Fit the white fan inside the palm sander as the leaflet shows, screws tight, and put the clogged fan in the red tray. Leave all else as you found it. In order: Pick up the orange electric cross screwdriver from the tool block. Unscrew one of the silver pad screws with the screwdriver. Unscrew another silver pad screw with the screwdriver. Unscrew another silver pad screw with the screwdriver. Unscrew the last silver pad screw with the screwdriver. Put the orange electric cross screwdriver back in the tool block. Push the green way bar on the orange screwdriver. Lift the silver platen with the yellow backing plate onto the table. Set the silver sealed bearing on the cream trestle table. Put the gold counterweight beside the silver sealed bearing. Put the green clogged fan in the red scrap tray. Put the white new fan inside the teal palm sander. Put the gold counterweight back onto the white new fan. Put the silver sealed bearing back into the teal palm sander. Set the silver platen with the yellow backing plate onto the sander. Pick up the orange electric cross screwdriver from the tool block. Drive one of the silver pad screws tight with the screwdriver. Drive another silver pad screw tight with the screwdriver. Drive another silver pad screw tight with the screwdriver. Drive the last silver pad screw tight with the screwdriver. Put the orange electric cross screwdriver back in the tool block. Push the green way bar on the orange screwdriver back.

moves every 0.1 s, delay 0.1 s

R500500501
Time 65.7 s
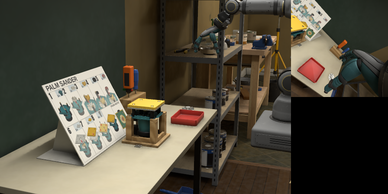C514 R567557687500600500409500543081t513490603i518589604m503590605e660517640

R500497501
R499491501e500491500
R499482501e500482500
R499473501e500475500
R500469501e500473500
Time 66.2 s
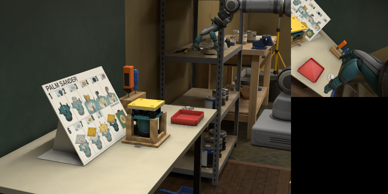C514 R567553688500600500409500543081t513490603i518589604m503590605e660513640

R500468501e500473500
R499471501e500473500
R499473500e500473500
R499479500e500473500
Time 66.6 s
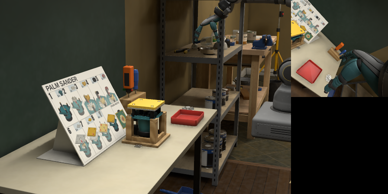C514 R567543688500600500410500543081t513490603i518589604m503590605e660504640

R500487500e501480500
R500494501
hold
hold
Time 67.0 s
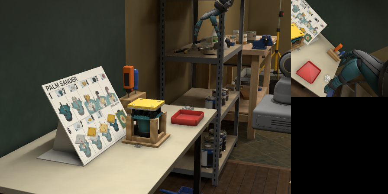C514 R567538687500600500409500542081t513490603i518589604m503590605e660499640

hold
B503499501
B513496503
B528493505
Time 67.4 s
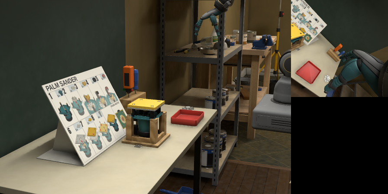C514 R567538687500600500409499542081t513490603i518589604m503590605e660499640

B542489508
B550487510
B553486510
B550487510
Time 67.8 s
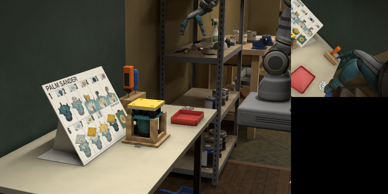C514 R550538698500600500408500540081t513490603i518589604m503590605e646499651

B542489509
B529492506
B514496502
hold
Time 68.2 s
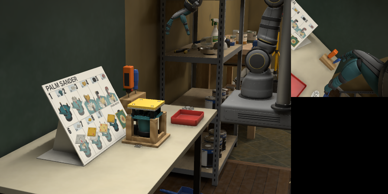C514 R536539706500600500408500538081t513490603i518589604m503590605e632499662

hold
hold
hold
hold
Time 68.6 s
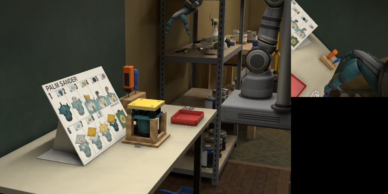C514 R537538706500600500408500538081t513490603i518589604m503590605e632499663

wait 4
R499500502
hold
hold
hold
R487507506t500502501i500498501m500497500
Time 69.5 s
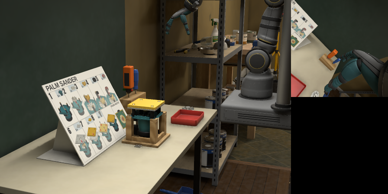C514 R537538706500600500408500538081t513490603i518589604m503590605e631499663

R473515511t500505501i500495501m500495500
R459524516m500495500
R451529520t500506500i500495500m500495500
R448531521t500505500i500495500m500495500
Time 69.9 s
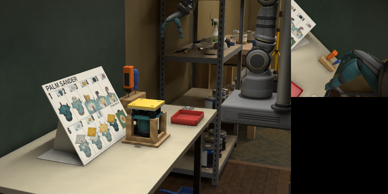C514 R526545710500600500408500538077t513495604i518583605m503584605e621498667

R446532522t500504501i500498500m500499500
R446532522t500514501i500491501m500495500
R446533522t500504500i500498500m500499500
R446533522501500500500t500499499i500500499m500498500
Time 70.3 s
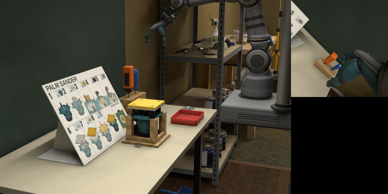C514 R508555717501600500408501538061t513505605i518576606m503580605e603500675

R446532522i500504499
R446532522
R446532521
R451530520
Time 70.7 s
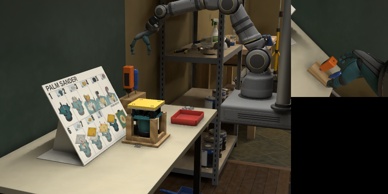C514 R493564724502600500408501538068t513500604i518580605m503580605e589506680

R458526517
R472517511
hold
hold
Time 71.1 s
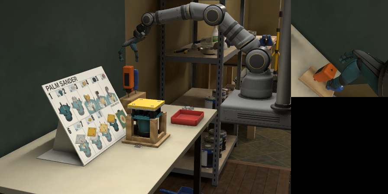C514 R479573729501600500408501538069t513499604i518580605m503580605e574519687

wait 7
R501499501
hold
hold
R501509500
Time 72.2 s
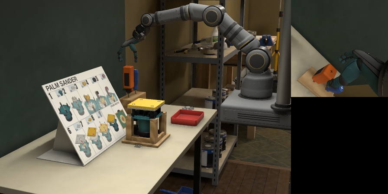C514 R479573729501600501408500538069t513499604i518580605m503580605e574519687

R501520500
R501531499
R501536500
R501535500499500500500
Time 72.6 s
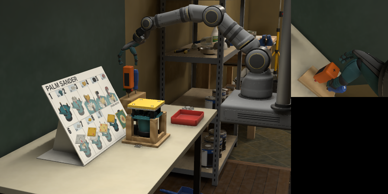C514 R480578729501600501408500538069t513499604i518580605m503580605e574519687

R501530500
R501520500
hold
hold
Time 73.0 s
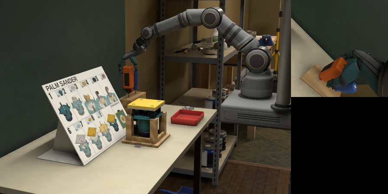C514 R480588728501600500408501538069t513499604i518580605m503580605e573521688

hold
hold
Rt500505500i500496500m500497500
Rt500507500i500493500m500495500
Rm500495500
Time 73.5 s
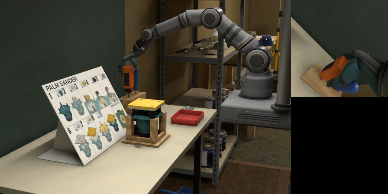C514 R480589728501600500408501538065t513501604i518578605m504579605e573521688

Rt500506500i500494500m500495500
Rt500506500i500494500m500495500
Rt500506500i500494500m500495500
Rt500505500i500494500m500495500
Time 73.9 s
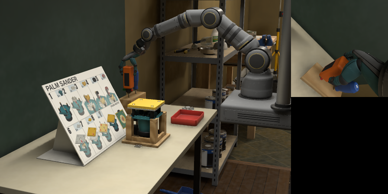C514 R480589728501600500408501538051t513509604i518570605m504573605e573521688

Rt500505500i500495500m500495500
Ri500495500m500495500
Rt500504500i500495500m500495500
R500500501t500499500i500501500m500495500
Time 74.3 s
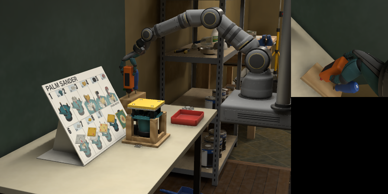C514 R480589728501600500408501538041t513513604i518565605m504566605e573521688

Ri500501500m500495500
Rt500505500i500497500m500499500
Rt501518497i500489498m500496498
Rt502529493i500482496m500493497
Rt502530491i499481495m500490497
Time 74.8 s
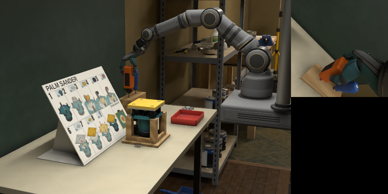C514 R480589729501600500408501538037t513514604i518564605m504564605e573521688

Rt502530491i499480495m500489497
hold
R500497500
R500483500
R500467501
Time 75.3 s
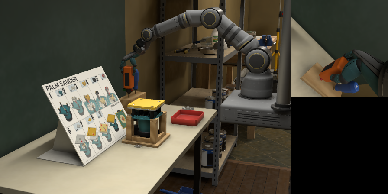C514 R480588728501600500408501538037t512515604i517563605m503564605e573521688

R500450501
R501443501
R500448500
R501459498
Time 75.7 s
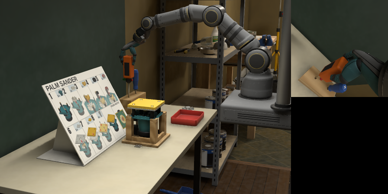C514 R480572729501600500408501538036t512515604i517563605m503564605e575519687

R502471486
R504477472
R506479455
R508478444
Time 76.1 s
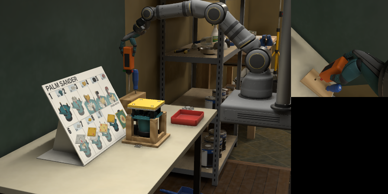C514 R480564721501600500408501538036t512515604i517563605m503564605e577515682

R510477438
R510477436
R511476436
R512476436
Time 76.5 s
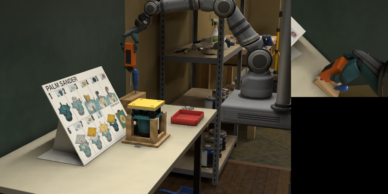C514 R483557703500600500408500538036t512515604i517563605m503564605e583509675

R513476435
R514476436500500500500
R514477436
R514477436
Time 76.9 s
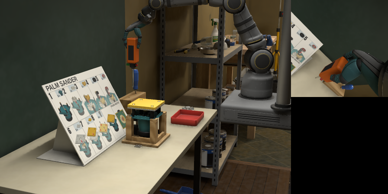C514 R487550681500600500408500538036t512515604i517563605m503564605e590504668

R514480435
R513484435
R512493434
R512503437
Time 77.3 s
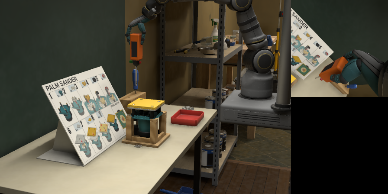C514 R491544659500600500408500538036t512515604i517563605m503564605e594503663

R510513448
R508518463
R504515480
hold
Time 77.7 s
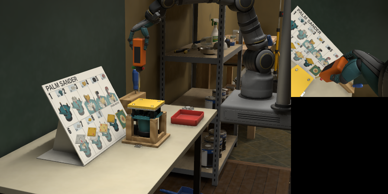C514 R494548642500600500408500538036t512515604i517563605m503564605e594503658

R501502498
hold
hold
hold
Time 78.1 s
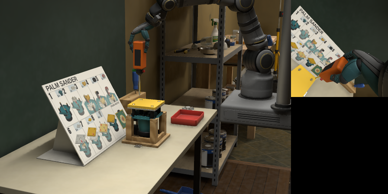C514 R494550641500600500408500538036t512515604i517563605m503564605e594503658

hold
hold
R500498502
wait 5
R501498500499500500500
R502498498498500500500
hold
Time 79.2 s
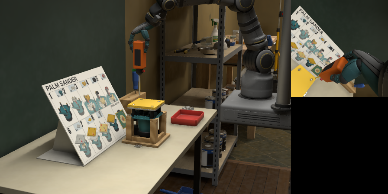C514 R494550641500600500408500538036t512515604i517563605m503564605e594503658

hold
hold
hold
hold
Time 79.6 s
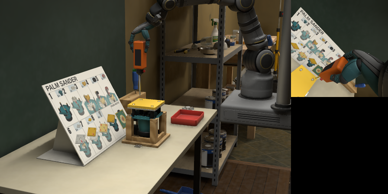C514 R495550640500600498408501538036t512515604i517563605m503564605e595503658

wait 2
R503500498
R505502495
R505504495
R503506497
R501508500t503530491m500490498
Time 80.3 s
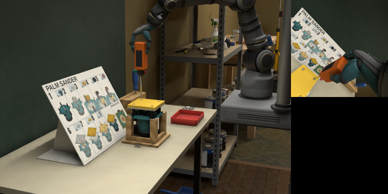C514 R496551638500600498408501538036t512515604i517563605m503564605e595503658

R500509501
R499511502
R499511502
R500510502500500499500
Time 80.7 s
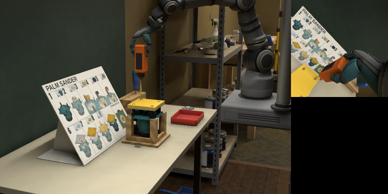C514 R496553638500600498408500538036t512515604i517563605m503564605e595503658

hold
R499509501
hold
hold
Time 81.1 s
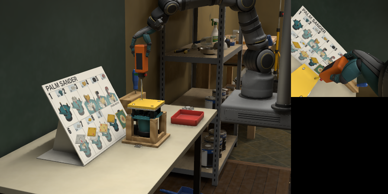C514 R496553638500600498408501538036t513515604i517563605m503564605e595503658

hold
hold
hold
hold
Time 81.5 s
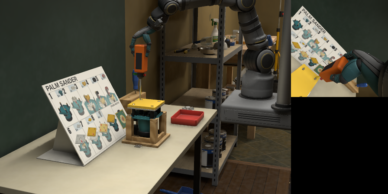C514 R496553638500600498408500538036t513515604i517563605m503563605e595503658

hold
hold
hold
hold
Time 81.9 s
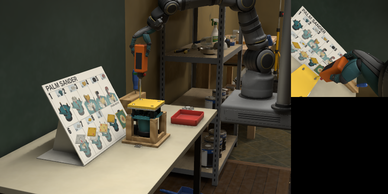C514 R496553638500600498408500538036t513515604i517563605m503563605e595503658

hold
R499510501
hold
hold
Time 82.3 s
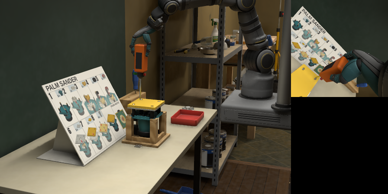C514 R496553638500600498408500538036t513515604i517563605m503563605e595503658

R499510501
R499510501
hold
hold
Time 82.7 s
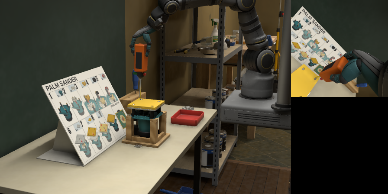C514 R496553638499600498408500538036t513515604i517563605m503563605e595503658

R499510501
R499510501
hold
hold
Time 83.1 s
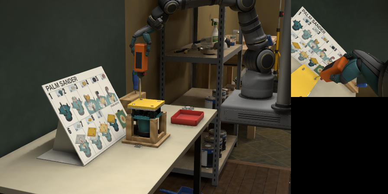C514 R496553638499600498408500538036t513515604i517563605m503563605e595503658

R499510501
hold
hold
R500509501
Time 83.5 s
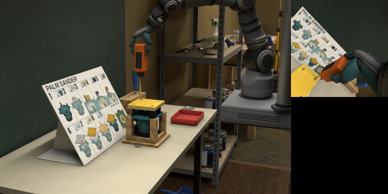C514 R496553638500600498408500538036t513515604i517563605m503563605e595503658

hold
hold
hold
hold
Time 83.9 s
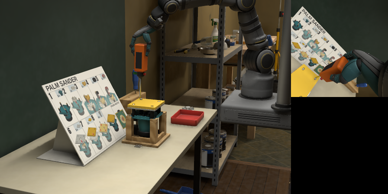C514 R496553638500600498408500538036t513515604i517563605m503563605e595503658

hold
hold
hold
hold
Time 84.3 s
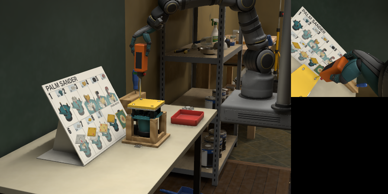C514 R496553638500600498408500538036t513515604i517563605m503563605e595503658

hold
hold
hold
hold
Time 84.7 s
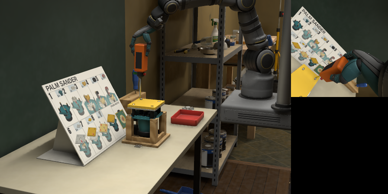C514 R496553638500600498408500538036t513515604i517563605m503563605e595503658

hold
hold
hold
hold
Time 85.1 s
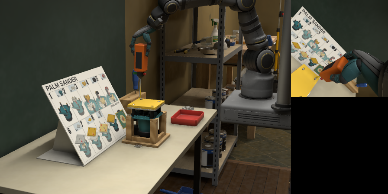C514 R496553638500600498408500538036t513515604i517563605m503563605e595503658

hold
hold
R498497500
R497487496
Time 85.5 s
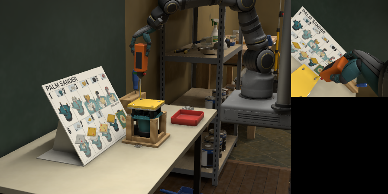C514 R496553638500600498408500538036t513515604i517563605m503563605e595503658

R489485481
R482487467
R479495459
R479499461
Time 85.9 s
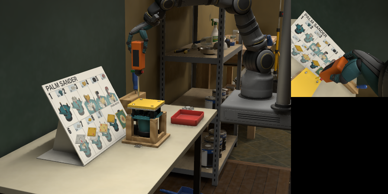C514 R492549631501600498408502538036t513515604i517563605m503564605e591505655

R486500474
hold
hold
hold
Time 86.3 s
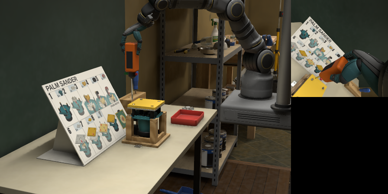C514 R487549623501600499408502538036t513515604i517563605m503564605e583511649

hold
R500499501
hold
R500499501
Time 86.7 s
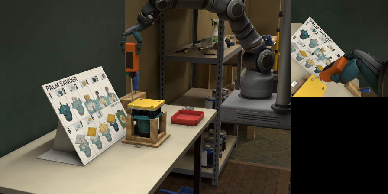C514 R487549622501600498408501538036t513515604i517563605m503564605e583511649

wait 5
R503500498
R506502495
R506504494
R504506497
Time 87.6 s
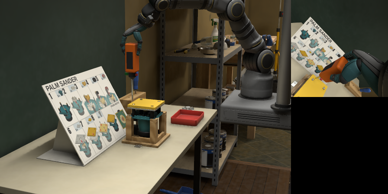C514 R488550621501600498408501538036t513515604i517563605m503564605e584511649

R501508500
R500510502
R499511502
R499511502
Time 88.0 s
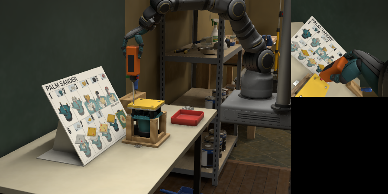C514 R489553621501600498408501538036t513515604i517563605m503564605e584511649

R499508501
hold
hold
hold
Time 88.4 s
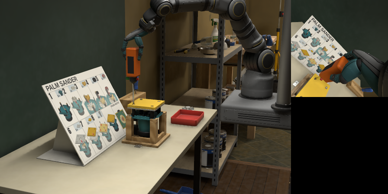C514 R488554621500600498408501538036t513515604i517563605m503563605e584511649

hold
hold
hold
hold
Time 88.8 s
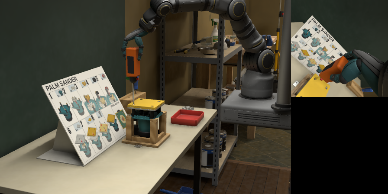C514 R488554621500600498408501538036t513515604i517563605m503563605e584511649

hold
hold
hold
hold
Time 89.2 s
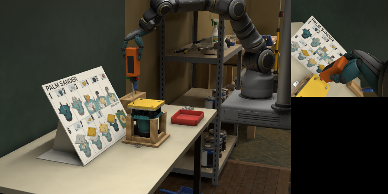C514 R488554621500600498408501538036t513515604i517563605m503563605e584511649

hold
hold
hold
R499508501
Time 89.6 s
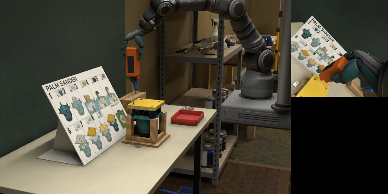C514 R488554621500600498408501538036t513515604i517563605m503563605e584511649

hold
R499508501
hold
hold
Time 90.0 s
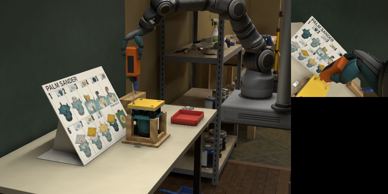C514 R488554621500600498408501538036t513515604i517563605m503563605e584511649

R500508501
hold
R499508501
R499508501
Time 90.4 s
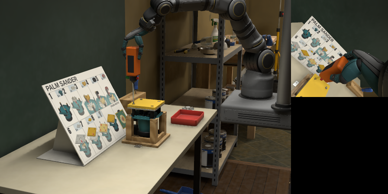C514 R489553621500600498408501538036t513515604i517563605m503563605e584511649

hold
hold
hold
R499508501
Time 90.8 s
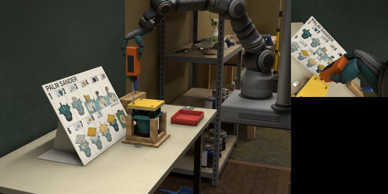C514 R489553621500600498408501538036t513515604i517563605m503563605e584511649

hold
hold
hold
hold
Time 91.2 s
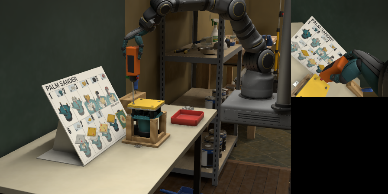C514 R488553621500600498408501538036t513515604i517563605m503563605e584511649

hold
Rm501490497
hold
hold
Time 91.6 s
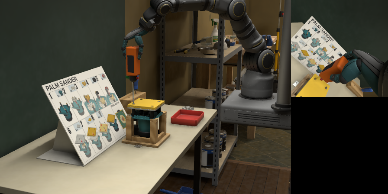C514 R488553621500600498408501538036t513515604i517563605m503563605e584511649

R501496501
R505486500
R520484495
R536486490
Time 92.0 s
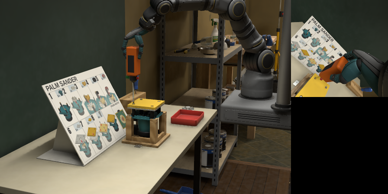C514 R489553620501600498408501538036t513515604i518563605m504563605e584511649

R545493487
R543498488
R529499492
hold
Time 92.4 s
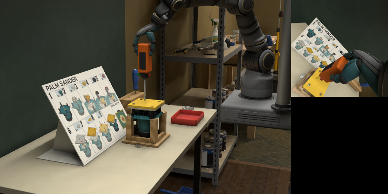C514 R503550616500600498408501538036t513515604i518563605m504563605e595504651

R505499500
hold
hold
hold
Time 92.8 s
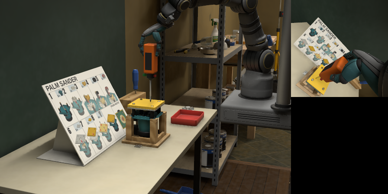C514 R505550615501600498408501538036t513515604i518563605m504563605e596504652

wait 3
R503500497
R505502493
R505505493
R503506497
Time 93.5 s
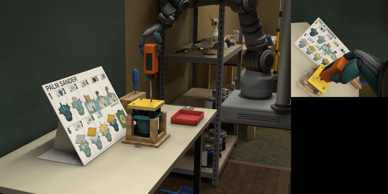C514 R506550614501600498408501538036t513515604i518563605m504563605e596504651

R500508500
R499509502
R499511502
R499511502
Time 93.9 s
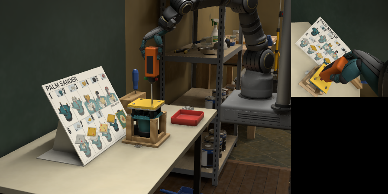C514 R506553613501600498408501538036t513515604i518563605m504563605e596504651

R500509502
hold
hold
hold
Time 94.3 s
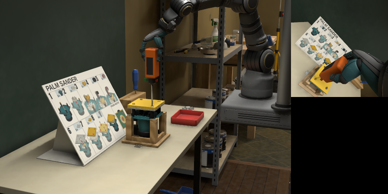C514 R506554613500600498408501538036t513515604i517563605m504563605e596504651

hold
R499508501
hold
hold
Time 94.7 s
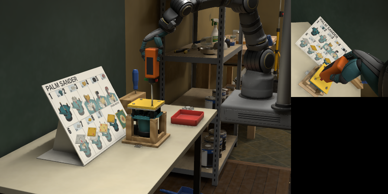C514 R506554613500600498408501538036t513515604i517563605m504563605e596504651

hold
hold
hold
hold
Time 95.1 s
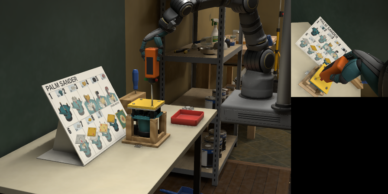C514 R506554613500600498408501538036t513515604i517563605m504563605e596504651

hold
hold
R499509501
hold
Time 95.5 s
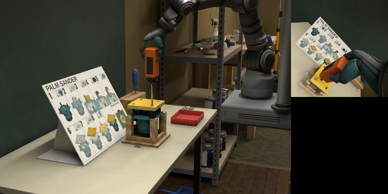C514 R506554613500600498408501538036t513515604i517563605m504563605e596504651

R499509501
hold
hold
R499509501
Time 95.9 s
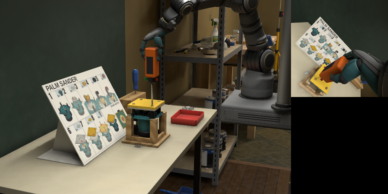C514 R506553613500600498408501538036t513515604i517563605m504563605e596504651

hold
R499509501
hold
R499509502
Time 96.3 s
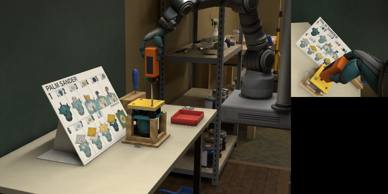C514 R506553613500600498408501538036t513515604i517563605m504563605e596504651

hold
hold
R499508501
hold
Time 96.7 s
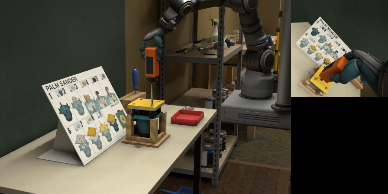C514 R506553613500600498408501538036t513515604i517563605m504563605e596504651

hold
hold
hold
hold
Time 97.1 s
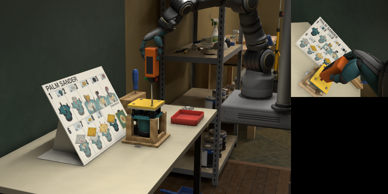C514 R506553613500600498408501538036t513515604i517563605m504563605e596504651

hold
hold
hold
hold
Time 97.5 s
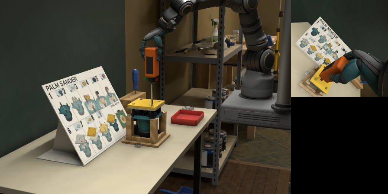C514 R506553613500600498408501538036t513515604i517563605m504563605e596504651

hold
hold
hold
hold
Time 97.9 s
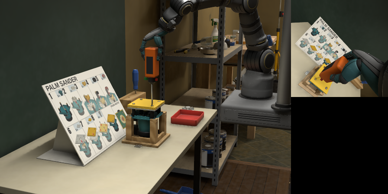C514 R506553613500600498408501538036t513515604i517563605m504563605e596504651

hold
hold
hold
hold
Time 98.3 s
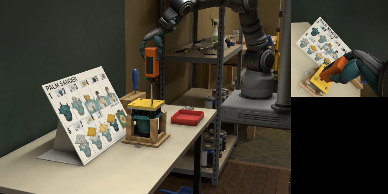C514 R506553613500600498408501538036t513515604i517563605m504563605e596504651

hold
hold
R500498501
R500489504
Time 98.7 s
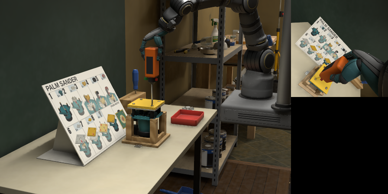C514 R506553613500600498408501538036t513515604i517563605m504563605e596504651

R503486515
R508485528
R512491540
R514496544499500500500
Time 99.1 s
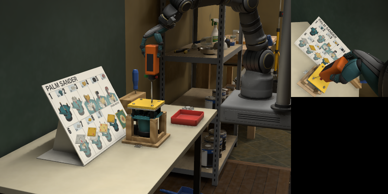C514 R507550617501600498408501538036t513515604i518563605m504563605e598503653

R513499542
R511500536
R507499525
hold
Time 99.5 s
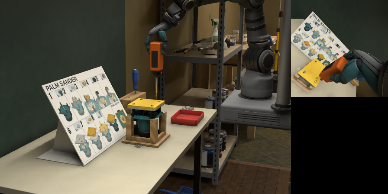C514 R511550630501600497408502538036t513515604i518563605m504563605e606499660

R501499505
hold
hold
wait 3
R502500498
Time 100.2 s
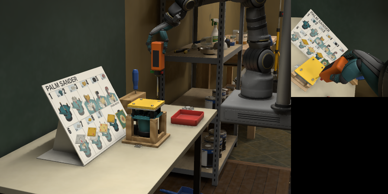C514 R512550633501600498408502538036t513515604i518563605m504563605e607499661

R504502494
R504504494
R503506497
R501508500
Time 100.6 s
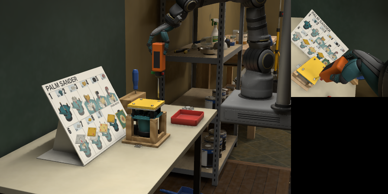C514 R513551631501600498408502538036t513515604i518563605m504563605e608499661

R500510501
R499511501
R499511502
R499508502
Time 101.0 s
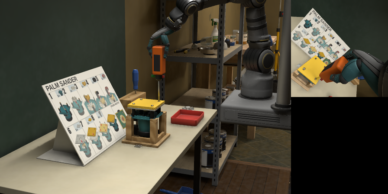C514 R513554631501600497408502538036t513515604i518563605m504563605e607499661

R499508502
R499508502500500499500
hold
hold
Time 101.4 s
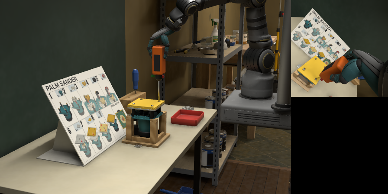C514 R513554631500600497408501538036t513515604i517563605m504563605e607499661

hold
hold
hold
hold
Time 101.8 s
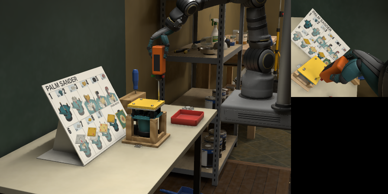C514 R513554631500600497408501538036t513515604i517563605m504563605e607499661

hold
hold
hold
R499508501
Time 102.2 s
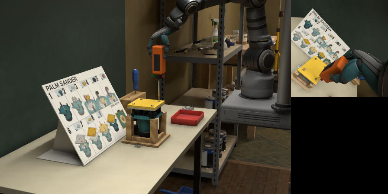C514 R513554631500600497408501538036t513515604i517563605m504563605e607499661

hold
hold
hold
hold
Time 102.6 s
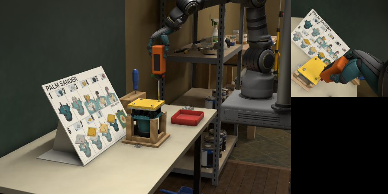C514 R513554631500600497408501538036t513515604i517563605m504563605e607499661

hold
R499508502
hold
hold
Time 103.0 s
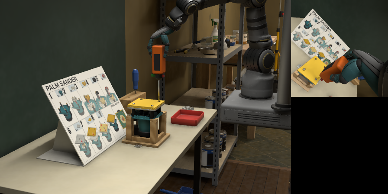C514 R513553631500600497408501538036t513515604i517563605m504563605e607499661

hold
hold
hold
hold
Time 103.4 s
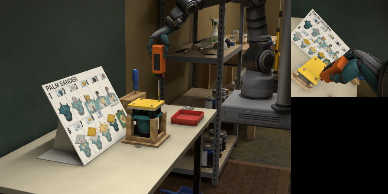C514 R513553631500600497408501538036t513515604i517563605m504563605e607499661

hold
R500508502
hold
hold
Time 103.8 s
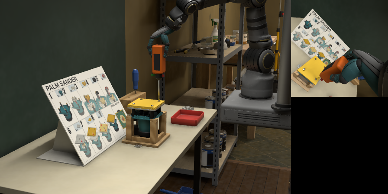C514 R513553631500600497408501538036t513515604i517563605m504563605e607499661

hold
hold
hold
hold
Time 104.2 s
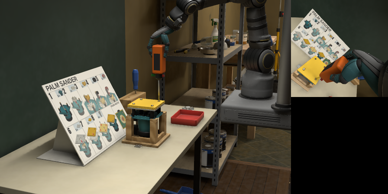C514 R513553631500600497408501538036t513515604i517563605m504563605e607499661

hold
hold
hold
hold
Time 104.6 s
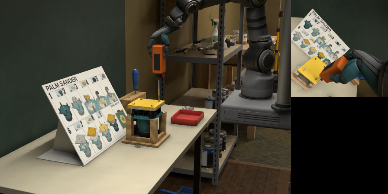C514 R513553631500600497408501538036t513515604i517563605m504563605e607499661

hold
hold
R499500501
R499492501
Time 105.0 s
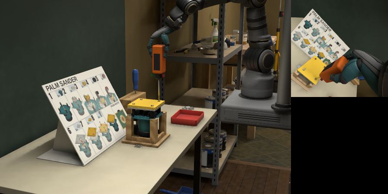C514 R513553631500600497408501538036t513515604i517563605m504563605e607499661

R499486501
R499483504
R495483516
R490485531
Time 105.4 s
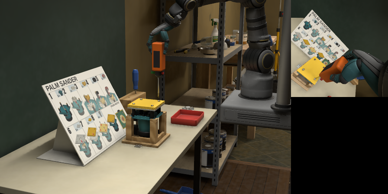C514 R512549632501600497408502538036t513515604i518563605m504563605e607499661

R484485548
R480485559
R478487566500499500500
R476491569
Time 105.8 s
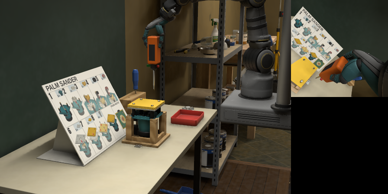C514 R507545647501600497408502538036t513515604i518563605m504563605e608499663

R476498570500499501500
R476505570
R477512569
R478517568
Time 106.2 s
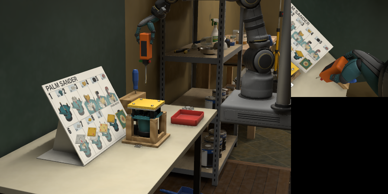C514 R498546672501600497407502537036t513515604i518563605m504563605e602500666

R478519567500499500500
R478521567
R477521567
R477522567
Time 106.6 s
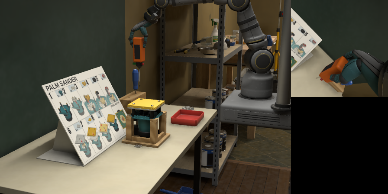C514 R492552691502600497407503536036t513515604i518563605m504563605e595502668

R478522567500500501500
R478522567
R478523566500499501500
R479524563
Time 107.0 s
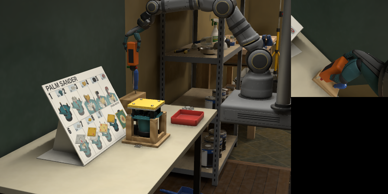C514 R484559714501600497407502536036t513515604i518563605m504563605e583509676

R484527548
R490528531
R496521514
R499511505
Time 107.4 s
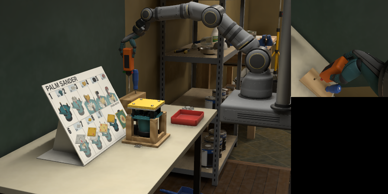C514 R479569729501600497406502535036t513515604i518563605m504563605e573520686

hold
hold
hold
hold
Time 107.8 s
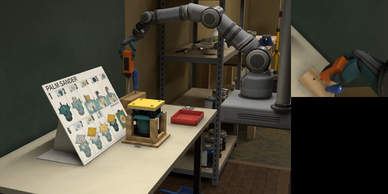C514 R479570730501600497406502535036t513515604i518563605m504563605e573520686

hold
hold
R501498499
hold
hold
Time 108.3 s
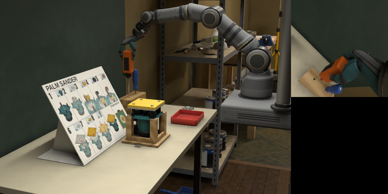C514 R479570729501600497406502535036t513515604i518563605m504563605e573520686

hold
hold
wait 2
R501504499e499500496
R502511498e499499495
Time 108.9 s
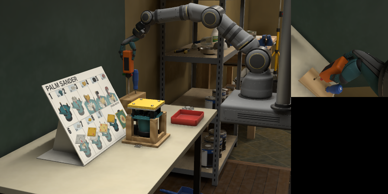C514 R479570729501600497406502535036t513515604i518563605m504563605e573520686

R502518498t504530491
R502523500
R501528500
R501532500
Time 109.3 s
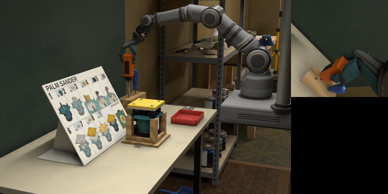C514 R480576729501600497406502535036t514515605i518563605m504563605e573520685

R501532500
R501530500
R501520500
hold
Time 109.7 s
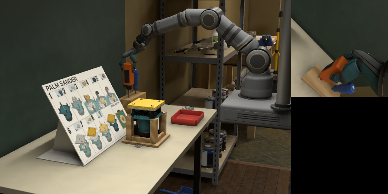C514 R480586729501600497406502535036t514515605i518563605m504563605e571522686

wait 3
R500499501t501523494i500485497m500492498
Rt500508499i500495499m500497499
Rt500499500i500501500m500501500
Rt500499500i500501500m500501500
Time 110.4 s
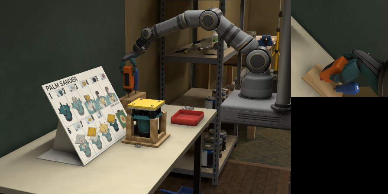C514 R480589729501600497406502535038t514514605i518564605m504564605e571522686

Rt500499500i500502500m500502500
Rt500498500i500502500m500502500
Rt500494500i500506500m500506500
Rt499490499i500511500m500511500
Rt499487500i500514500m500514500
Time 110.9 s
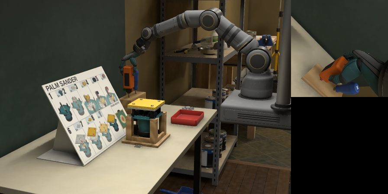C514 R480589729501600497406502535044t514511605i518567605m503567605e571522686

Rt499491500i500509500m500510500
hold
hold
hold
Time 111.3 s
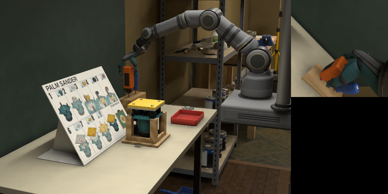C514 R480589729501600497406502535069t513498605i518580605m503580605e571522686

hold
R501482500
R501465500
R500457500
R500463499
R498479495504500499500
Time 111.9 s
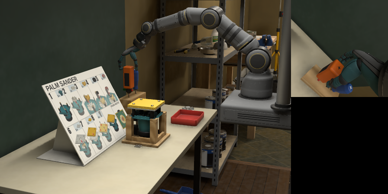C514 R480581729501600497406502535069t513498605i518580605m503580605e572521685

R495494490509501499500
R492505485516502498500
R491512482520503498500
R492516482522503498500
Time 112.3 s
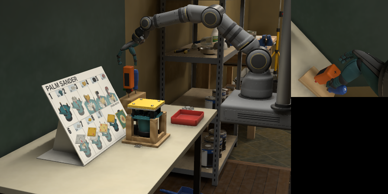C514 R478577726502600505407500536069t513498605i518580605m503580605e572519681

R493518483523503498500
R494520485523503497500
R494523487523503497500
R495525489523503497500
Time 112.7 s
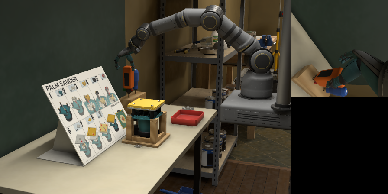C514 R476583721506594533408492539069t513498605i518580605m503580605e567523665

R496526491524502498500
R497527492524502498500
R497528494523502498500
R499530499521502498500
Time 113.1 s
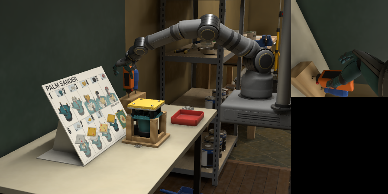C514 R475591719510584554409486539069t513498605i518580605m503580605e563531654

R502534505518502499500
R506536514
R508535521506501499500
R510532524
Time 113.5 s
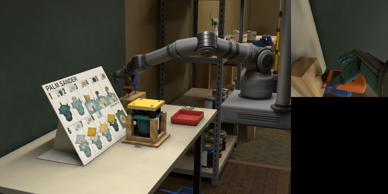C514 R475601720513571570409479537069t513498605i518580605m503580605e560547645

R509528523
R507519516
R504510509
hold
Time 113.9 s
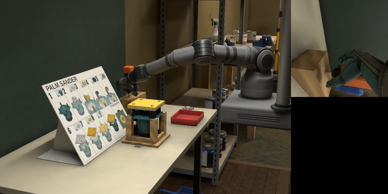C514 R478611727514569571410480537069t513498605i518580605m503580605e558553646

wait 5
R500500501
hold
hold
R505500499
R509500497
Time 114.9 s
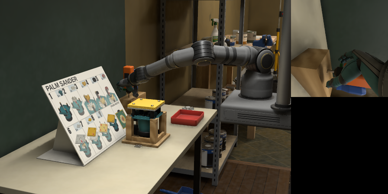C514 R478612728514569571409480537069t513498605i518580605m503580605e557554646

R513499496
R513499496
R510499497
Rm500497500
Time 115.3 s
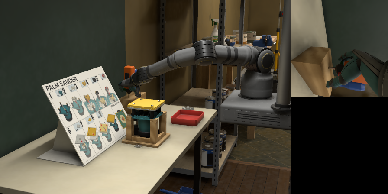C514 R482612726513569571409480537071t513498605i518580605m504584605e559553642

Rm500495500
Rm500493500
Rm500492500
Rm500492500
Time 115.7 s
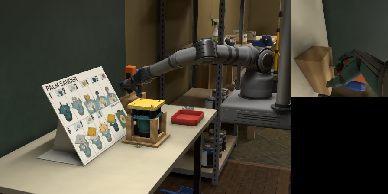C514 R482612726513569571409480537071t513498605i518580605m503584605e559553642

Rm500493500
Rm500496500
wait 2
R498500502
R495500503
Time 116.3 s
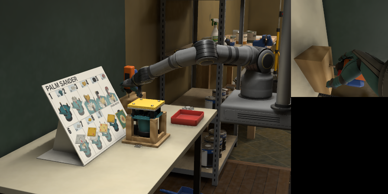C514 R482612726514569571409480537069t513498605i518580605m503579605e559553642

R491500505m500498501
R488498505m500500501
R488492499m500502500
R489484491m500503500
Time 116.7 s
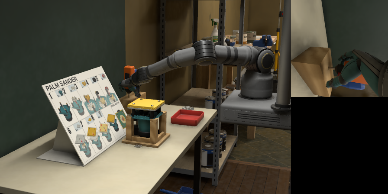C514 R479612727514569571410480537068t513498605i518580605m503577606e558553645

R491477484
R492473481
R492471479
R493471479
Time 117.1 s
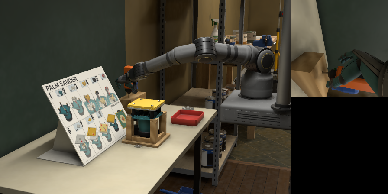C514 R476606723514569571410480537069t513498605i518580605m503580606e559550644

R503472481
R517475484
R533475484
R544475482
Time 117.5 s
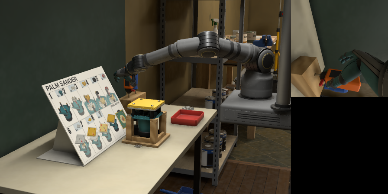C514 R477597716513569571409479537069t513498605i518580605m503580606e562544641

R551477481
R553480481
R548485484
R539490488
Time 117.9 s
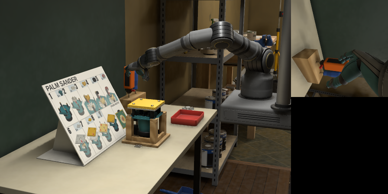C514 R492589709513569571409479537069t513498605i518580605m503580606e574534630

R525495493
hold
hold
hold
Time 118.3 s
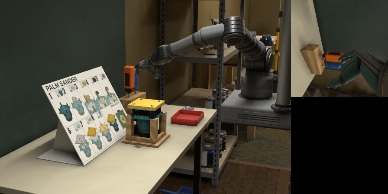C514 R502586706513569571409479537069t513498605i518580605m503580606e582530624

hold
hold
B500506500
B499516500
B497527500
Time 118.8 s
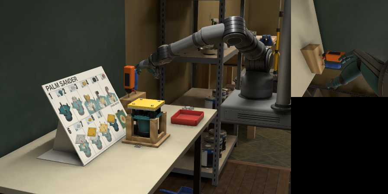C514 R502586706514569571409480537069t513498605i518580605m503580606e582530624

B496537501
R500499499 B495546501
B495554500
B494560500
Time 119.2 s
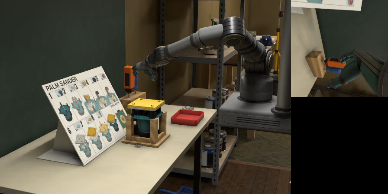C514 R497586688513569571409480537069t513498605i518580605m503580606e576530603

B494564501
B493567501
B493567501
B493565501
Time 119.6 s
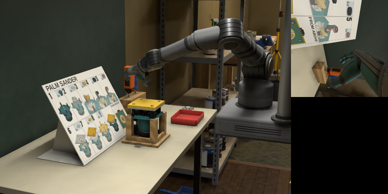C514 R488586661513569571409480537069t513498605i518580605m503580606e568530576

B494561500
B495556500
B496549501
B496540501
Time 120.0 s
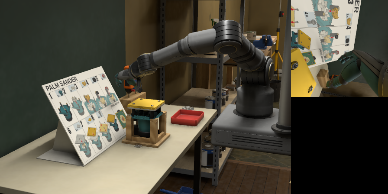C514 R482586638513569571409480537069t513498605i518580605m503580606e562530558

B497530500
B498519500
hold
hold
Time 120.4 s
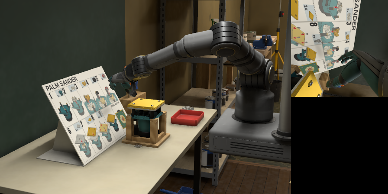C514 R478586625513569571409480537069t513498605i518580605m503580606e558530544

hold
B500500500
hold
hold
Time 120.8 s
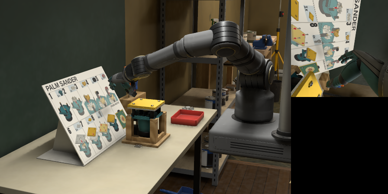C514 R478586625513569571409480537069t513498605i518580605m503580606e558530544

hold
R501500499500498495500
R502500497499496490500
R503501495499494484500
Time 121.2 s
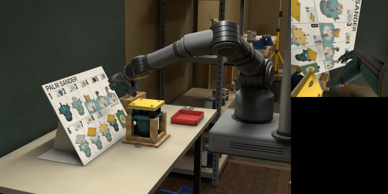C514 R478586624515569571408484535069t513498605i518580605m503580606e558528545

R504501494498493481500
R504502492498492479500
R505501492498492478500
R504501492498492478500
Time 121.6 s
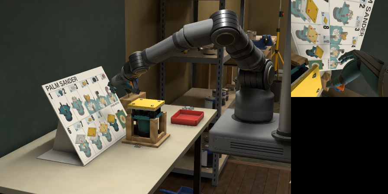C514 R479587622523566572404503528069t513498605i518580605m503580606e559522551

R504501492498492478500
R504502492498491477500
R504502492498491477500
R505502492498491478500
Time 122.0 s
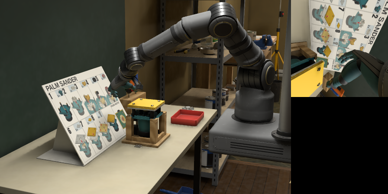C514 R481587619533560573406528519069t513498605i518580605m503580606e558517558

R505503492498492478500
R505503493498492478500
R504504493498492477500
R505504493498492477500
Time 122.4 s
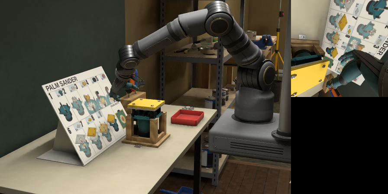C514 R483588616540551576417555508069t513498605i518580605m503580606e555516564

R505504492498492478500
R505504492498492478500
R505505493498492478500
R505506493498492477500
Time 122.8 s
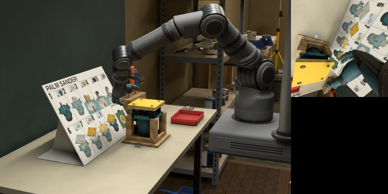C514 R485589614544542579431572500069t513498605i518580605m503580606e552518566

R505506493498492477500
R505506493498492477500
R505506493498492478500
R505506493498492478500
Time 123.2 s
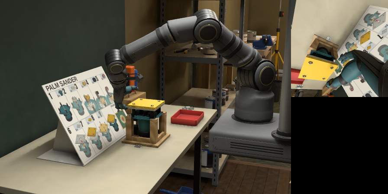C514 R486591611547532582452588493069t513498605i518580605m503580606e547522568

R505507493498492478500
R505507493498491478500
R505507494498491478500
R505507494499491478500
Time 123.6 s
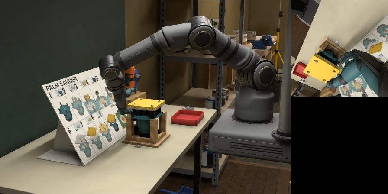C514 R488593608545521587480597487069t513498605i518580605m503580606e542529569

R506507495499492477500
R506507496499492477500
R507507497498492478500
R507506500499493481500
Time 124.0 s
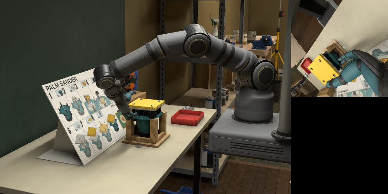C514 R489595607541512590504599485069t513498605i518580605m503580606e539534569

R507504503499495485500
R505502504499497491500
hold
R502500502500499498500
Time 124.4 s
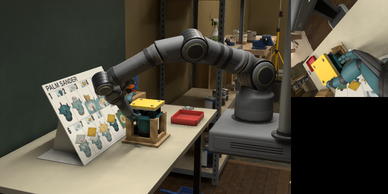C514 R491596607537507593521597484069t513498605i518580605m503580606e537537569

hold
hold
hold
Rt500513500m500495500
Rt500525500
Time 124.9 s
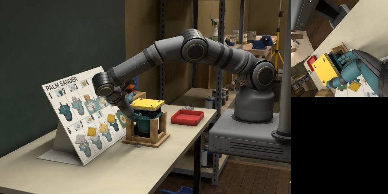C514 R491596607537507593522596484069t513499605i518580605m503580606e537537569

Rt499524501
Rt499520500
Rt500514499
hold
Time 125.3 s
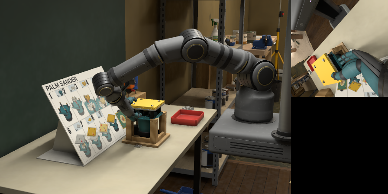C514 R491596607537507593522596484039t512526605i518580605m503575606e537537569

hold
hold
hold
R503500508
R505500516
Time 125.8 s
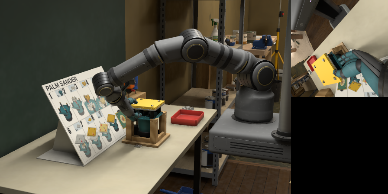C514 R491596607537507593522596484034t513531604i518580605m503575606e537537569

R507499521500501500500
R507499522
R508499521
R507499519
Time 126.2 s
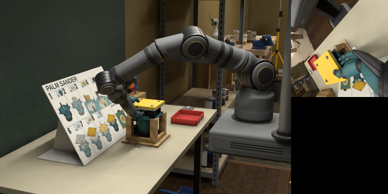C514 R494596613537506593522596484034t513531604i518580605m503575606e538535570

R505499513
R503500507
R501500503
Rm500501499
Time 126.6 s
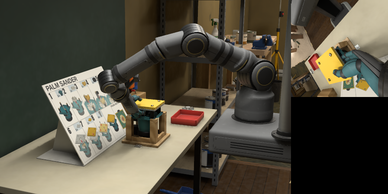C514 R495596617537507593522596484034t513531604i518580605m503575605e538533572

hold
Rm500502499
Rt503518493i500489500m500501500
Rt504523490i500485501m500493501
Rt504521490i500485500m500490501
Ri500487499
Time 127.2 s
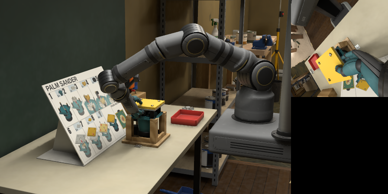C514 R495596617537507593522596484013t515546599i518571606m503572605e538533572

Rt503511492i501485499
Rt503514490m500496500
Rt503517487
Rt503520484m500496499
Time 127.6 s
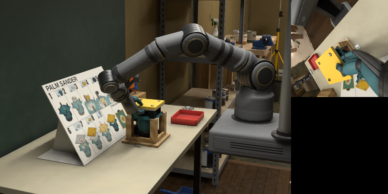C514 R495596617537507593522596484008t517549597i519570606m503567606e538533572

Rt502521482i499485498
Rt502521481
Rt502521479m500496499
Rt502521479
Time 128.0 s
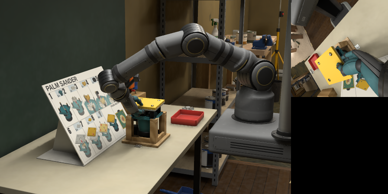C514 R495596617537507593522596484007t517551596i519571606m503568606e538533572

Rt501520480
Rt501520482
Rt500519483i500485499
R500497500e501500496
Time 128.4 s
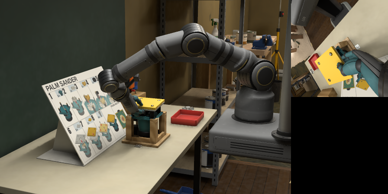C514 R495596618537507592522596484007t516551595i518572606m503569606e539533572

R500494500
R500490500
R500489500t502518483
Ri500486499m501493499
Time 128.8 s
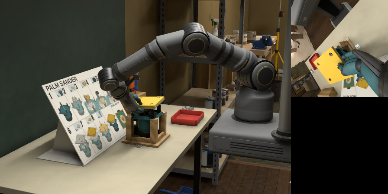C514 R495594617537507593522596484007t514552595i518572606m503571606e539533571

R501495501t505517484i499486499m501491499
Rt507517485
Rm500490499
Rt507516485
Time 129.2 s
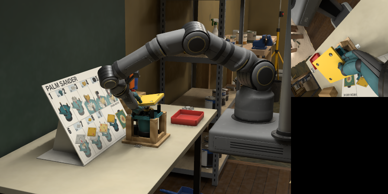C514 R495593618537507592522596484007t515553594i519573606m504572606e539532571

Rt506516485i499484499m500491499
Ri499486500
Rt504516485m500493499
Rm500494499
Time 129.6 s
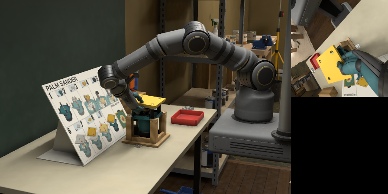C514 R495593617537507593522596484006t520554594i518575605m503570606e540532571

Rt501515486
Rt500514487m501495499
Rt499514487
Rt499514487
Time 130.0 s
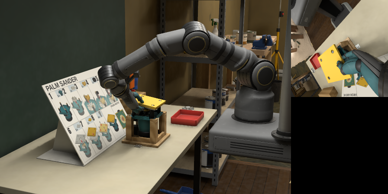C514 R495593617537507593522596484006t520554593i517575606m503570606e539532571

Rt498514487
Rt498514487
Rt498514487
Rt498514487i501484500m501493499
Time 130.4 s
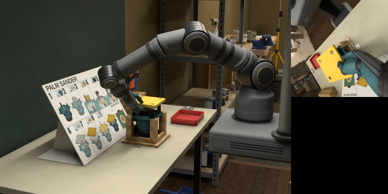C514 R495593617537507593522596484007t518555593i517575606m503572606e539532571

Rm501492499
Rt500514488m501491499
Rt501513488m501490499
Rt502513489
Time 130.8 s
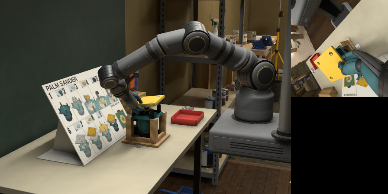C514 R495593617537507593522596484007t515555593i518575606m503574606e539532571

Rt503513488
hold
R500498500t504513489
R500496500
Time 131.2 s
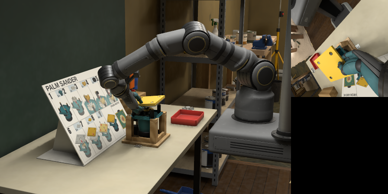C514 R495593617537507593522596484007t516555593i518575606m504573606e539532571

Rt504512489
hold
hold
Rm500493499
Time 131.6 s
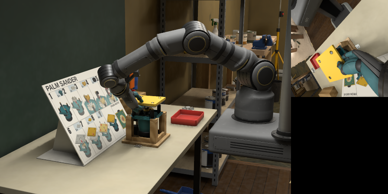C514 R495592617537507593522596484007t519554594i518575606m504571606e540531571

Rt500512490
Ri499485500
Rt499512490
hold
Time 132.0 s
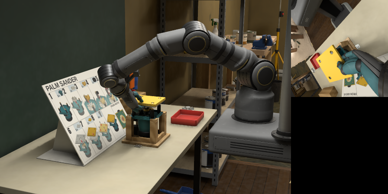C514 R495592617537507593522596484007t519554594i518575606m503571606e540531571

Rt499512490
Rm501493499
hold
hold
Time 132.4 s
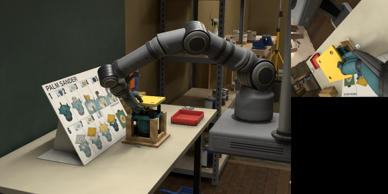C514 R495592617537507593522596484007t517554594i517575606m503572606e540531571

R501495501t500512491
R501492499500499500500i501486500
R504491489500495500500
R506493475500489500500t500512490
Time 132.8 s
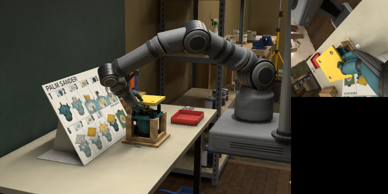C514 R495591617537507593522596484007t517554594i518575606m503572606e540531571

R510494460500483500500
R512495450500479500500t500511491
R515497446500477500500
R517500446500476500500
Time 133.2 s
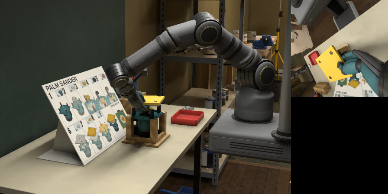C514 R498589602515507599524596489007t517554594i518575606m503572606e549522563

R519506449500476500500
R521512454500476500500
R524519459500476500500
R526525463500476500500
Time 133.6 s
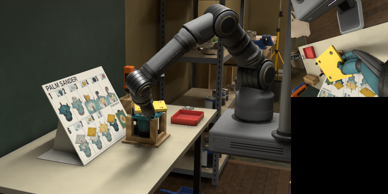C514 R503592585487507599526597497007t517554594i518575606m504572606e559517558

R529532467500476500500
R530537470500476500500t500511492e520500481
R531540472499476500500e519504479
R532542473499476499500
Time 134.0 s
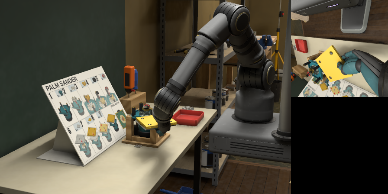C514 R511602575463507593526597503007t517554595i518575606m504572606e564516554

R533543474499476499500
R532542476500477499500
R526539480500481500500
R519534486500486500500
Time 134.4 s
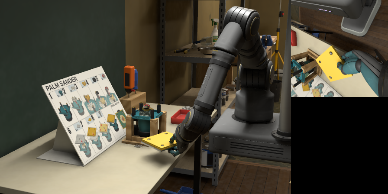C514 R521617566439507579524596510008t517553595i518575606m504572606e570519546

R511523492499491500500m501493498
Ri500486499
Rt501511492
hold
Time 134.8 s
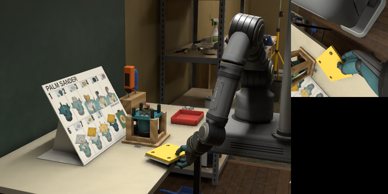C514 R524624562431508572523597512008t517554595i518574606m504572606e573523540

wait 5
Rt500511492
hold
hold
R501505501500501503500
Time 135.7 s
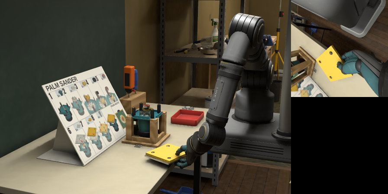C514 R524624562431508572523597512008t518554595i518575606m504572606e573523540

R501511500499501505500
R501515500t499511492
R501515500
R501510501500500501500
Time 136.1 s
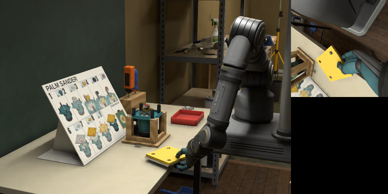C514 R525628562432506573519598511008t518554595i518575606m504572606e573527537

hold
R500501501i500485500
hold
Rt500511491
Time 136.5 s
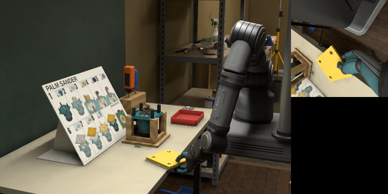C514 R525630562432505573519598511008t517554595i518575606m504572606e573528536

hold
hold
hold
hold
Rt499490506i500498501m500504500
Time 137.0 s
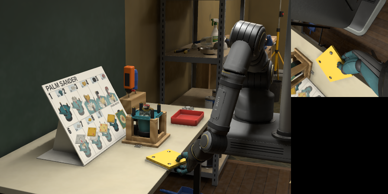C514 R525630562432505573519598511007t517554595i518575606m504572605e573528536

Rt497472511i500500501m500506500
Rt497471511i500501501m500508500
Rt496471508i501506500m500503500
Rt498492502i501508499m500498500
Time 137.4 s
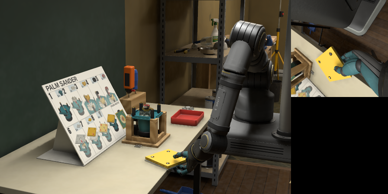C514 R525630562432505573519598511030t515534604i518576607m504577606e573528536

Rt499504499i500508498m500496500
Rt500510497i500504498
Rt500507498i499500499
Ri499496500
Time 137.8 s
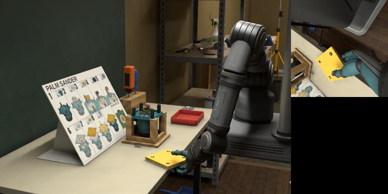C514 R525630562432505573519598511039t513528606i519584605m504575606e573528536

Rt499500500
hold
hold
R506500494
R513500487
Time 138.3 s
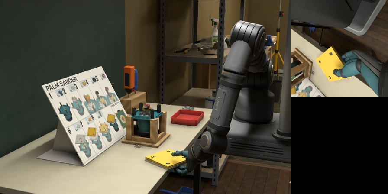C514 R525630562432505573519598511034t513531605i518580605m504575606e573528536

R520500479
R522498478499501500500
R516491485496504500500
R508483496492507501500
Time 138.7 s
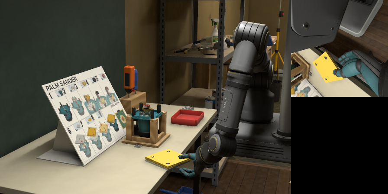C514 R531629555432505573519598510034t513531605i518580605m504575606e575528535

R500475507487511501500
R496471513483513502500
R494469518482515502500
R493470521481515502500
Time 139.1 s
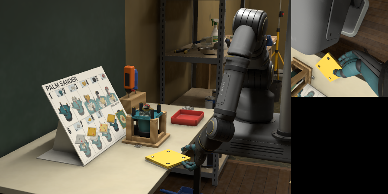C514 R532622557441516579518598493034t513531605i518580605m504575606e575520542

R491471523481515502500
R490473525481515502500
R489474527481515501500
R489475529481516501500
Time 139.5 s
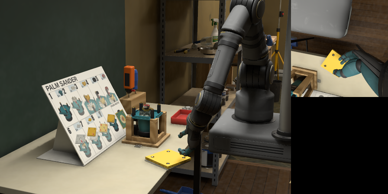C514 R529613565454533583512594469034t513531605i518580605m504575606e577508558

R488476530481515502500
R487477531481515502500
R487478531482515502500
R487478532482515502500
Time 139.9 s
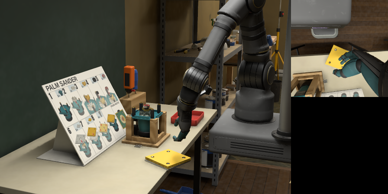C514 R526605575470552580502584446034t513531605i518580605m504575606e582500577

R487478532481515502500
R487477533481515502500
R487478533481515502500
R487478533481515502500
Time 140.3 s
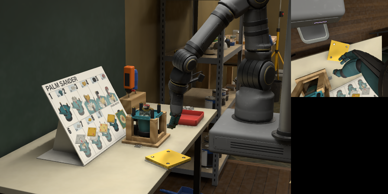C514 R522598586482568571489570429034t513531605i518580605m504575606e589498587

R487480533481515502500
R486481533481516502500
R485482534481515502500
R485485534481515501500
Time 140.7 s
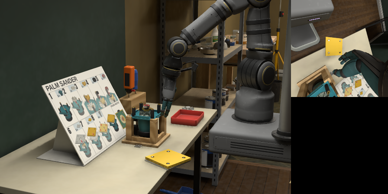C514 R518593595490581558476555420034t513531605i518580605m504575606e592498591

R485488535481515501500
R483492536481515501500
R482495536482515502500
R481497537482515503500e459508485
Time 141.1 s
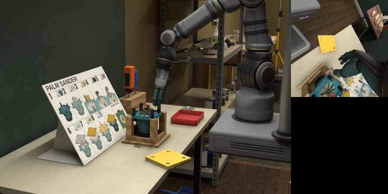C514 R514589605498592540461536415034t513531605i518580605m504575606e588498590

R480499536481515503500
R479501536481515503500
R478503536481515503500
R480506535482515503500
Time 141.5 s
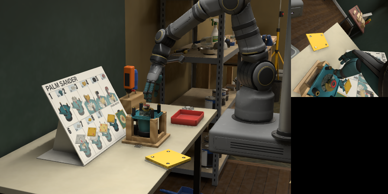C514 R507589618501599517444515418034t513531605i518580605m504575606e569503586

R483510530484513502500
R487514523488510502500
R492512514492506501500
hold
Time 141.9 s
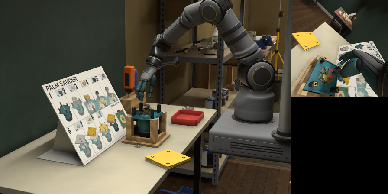C514 R502593625501600502435502424034t513531605i518580605m504575606e559508590

hold
hold
hold
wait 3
R500507500t500485500i500482501m500488500
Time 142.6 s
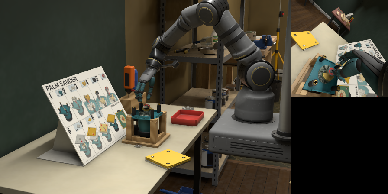C514 R501594626500600500433500425034t513531605i518580605m504575606e556510592

R500515500i500482501
R500520500i500485500
R500520500
R500514500
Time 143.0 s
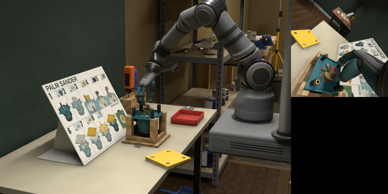C514 R501598626500600500433500425034t513517605i518563606m504564606e555512593

hold
hold
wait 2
Rt500506500i500494500m500494500
hold
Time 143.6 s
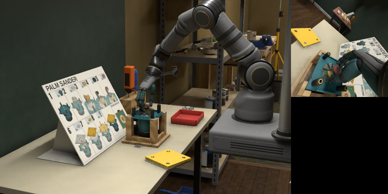C514 R501601626500600500433500425034t512516605i518563606m504563606e553513593

Ri500494500m500494500
Rt500506500i500494500m500494500
Rt500505500i500494500m499494500
Rt500500499i500499500m499494500
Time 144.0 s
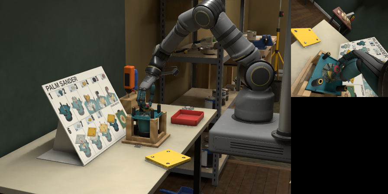C514 R501601626500600500433500425023t513521605i518557606m504556606e553513593

Rt500505499i500496499m500499499
Rt501509497i500494498m500499498
Rt501514496i500492497m501498497
Rm500497498
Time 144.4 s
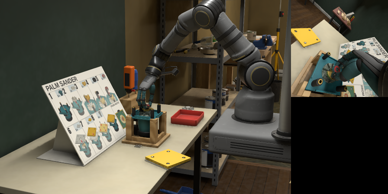C514 R501601626500600500433500425021t513522605i518555606m503555606e553513593

R500497500i499492498m500496499
R500492500
R500487500t500511497i499491498
R500485501
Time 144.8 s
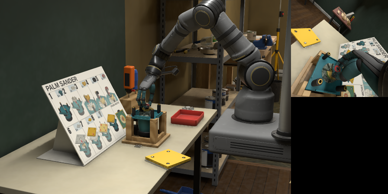C514 R501600626500600500433500425019t513524604i518555606m503555605e554512593

R498484494
R493484481e510492488
R488487465e512490482
R483492451
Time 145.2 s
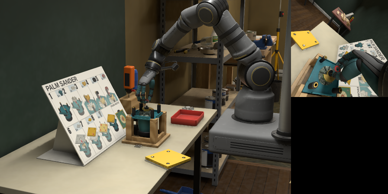C514 R501595624500600500433500425019t512523604i518555606m503555605e557510591

R479504445
R477521447
R477537452
R478547457
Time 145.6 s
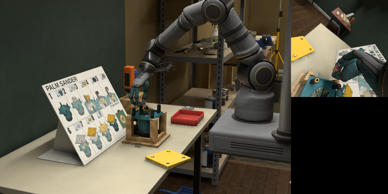C514 R493597605500600500433500425019t512523604i518555606m503555605e557509584

R479552459e473524484
R480554461
R481556462
R482556463
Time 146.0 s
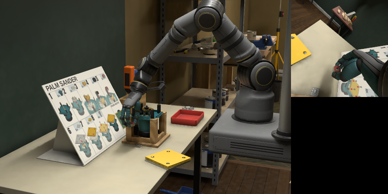C514 R487612593501600500433500425019t512523604i518555606m503555605e551515580

R485552469
R489544478500499501500
R494532488
R498518495
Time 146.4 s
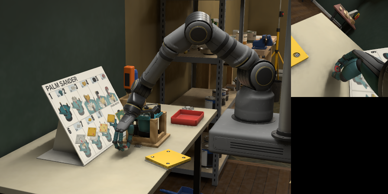C514 R481630582501600500434501425019t512523604i518555606m503555605e542525577

R500508499
hold
hold
Rt501508498i500494498
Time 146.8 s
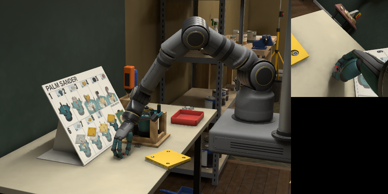C514 R481634580500600500434500425019t512523604i518554606m503555605e540528577

Rt500503500i500498500m500499500
Rt500499500i500501500m500501500
Rt500499500i500502500m500502500
Rt500499500i500503500m500503500
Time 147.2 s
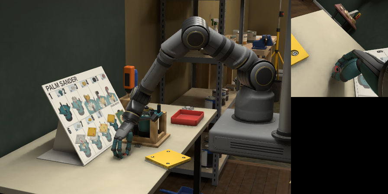C514 R481634580500600500434500425021t512522605i518554606m503555605e540528577

Rt500498500i500503500m500503500
Rt500494500i500508500m500507500
Rt501489500i500512500m500511500
Rt501488500i500513500m501511500
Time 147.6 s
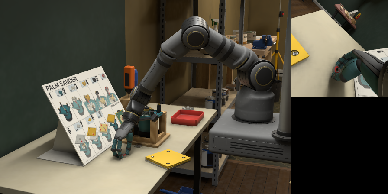C514 R481634580500600500434500425028t512519604i518559605m503560605e540528577

Rt501490500i499510500m501509500
Rt501493499i499506499
Rt500499500
Rt500504500i500501500
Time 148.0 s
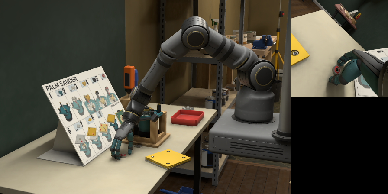C514 R481634580500600500434500425048t513509604i517570605m504569605e540528577

Rt500509500i500496500m500499500
Rt500513499i500492500m500497500
Rt501513499i500492500m500496500
R500499501t501511499i500494500m500496500e500501496
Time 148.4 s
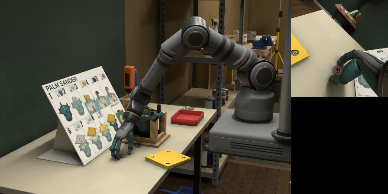C514 R481634580500600500434500425042t513514604i517567605m504569605e540528577

R500491501i500495500m500495500
R501481502t499492501i501502500m500499500
R503470507
R507463515
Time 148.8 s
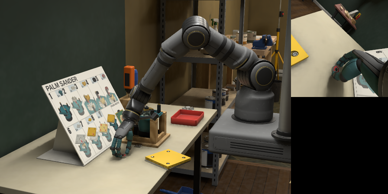C514 R481632581500600500434500425027t514523603i517561605m504564605e541527576

R511455524
R514449530
R516445533e527471509
R516444535
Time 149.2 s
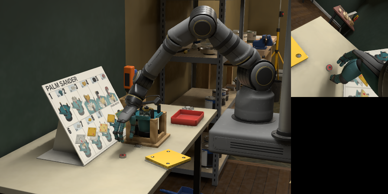C514 R484618587500600500434500425039t512514604i518565605m504565605e548518579

R518446539
R520451544
R523462551
R525473556
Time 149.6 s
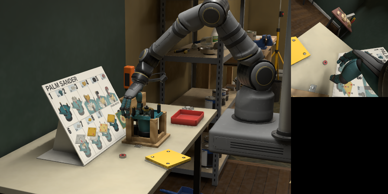C514 R490598601499600500434500425039t512514604i518565605m504565605e558509584

R527485560e499500518
R526494560
R522504551
R517511538
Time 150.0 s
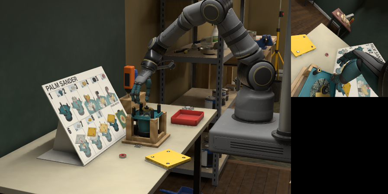C514 R498593618500600500434500425039t512514604i518565605m504565605e558509589

R510511522
hold
R501502504
hold
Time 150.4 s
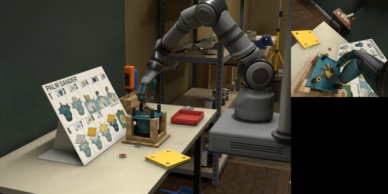C514 R503596627500600500434500425039t512514604i518565605m504565605e555511593

hold
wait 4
R500509499
R500518499
R500524499
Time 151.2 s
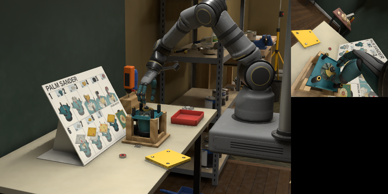C514 R502597628500600500434500425039t512514604i518565605m504565605e555511593

R500522500
R501515500500499500500
R501508500
hold
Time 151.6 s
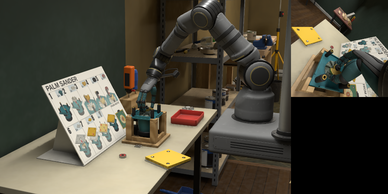C514 R503605627500600500435500424039t512514604i518565605m504565605e552514595

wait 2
Rt500503500i500498500m500498500
Rt500506500i500496500m500496500
hold
Rt500505500i500496500m500496500
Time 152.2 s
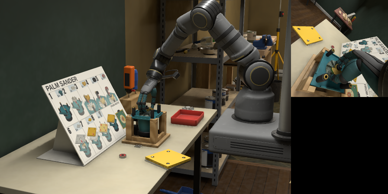C514 R503605627500600500435500424035t513516604i518564605m504564605e552514595

Rt500499500i500496500m500496500
Rt500499500m500501500
Rt500504499i499500500m499500500
Rt501510498i499499500m500499500
R500499501
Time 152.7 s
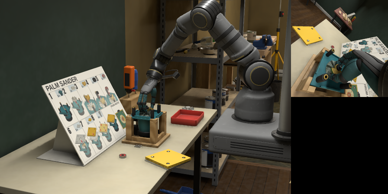C514 R503605627500600500435500424032t512517605i518560605m504562605e552514595

R500495501t500505500i500499500m500499500
R499490500t500505499i500497499m500498499
R499483500t500506499m500497499
R499478500i500496499e508493494
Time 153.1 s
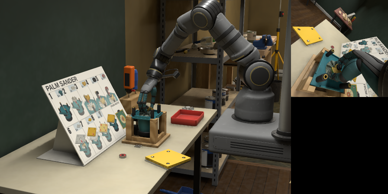C514 R503604627500600500435500424030t513519605i518561605m503562605e552514594

R498478497t500508498
R496482492t500509498i500496499
R493487484t500507499i500497500
R490491476t500506499
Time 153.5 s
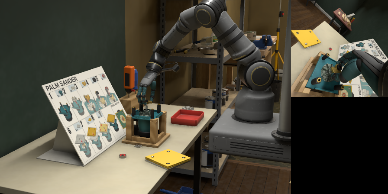C514 R502597626500600500435500424029t513520604i518560605m503562605e556511592

R487494468t500507499
R485496463t500508498i500495499m500496499
R484501462t500509498
R484506462
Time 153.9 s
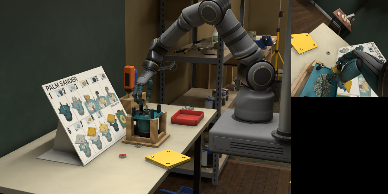C514 R498595617500600500435500424029t513520604i518560605m503562605e558509589

R484514462t500510498i499494499m500495499e496503485
R483520461t500507499i499496499
R481528461
R481533461m501496499
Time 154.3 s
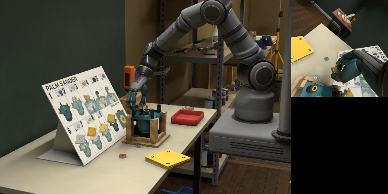C514 R493599604500600500435500424028t513520604i518560605m503562605e558509584

R481537463t500509498
R483539464t500511498i500495500m501496499
R485539468i500495499
R488537472m500495499e482521488
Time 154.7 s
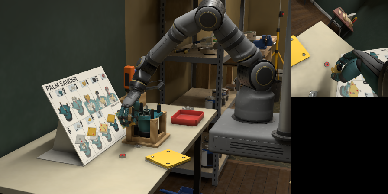C514 R486610591501600500435500424029t512520604i518559605m503561605e552514580

R490532478
R492527483
R495521489
R497516493
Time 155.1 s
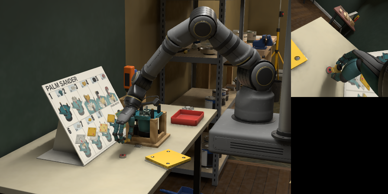C514 R482622582501600500435500424028t512520605i518559605m503561606e546521577

R498510497t501509498i499496499
Rt500507499i499497500m500496499
R500501500
hold
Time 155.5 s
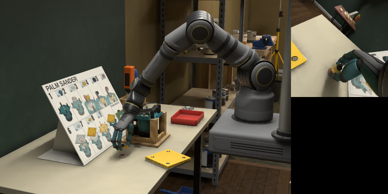C514 R481626581500600500435500424028t512520605i518560605m503561606e544524576

hold
hold
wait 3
R500506500501498501500
R500513499502497502500
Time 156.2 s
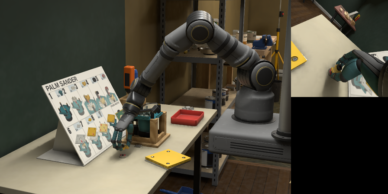C514 R481626580500600500435500424029t512520605i517560605m503561606e544524576

R500517499502497502500
R501516500
R501511501
R500505501500499500500
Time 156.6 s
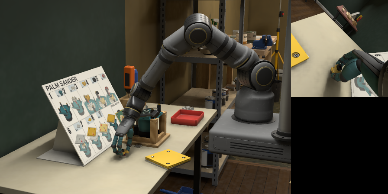C514 R481631580498600502437500422029t512520605i517560605m503561606e542526576

hold
R500500500
hold
hold
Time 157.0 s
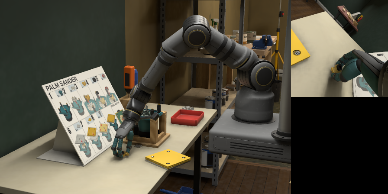C514 R481633580498600502438501422029t512520605i517560605m503561606e541527576

Rt500504499i500498499m500498499
Rt501500500i501500500m500499500
Rt500499500i500501500m500501500
Rt500498500i500502500m500502500
Rt500498500i499503500m500503500
Rt500497500i500503500m500503500
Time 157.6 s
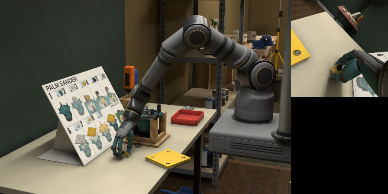C514 R481633580499600502438501422032t512518605i518561605m503563606e541527576

Rt500495500i500504500m500504500
Rm501501500
Rt500498500
hold
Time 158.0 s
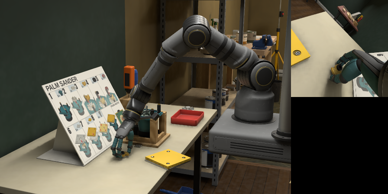C514 R481633580499600502438501422040t512513605i518565605m503566606e541527576

R500496501
R500490501
R500484501
R500481501
R500484501
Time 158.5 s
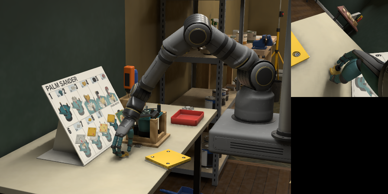C514 R481630580499600502438501422040t512513605i518566605m504566606e542526576

R501490501
hold
hold
hold
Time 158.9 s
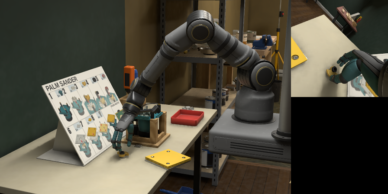C514 R481626580498600502438501422040t512513605i518566605m504566606e544523576

hold
Rt500497500i499503501m500496498
Rt500490501i498511501m500483489
Rt500482500i496519500m501476476
Rt500480499i496519498m501476464
Rt501485497i497513497m502487468
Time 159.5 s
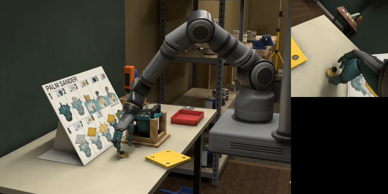C514 R481626580498600502438501422046t512505606i516576607m503550595e544523576

Rm501495480
hold
Rt500499500m500499497
R500498502t500504501i500497500m500500499
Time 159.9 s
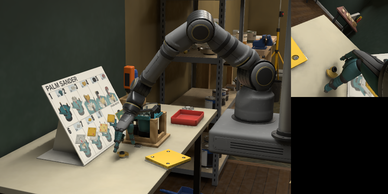C514 R481626580498600502438501422059t513490603i513586605m505537563e544523576

R503488508t500510501i500492500e505494499
R506476516500501500500t500515501i500488500
R510463525500502500500t500513500
R513454531499502500500t500512500i500491500
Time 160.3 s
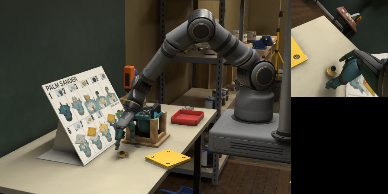C514 R482623582498600502438501422046t513499605i513578606m505537563e546521576

R515449535499503499500i500493500
R516447537i500494500m500500499
R517449540499503499500i500499500m500500499e525479511
R518453544t500503500i500496500m500499500
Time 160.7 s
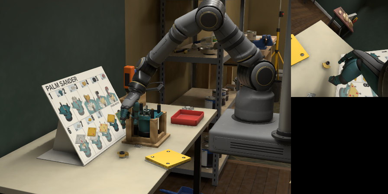C514 R487605594498600501435500424030t513510605i513568605m505537562e556511581

R521463549499503499500t500503500m500500501
R523473554t499500500i500499500
R524485558500503499500t500504500i500496500m500500499
R524496558500503499500t500502500i500499500m500500499
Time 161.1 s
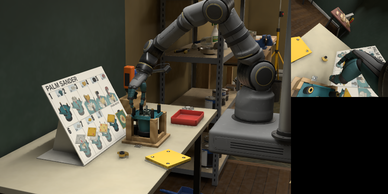C514 R494593610499600500433499426027t513512605i513566605m505537563e560508587

R520507549t500503500i500496500
R515513536t500501500i499500500e485511513
R508511520m500500501
R504506510i500501500
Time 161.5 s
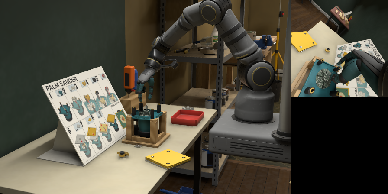C514 R501595625500600500431500428023t513515605i513563605m505537562e556510592

hold
hold
hold
hold
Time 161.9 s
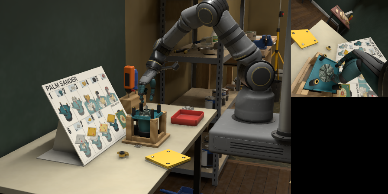C514 R501596627500600500431500427023t513515605i513564605m505536563e556511592

R500500500
hold
R500500499
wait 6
R499512500
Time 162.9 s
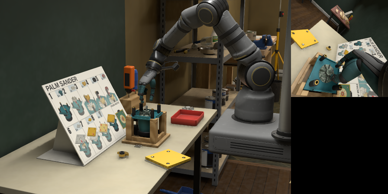C514 R501596626500600501431500427023t513515605i513564605m505536563e556511592

R499523500
R499531500
R500529500
R500520500
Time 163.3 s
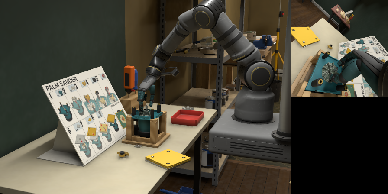C514 R501603626500600500431500427023t513515605i513564605m505536563e553513593

hold
hold
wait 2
R500500501t500506500i500494500
Rt500511500i500488500
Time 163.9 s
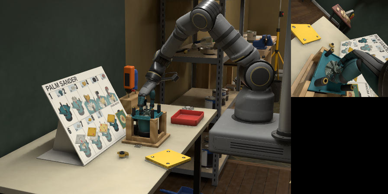C514 R501607626500600500431500428023t513515605i513564605m505536563e551515594

Rt500504499i500496499m500500499
Rt500501500i500498500
Rt500504500i500496500
Rt500503500i500496500
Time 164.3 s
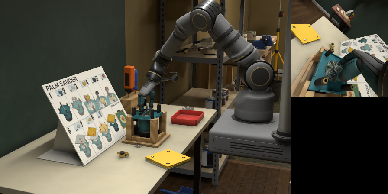C514 R501607626500600500431500427014t513521604i513557605m505537562e551515594

Rt500505500i500495500m500500501
Rt500504499i501495499
Rt500509498i501490497m500500499
Rt501514496i502485495m500500497
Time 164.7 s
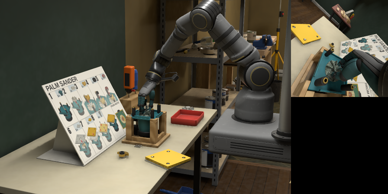C514 R501607626500600501431500427011t513523605i513555606m505536562e551515594

R500495500t501515496i502485495
R500487500m500500497
R500478500m500500497
R500472501
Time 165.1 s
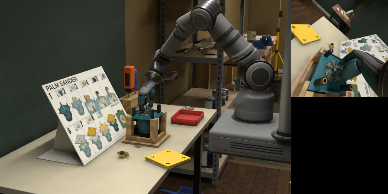C514 R501605626500600501431500427008t513524605i513553605m505537559e553513593

R500472501m500500497e510491495
R500475501
R504481505499503499500
R510487514499507499500m500500498
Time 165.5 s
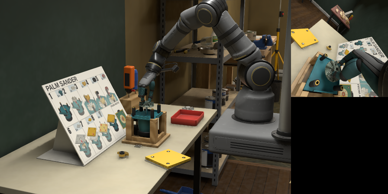C514 R501597626500600501431500428008t513524605i513553605m505537556e556511592

R518490525499512500500
R525491535500517500500
R530493542500520500500m500501498
R532496544500522500500
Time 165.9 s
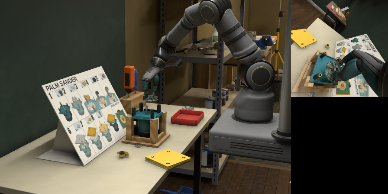C514 R506593633500600500423500436008t513524605i513553605m505537554e559509593

R533502545500523500500e503499510
R532507544500523500500
R531513544500523499500
R531518543500523499500
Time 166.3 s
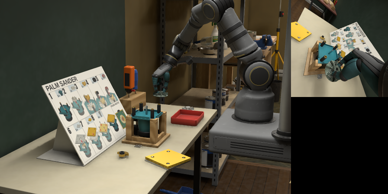C514 R517593647500600500409500458009t513524605i513553605m505538553e561508597

R531522543500523500500
R531524542501523500500
R531526542501522500500e489516523
R531526542501522500500
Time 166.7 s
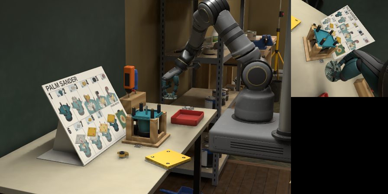C514 R528600663500600499401500486009t513524605i513553605m505538553e558512606

R531527542501523500500
R530526542500523500500
R530527542500523500500
R530527542500523499500
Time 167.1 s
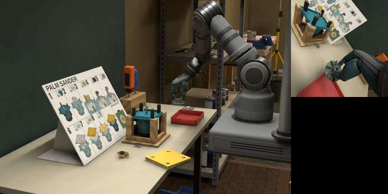C514 R538609677500600499401500512009t513524605i513553605m505538553e556519615

R528526538501520499500e496523526
R522525530501517500500
R515520520501511500500
R508512511
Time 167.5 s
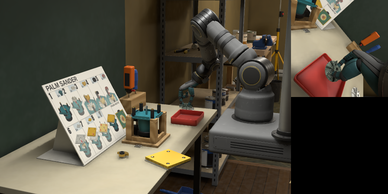C514 R547617688500600499405500532009t513524605i513553605m505538553e555524622

hold
hold
hold
hold
hold
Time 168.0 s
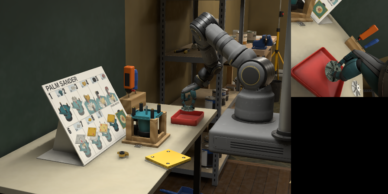C514 R549620691500600500407500537009t513524605i513553605m505538553e555527624

hold
R499512496
R499525494
R499532494500501500500
R499530497
R499520498
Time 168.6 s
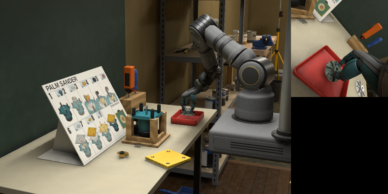C514 R548626689500600500407500537009t513524605i513553605m505538553e554529626

hold
R500503500
hold
hold
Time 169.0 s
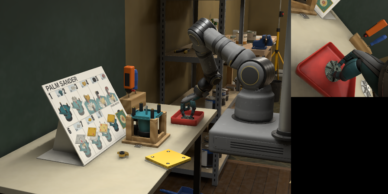C514 R548631689500600500407500537009t513524605i513553605m505538553e553532628

hold
Rt500507498i501493498
Rt500499500i500499500
Ri500501500
Rt500499500i500502500
Rt500498500i500503500
Rt500497500i500503500
Rt500491500i500510500m500499503
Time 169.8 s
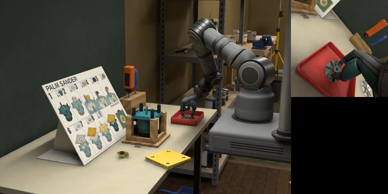C514 R548631689500600500407500537012t513522605i513555605m505538553e553532628

Rt500490500m500499506
Rt500491499m500498506
Rt500494499i500502500m500500506
Rm500500504
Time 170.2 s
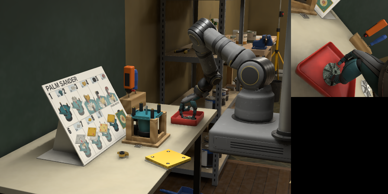C514 R548631689500600500407500537025t513512604i513564605m505536558e553532628

hold
R500495500t500500501m500500502
R500487500t500501500
R500478500t500502500
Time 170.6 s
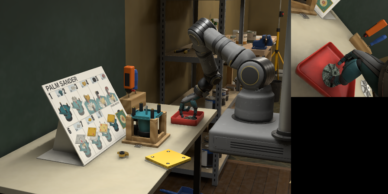C514 R548630689500600500407500537027t513510604i513564605m505536562e554531627

R500470500t500503500e502484488
R500472505500503500500t500503500
R501481513500508500500
R502491523500514500500
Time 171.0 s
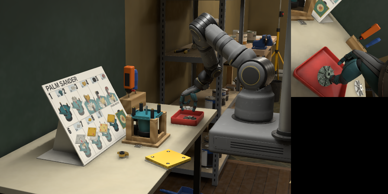C514 R548622690500600500408500540024t513514604i513564605m505536562e554527624

R503497531500518500500
R503499536500521500500
R504500537500522500500
R504500537500523500500
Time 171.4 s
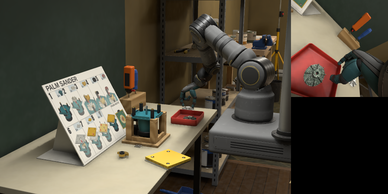C514 R549621700500600500418500557024t513514604i513564605m505536562e554529626

R504499537501523500500
R504499538501523500500
R504499538501523500500e496517508
R504499538501523500500
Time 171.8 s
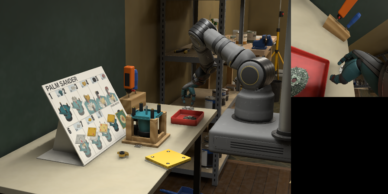C514 R551621712500600499435500576024t513514604i513564605m505536562e554533629

R504500537501523500500
R503500537501523500500
R504500537500522500500
R503503534500520500500
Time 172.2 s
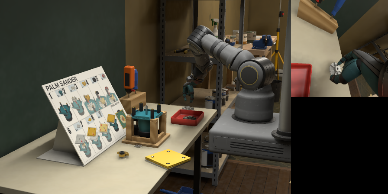C514 R552621726500600499460501592024t513514604i513564605m505536562e553541633

R503508527501517500500
R501510518501512500500
R501507510
R500504504
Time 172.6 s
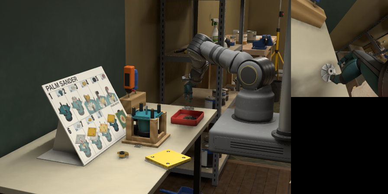C514 R553623733500600499475500597024t513514604i513564605m505536562e554547636

hold
hold
hold
hold
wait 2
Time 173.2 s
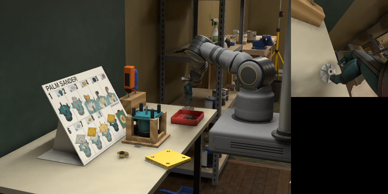C514 R553624733500600500476500597024t513514604i513564605m505536562e554548636

R500509501
R501518501
R501524501
R501523501
R500516500
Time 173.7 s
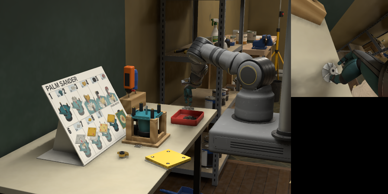C514 R554629734500600500476500597024t513514604i513564605m505536562e555552638

hold
hold
hold
hold
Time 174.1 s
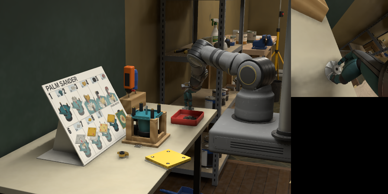C514 R553632734500600500476500597024t513514604i513564605m505536562e555553638

R500500500t500505500i500495500
Rt500510500i500489500
Rt500511500i500489500
Rt500509500i500495500
Rt500503500i500496500
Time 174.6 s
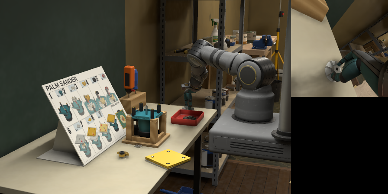C514 R553632734500600500476500597013t513521604i513556606m506536562e555553638

Rt500503500
Rt500502499i500495499
Rt501508498i502489497m500500498
Rt501513496i502485495m500500497
Rt501514496i502485495
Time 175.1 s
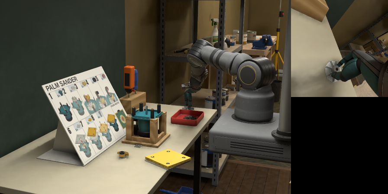C514 R553632734500600500476500597010t513523604i513554606m506536562e555553638

R500499500m500500497
R500496500m500500497
R500492500e497499497
R500488500m500500497
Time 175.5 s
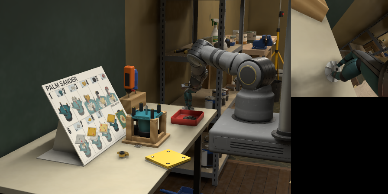C514 R554632734500600500476500597008t513524604i513552605m506536558e555552638

R496484493500497500500
R489481480500492500500
R483478465500487500500t501514496m500500498
R477476453500483500500
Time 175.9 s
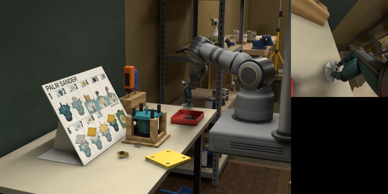C514 R552627730500600500471500596008t513524604i513552605m506536556e553549636

R474474446500481500500e488457465
R473473443499479500500m500501498
R473472442499479500500
R473472443499479500500
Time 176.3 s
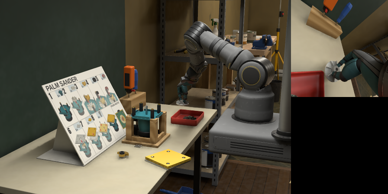C514 R543618713500600501451499587008t513524604i513552605m506537553e550535626

R473472443499479500500
R473473443499479499500e507465461
R473472443499479499500e511467461
R473472443499478500500e515469462
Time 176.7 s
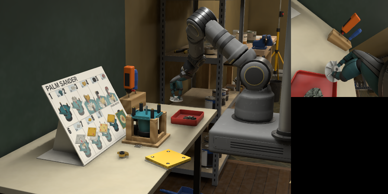C514 R534609695500600501432500573009t513524604i513552605m506537553e551522613

R473472443499478500500
R473473443499478500500
R473474443499479500500
R472476442499479500500
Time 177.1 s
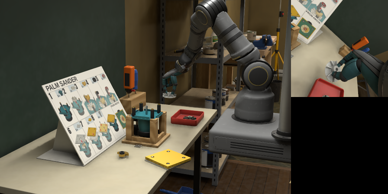C514 R524599673500600501415499552009t513524604i513552605m506537553e559509598

R472480441499479500500e529480474
R471484441499478499500
R471489440499478499500
R470494439500478500500
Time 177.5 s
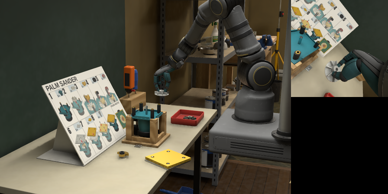C514 R516593656500600500405500532009t513524604i513552605m506537553e566504591

R471499439500479500500
R471501439499479500500
R474505446499481500500e502500491
R479509457499485500500e494502491
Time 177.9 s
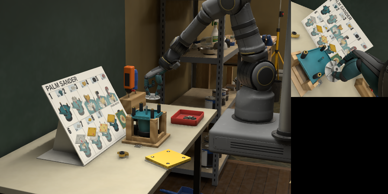C514 R506593636500600500400500509009t513524604i513552605m506537553e573501588

R487510472
R493507486500495500500
hold
R499501499
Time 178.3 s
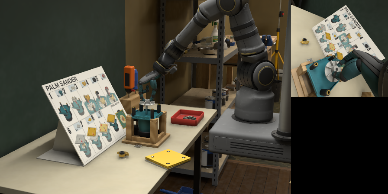C514 R501596626500600500400500498009t513524604i513552605m506537553e571502585

hold
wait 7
R500500502
hold
hold
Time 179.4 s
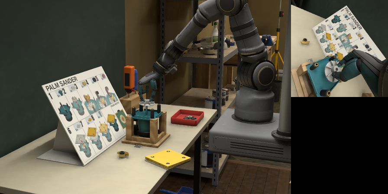C514 R501596626500600500400500497009t513524604i513552605m506537553e571502585

hold
R499500501499500499500
R498501500499500498500
R498504501
R498507501
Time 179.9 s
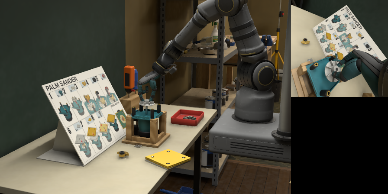C514 R501596626502600499400502497009t513524604i513552605m506537553e570503585

R499510501
R500514501
R500518500
R500520501
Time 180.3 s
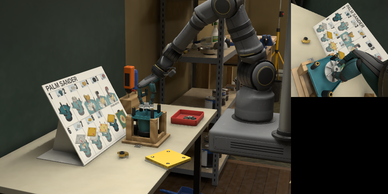C514 R501600626502600499400502497009t513524604i513552605m506537553e567504585

R500519501
R500516501
R500511501
hold
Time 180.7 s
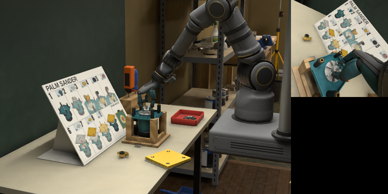C514 R501606626502600499400502497009t513524604i513552605m506537553e563506585

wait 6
Rt501507498i501494498
Rt499500500i500499500
Rt500499500i500501500
Rt500498500i500502500
Rt500498500i500502500
Rt500497500i500503500
Rt500490500i500511500m500499504
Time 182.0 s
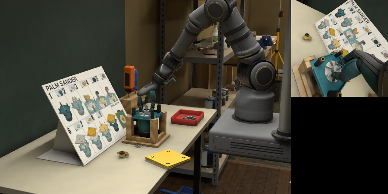C514 R501607626502600499400502497012t513522604i513554605m506537553e562507585

Rt500489500i500513500m500499506
Rt499489500i500510500m500498506
Rt500498500i500503500m499500505
Rt500502500i500499500m499500504
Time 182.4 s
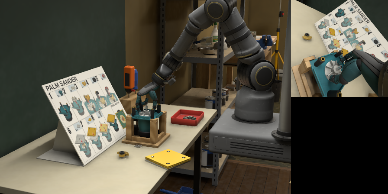C514 R501607626502600499400502497027t513511604i513566605m506536558e562507585

Ri500498500
R500494501
R500484501
R500475501
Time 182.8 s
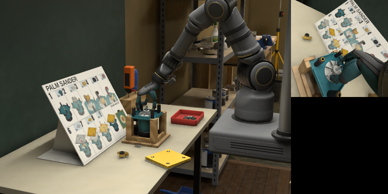C514 R501605627502600499400502498024t513514604i513565605m505536562e563506585

R500470500
R500475501
R500484501m500501501
hold
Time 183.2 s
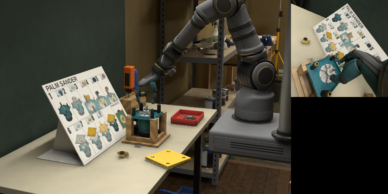C514 R501597626502600499400502497024t513514604i513565605m505536562e569503586

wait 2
R500500500
hold
Rt499497501i500503501m500500504
Rt499490501i501511501m500503517
Rt500482500i502516500m499521535
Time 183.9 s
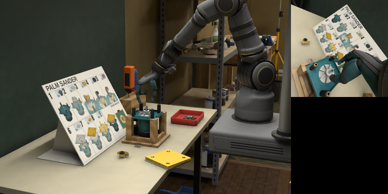C514 R501596626502600499400502497026t513513605i513566606m505537564e570502586

Rt500479498i505519498m498541537
Rt500483498i504515498m499549526
Rm500535510
Rt500496499m500519501
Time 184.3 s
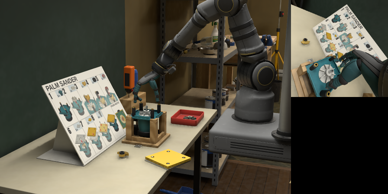C514 R501596626502600499400502497072t513493604i517585605m503570604e570502586

hold
hold
R498497488499495500500t500507501i500498501m500497500e503499496
R496495475499490500500t500513501i500492501m500491500
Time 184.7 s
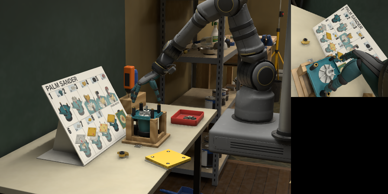C514 R501596626502600499400502497081t512490603i518589604m503589605e570502585

R493494459500484500500t500516501i500488501m500488500
R490497451500480500500t500513500i500488500m500488500
R487503448500477501500t500513500i500489500m500488500
R484511449500476501500t500507500i500489500m500488500
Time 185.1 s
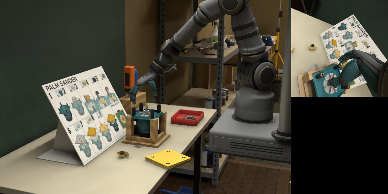C514 R499595615502600500402502483061t513505604i517577606m503578605e573501584

R482521453499476501500t500506500i500499500m500499500
R480529456499476501500t501509500i500497500m500499500e464519483
R477537459499476501500t500502500i500497500m500497500
R476542461500476501500t500502500i500497500m500497500
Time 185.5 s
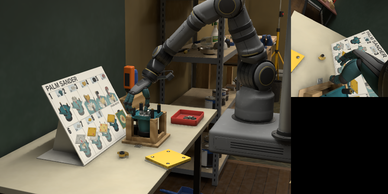C514 R492602597501600500412501453043t513515604i517570606m503571605e562507579

R475545463500476501500t500506499i500493499m500495499
R476545465499477501500t500498500i501500500m501500500
R480542471499481501500i500499500m500498500
R485537479499486501500
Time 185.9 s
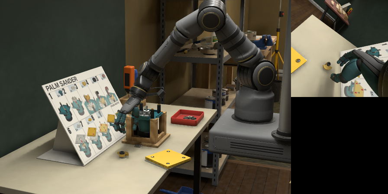C514 R485615586501600501426501433035t513518604i517565605m503566605e551515576

R492525488
hold
hold
hold
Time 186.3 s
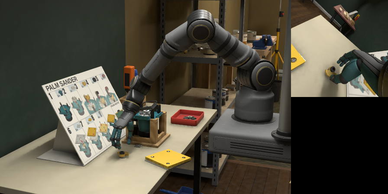C514 R481625580500600500434500425040t513514604i517566605m503565605e544523575

hold
hold
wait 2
R500508500
R500516500
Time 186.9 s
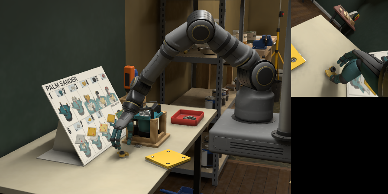C514 R481625580500600500434500425040t513514604i517566605m503565605e544523575

R500522500e490514498
R500521500
R500514500
hold
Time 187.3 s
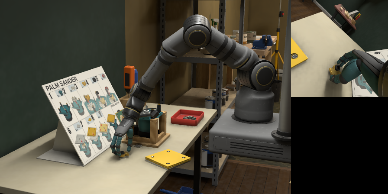C514 R481632580500600500434500425040t513514604i517566605m503565605e541528575

R500502501
hold
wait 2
Rt500505500i500495500m500495500
hold
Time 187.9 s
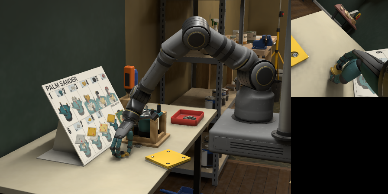C514 R481633580500600500434500425040t513514604i517566605m503565605e541528575

Ri500495500
Rt500504500i500495500m500495500
Rt500499500i500499500m500495500
Rm500498500
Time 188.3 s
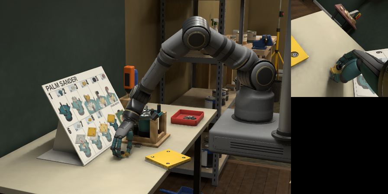C514 R481633580500600500434500425031t513517605i517561606m503560605e541528575

Rt500504499i500497499m500501499
Rt501510498i500494498m500500499
Rt500508499i500496499
hold
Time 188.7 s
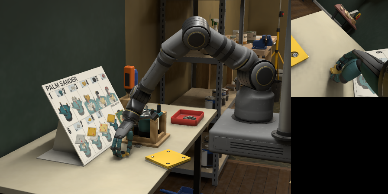C514 R481633580500600500434500425030t513517604i518560605m503559605e541528575

R500497500t500507499i500495500
R500493500
R501487502t501507499i500494499m500498500
R502481506t501508499i499494499m501497500
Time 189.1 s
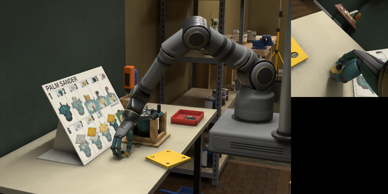C514 R481632580500600500434500425029t512518604i518560606m503560605e542527575

R505476512
R508472518
R511467525m500497499
R513462530t501509498i500493498
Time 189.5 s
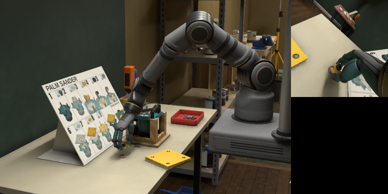C514 R483624584500600500434500425029t513518605i518560606m504559605e545521577

R515460533t501510498e519479509
R515458534t501511498i500492498m500497499e519480509
R516458535e519481509
R515458535
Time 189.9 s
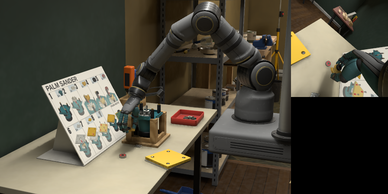C514 R487612593500600500434500425028t513519604i518559605m503559605e550516579

R516461536
R516465535
R516469535
R517474534
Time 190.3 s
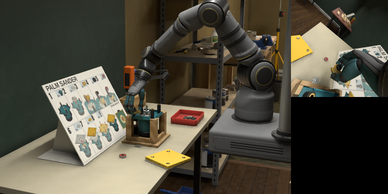C514 R492599605500600500434500425028t513519605i518559605m503559605e556510583

R518481535
R518489535
R518496533e496503510
R516500531
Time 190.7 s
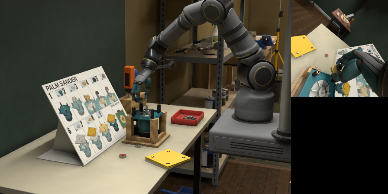C514 R498592616500600500434500425028t513519605i518559605m503559605e559508588

R513505526
R508511521
R504515515
R501516510
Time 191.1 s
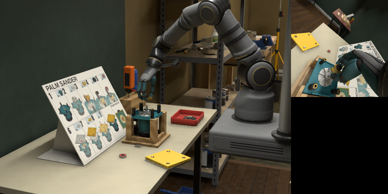C514 R502593625500600500434500425028t513519605i518559605m503559605e557510591

R500512507
hold
hold
hold
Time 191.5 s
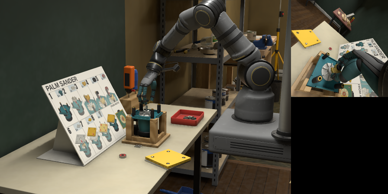C514 R503598628500600500434500425028t513519605i518559605m503559605e554512593

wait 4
R501500499502499501500
R501502498504499503500
R501504498
R501507499
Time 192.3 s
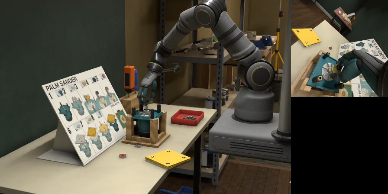C514 R503598627498600502435501424028t513519605i518559605m503559605e554512592

R500510500
R500513501
R500514501
R500513501
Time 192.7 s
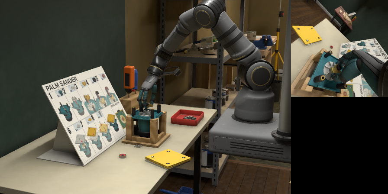C514 R503602627498600503435501424028t513519605i518559605m503559605e554512592

R500509500
hold
Ri498493499m501496499
R500500501
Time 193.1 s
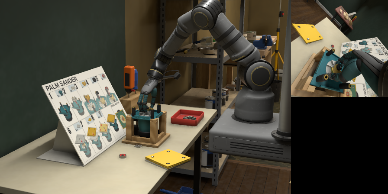C514 R503605627498600503435501424028t513519605i518559605m503559605e552514593

hold
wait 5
Rt501506499i500496499m500498499
Rt499500500i500499500m500499500
Rt500499500i500501500m500501500
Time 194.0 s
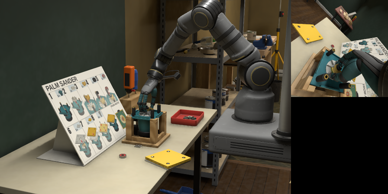C514 R503605627498600503435501424029t513518605i517560606m503559605e552514593

Rt500498500i500502500m500502500
Rt500498500i500503500m500503500
Rt500497500i500503500m500503500
Rt500496500i500504500m500505500
R500500500t500497500
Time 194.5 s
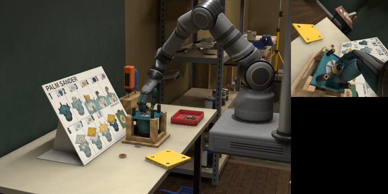C514 R503605627498600503435501424037t513515605i518564606m503563605e552514593

hold
hold
R500495500
R500487501m501500500
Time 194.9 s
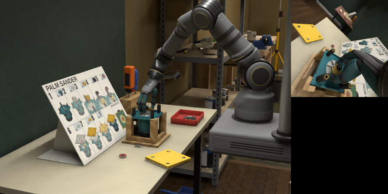C514 R503605627498600503435501424041t513513605i518566606m503566605e552513593

R500479501
R500475501e510492495
R500479500
R500487500
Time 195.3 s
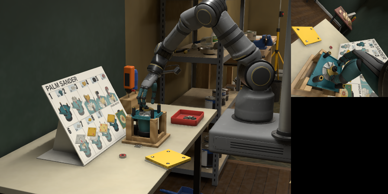C514 R503599627497600504435501424041t513513605i518566606m504566605e555511592

hold
R500498501
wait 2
Ri500501500m500499500
Rt500495501i499507501m500490496
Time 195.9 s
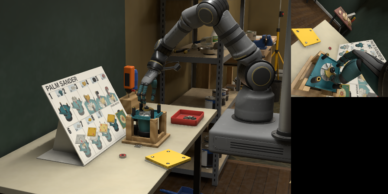C514 R503596627498600503435501424041t513513605i518566606m504566605e556510591

Rt500486501i498515501m500476482
Rt500480499i496520499m501472466
Rt500482498i496516497m502481466
Rt500488497m501493474
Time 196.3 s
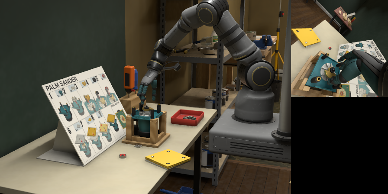C514 R503596627498600503435501424051t513498605i515583606m504540581e556510591

Rm500498490
Rm500499495
Rt500499500m500500498
hold
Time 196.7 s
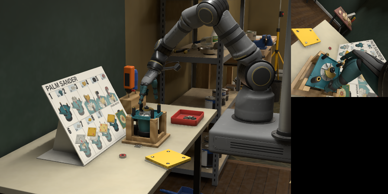C514 R503596627498600503435501424060t513489603i513588604m505536564e556510591

hold
hold
hold
R496497487500503500500t500505501i500494501
R492494473499506500500t500509500i500489496
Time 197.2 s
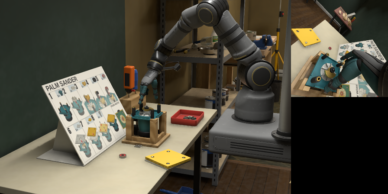C514 R502596626498600503434501425059t513490603i513587605m505537563e557510591

R486492456499509500500t500511497i500488493
R482493446499511499500t500512490i500491489
R479500440499512499500t500512487i500492488e519490478
R477510441499513500500t500510489i500491492e510496478
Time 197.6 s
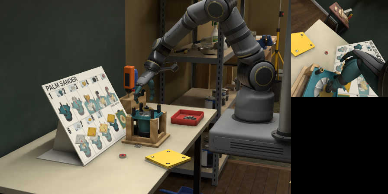C514 R498594613498600503427501431039t513504599i513573597m505537563e562506586

R477526448499513500500t500502499i500499500m500500499
R478540456498514500500t499503499i500498499m500500498
R478550463498513500500t500503498i501497499m500500499
R478554467499513500500t500504497i500498498
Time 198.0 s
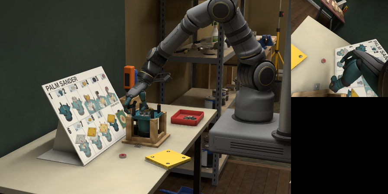C514 R490603595499600502418500443030t513510593i513568593m505537562e562507579

R477555469499513500500i500498499m500500501
R478554470499513500500i500499500e468532480
R482549476499510500500t500503499i501496499m500500499e472532482
R487541483499507500500t500501500i500499500m500500501
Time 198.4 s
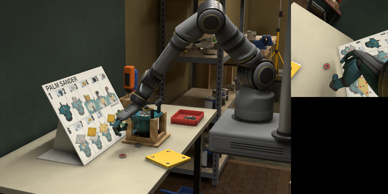C514 R482621585500600500410500456025t513513591i513565591m505537562e552515574

R493526492t500503499i500497499m500500499
R497513498t500500501i499501500m500500501
Ri500501500
hold
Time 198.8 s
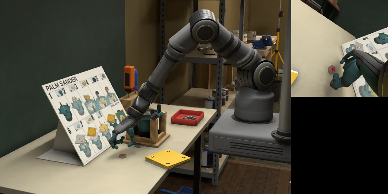C514 R480630582501600500408500460022t513515590i514563591m505537562e546522570

hold
Rt500500499
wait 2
R499510499
R498520498
R498525499
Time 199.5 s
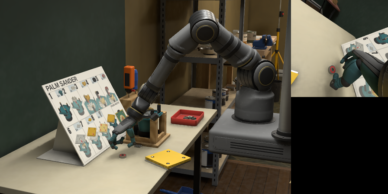C514 R480631581500600500408500460023t513515590i514564591m505537563e545525570

R499521500
R500513500
hold
R500502501
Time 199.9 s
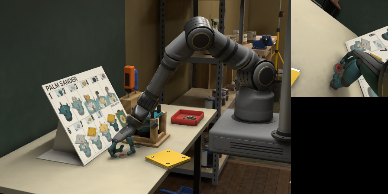C514 R479638581500600500408500460023t513515590i514564591m505537563e542529569

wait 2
Rt500502500i500498501
Rt501504500i501496501
hold
Ri501496501
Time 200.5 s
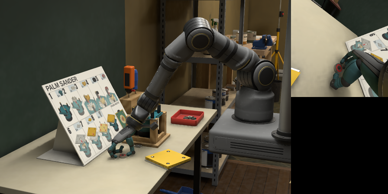C514 R479638581500600500408500460021t513516590i514563591m505537563e542529569

Rt500503501i500496501
Ri500496501
Rt500503500i500496501
Ri500496501
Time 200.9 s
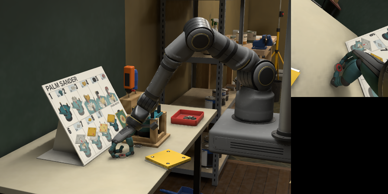C514 R479638581500600500408500460015t514520591i514558591m505537563e542529569

Rt500503500i500495501
Rt500499500i500499500
Rt500502499i500497499m500500498
Rm500500497
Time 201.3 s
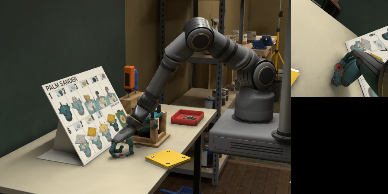C514 R479638581500600499408500460013t514521591i514556591m505537563e542529569

Rt501504499i501496499
R501499501m500500497
R501496501m500500497
R501491501
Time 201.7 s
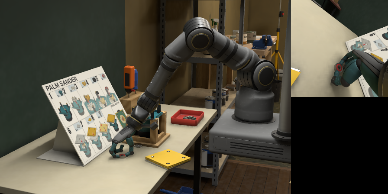C514 R479638581500600500408500460012t514522590i515556591m505537559e542529569

R501485502
R504478509500503500500i500496499m500500497
R507471517500506500500
R512462527500509500500
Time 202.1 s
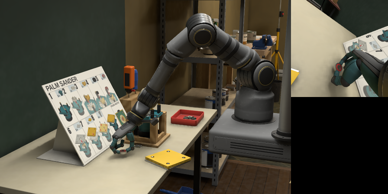C514 R480631583500600500407500462012t514522591i514556591m505537555e545523570

R516455534500511500500
R519450539500512500500
R520449542500512500500
R521449543500513499500
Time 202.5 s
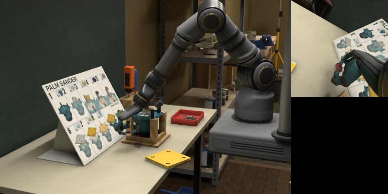C514 R485618593500600500404500473012t514522591i514556592m505537555e553515574

R522451545500513499500
R523453546500513499500e540476516
R523457549500513500500e537481515
R524472552500513500500
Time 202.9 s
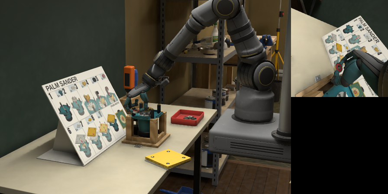C514 R492602607500600500401500487012t514522591i514556592m505537555e566505581

R523488555500513499500
R520505547500511499500
R514515535500508499500
R508515519
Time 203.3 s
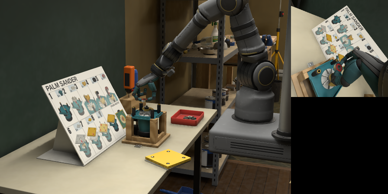C514 R500599625500600499400500502012t514522591i514556592m505537555e570502586

R504509509501502500500
hold
hold
hold
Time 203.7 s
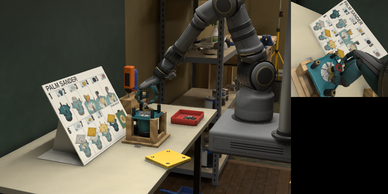C514 R501601627500600500400500504012t514522591i514556592m505537555e568503586

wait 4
R499501500499500501500
R498502499499500502500
R498504499
R499507500499500501500
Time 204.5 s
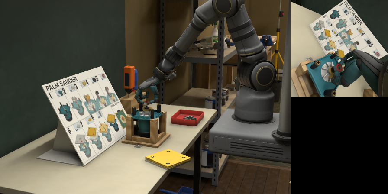C514 R501601627499600500400499504012t514522591i514556592m505537555e568503586

R500508501
R500508501t499503499m500501499
hold
R500503500
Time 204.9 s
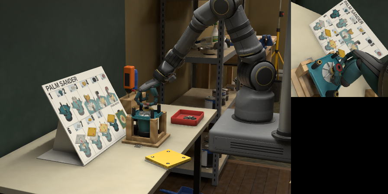C514 R501604627498600499400498504012t514522591i514556592m505537554e566504586

hold
hold
hold
hold
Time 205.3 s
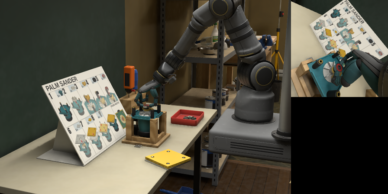C514 R501604627498600499400498504012t513522591i514556592m505538554e565505586

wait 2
Rt500501499i500498499
Rt500500499i500499500
Rt500499500i500501500
Rt500498500i500502500
Rt500497500i500502500
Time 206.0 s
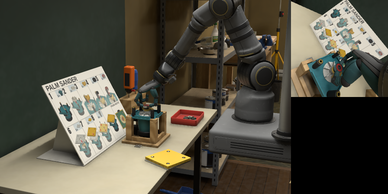C514 R501604627498600499400498504014t513521590i514557592m505538554e565505586

Rt500497500i500503500
Rt499494500i499506500m500499503
Rt500496500m500499506
Rm500499506
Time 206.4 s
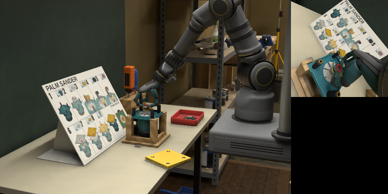C514 R501604627498600499400498504020t513517590i514561592m505537555e565505586

Rm500500505
R500495501m500500503
R500487501m500500502
R500480501
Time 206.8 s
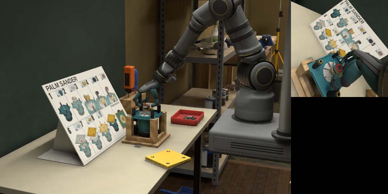C514 R501604627498600499400498504023t513515590i513564592m505536561e566504586

R500477500m500500501
R500481501
R500488501
hold
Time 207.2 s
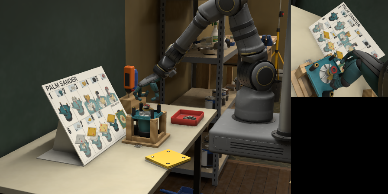C514 R501598627498600499400498504023t513515590i513564592m505536562e571502587

hold
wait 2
Rt500500501i500501501m500500501
Rt500496507i500506508m500501510
Rt501487513i501516513m499509527
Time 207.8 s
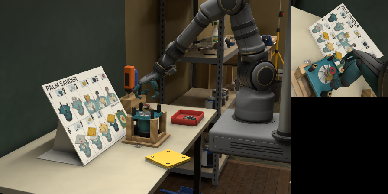C514 R501596627498600499400498504024t514514592i513565594m505536564e573502587

Rt501479512i502519511m498533539
Rt501479507i504516505m499550533
Rt499486501i504508501m500540518
Ri503505499m500525503
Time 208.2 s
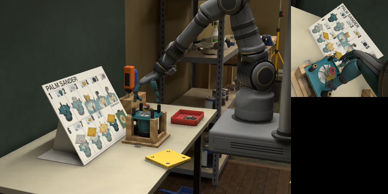C514 R501596627498600499400498504072t515494604i516585605m503571605e572502587

Rt498497499m500512499
hold
Rm500504500
Ri500501500
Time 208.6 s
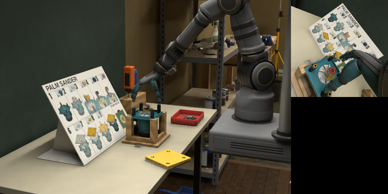C514 R501596627498600499400498504081t512490603i518589604m504590605e572502587

hold
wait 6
R503497497503496498500
R507495493507492496500
R512493488510488494500
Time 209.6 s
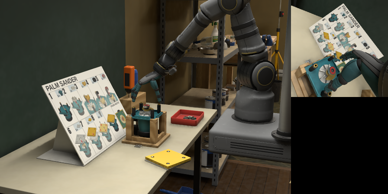C514 R501596626499600500400499502081t512489603i518589604m504590605e573501587

R514493485513485492500
R516494482514483491500
R515495481514483490500
R514496481514483490500
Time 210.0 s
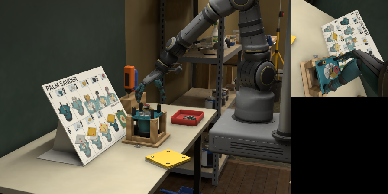C514 R507594621507599515401509485081t512489603i518589604m504590605e582499588

R513498481514483490500
R512499481515482491500
R512500480515482491500
R511501480515482491500
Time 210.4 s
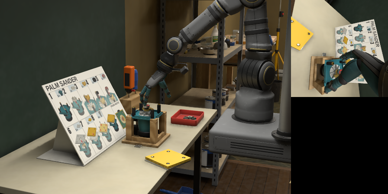C514 R512593614513593535409525467081t512489603i518589604m504590605e591498593

R511503479515483491500
R510504478515483491500
R510506478514483491500
R509507477514483491500
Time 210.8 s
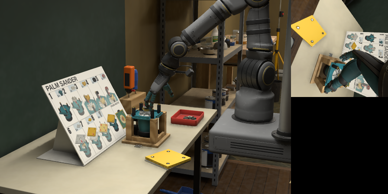C514 R515594608513585551418539457081t512489603i518589604m504590605e592498593

R509509477514482490500
R508509476515482490500
R508510476514482490500
R508511476514483491500
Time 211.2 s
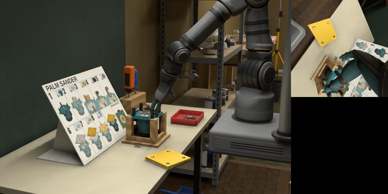C514 R518596601510574567433555449081t512489603i518589604m504590605e590498590

R508511476514483491500
R508511476514483491500
R509511476514483491500
R509512476514483491500
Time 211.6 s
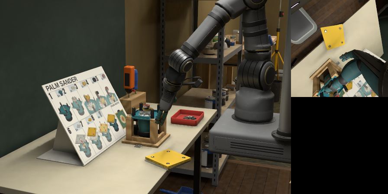C514 R520600593503561579450570448081t512489603i518589604m504590605e586498585

R509512476514483491500
R508511476514482491500
R508511477514482491500
R508511477514483491500
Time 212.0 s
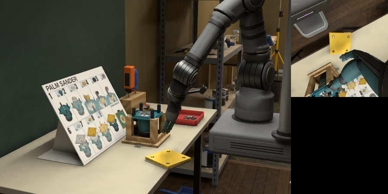C514 R522603585491547588468582453081t512489603i518589604m504590605e581500577

R509511477514483491500e492510470
R509511477514483490500
R509511477514483491500
R509511478514483491500
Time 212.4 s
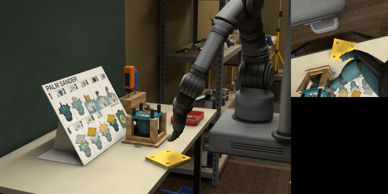C514 R525607576476532592488593464081t512489603i518589604m504590605e577504565

R509511478514482491500
R509511478514482491500
R509511478514483490500
R509511478514483491500
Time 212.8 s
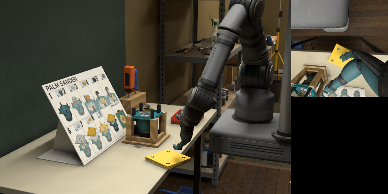C514 R527610569462522590502597477081t512489603i518589604m504590605e576507558

R509511478514483491500
R509510479514483491500
R508510479514483491500
R508510480514483491500
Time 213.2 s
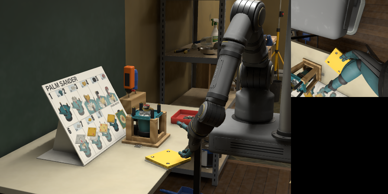C514 R530613561447512584516599495081t512489603i518589604m504590605e575513550

R507509482512485492500
R505506488508490494500
R503503495504495497500
hold
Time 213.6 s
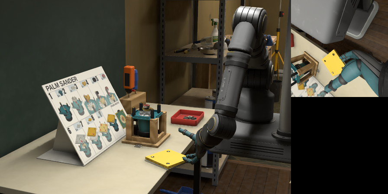C514 R532616555435507576524596512081t512489603i518589604m504590605e575518544

hold
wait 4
Rt500514501i500495501m500489500
Rt499523503m500487501
Rt498528503i500495501m500488500
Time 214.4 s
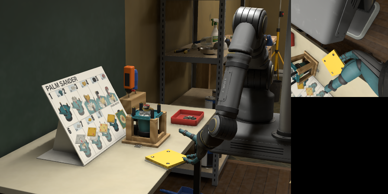C514 R532616555435507575524596512081t512491604i518588604m504588605e575518543

Rt499524501i500495501m500493500
Rt501523499i500495501
Ri500496500m500499500
hold
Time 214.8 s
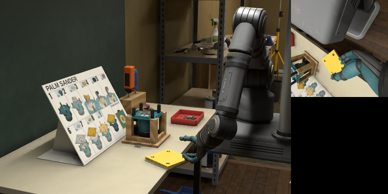C514 R532616555435507575524596512041t511524606i518581606m504575605e575518543

hold
hold
hold
R500510499
R501521498
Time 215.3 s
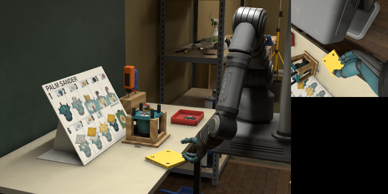C514 R532616555435507575524596512035t512531605i518579605m504575605e575519543

R501531498
R500535499
R497531504
R493524509
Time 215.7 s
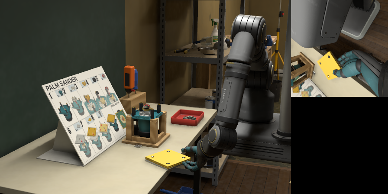C514 R532624554435506576524596512034t512531605i518579605m504575605e573525538

R488513515
R485506518
R484502519e496501501
R485500517
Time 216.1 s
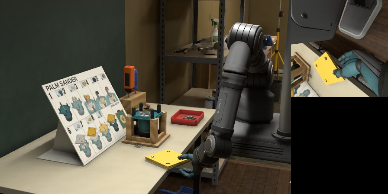C514 R529630557435507576524596512034t512531605i518579605m504575605e571529536

R490500512
R494499507
hold
hold
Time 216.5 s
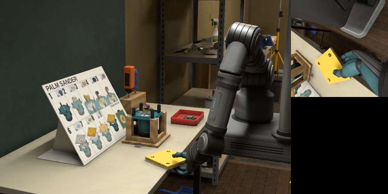C514 R525631562435507575524596512034t512531605i518579605m504575605e570529537

hold
Rt502510497i500494500m500494500
Rt504522490i500485500m500489500
Ri500485500m500489500
R500500501t503516491i500488500m500489500
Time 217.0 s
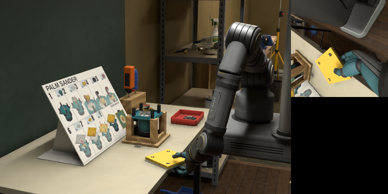C514 R525630562435507575524596512021t514539602i518574605m504571606e570529537

Rt503511492i501488500m500490500
Rt503514490m500489500
Rm499489499
hold
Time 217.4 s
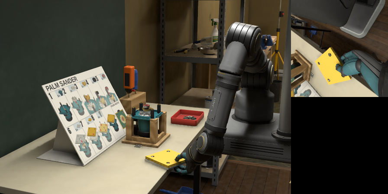C514 R525631562435507575524596512008t517547598i519569606m503565607e570529537

Rt500513491m500491498
hold
Rt499512491
Rt498512491
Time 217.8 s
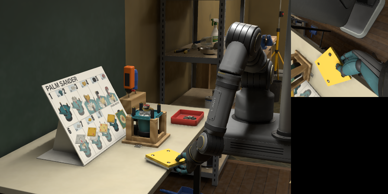C514 R525631562435507575524596512007t517548598i519570606m503564607e570529537

hold
Rt498512492
hold
hold
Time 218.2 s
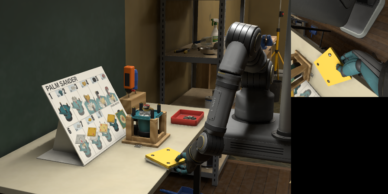C514 R525631562435507575524596512007t516547598i519569606m503565607e570529537

Rt500512492
Rt501512492
hold
R500496501t502512493
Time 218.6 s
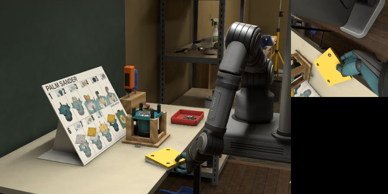C514 R525631562435507575524596512008t515547598i519569606m503565607e570529537

R500491501
R500487501t501511493
R500484501
R496480504500502500500
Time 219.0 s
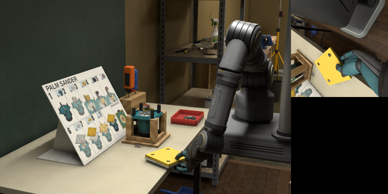C514 R525629562435507575524596512008t516547598i519569606m503565607e570528538

R490474508500507500500
R483467514501513500500m501491498
R477459518501519500500t500511493
R473453521501522500500
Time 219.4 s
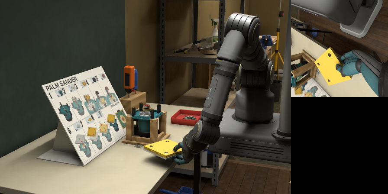C514 R523621564440507579525596510008t516547598i519569606m503565607e569522543

R471450523500523500500t499511493i499489499
R470451525500523501500
R471454527500523501500m501492498
R472459531501523501500i500489499
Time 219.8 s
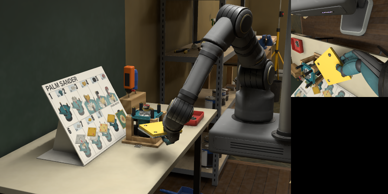C514 R514605571462508592527596503008t516547598i518569606m503565607e565517552

R474465536501523500500t499510493
R475473541501523500500
R476480547501523500500
R478488551501523500500t500511494
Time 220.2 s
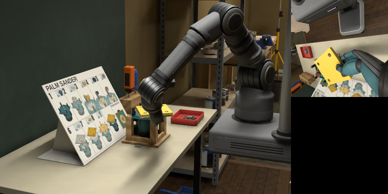C514 R506593583487507599527596496008t516546598i519568606m503565607e560516558

R479493556500523500500
R480497559500523500500t501510494
R481499560500523500500t501511493
R483503555501520500500t502511493
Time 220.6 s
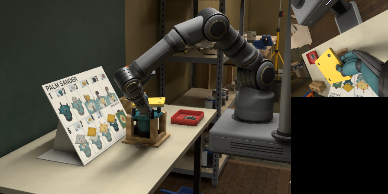C514 R500590600514507599525596489009t515546599i519568606m503565607e550521564

R487508544501516500500t501511493
R492509530501511500500
R496506516
Rt500511493
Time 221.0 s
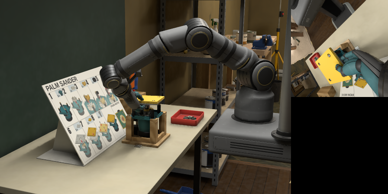C514 R496592615535507594522596485009t516546599i519568606m503565607e541530571

hold
hold
Rt499511493
hold
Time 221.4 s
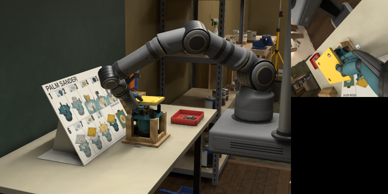C514 R495593617537507593522596484009t516546599i519568606m503565607e540531572

hold
hold
hold
hold
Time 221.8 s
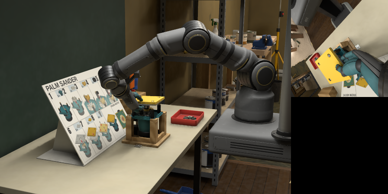C514 R495593617536507593522596484009t516546599i519568606m503565607e540531572

R500501501500502501500
R500502500500503503500
R500503500500505503500
R500503499500505503500
R500504500e499505497
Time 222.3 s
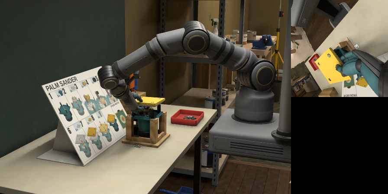C514 R495594617540508591519597484009t516546599i519568606m503565607e539531573

R501504500
R501503501500500501500
Rt500510494
Ri499489499
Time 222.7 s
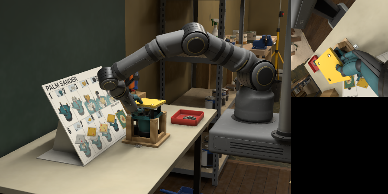C514 R495595616541509591517597483008t516546599i519568606m503565607e539533572

Rt501510494
hold
hold
hold
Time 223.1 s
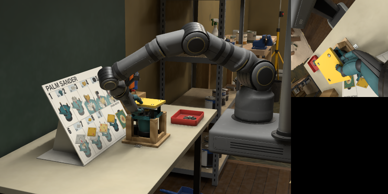C514 R495595616541509591516597483008t516546599i518568606m503565607e539532572

hold
Rt502514490i500490499m500490498
R499500501t501508495i500494500m500494499
R498501502499500500500
R499501503
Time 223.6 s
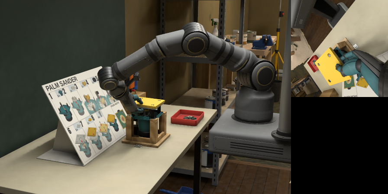C514 R495595616541509591517597483008t517547598i518569606m503565608e539532572

R501500503t499507496
R503500502i500493499
R504499500t498504498i500496500m500496499
R504499499
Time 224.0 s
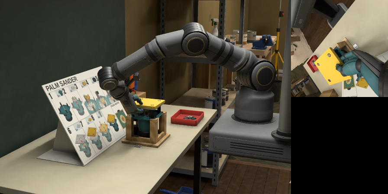C514 R495596617541510591517597482008t517547598i518569606m503566608e539533572

R503499498
R501499498i500495500
R499500498t501504498
R498500499t501502499i500497500m501497500
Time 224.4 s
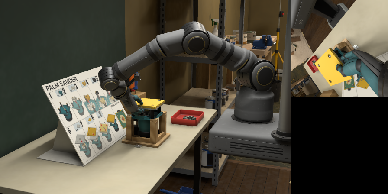C514 R496596616541510591516597482009t515546598i518570607m503566608e539532572

R497500500t502502499
R497500501501500500500
R498501502502500499500m500497499
R500501503t500503498
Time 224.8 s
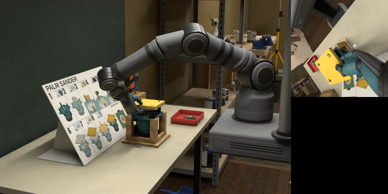C514 R495596616541509591517597483010t517546599i518570607m504566608e539533572

R501502503502500499500m500498499
R503502502503500499500t499503499i500498500
R504502501t499504498
R504502499503500499500t498502499
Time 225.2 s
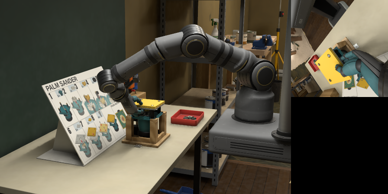C514 R495597616541505591518597486010t516545599i518570607m503566607e538534571

R503502499
R501501498502500499500t499502499
R499501498t500503499
R497500499t502503499
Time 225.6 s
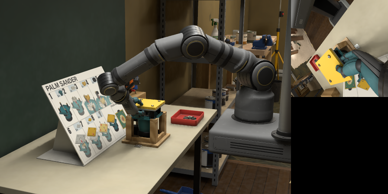C514 R496597616541503591519598488011t515544600i518569607m503566607e538535570

R497500501
R497500503t502503498
R498500504
R500500503
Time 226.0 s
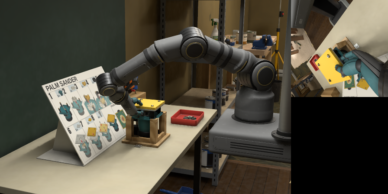C514 R495597616541503591519597488011t517544600i518569607m503566607e537536571

R502500501t499502499
Rt498502499
hold
Rt498503499m500498499
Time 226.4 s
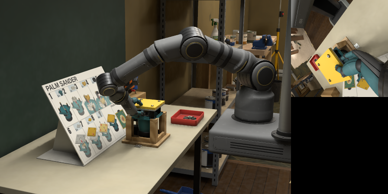C514 R495597616541503591519597488011t516544600i518569607m503566607e538536571

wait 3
Rt500503498
R501500502
hold
hold
Rt500503499
hold
hold
Rt501503499i500498500
hold
hold
Rt499495502i500503500m500503500
Rt498495502
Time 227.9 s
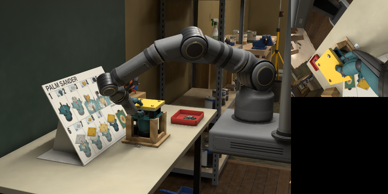C514 R495597616541503591519597488011t516544600i518569607m503565607e538536571

hold
Rt498495502i500503500m500503500
Rt499495502i500503500m500502500
hold
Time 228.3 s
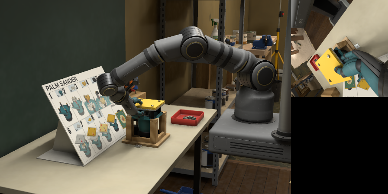C514 R495597616541503591519597488021t514537603i518573607m503569607e538536571

Rt499497501i499502500
Rt500498500m500501499
Rt500498500
Ri500501499
Rt499498501i500501500
Rm501502500
Rt500499500i500503500
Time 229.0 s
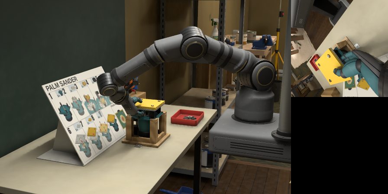C514 R495597616541503591519597488028t513532604i517576607m504570606e538536571

Rt500498500i500501499m501503500
R499500496
R496500488t500499500i500501500m499503500
R492500478t500501500i500503500
R489500471m499503500
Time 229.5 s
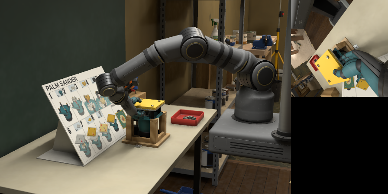C514 R494597613541503591519597488032t513531604i517578606m504572606e537537570

R495496472
R510490477
R526482482t500499500i500501500m500502500
R540476483
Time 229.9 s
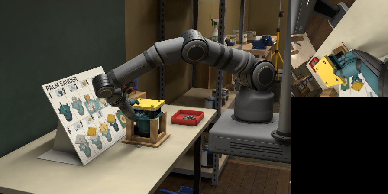C514 R496595604541503591519597488032t513532604i517579606m503574606e539535567

R547473482
R551471481i500501500
R549472482t500501500
R543476485
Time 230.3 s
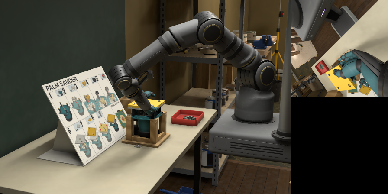C514 R509587599541503591519598489035t513531604i518581606m503575606e548523564

R531482489i500501500
R518490495
Rt500499500
Ri500501500
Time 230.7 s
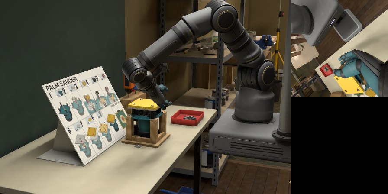C514 R519581595541503591519598489034t513532604i518582606m503575606e558514565

hold
R500499501
Rt500501500i500501500
B501495500
B502485500
Rt500499500i500501500 B503473501
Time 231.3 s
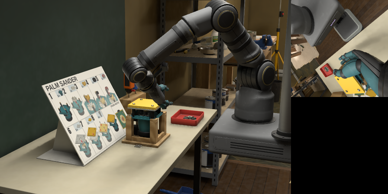C514 R519581595541503591519598489035t513532604i518584606m503575606e558514566

Rt500499500 B504462501
Ri500501500 B505453501
Ri500501500 B505445501
Rt500501500 B506439501
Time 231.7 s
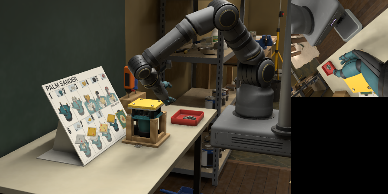C514 R523581610541503591519597489037t513531604i518585606m503575606e562514580

Ri500501500 B507435502
B507433502
Rt500499500 B507434501
Rt500499500i500501500 B507436501
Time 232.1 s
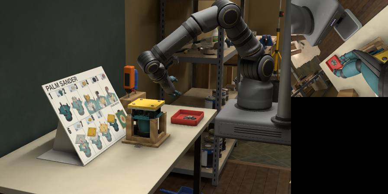C514 R531581636541503591519597489036t513532604i518586605m503575606e570514606

B507440502
Ri500501500 B506445502
Rt500501500 B505453501
B503463500
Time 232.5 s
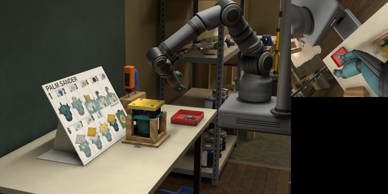C514 R538581661540503592519597489037t513531604i518586605m503575606e577514631

Ri500501500 B502473500
B502484501
Rt500499500i500501500
hold
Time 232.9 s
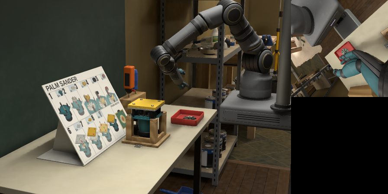C514 R541581673540503592519597488037t513532604i518587605m503575606e580514643

hold
Ri500501500
Rt500501500i500501500
Ri500501500
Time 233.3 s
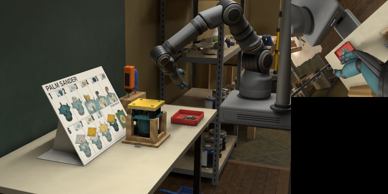C514 R541581672540503592519597489038t513531604i518588605m503575606e580514643

Ri500501500
Rt500499500
Rt500499500i500501500
hold
Ri500501500
Rt500501500
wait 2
Ri500501500
Rt500499500
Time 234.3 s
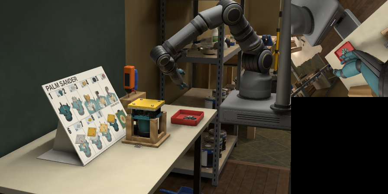C514 R541581672540503592519597489039t513532604i518590604m503575606e580514643

hold
Ri500501500
hold
Rt500501500
hold
Rt500492500i500491502m500492499
R494498506499503504500t500473500i500484502m500498499
R487497511497507509500t500469500i500490501m500505499
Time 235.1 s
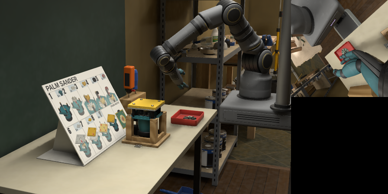C514 R541581672540503592519598489039t513529604i518587605m503572605e580514643

R480495517496511514500t500474500m500509500
R476494521495514517500i500502500
R475493522495515518500
R474493523495515518500
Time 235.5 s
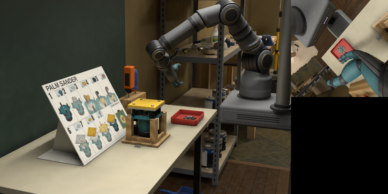C514 R535580677550514585502599483068t513500605i518580605m503579605e578514647

R474493523495515518500
R474493523495515519500
R474493524494515519500
R475493523494515519500
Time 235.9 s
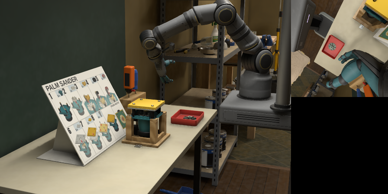C514 R527578684560530574478595479069t513498604i518580605m503580605e576514652

R475493523494515519500
R475494523495515519500
R475494523495515519500
R476493523495515518500
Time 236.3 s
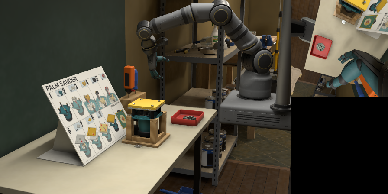C514 R519577690563546563457588479069t513498604i518580605m503580605e574515656

R476493523495515519500
R476493523495515519500
R476493523495515519500
R476493523494515519500
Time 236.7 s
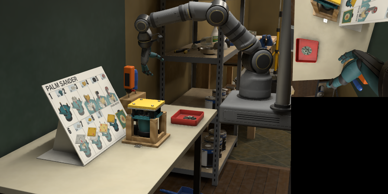C514 R511576697562562548436575484069t513498604i518580605m503580605e572515661

R476494524494515519500
R477494524495515519500
R477494524495515519500
R478494523495515519500
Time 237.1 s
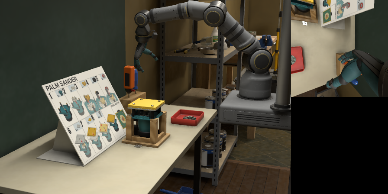C514 R503574704554577534420559493069t513498604i518580605m503580605e571516666

R478495524495515519500
R479496524495515519500
R480497525495515519500
R480497525495515519500
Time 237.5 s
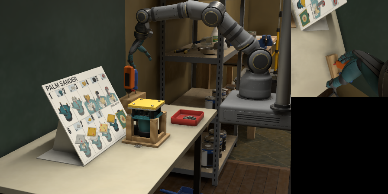C514 R494573712539590519408538507069t513498604i518580605m503580605e571517671

R481498526494515519500
R482498526494515519500
R483499527495515519500
R484500527495515518500
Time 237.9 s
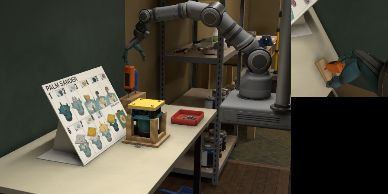C514 R488572719523597509404521519069t513498604i518580605m503580605e571517674

R486501525496514517500e499502506
R488501522496512514500
R493501515497508510500
R496500509
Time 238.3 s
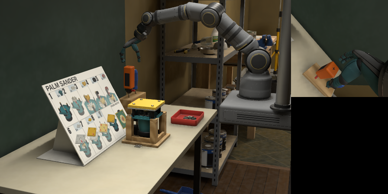C514 R482573727505600501406504534069t513498604i518580605m503580605e571518677

R499500503
hold
hold
hold
hold
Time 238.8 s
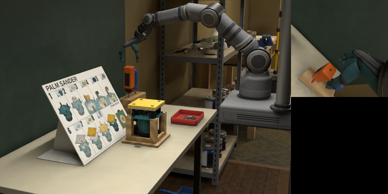C514 R481573729500600500407500537069t513498604i518580605m503580605e571518678

hold
R499509498501502501500
R497520497502504502500
R497531496503505502500
R498537497502504501500
R499536499
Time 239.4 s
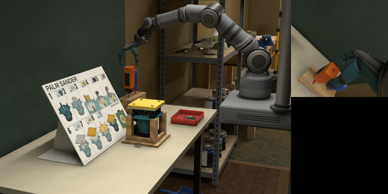C514 R480578728499600502409498541069t513498604i518580605m503580605e570519676

R500531500
R500520501
hold
hold
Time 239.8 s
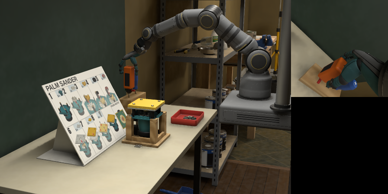C514 R480589728499600503409498542069t513498604i518580605m503580605e568521676

R501501500
hold
hold
hold
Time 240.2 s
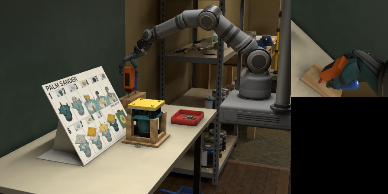C514 R480590728498600502409498542069t513498604i518580605m503580605e568521676

Rt500505500i500496500m500495500
hold
Rt500505500i500496500m500495500
Rt500505500i500496500m500495500
Rt500505500i500495500m500495500
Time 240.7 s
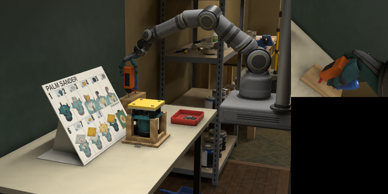C514 R480590728498600503409498542060t513503605i518576605m503575605e568521676

Rt500505500m500495500
Rt500504500i500496500m500495500
Rt500504500i500495500m500495500
Rt500504500m500495500
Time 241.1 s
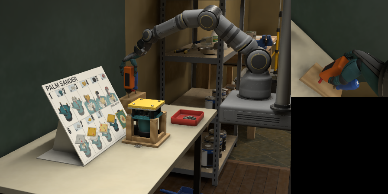C514 R480590728498600503409498542051t513508605i518572605m503570605e568521676

Rt500504500i500495500m500495500
Rt500504500i500495500m500495500
Rt500504500i500495500m501500500
Rt500504500i500495500m500501500
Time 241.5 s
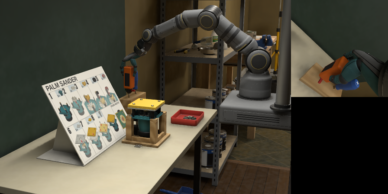C514 R480590728498600503409497542040t513512605i518565606m503565605e568521676

Rt500504500i500497500m500498500
Rt501516497i500490498m500493498
Rt502526493i499483495m500490497
Rt502529491i499480494m500489497
Rt502530491i499479494m500488497
R500490501
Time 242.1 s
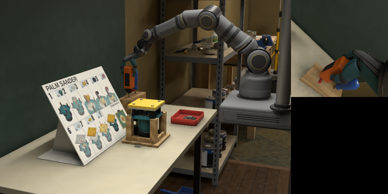C514 R480590728498600502409498542037t513515604i517563605m503564605e568521676

R500475501
R500457501
R500446500
R500445500
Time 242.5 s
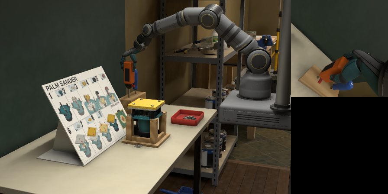C514 R480582728499600502409498542036t513514605i517563605m503563605e569519676

R501453500
R502464494
R505474481
R508478465
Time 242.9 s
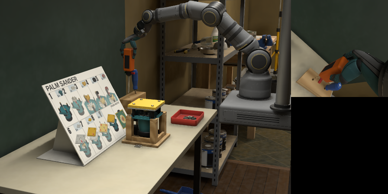C514 R480567727498600502409498542036t513514605i517563605m503563605e572517675

R511477451
R513475442
R513474438499500499500e527481469
R513474437
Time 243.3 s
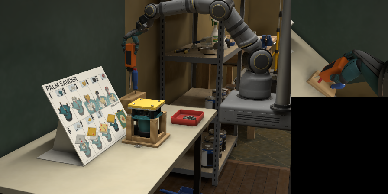C514 R484559708498600502409497542036t513514605i517563605m503563605e581509665

R511474436
R510475436
R509476435
R509477435499500499500
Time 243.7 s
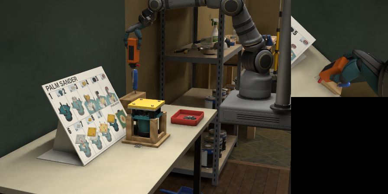C514 R487551686499600502409498542036t513514605i517563605m503563605e589505657

R510478435
R512480435
R514483435
R516490435
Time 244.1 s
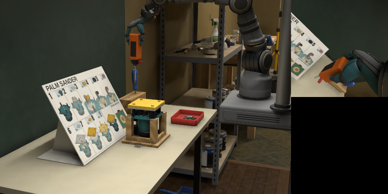C514 R491544664499600501409499542036t513514605i517563605m503563605e594503653

R515501436499500500500
R513511443
R510519456499500499500
R507518472
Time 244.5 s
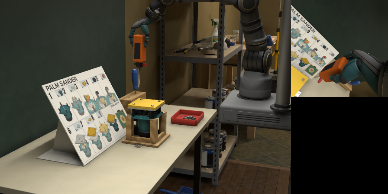C514 R495547645499600501409499543036t513514605i517563605m503563605e598503649

R504511486
hold
R501500499
R500499501
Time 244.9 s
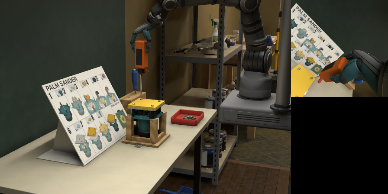C514 R496550641500600500409500542036t513514605i517563605m503563605e598503648

hold
hold
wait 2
R500498502
hold
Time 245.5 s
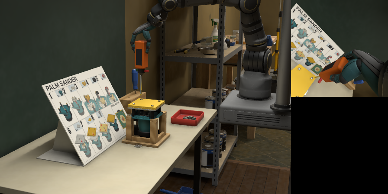C514 R496550641500600500409500542036t513514605i517563605m503563605e598503648

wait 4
R501499496e501501495
R501501492e501502493
R501502492
R501504496
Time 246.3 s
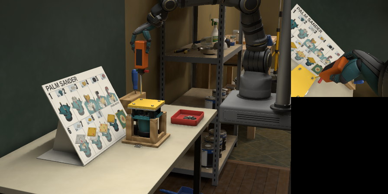C514 R496550639500600500409500542036t513514605i517563605m503563605e598503647

R500506500
R500508502t501530490i500481495
R499510502
R500510502
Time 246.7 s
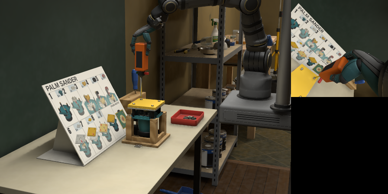C514 R496552638500600500409500542036t513514605i518563605m503563605e598504646

R500508502
hold
hold
R499507501
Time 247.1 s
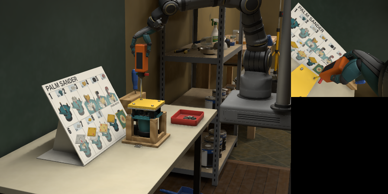C514 R496554639499600500409499542036t511514604i518562605m503563605e598504646

hold
Rt505530491
R500508501
hold
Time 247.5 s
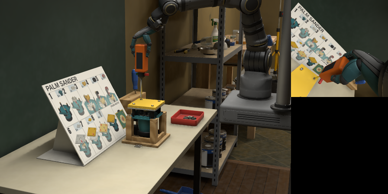C514 R496554639499600500409499542036t511514604i518562605m503563605e598504646

hold
hold
R499508501
hold
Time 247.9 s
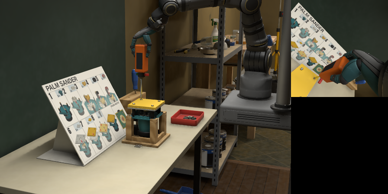C514 R496554639499600500409499542036t512514604i518562605m503563605e598504646

hold
hold
hold
R499508501
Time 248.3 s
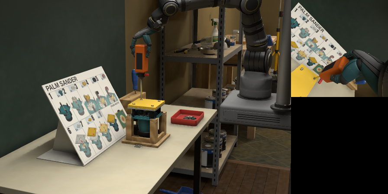C514 R496554639499600500409499542036t512514604i518562605m503563605e598504646

hold
R500508501
hold
hold
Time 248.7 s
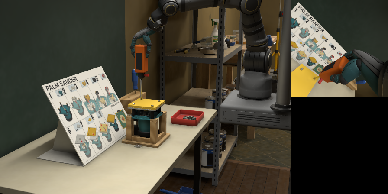C514 R496554639499600500409499542036t512514604i518562605m503563605e598504646

hold
Rt505530491
hold
hold
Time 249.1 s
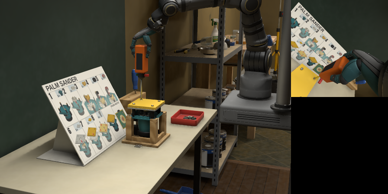C514 R496554639499600500409499542036t512514604i518562605m503563605e598504646

hold
hold
hold
hold
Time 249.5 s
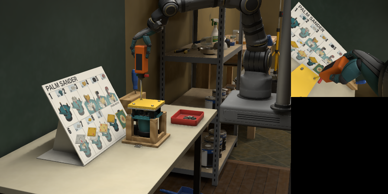C514 R496555639499600500409500542036t514514604i518562605m503563605e598504646

hold
hold
hold
hold
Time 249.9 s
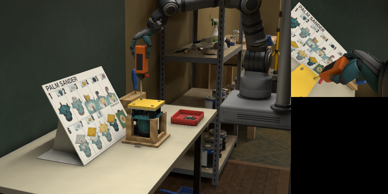C514 R496555638499600500409499542036t511514604i519562605m504564605e598504646

Rt510531491
Rt515531491i498485496
Rt522532491
hold
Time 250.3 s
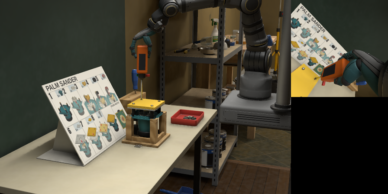C514 R496555638499600500409499541035t500514603i519558604m505565605e598504646

Rt524533491i497487497m498487497
Rt525533490
R500503503500499499500
R500499503500492499500
R500497503500486499500
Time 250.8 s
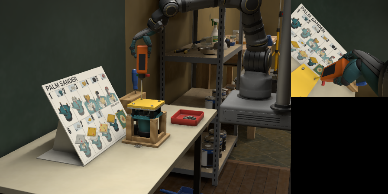C514 R496555638499600500408499538036t502514603i518559605m505565605e598503647

R500496502500482499500
R500496502500480499500
R500495502500480500500t520533489i498484495
R500495501500482500500
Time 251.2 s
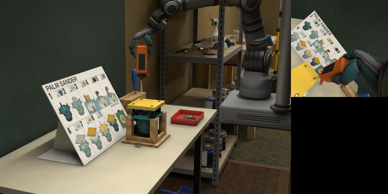C514 R496554639500600501402500519037t509513604i518561605m504564605e599502651

R500495501499486500500
R500495501499489500500m499490497
R501495501499491500500
R501495501500492500500
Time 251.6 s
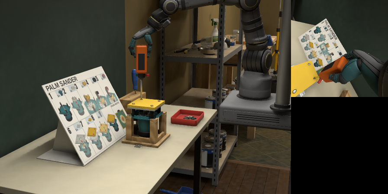C514 R496554639500600500400500498036t517514604i517562605m503563605e600501655

R501495501500492500500t508531489
R501495501500492500500t506531490i500480495
R501495502500492500500
R501495502499492500500t503530490
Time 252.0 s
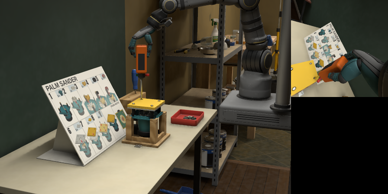C514 R496554638500600501401500487036t521515604i516563606m502562605e599501656

R500495502499491500500
R501495501499493500500t499529491i500479494m501491497
hold
R501497501t496529491
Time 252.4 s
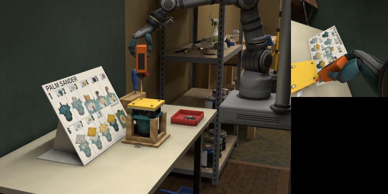C514 R496553639499600500402499478035t523515604i516563606m502561605e599501657

hold
Rt495529491
hold
Rt494529490i502479494
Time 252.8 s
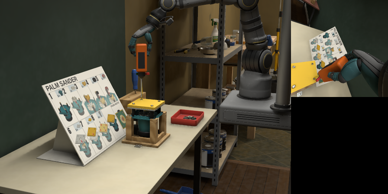C514 R496553639500600500403500477035t521515604i515563605m502561605e599501657

hold
R501499501
R501500501t497530491i500480494m502490497
hold
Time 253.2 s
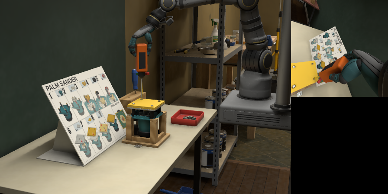C514 R496553639500600500403500477036t515514604i517563605m502563605e599501657

hold
hold
R499492499500502500500
R498486496501506500500
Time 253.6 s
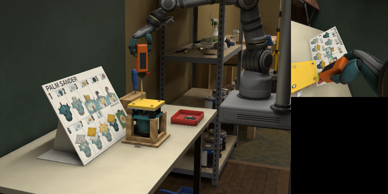C514 R496553638500600500403500477037t512514604i517562605m504563605e599501657

R495487490501512500500
R493492486501518500500
R492497483501521500500
R491498482501523500500t504531490i500482495
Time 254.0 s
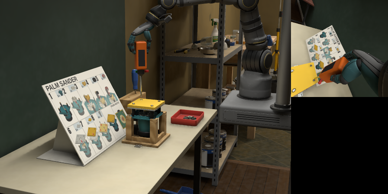C514 R494550635500600501400500492037t511514604i517562605m504563605e597502653

R491499481501523500500
R490499481501523500500
R490500481501523500500
R491499482501522500500
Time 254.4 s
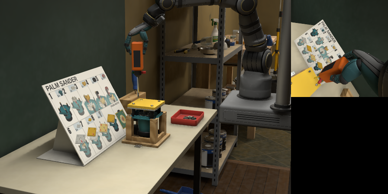C514 R492550629501600502401501515036t512514604i518562605m504563605e594505646

R492499484501520500500
R494499487501517500500
R496500492501511501500
R498500496
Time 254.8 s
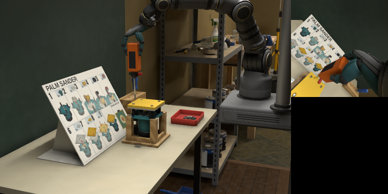C514 R489550623502600503407501538036t512514604i518562605m504563605e588511638

hold
R500498501
hold
hold
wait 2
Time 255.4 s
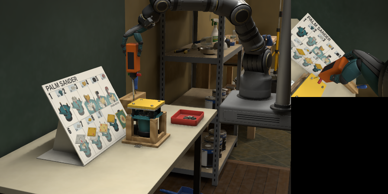C514 R488551622501600503409500542036t512514604i518562605m504563605e587513636

hold
hold
hold
R500497501
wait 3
R500499499
R500500496
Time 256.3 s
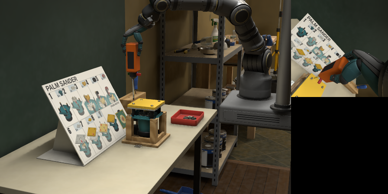C514 R488550622501600503409500542036t512514604i518562605m504563605e587513636

R500502496e498505494
R500504498t504531491m499489497e499504494
R500506500
R500508501
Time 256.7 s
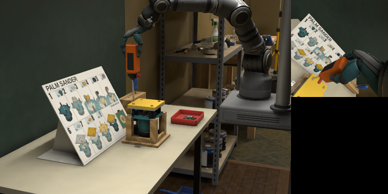C514 R488551621501600503409500542036t513514604i517562605m503563605e587514635

R500509502
R499509502
R499508502
hold
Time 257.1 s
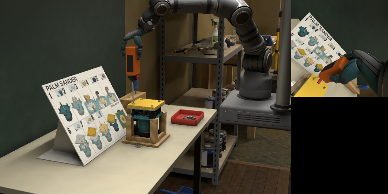C514 R488553621501600503409499542036t514514604i517562605m502563605e587514635

hold
R499508501
hold
Rt501530491m501490497
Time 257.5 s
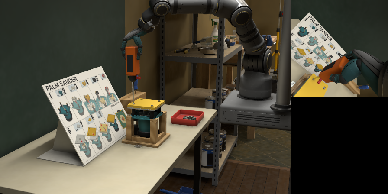C514 R488554621500600503409499542036t514514604i517562605m502563605e587514635

hold
R500508501
hold
hold
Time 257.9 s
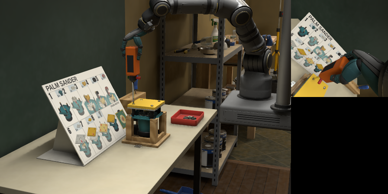C514 R488554621500600503409499542036t512514604i517562605m503563605e587514635

R499508501
hold
R499508501
hold
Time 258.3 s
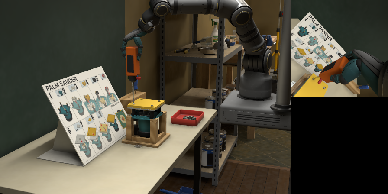C514 R488554621500600503409499542036t512514604i517562605m503563605e587514635

R499508500
hold
R499509501
hold
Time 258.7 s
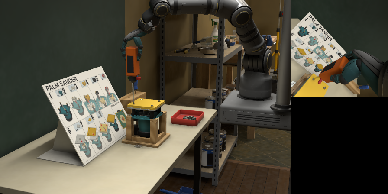C514 R488554621500600503409499542036t512514604i517562605m503563605e587514634

hold
hold
hold
hold
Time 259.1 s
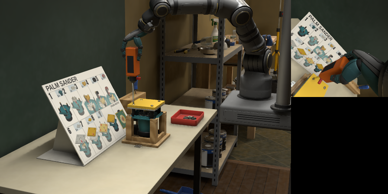C514 R488554621500600503409499542036t512514604i517562605m503563605e587514634

hold
Rt504530491
hold
hold
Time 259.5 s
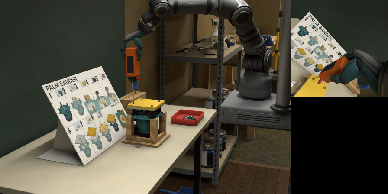C514 R488555621501600503409499542036t512514604i517562605m503563605e587514634

hold
hold
R499506501500501499500
Rt508530491m500487496
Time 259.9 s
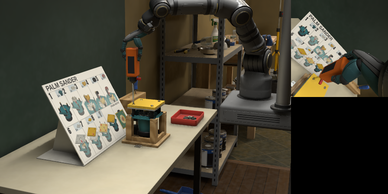C514 R488555621501600503409499541036t506514604i518561605m504565605e587514634

Rt513531491
Rt519532491i499487496
Rt523533491i498489497
hold
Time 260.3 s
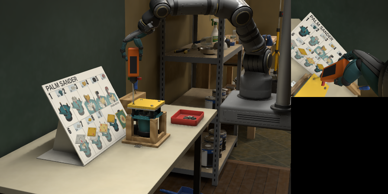C514 R488555621500600503409499540036t500513603i518558604m505564605e587514634

Rt525533490i498488497
hold
Rt526534490
R500505502
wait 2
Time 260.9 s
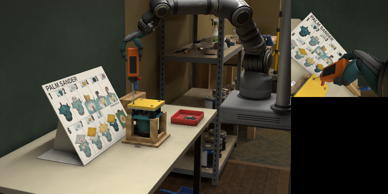C514 R488555621500600503408499540036t501513603i518558604m505564605e587514635

R500501502500496499500
R501498501500489499500
R501497501500484499500
R501496500500482499500
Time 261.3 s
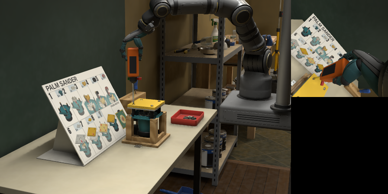C514 R488555621501600503406500534037t504513604i518559605m505564605e588513636

R501495500500481500500t521533489i498485496m498487496
R501495500500481500500
R501495500500484500500
R501494500499488500500i499482495m500489497
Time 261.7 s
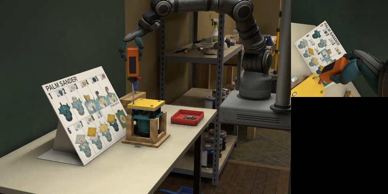C514 R488555621501600504401500511037t513513604i517562605m502564605e589509641

R501494501499491501500
R502494501499492501500
R502494501500492501500
R501494501500492500500t508532489
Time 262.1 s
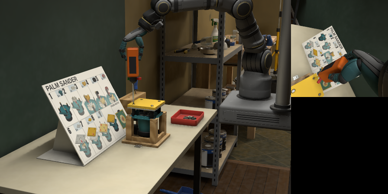C514 R488554620500600503400500497036t518513604i516562605m502562605e590508644

R501494501500492500500
R501495501500492500500t505531490
R501495501500492500500
R501495501499492500500t501531490
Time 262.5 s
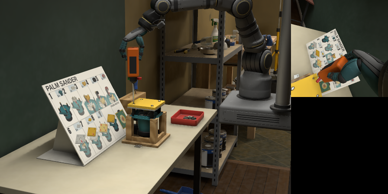C514 R488554620500600504401500486035t522514604i515562605m502561605e590507646

hold
R501495501499497500500t498530491i502481495
R501496501500499500500
Rt496530491
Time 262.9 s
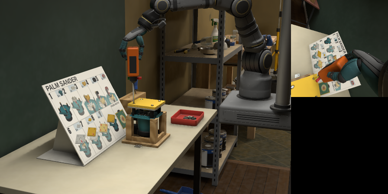C514 R488554620499600503402500479035t523515604i515563605m502561605e590507647

Rt495530491i501480494
hold
Rt495530490m502492497
R501499501
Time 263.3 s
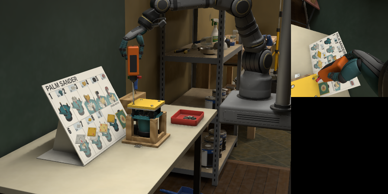C514 R488553620499600503402500478035t520514605i517563605m502561605e590507647

R501500501t495530491
hold
hold
hold
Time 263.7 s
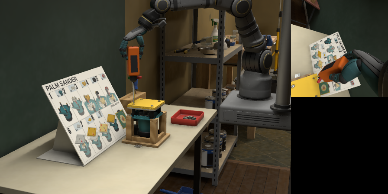C514 R488553620499600503402500478036t515514605i518562605m503563605e590507647

R503492500500503500500
R506486500500506500500
R511486498500512500500
R516491497500517500500
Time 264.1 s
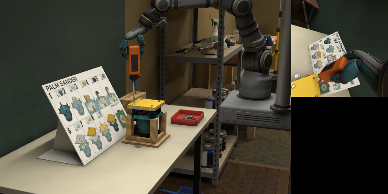C514 R489552620499600503402500481037t513514605i518562605m503563605e590506647

R519496495501521500500
R520498495501522501500
R520499496501522501500
R520499496501522501500
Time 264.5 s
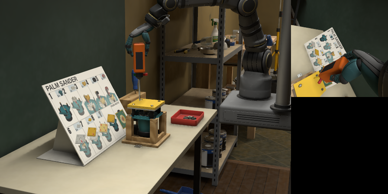C514 R495550618500600504400500502037t512514605i518562605m503563605e595505645

R520499496501523501500
R519499495501523501500
R518500496501520501500
R515499497500517500500i499482495m500488496
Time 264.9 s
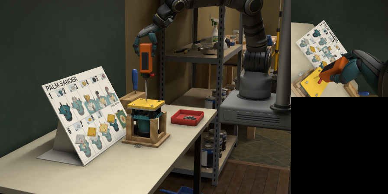C514 R501550616500600505404499528037t512514605i518562605m503563605e599505642

R510499499500511500500
hold
hold
hold
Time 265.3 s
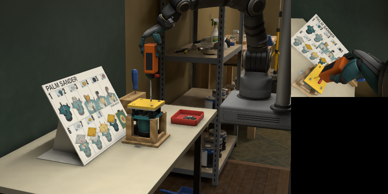C514 R505550615500600505409498542037t512514605i517562605m503563605e600505640

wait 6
R500498501
hold
hold
hold
R501499495
R502500491
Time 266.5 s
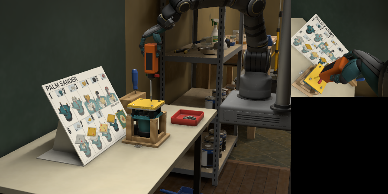C514 R505550615500600505409498542037t512514605i517562605m503563605e600506640

R502502491
R501504495e501502493
R500506499
R500508501
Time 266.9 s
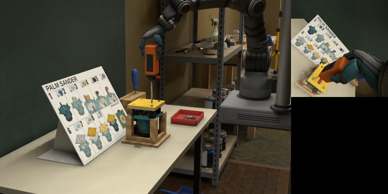C514 R506552612500600505409498542037t512514605i517562605m503563605e600506638

R499510502
R499510502
R499508502
hold
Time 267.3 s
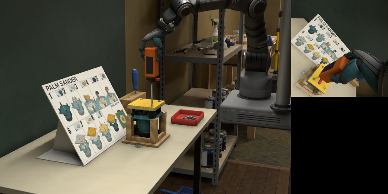C514 R505554612500600505409498542036t512514605i517562605m503563605e600506637

hold
hold
R500508501
hold
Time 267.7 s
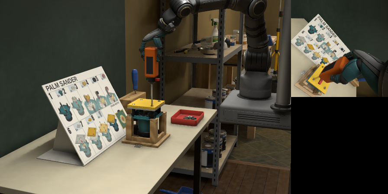C514 R505554612500600505409498542036t512514604i517562605m503563605e600506637

hold
R499507502m500489497
hold
hold
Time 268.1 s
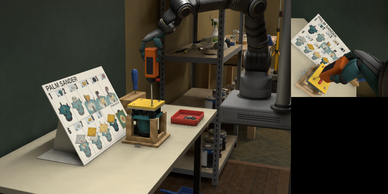C514 R505554612500600505409498542036t512514604i517562605m503563605e600507637

R500508501
hold
hold
hold
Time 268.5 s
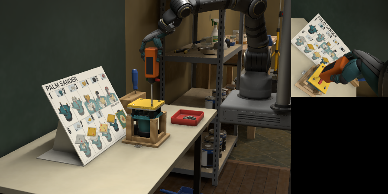C514 R505554612500600505409498542036t512514604i517562605m502563605e600507637

R499508502
hold
hold
hold
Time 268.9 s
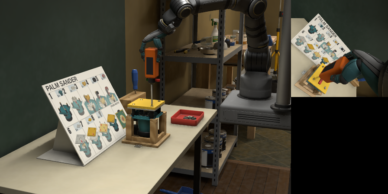C514 R505554612500600505409498542036t512514604i517562605m502563605e600507637

R499508501
hold
hold
hold
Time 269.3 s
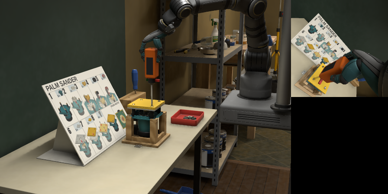C514 R505555612500600505409498542036t512514604i517562605m502563605e600507637

hold
hold
Rt504531490
hold
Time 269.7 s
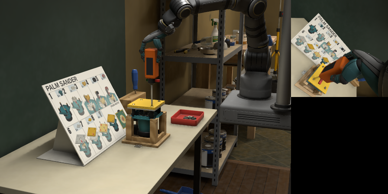C514 R505555612500600505409498542036t512514604i517562605m502563605e600507637

hold
hold
hold
hold
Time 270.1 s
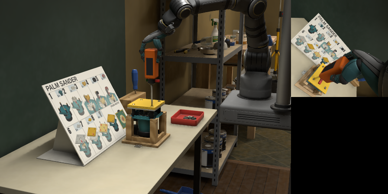C514 R505555612500600505409498542037t509514604i517562605m503564605e600507637

hold
hold
Rt516530492m500485497
Rt521530492i498485496m499484496
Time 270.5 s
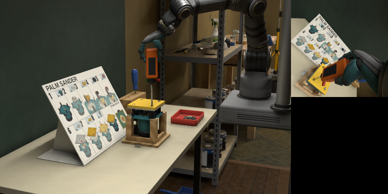C514 R505555612499600505409497541035t497515602i518559604m505566605e600507637

Rt524531492i498486497
Rt526531491
hold
Rt528532490
R501503502500499498500
R502499501500493498500
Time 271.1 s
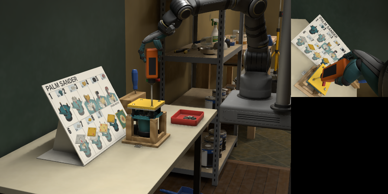C514 R505555612499600505408497540035t499515602i518559605m505566605e601506638

R502497501500487499500
R502497501500484499500
R502497501500482499500
R502496500500482499500t522533489i498483495m498485496
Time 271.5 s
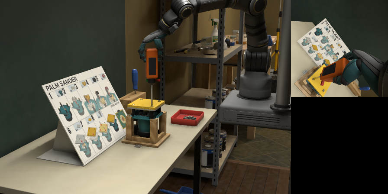C514 R505555612499600505403498523037t506514604i518561605m504565605e602503643

R502496500500482500500
R502496500500481500500
R502495500499483500500t516533489m500488497
R502495501499486500500
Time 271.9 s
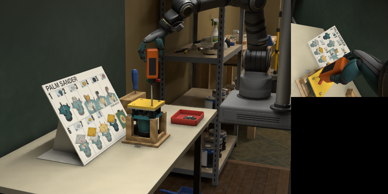C514 R506555612498600505400498500037t514513604i516561605m502563605e603501648

R502495501499490500500
R501494501500491500500
R501494501500492500500
R501494501500492500500
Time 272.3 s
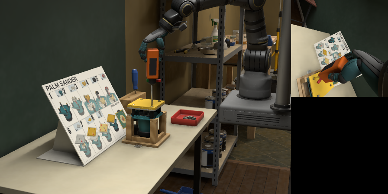C514 R506554612498600505401498487036t519514605i515562605m502562605e604501650

R502494501499492500500t506531489m501492497
R502494501499492500500
R502494501499491500500t502530490m501492497
R501495501500491500500
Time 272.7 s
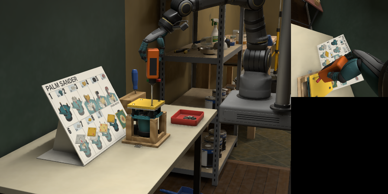C514 R506554612497600504403498475035t523515604i515562605m502561605e604500653

R501496501500493500500t499530491i502480495
Rt497530491
hold
Rt493529491i501480494
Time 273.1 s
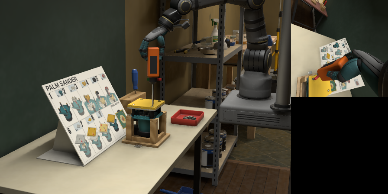C514 R507553612496600504405498468034t525515604i516563606m502561605e604500653

R500499502
Rt493529491
hold
Rt495529490m501491497
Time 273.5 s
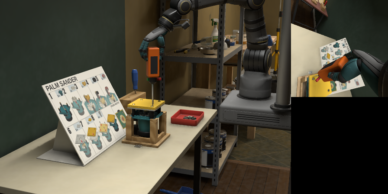C514 R507553612497600504405498468036t519515605i516563605m502562605e604500653

R501495503500501500500
R501489505500504500500t496530490m501490497
R502486509500508500500
R504489514499514500500
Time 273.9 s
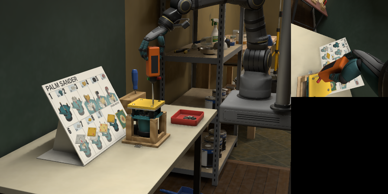C514 R507552613497600504405498469036t515514604i517563605m502563605e604500654

R505494518500518500500
R505498521500521500500
R505499522500522500500
R505499522500522500500
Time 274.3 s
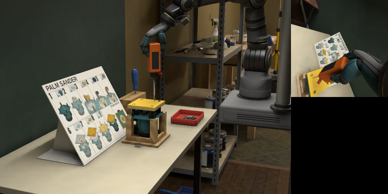C514 R508550617498600505401498487037t512515604i517563605m502564605e606499655

R506499521500522500500
R505499521500522500500
R505499521500522500500
R505499521501522500500
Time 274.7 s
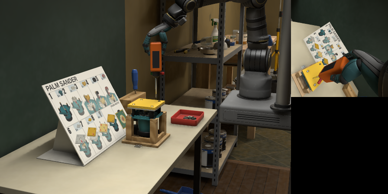C514 R510550624499600505401498513037t512515604i517563605m503564605e607499657

R505499521501520500500
R505499518501518500500
R504499514500514500500
R502499509
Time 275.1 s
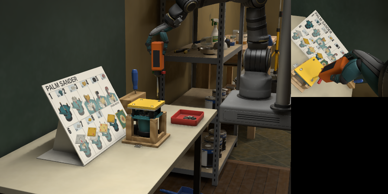C514 R512550631500600505407498538037t512515604i517563605m503564605e607499657

hold
hold
hold
hold
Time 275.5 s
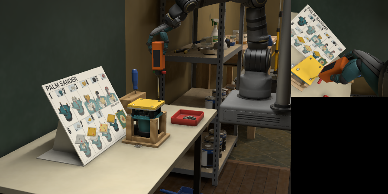C514 R512550633500600505409498542037t512515604i517563605m503564605e607499657

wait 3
R501499499
R502500497
R502502497
R502504499
R500507500
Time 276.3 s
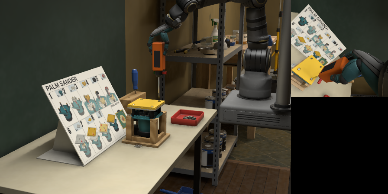C514 R513551631500600505409498542037t512515604i517563605m503564605e607499657

R500508501
R499510502
R499510502
R499508502
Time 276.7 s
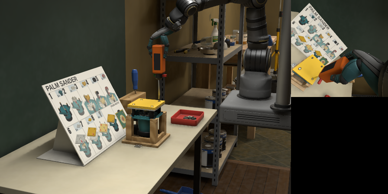C514 R513554631500600505409498542037t512515604i517563605m503564605e607499656

hold
hold
R499508501
hold
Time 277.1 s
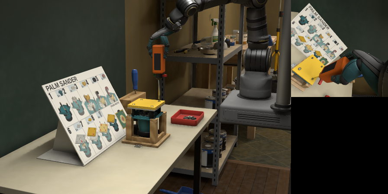C514 R512554632500600505409498542037t509514604i517562605m503564605e607499656

Rt505530491i500482495m501487496
hold
R500508501
hold
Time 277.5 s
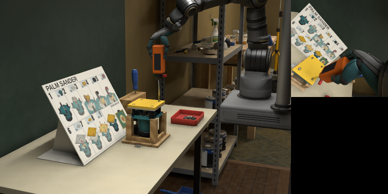C514 R512554631500600505409498542037t509514604i517562605m503564605e607499656

Rt506530491m500488497
hold
R499508501
hold
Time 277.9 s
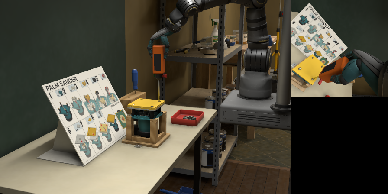C514 R513554631500600505409498542037t511514604i517562605m503564605e607499656

hold
R499508502t506531491
hold
hold
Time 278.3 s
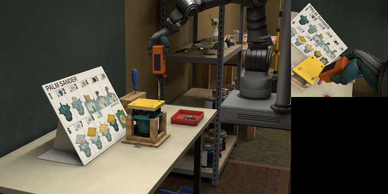C514 R513555631500600505409498542037t512514604i517562605m503564605e607499656

R499508501
hold
hold
hold
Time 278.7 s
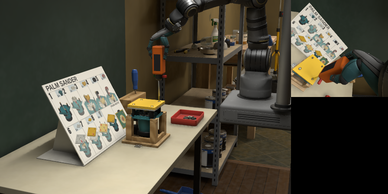C514 R512555631500600505409498542037t513514604i517562605m503563605e607499656

hold
hold
hold
hold
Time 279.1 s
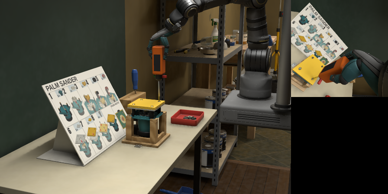C514 R512555631500600505409498542037t513514604i517562605m503563605e607499656

hold
hold
R500506502
hold
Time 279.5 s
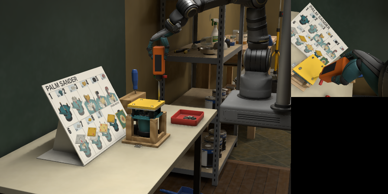C514 R513555631500600505409498541037t506514604i518560605m504565605e607499656

Rt515532491i499485496
Rt521532492i498487497m498486497
R499505503
Rt523533491
hold
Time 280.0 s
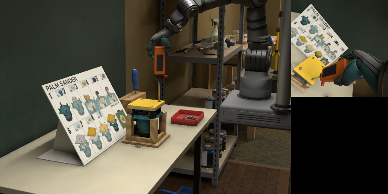C514 R513555631499600505408497540036t500513603i518558604m504565605e607499657

Rt525533490
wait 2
R500502502500496499500
R500498502500489499500
R500497501500483499500t524534490m498486496
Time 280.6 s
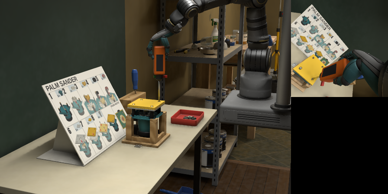C514 R513555631499600505408497538037t502513603i518559605m504565605e607499657

R500496501500481499500
R500496500500480500500
R500496500500480500500t519534489i499484495m500488497
R500495500500484500500
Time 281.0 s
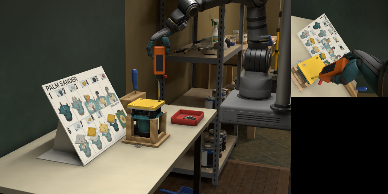C514 R513555631499600505401498516037t511512604i517560605m502564605e609498662

R500495500500488500500
R500495500499491500500
R500495500499491500500
R500495501499492500500
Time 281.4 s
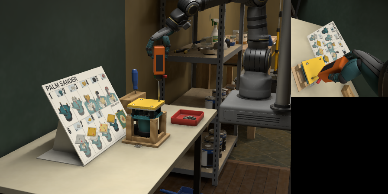C514 R513554631498600505400498498037t518513605i516562605m502563605e611498665

R500495501500492501500t508532490i500481495m500490497
R501496501500492500500t506531490
R501496501500492500500
R501496501499491500500t502530490i500480494m501491497
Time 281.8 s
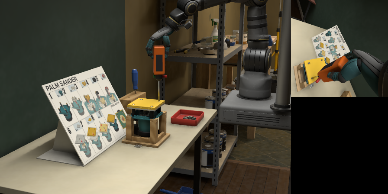C514 R513554631498600505401498487035t522515605i516563606m502562605e611498666

R501496501499492500500
R501496501499494500500t498529491
hold
R500496501t496529491
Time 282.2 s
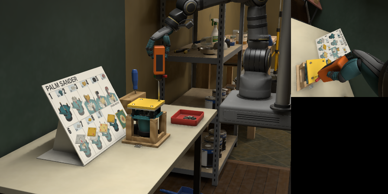C514 R513554631497600504403498477035t524515604i515563605m502561605e611498667

R500499501500500500500t494529491
hold
Rt493529491m502492497
R500497501
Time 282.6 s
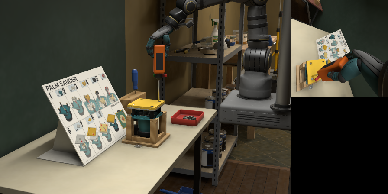C514 R513553631497600504403498476035t521515605i515563605m502561605e611498667

R501494501t493529491i502480495
R501491501
R500487501
R497486509500502500500
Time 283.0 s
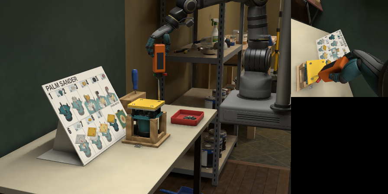C514 R513552631497600504403498476036t516514605i517563605m503563605e611498668

R492486522500504500500e499501505
R487486539500508500500
R482485553501510500500
R478485563501512500500
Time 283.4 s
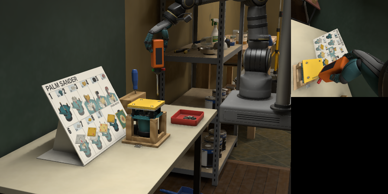C514 R510548638497600504402498482037t513514605i517563605m503564605e611498669

R477489568501513501500
R476495569501514501500
R476501570501514501500
R476508569501514501500
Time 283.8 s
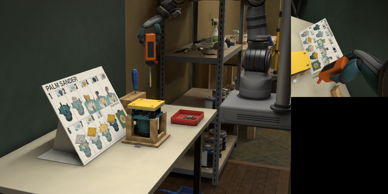C514 R503545660498600505400498497037t513514605i517563605m503564605e607498664

R476514568501514501500
R477518568501514501500t500530491m500488497
R477521568501514501500
R477522568501513501500
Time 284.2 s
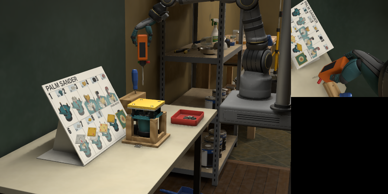C514 R495549682498600507401497512037t512514605i517563605m503564605e596502658

R477522567501513501500
R477522567501513501500
R477522566501514501500e454527512
R477523566501514501500
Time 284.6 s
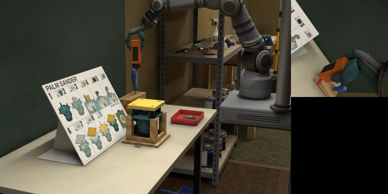C514 R488556702499600508403497525037t511514605i517562605m503564606e585507659

R477523565501513501500
R481526556501511501500
R487529540501508501500
R493526522
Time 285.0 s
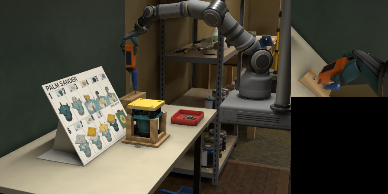C514 R480565725500600509409496541037t511514605i517562605m503564606e568519668

R498516509
hold
hold
hold
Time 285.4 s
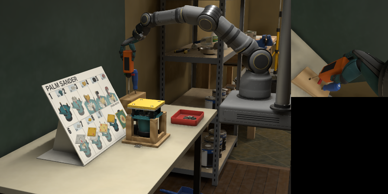C514 R479571729499600509410495543037t511514605i517562605m503564606e567521669

Rt503530491i500481495m501487496
hold
hold
R500498500
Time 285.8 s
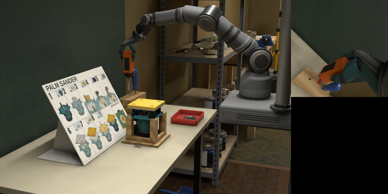C514 R479571729499600509410495543037t511514605i518562605m503564606e567521669

R500498499
Rt504530491
R501498500
hold
hold
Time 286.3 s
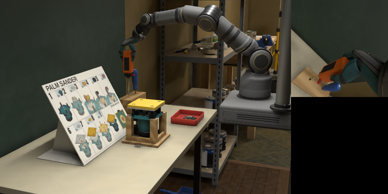C514 R479571728499600510410495543037t512514605i518562605m504564606e567521669

hold
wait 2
R501505500499501500500
R502511499
R502519499499500499500
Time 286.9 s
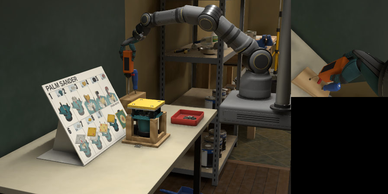C514 R479571729499600509410495543037t512514605i518562605m504564606e567521669

R501524500t504530491m500487496
R501529500
R501531500
R501532500
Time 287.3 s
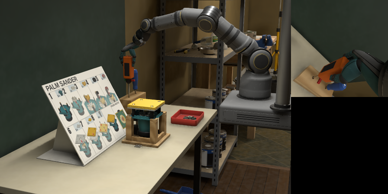C514 R479580728500600508410496543037t514514605i518562605m503564605e566522669

R501529500
R501520501
R501510501
hold
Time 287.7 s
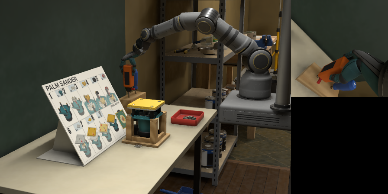C514 R479589728500600509410496543037t514514605i518562605m503563605e565524669

hold
R500499500
hold
R500500500t500516497i499490498m500494498
Rt501500500i500499500m500499500
Rt500499500i500501500m500501500
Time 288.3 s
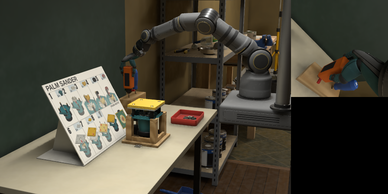C514 R479590728500600509410496543037t514513605i517562605m503564605e564524669

Rt500499500i501502500m500502500
Rt500499500i500502500m500503500
Rt500498500i500503500m500503500
Rt499492499i500508500m500508500
Rt499489500i500512500m500512500
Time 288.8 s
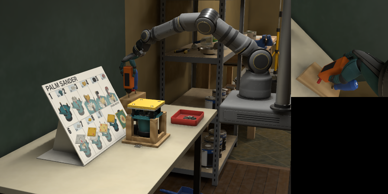C514 R479590728500600509410496543044t514510605i518566606m503567606e564524669

Rt499488500i500513500m500513500
Rt499493500m500508500
hold
hold
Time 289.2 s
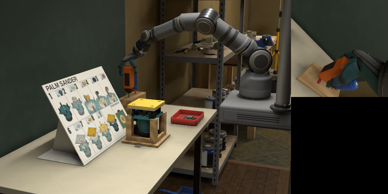C514 R479590728500600509410496543069t513499605i518580606m503580606e564524669

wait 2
R500480501
R500462501e505493495
R501454501e506492496
R501460498500500501500
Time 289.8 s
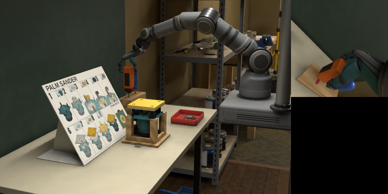C514 R479585728500600508410496543069t513499605i518580606m503580606e565523669

R504475488501500504500
R507488475502499507500
R512500460503497511500
R515509452503497513500
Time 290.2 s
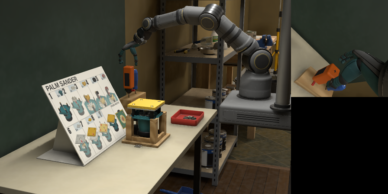C514 R480575725496599509410493543069t513499605i518580606m503580606e569519665

R516515459503497512500
R515519471502498510500
R513520483502498508500
R513521488502498506500
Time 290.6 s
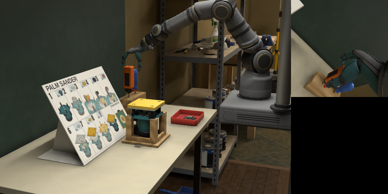C514 R484579711482598513411478539069t513499605i518580606m503580606e580509661

R513521490502499506500
R514521496502499507500
R515521502502498508500
R514521505502497509500
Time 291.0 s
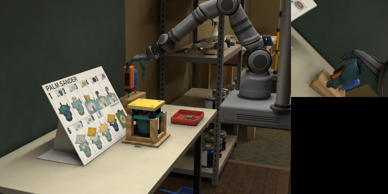C514 R489587708475596515412471538069t513499605i518580606m503580606e586506672

R515523507502497510500
R519532513503497512500e499511533
R524541519503496514500
R526547523503496515500
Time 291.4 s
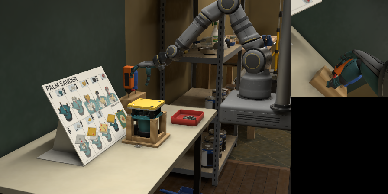C514 R494595711464592518415460534069t513499605i518580606m503580606e588507684

R525548524503495515500
R514541521502496512500
R502531517501498508500
R495518510501499504500
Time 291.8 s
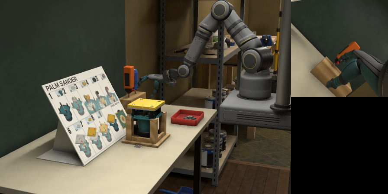C514 R501610719449584519421446529069t513499605i518580606m503580606e585517699

hold
hold
R500500501
R500500501
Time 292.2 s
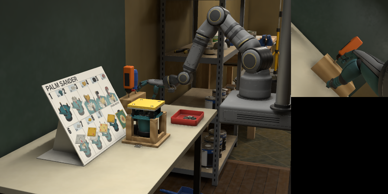C514 R500614721446582520423443527069t513499605i518580606m503580606e582522703

hold
R497500502
R493500503
R489499504
R487500505
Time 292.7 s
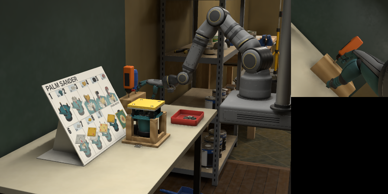C514 R498614722446582520423443527069t513499605i518580606m503580606e581522703

R489500504
hold
hold
R498500501i500502499
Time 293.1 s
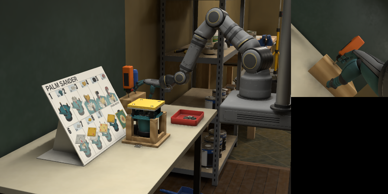C514 R495614723446582520423443527069t513499605i518579606m503580606e580523703

hold
hold
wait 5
R502500499
R505500498
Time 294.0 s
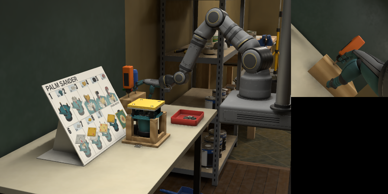C514 R495614723446582520423443527069t513499605i518580605m503580606e580523703

R510500497
R514499496
R518496494
R521492493
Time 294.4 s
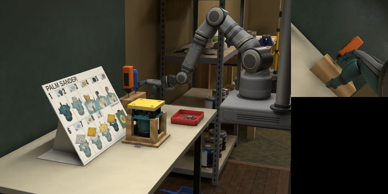C514 R499614722446582520423443527069t513499605i518580605m503580606e582522702

R524488491
R527486490
R527485490
R526486490
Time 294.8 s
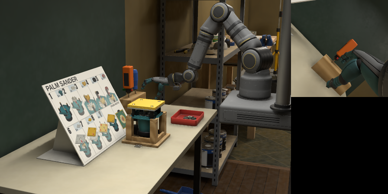C514 R506611719446582520423443528069t513499605i518580605m503580606e585517700

R518490494
hold
R503499499
hold
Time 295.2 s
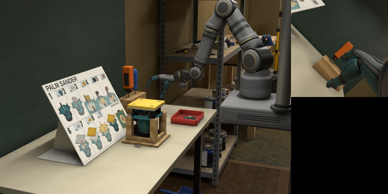C514 R512608716446582520423443527069t513499605i518580605m503580606e589513697

hold
hold
hold
hold
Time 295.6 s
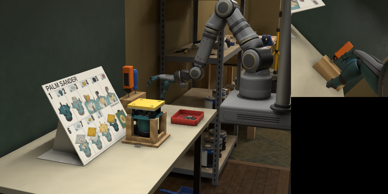C514 R512608716446582520423443527069t513499605i518580605m503580606e589513697

hold
hold
hold
hold
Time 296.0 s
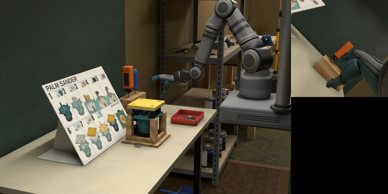C514 R512608716446582520423443527069t513499605i518580605m503580606e589513697

done
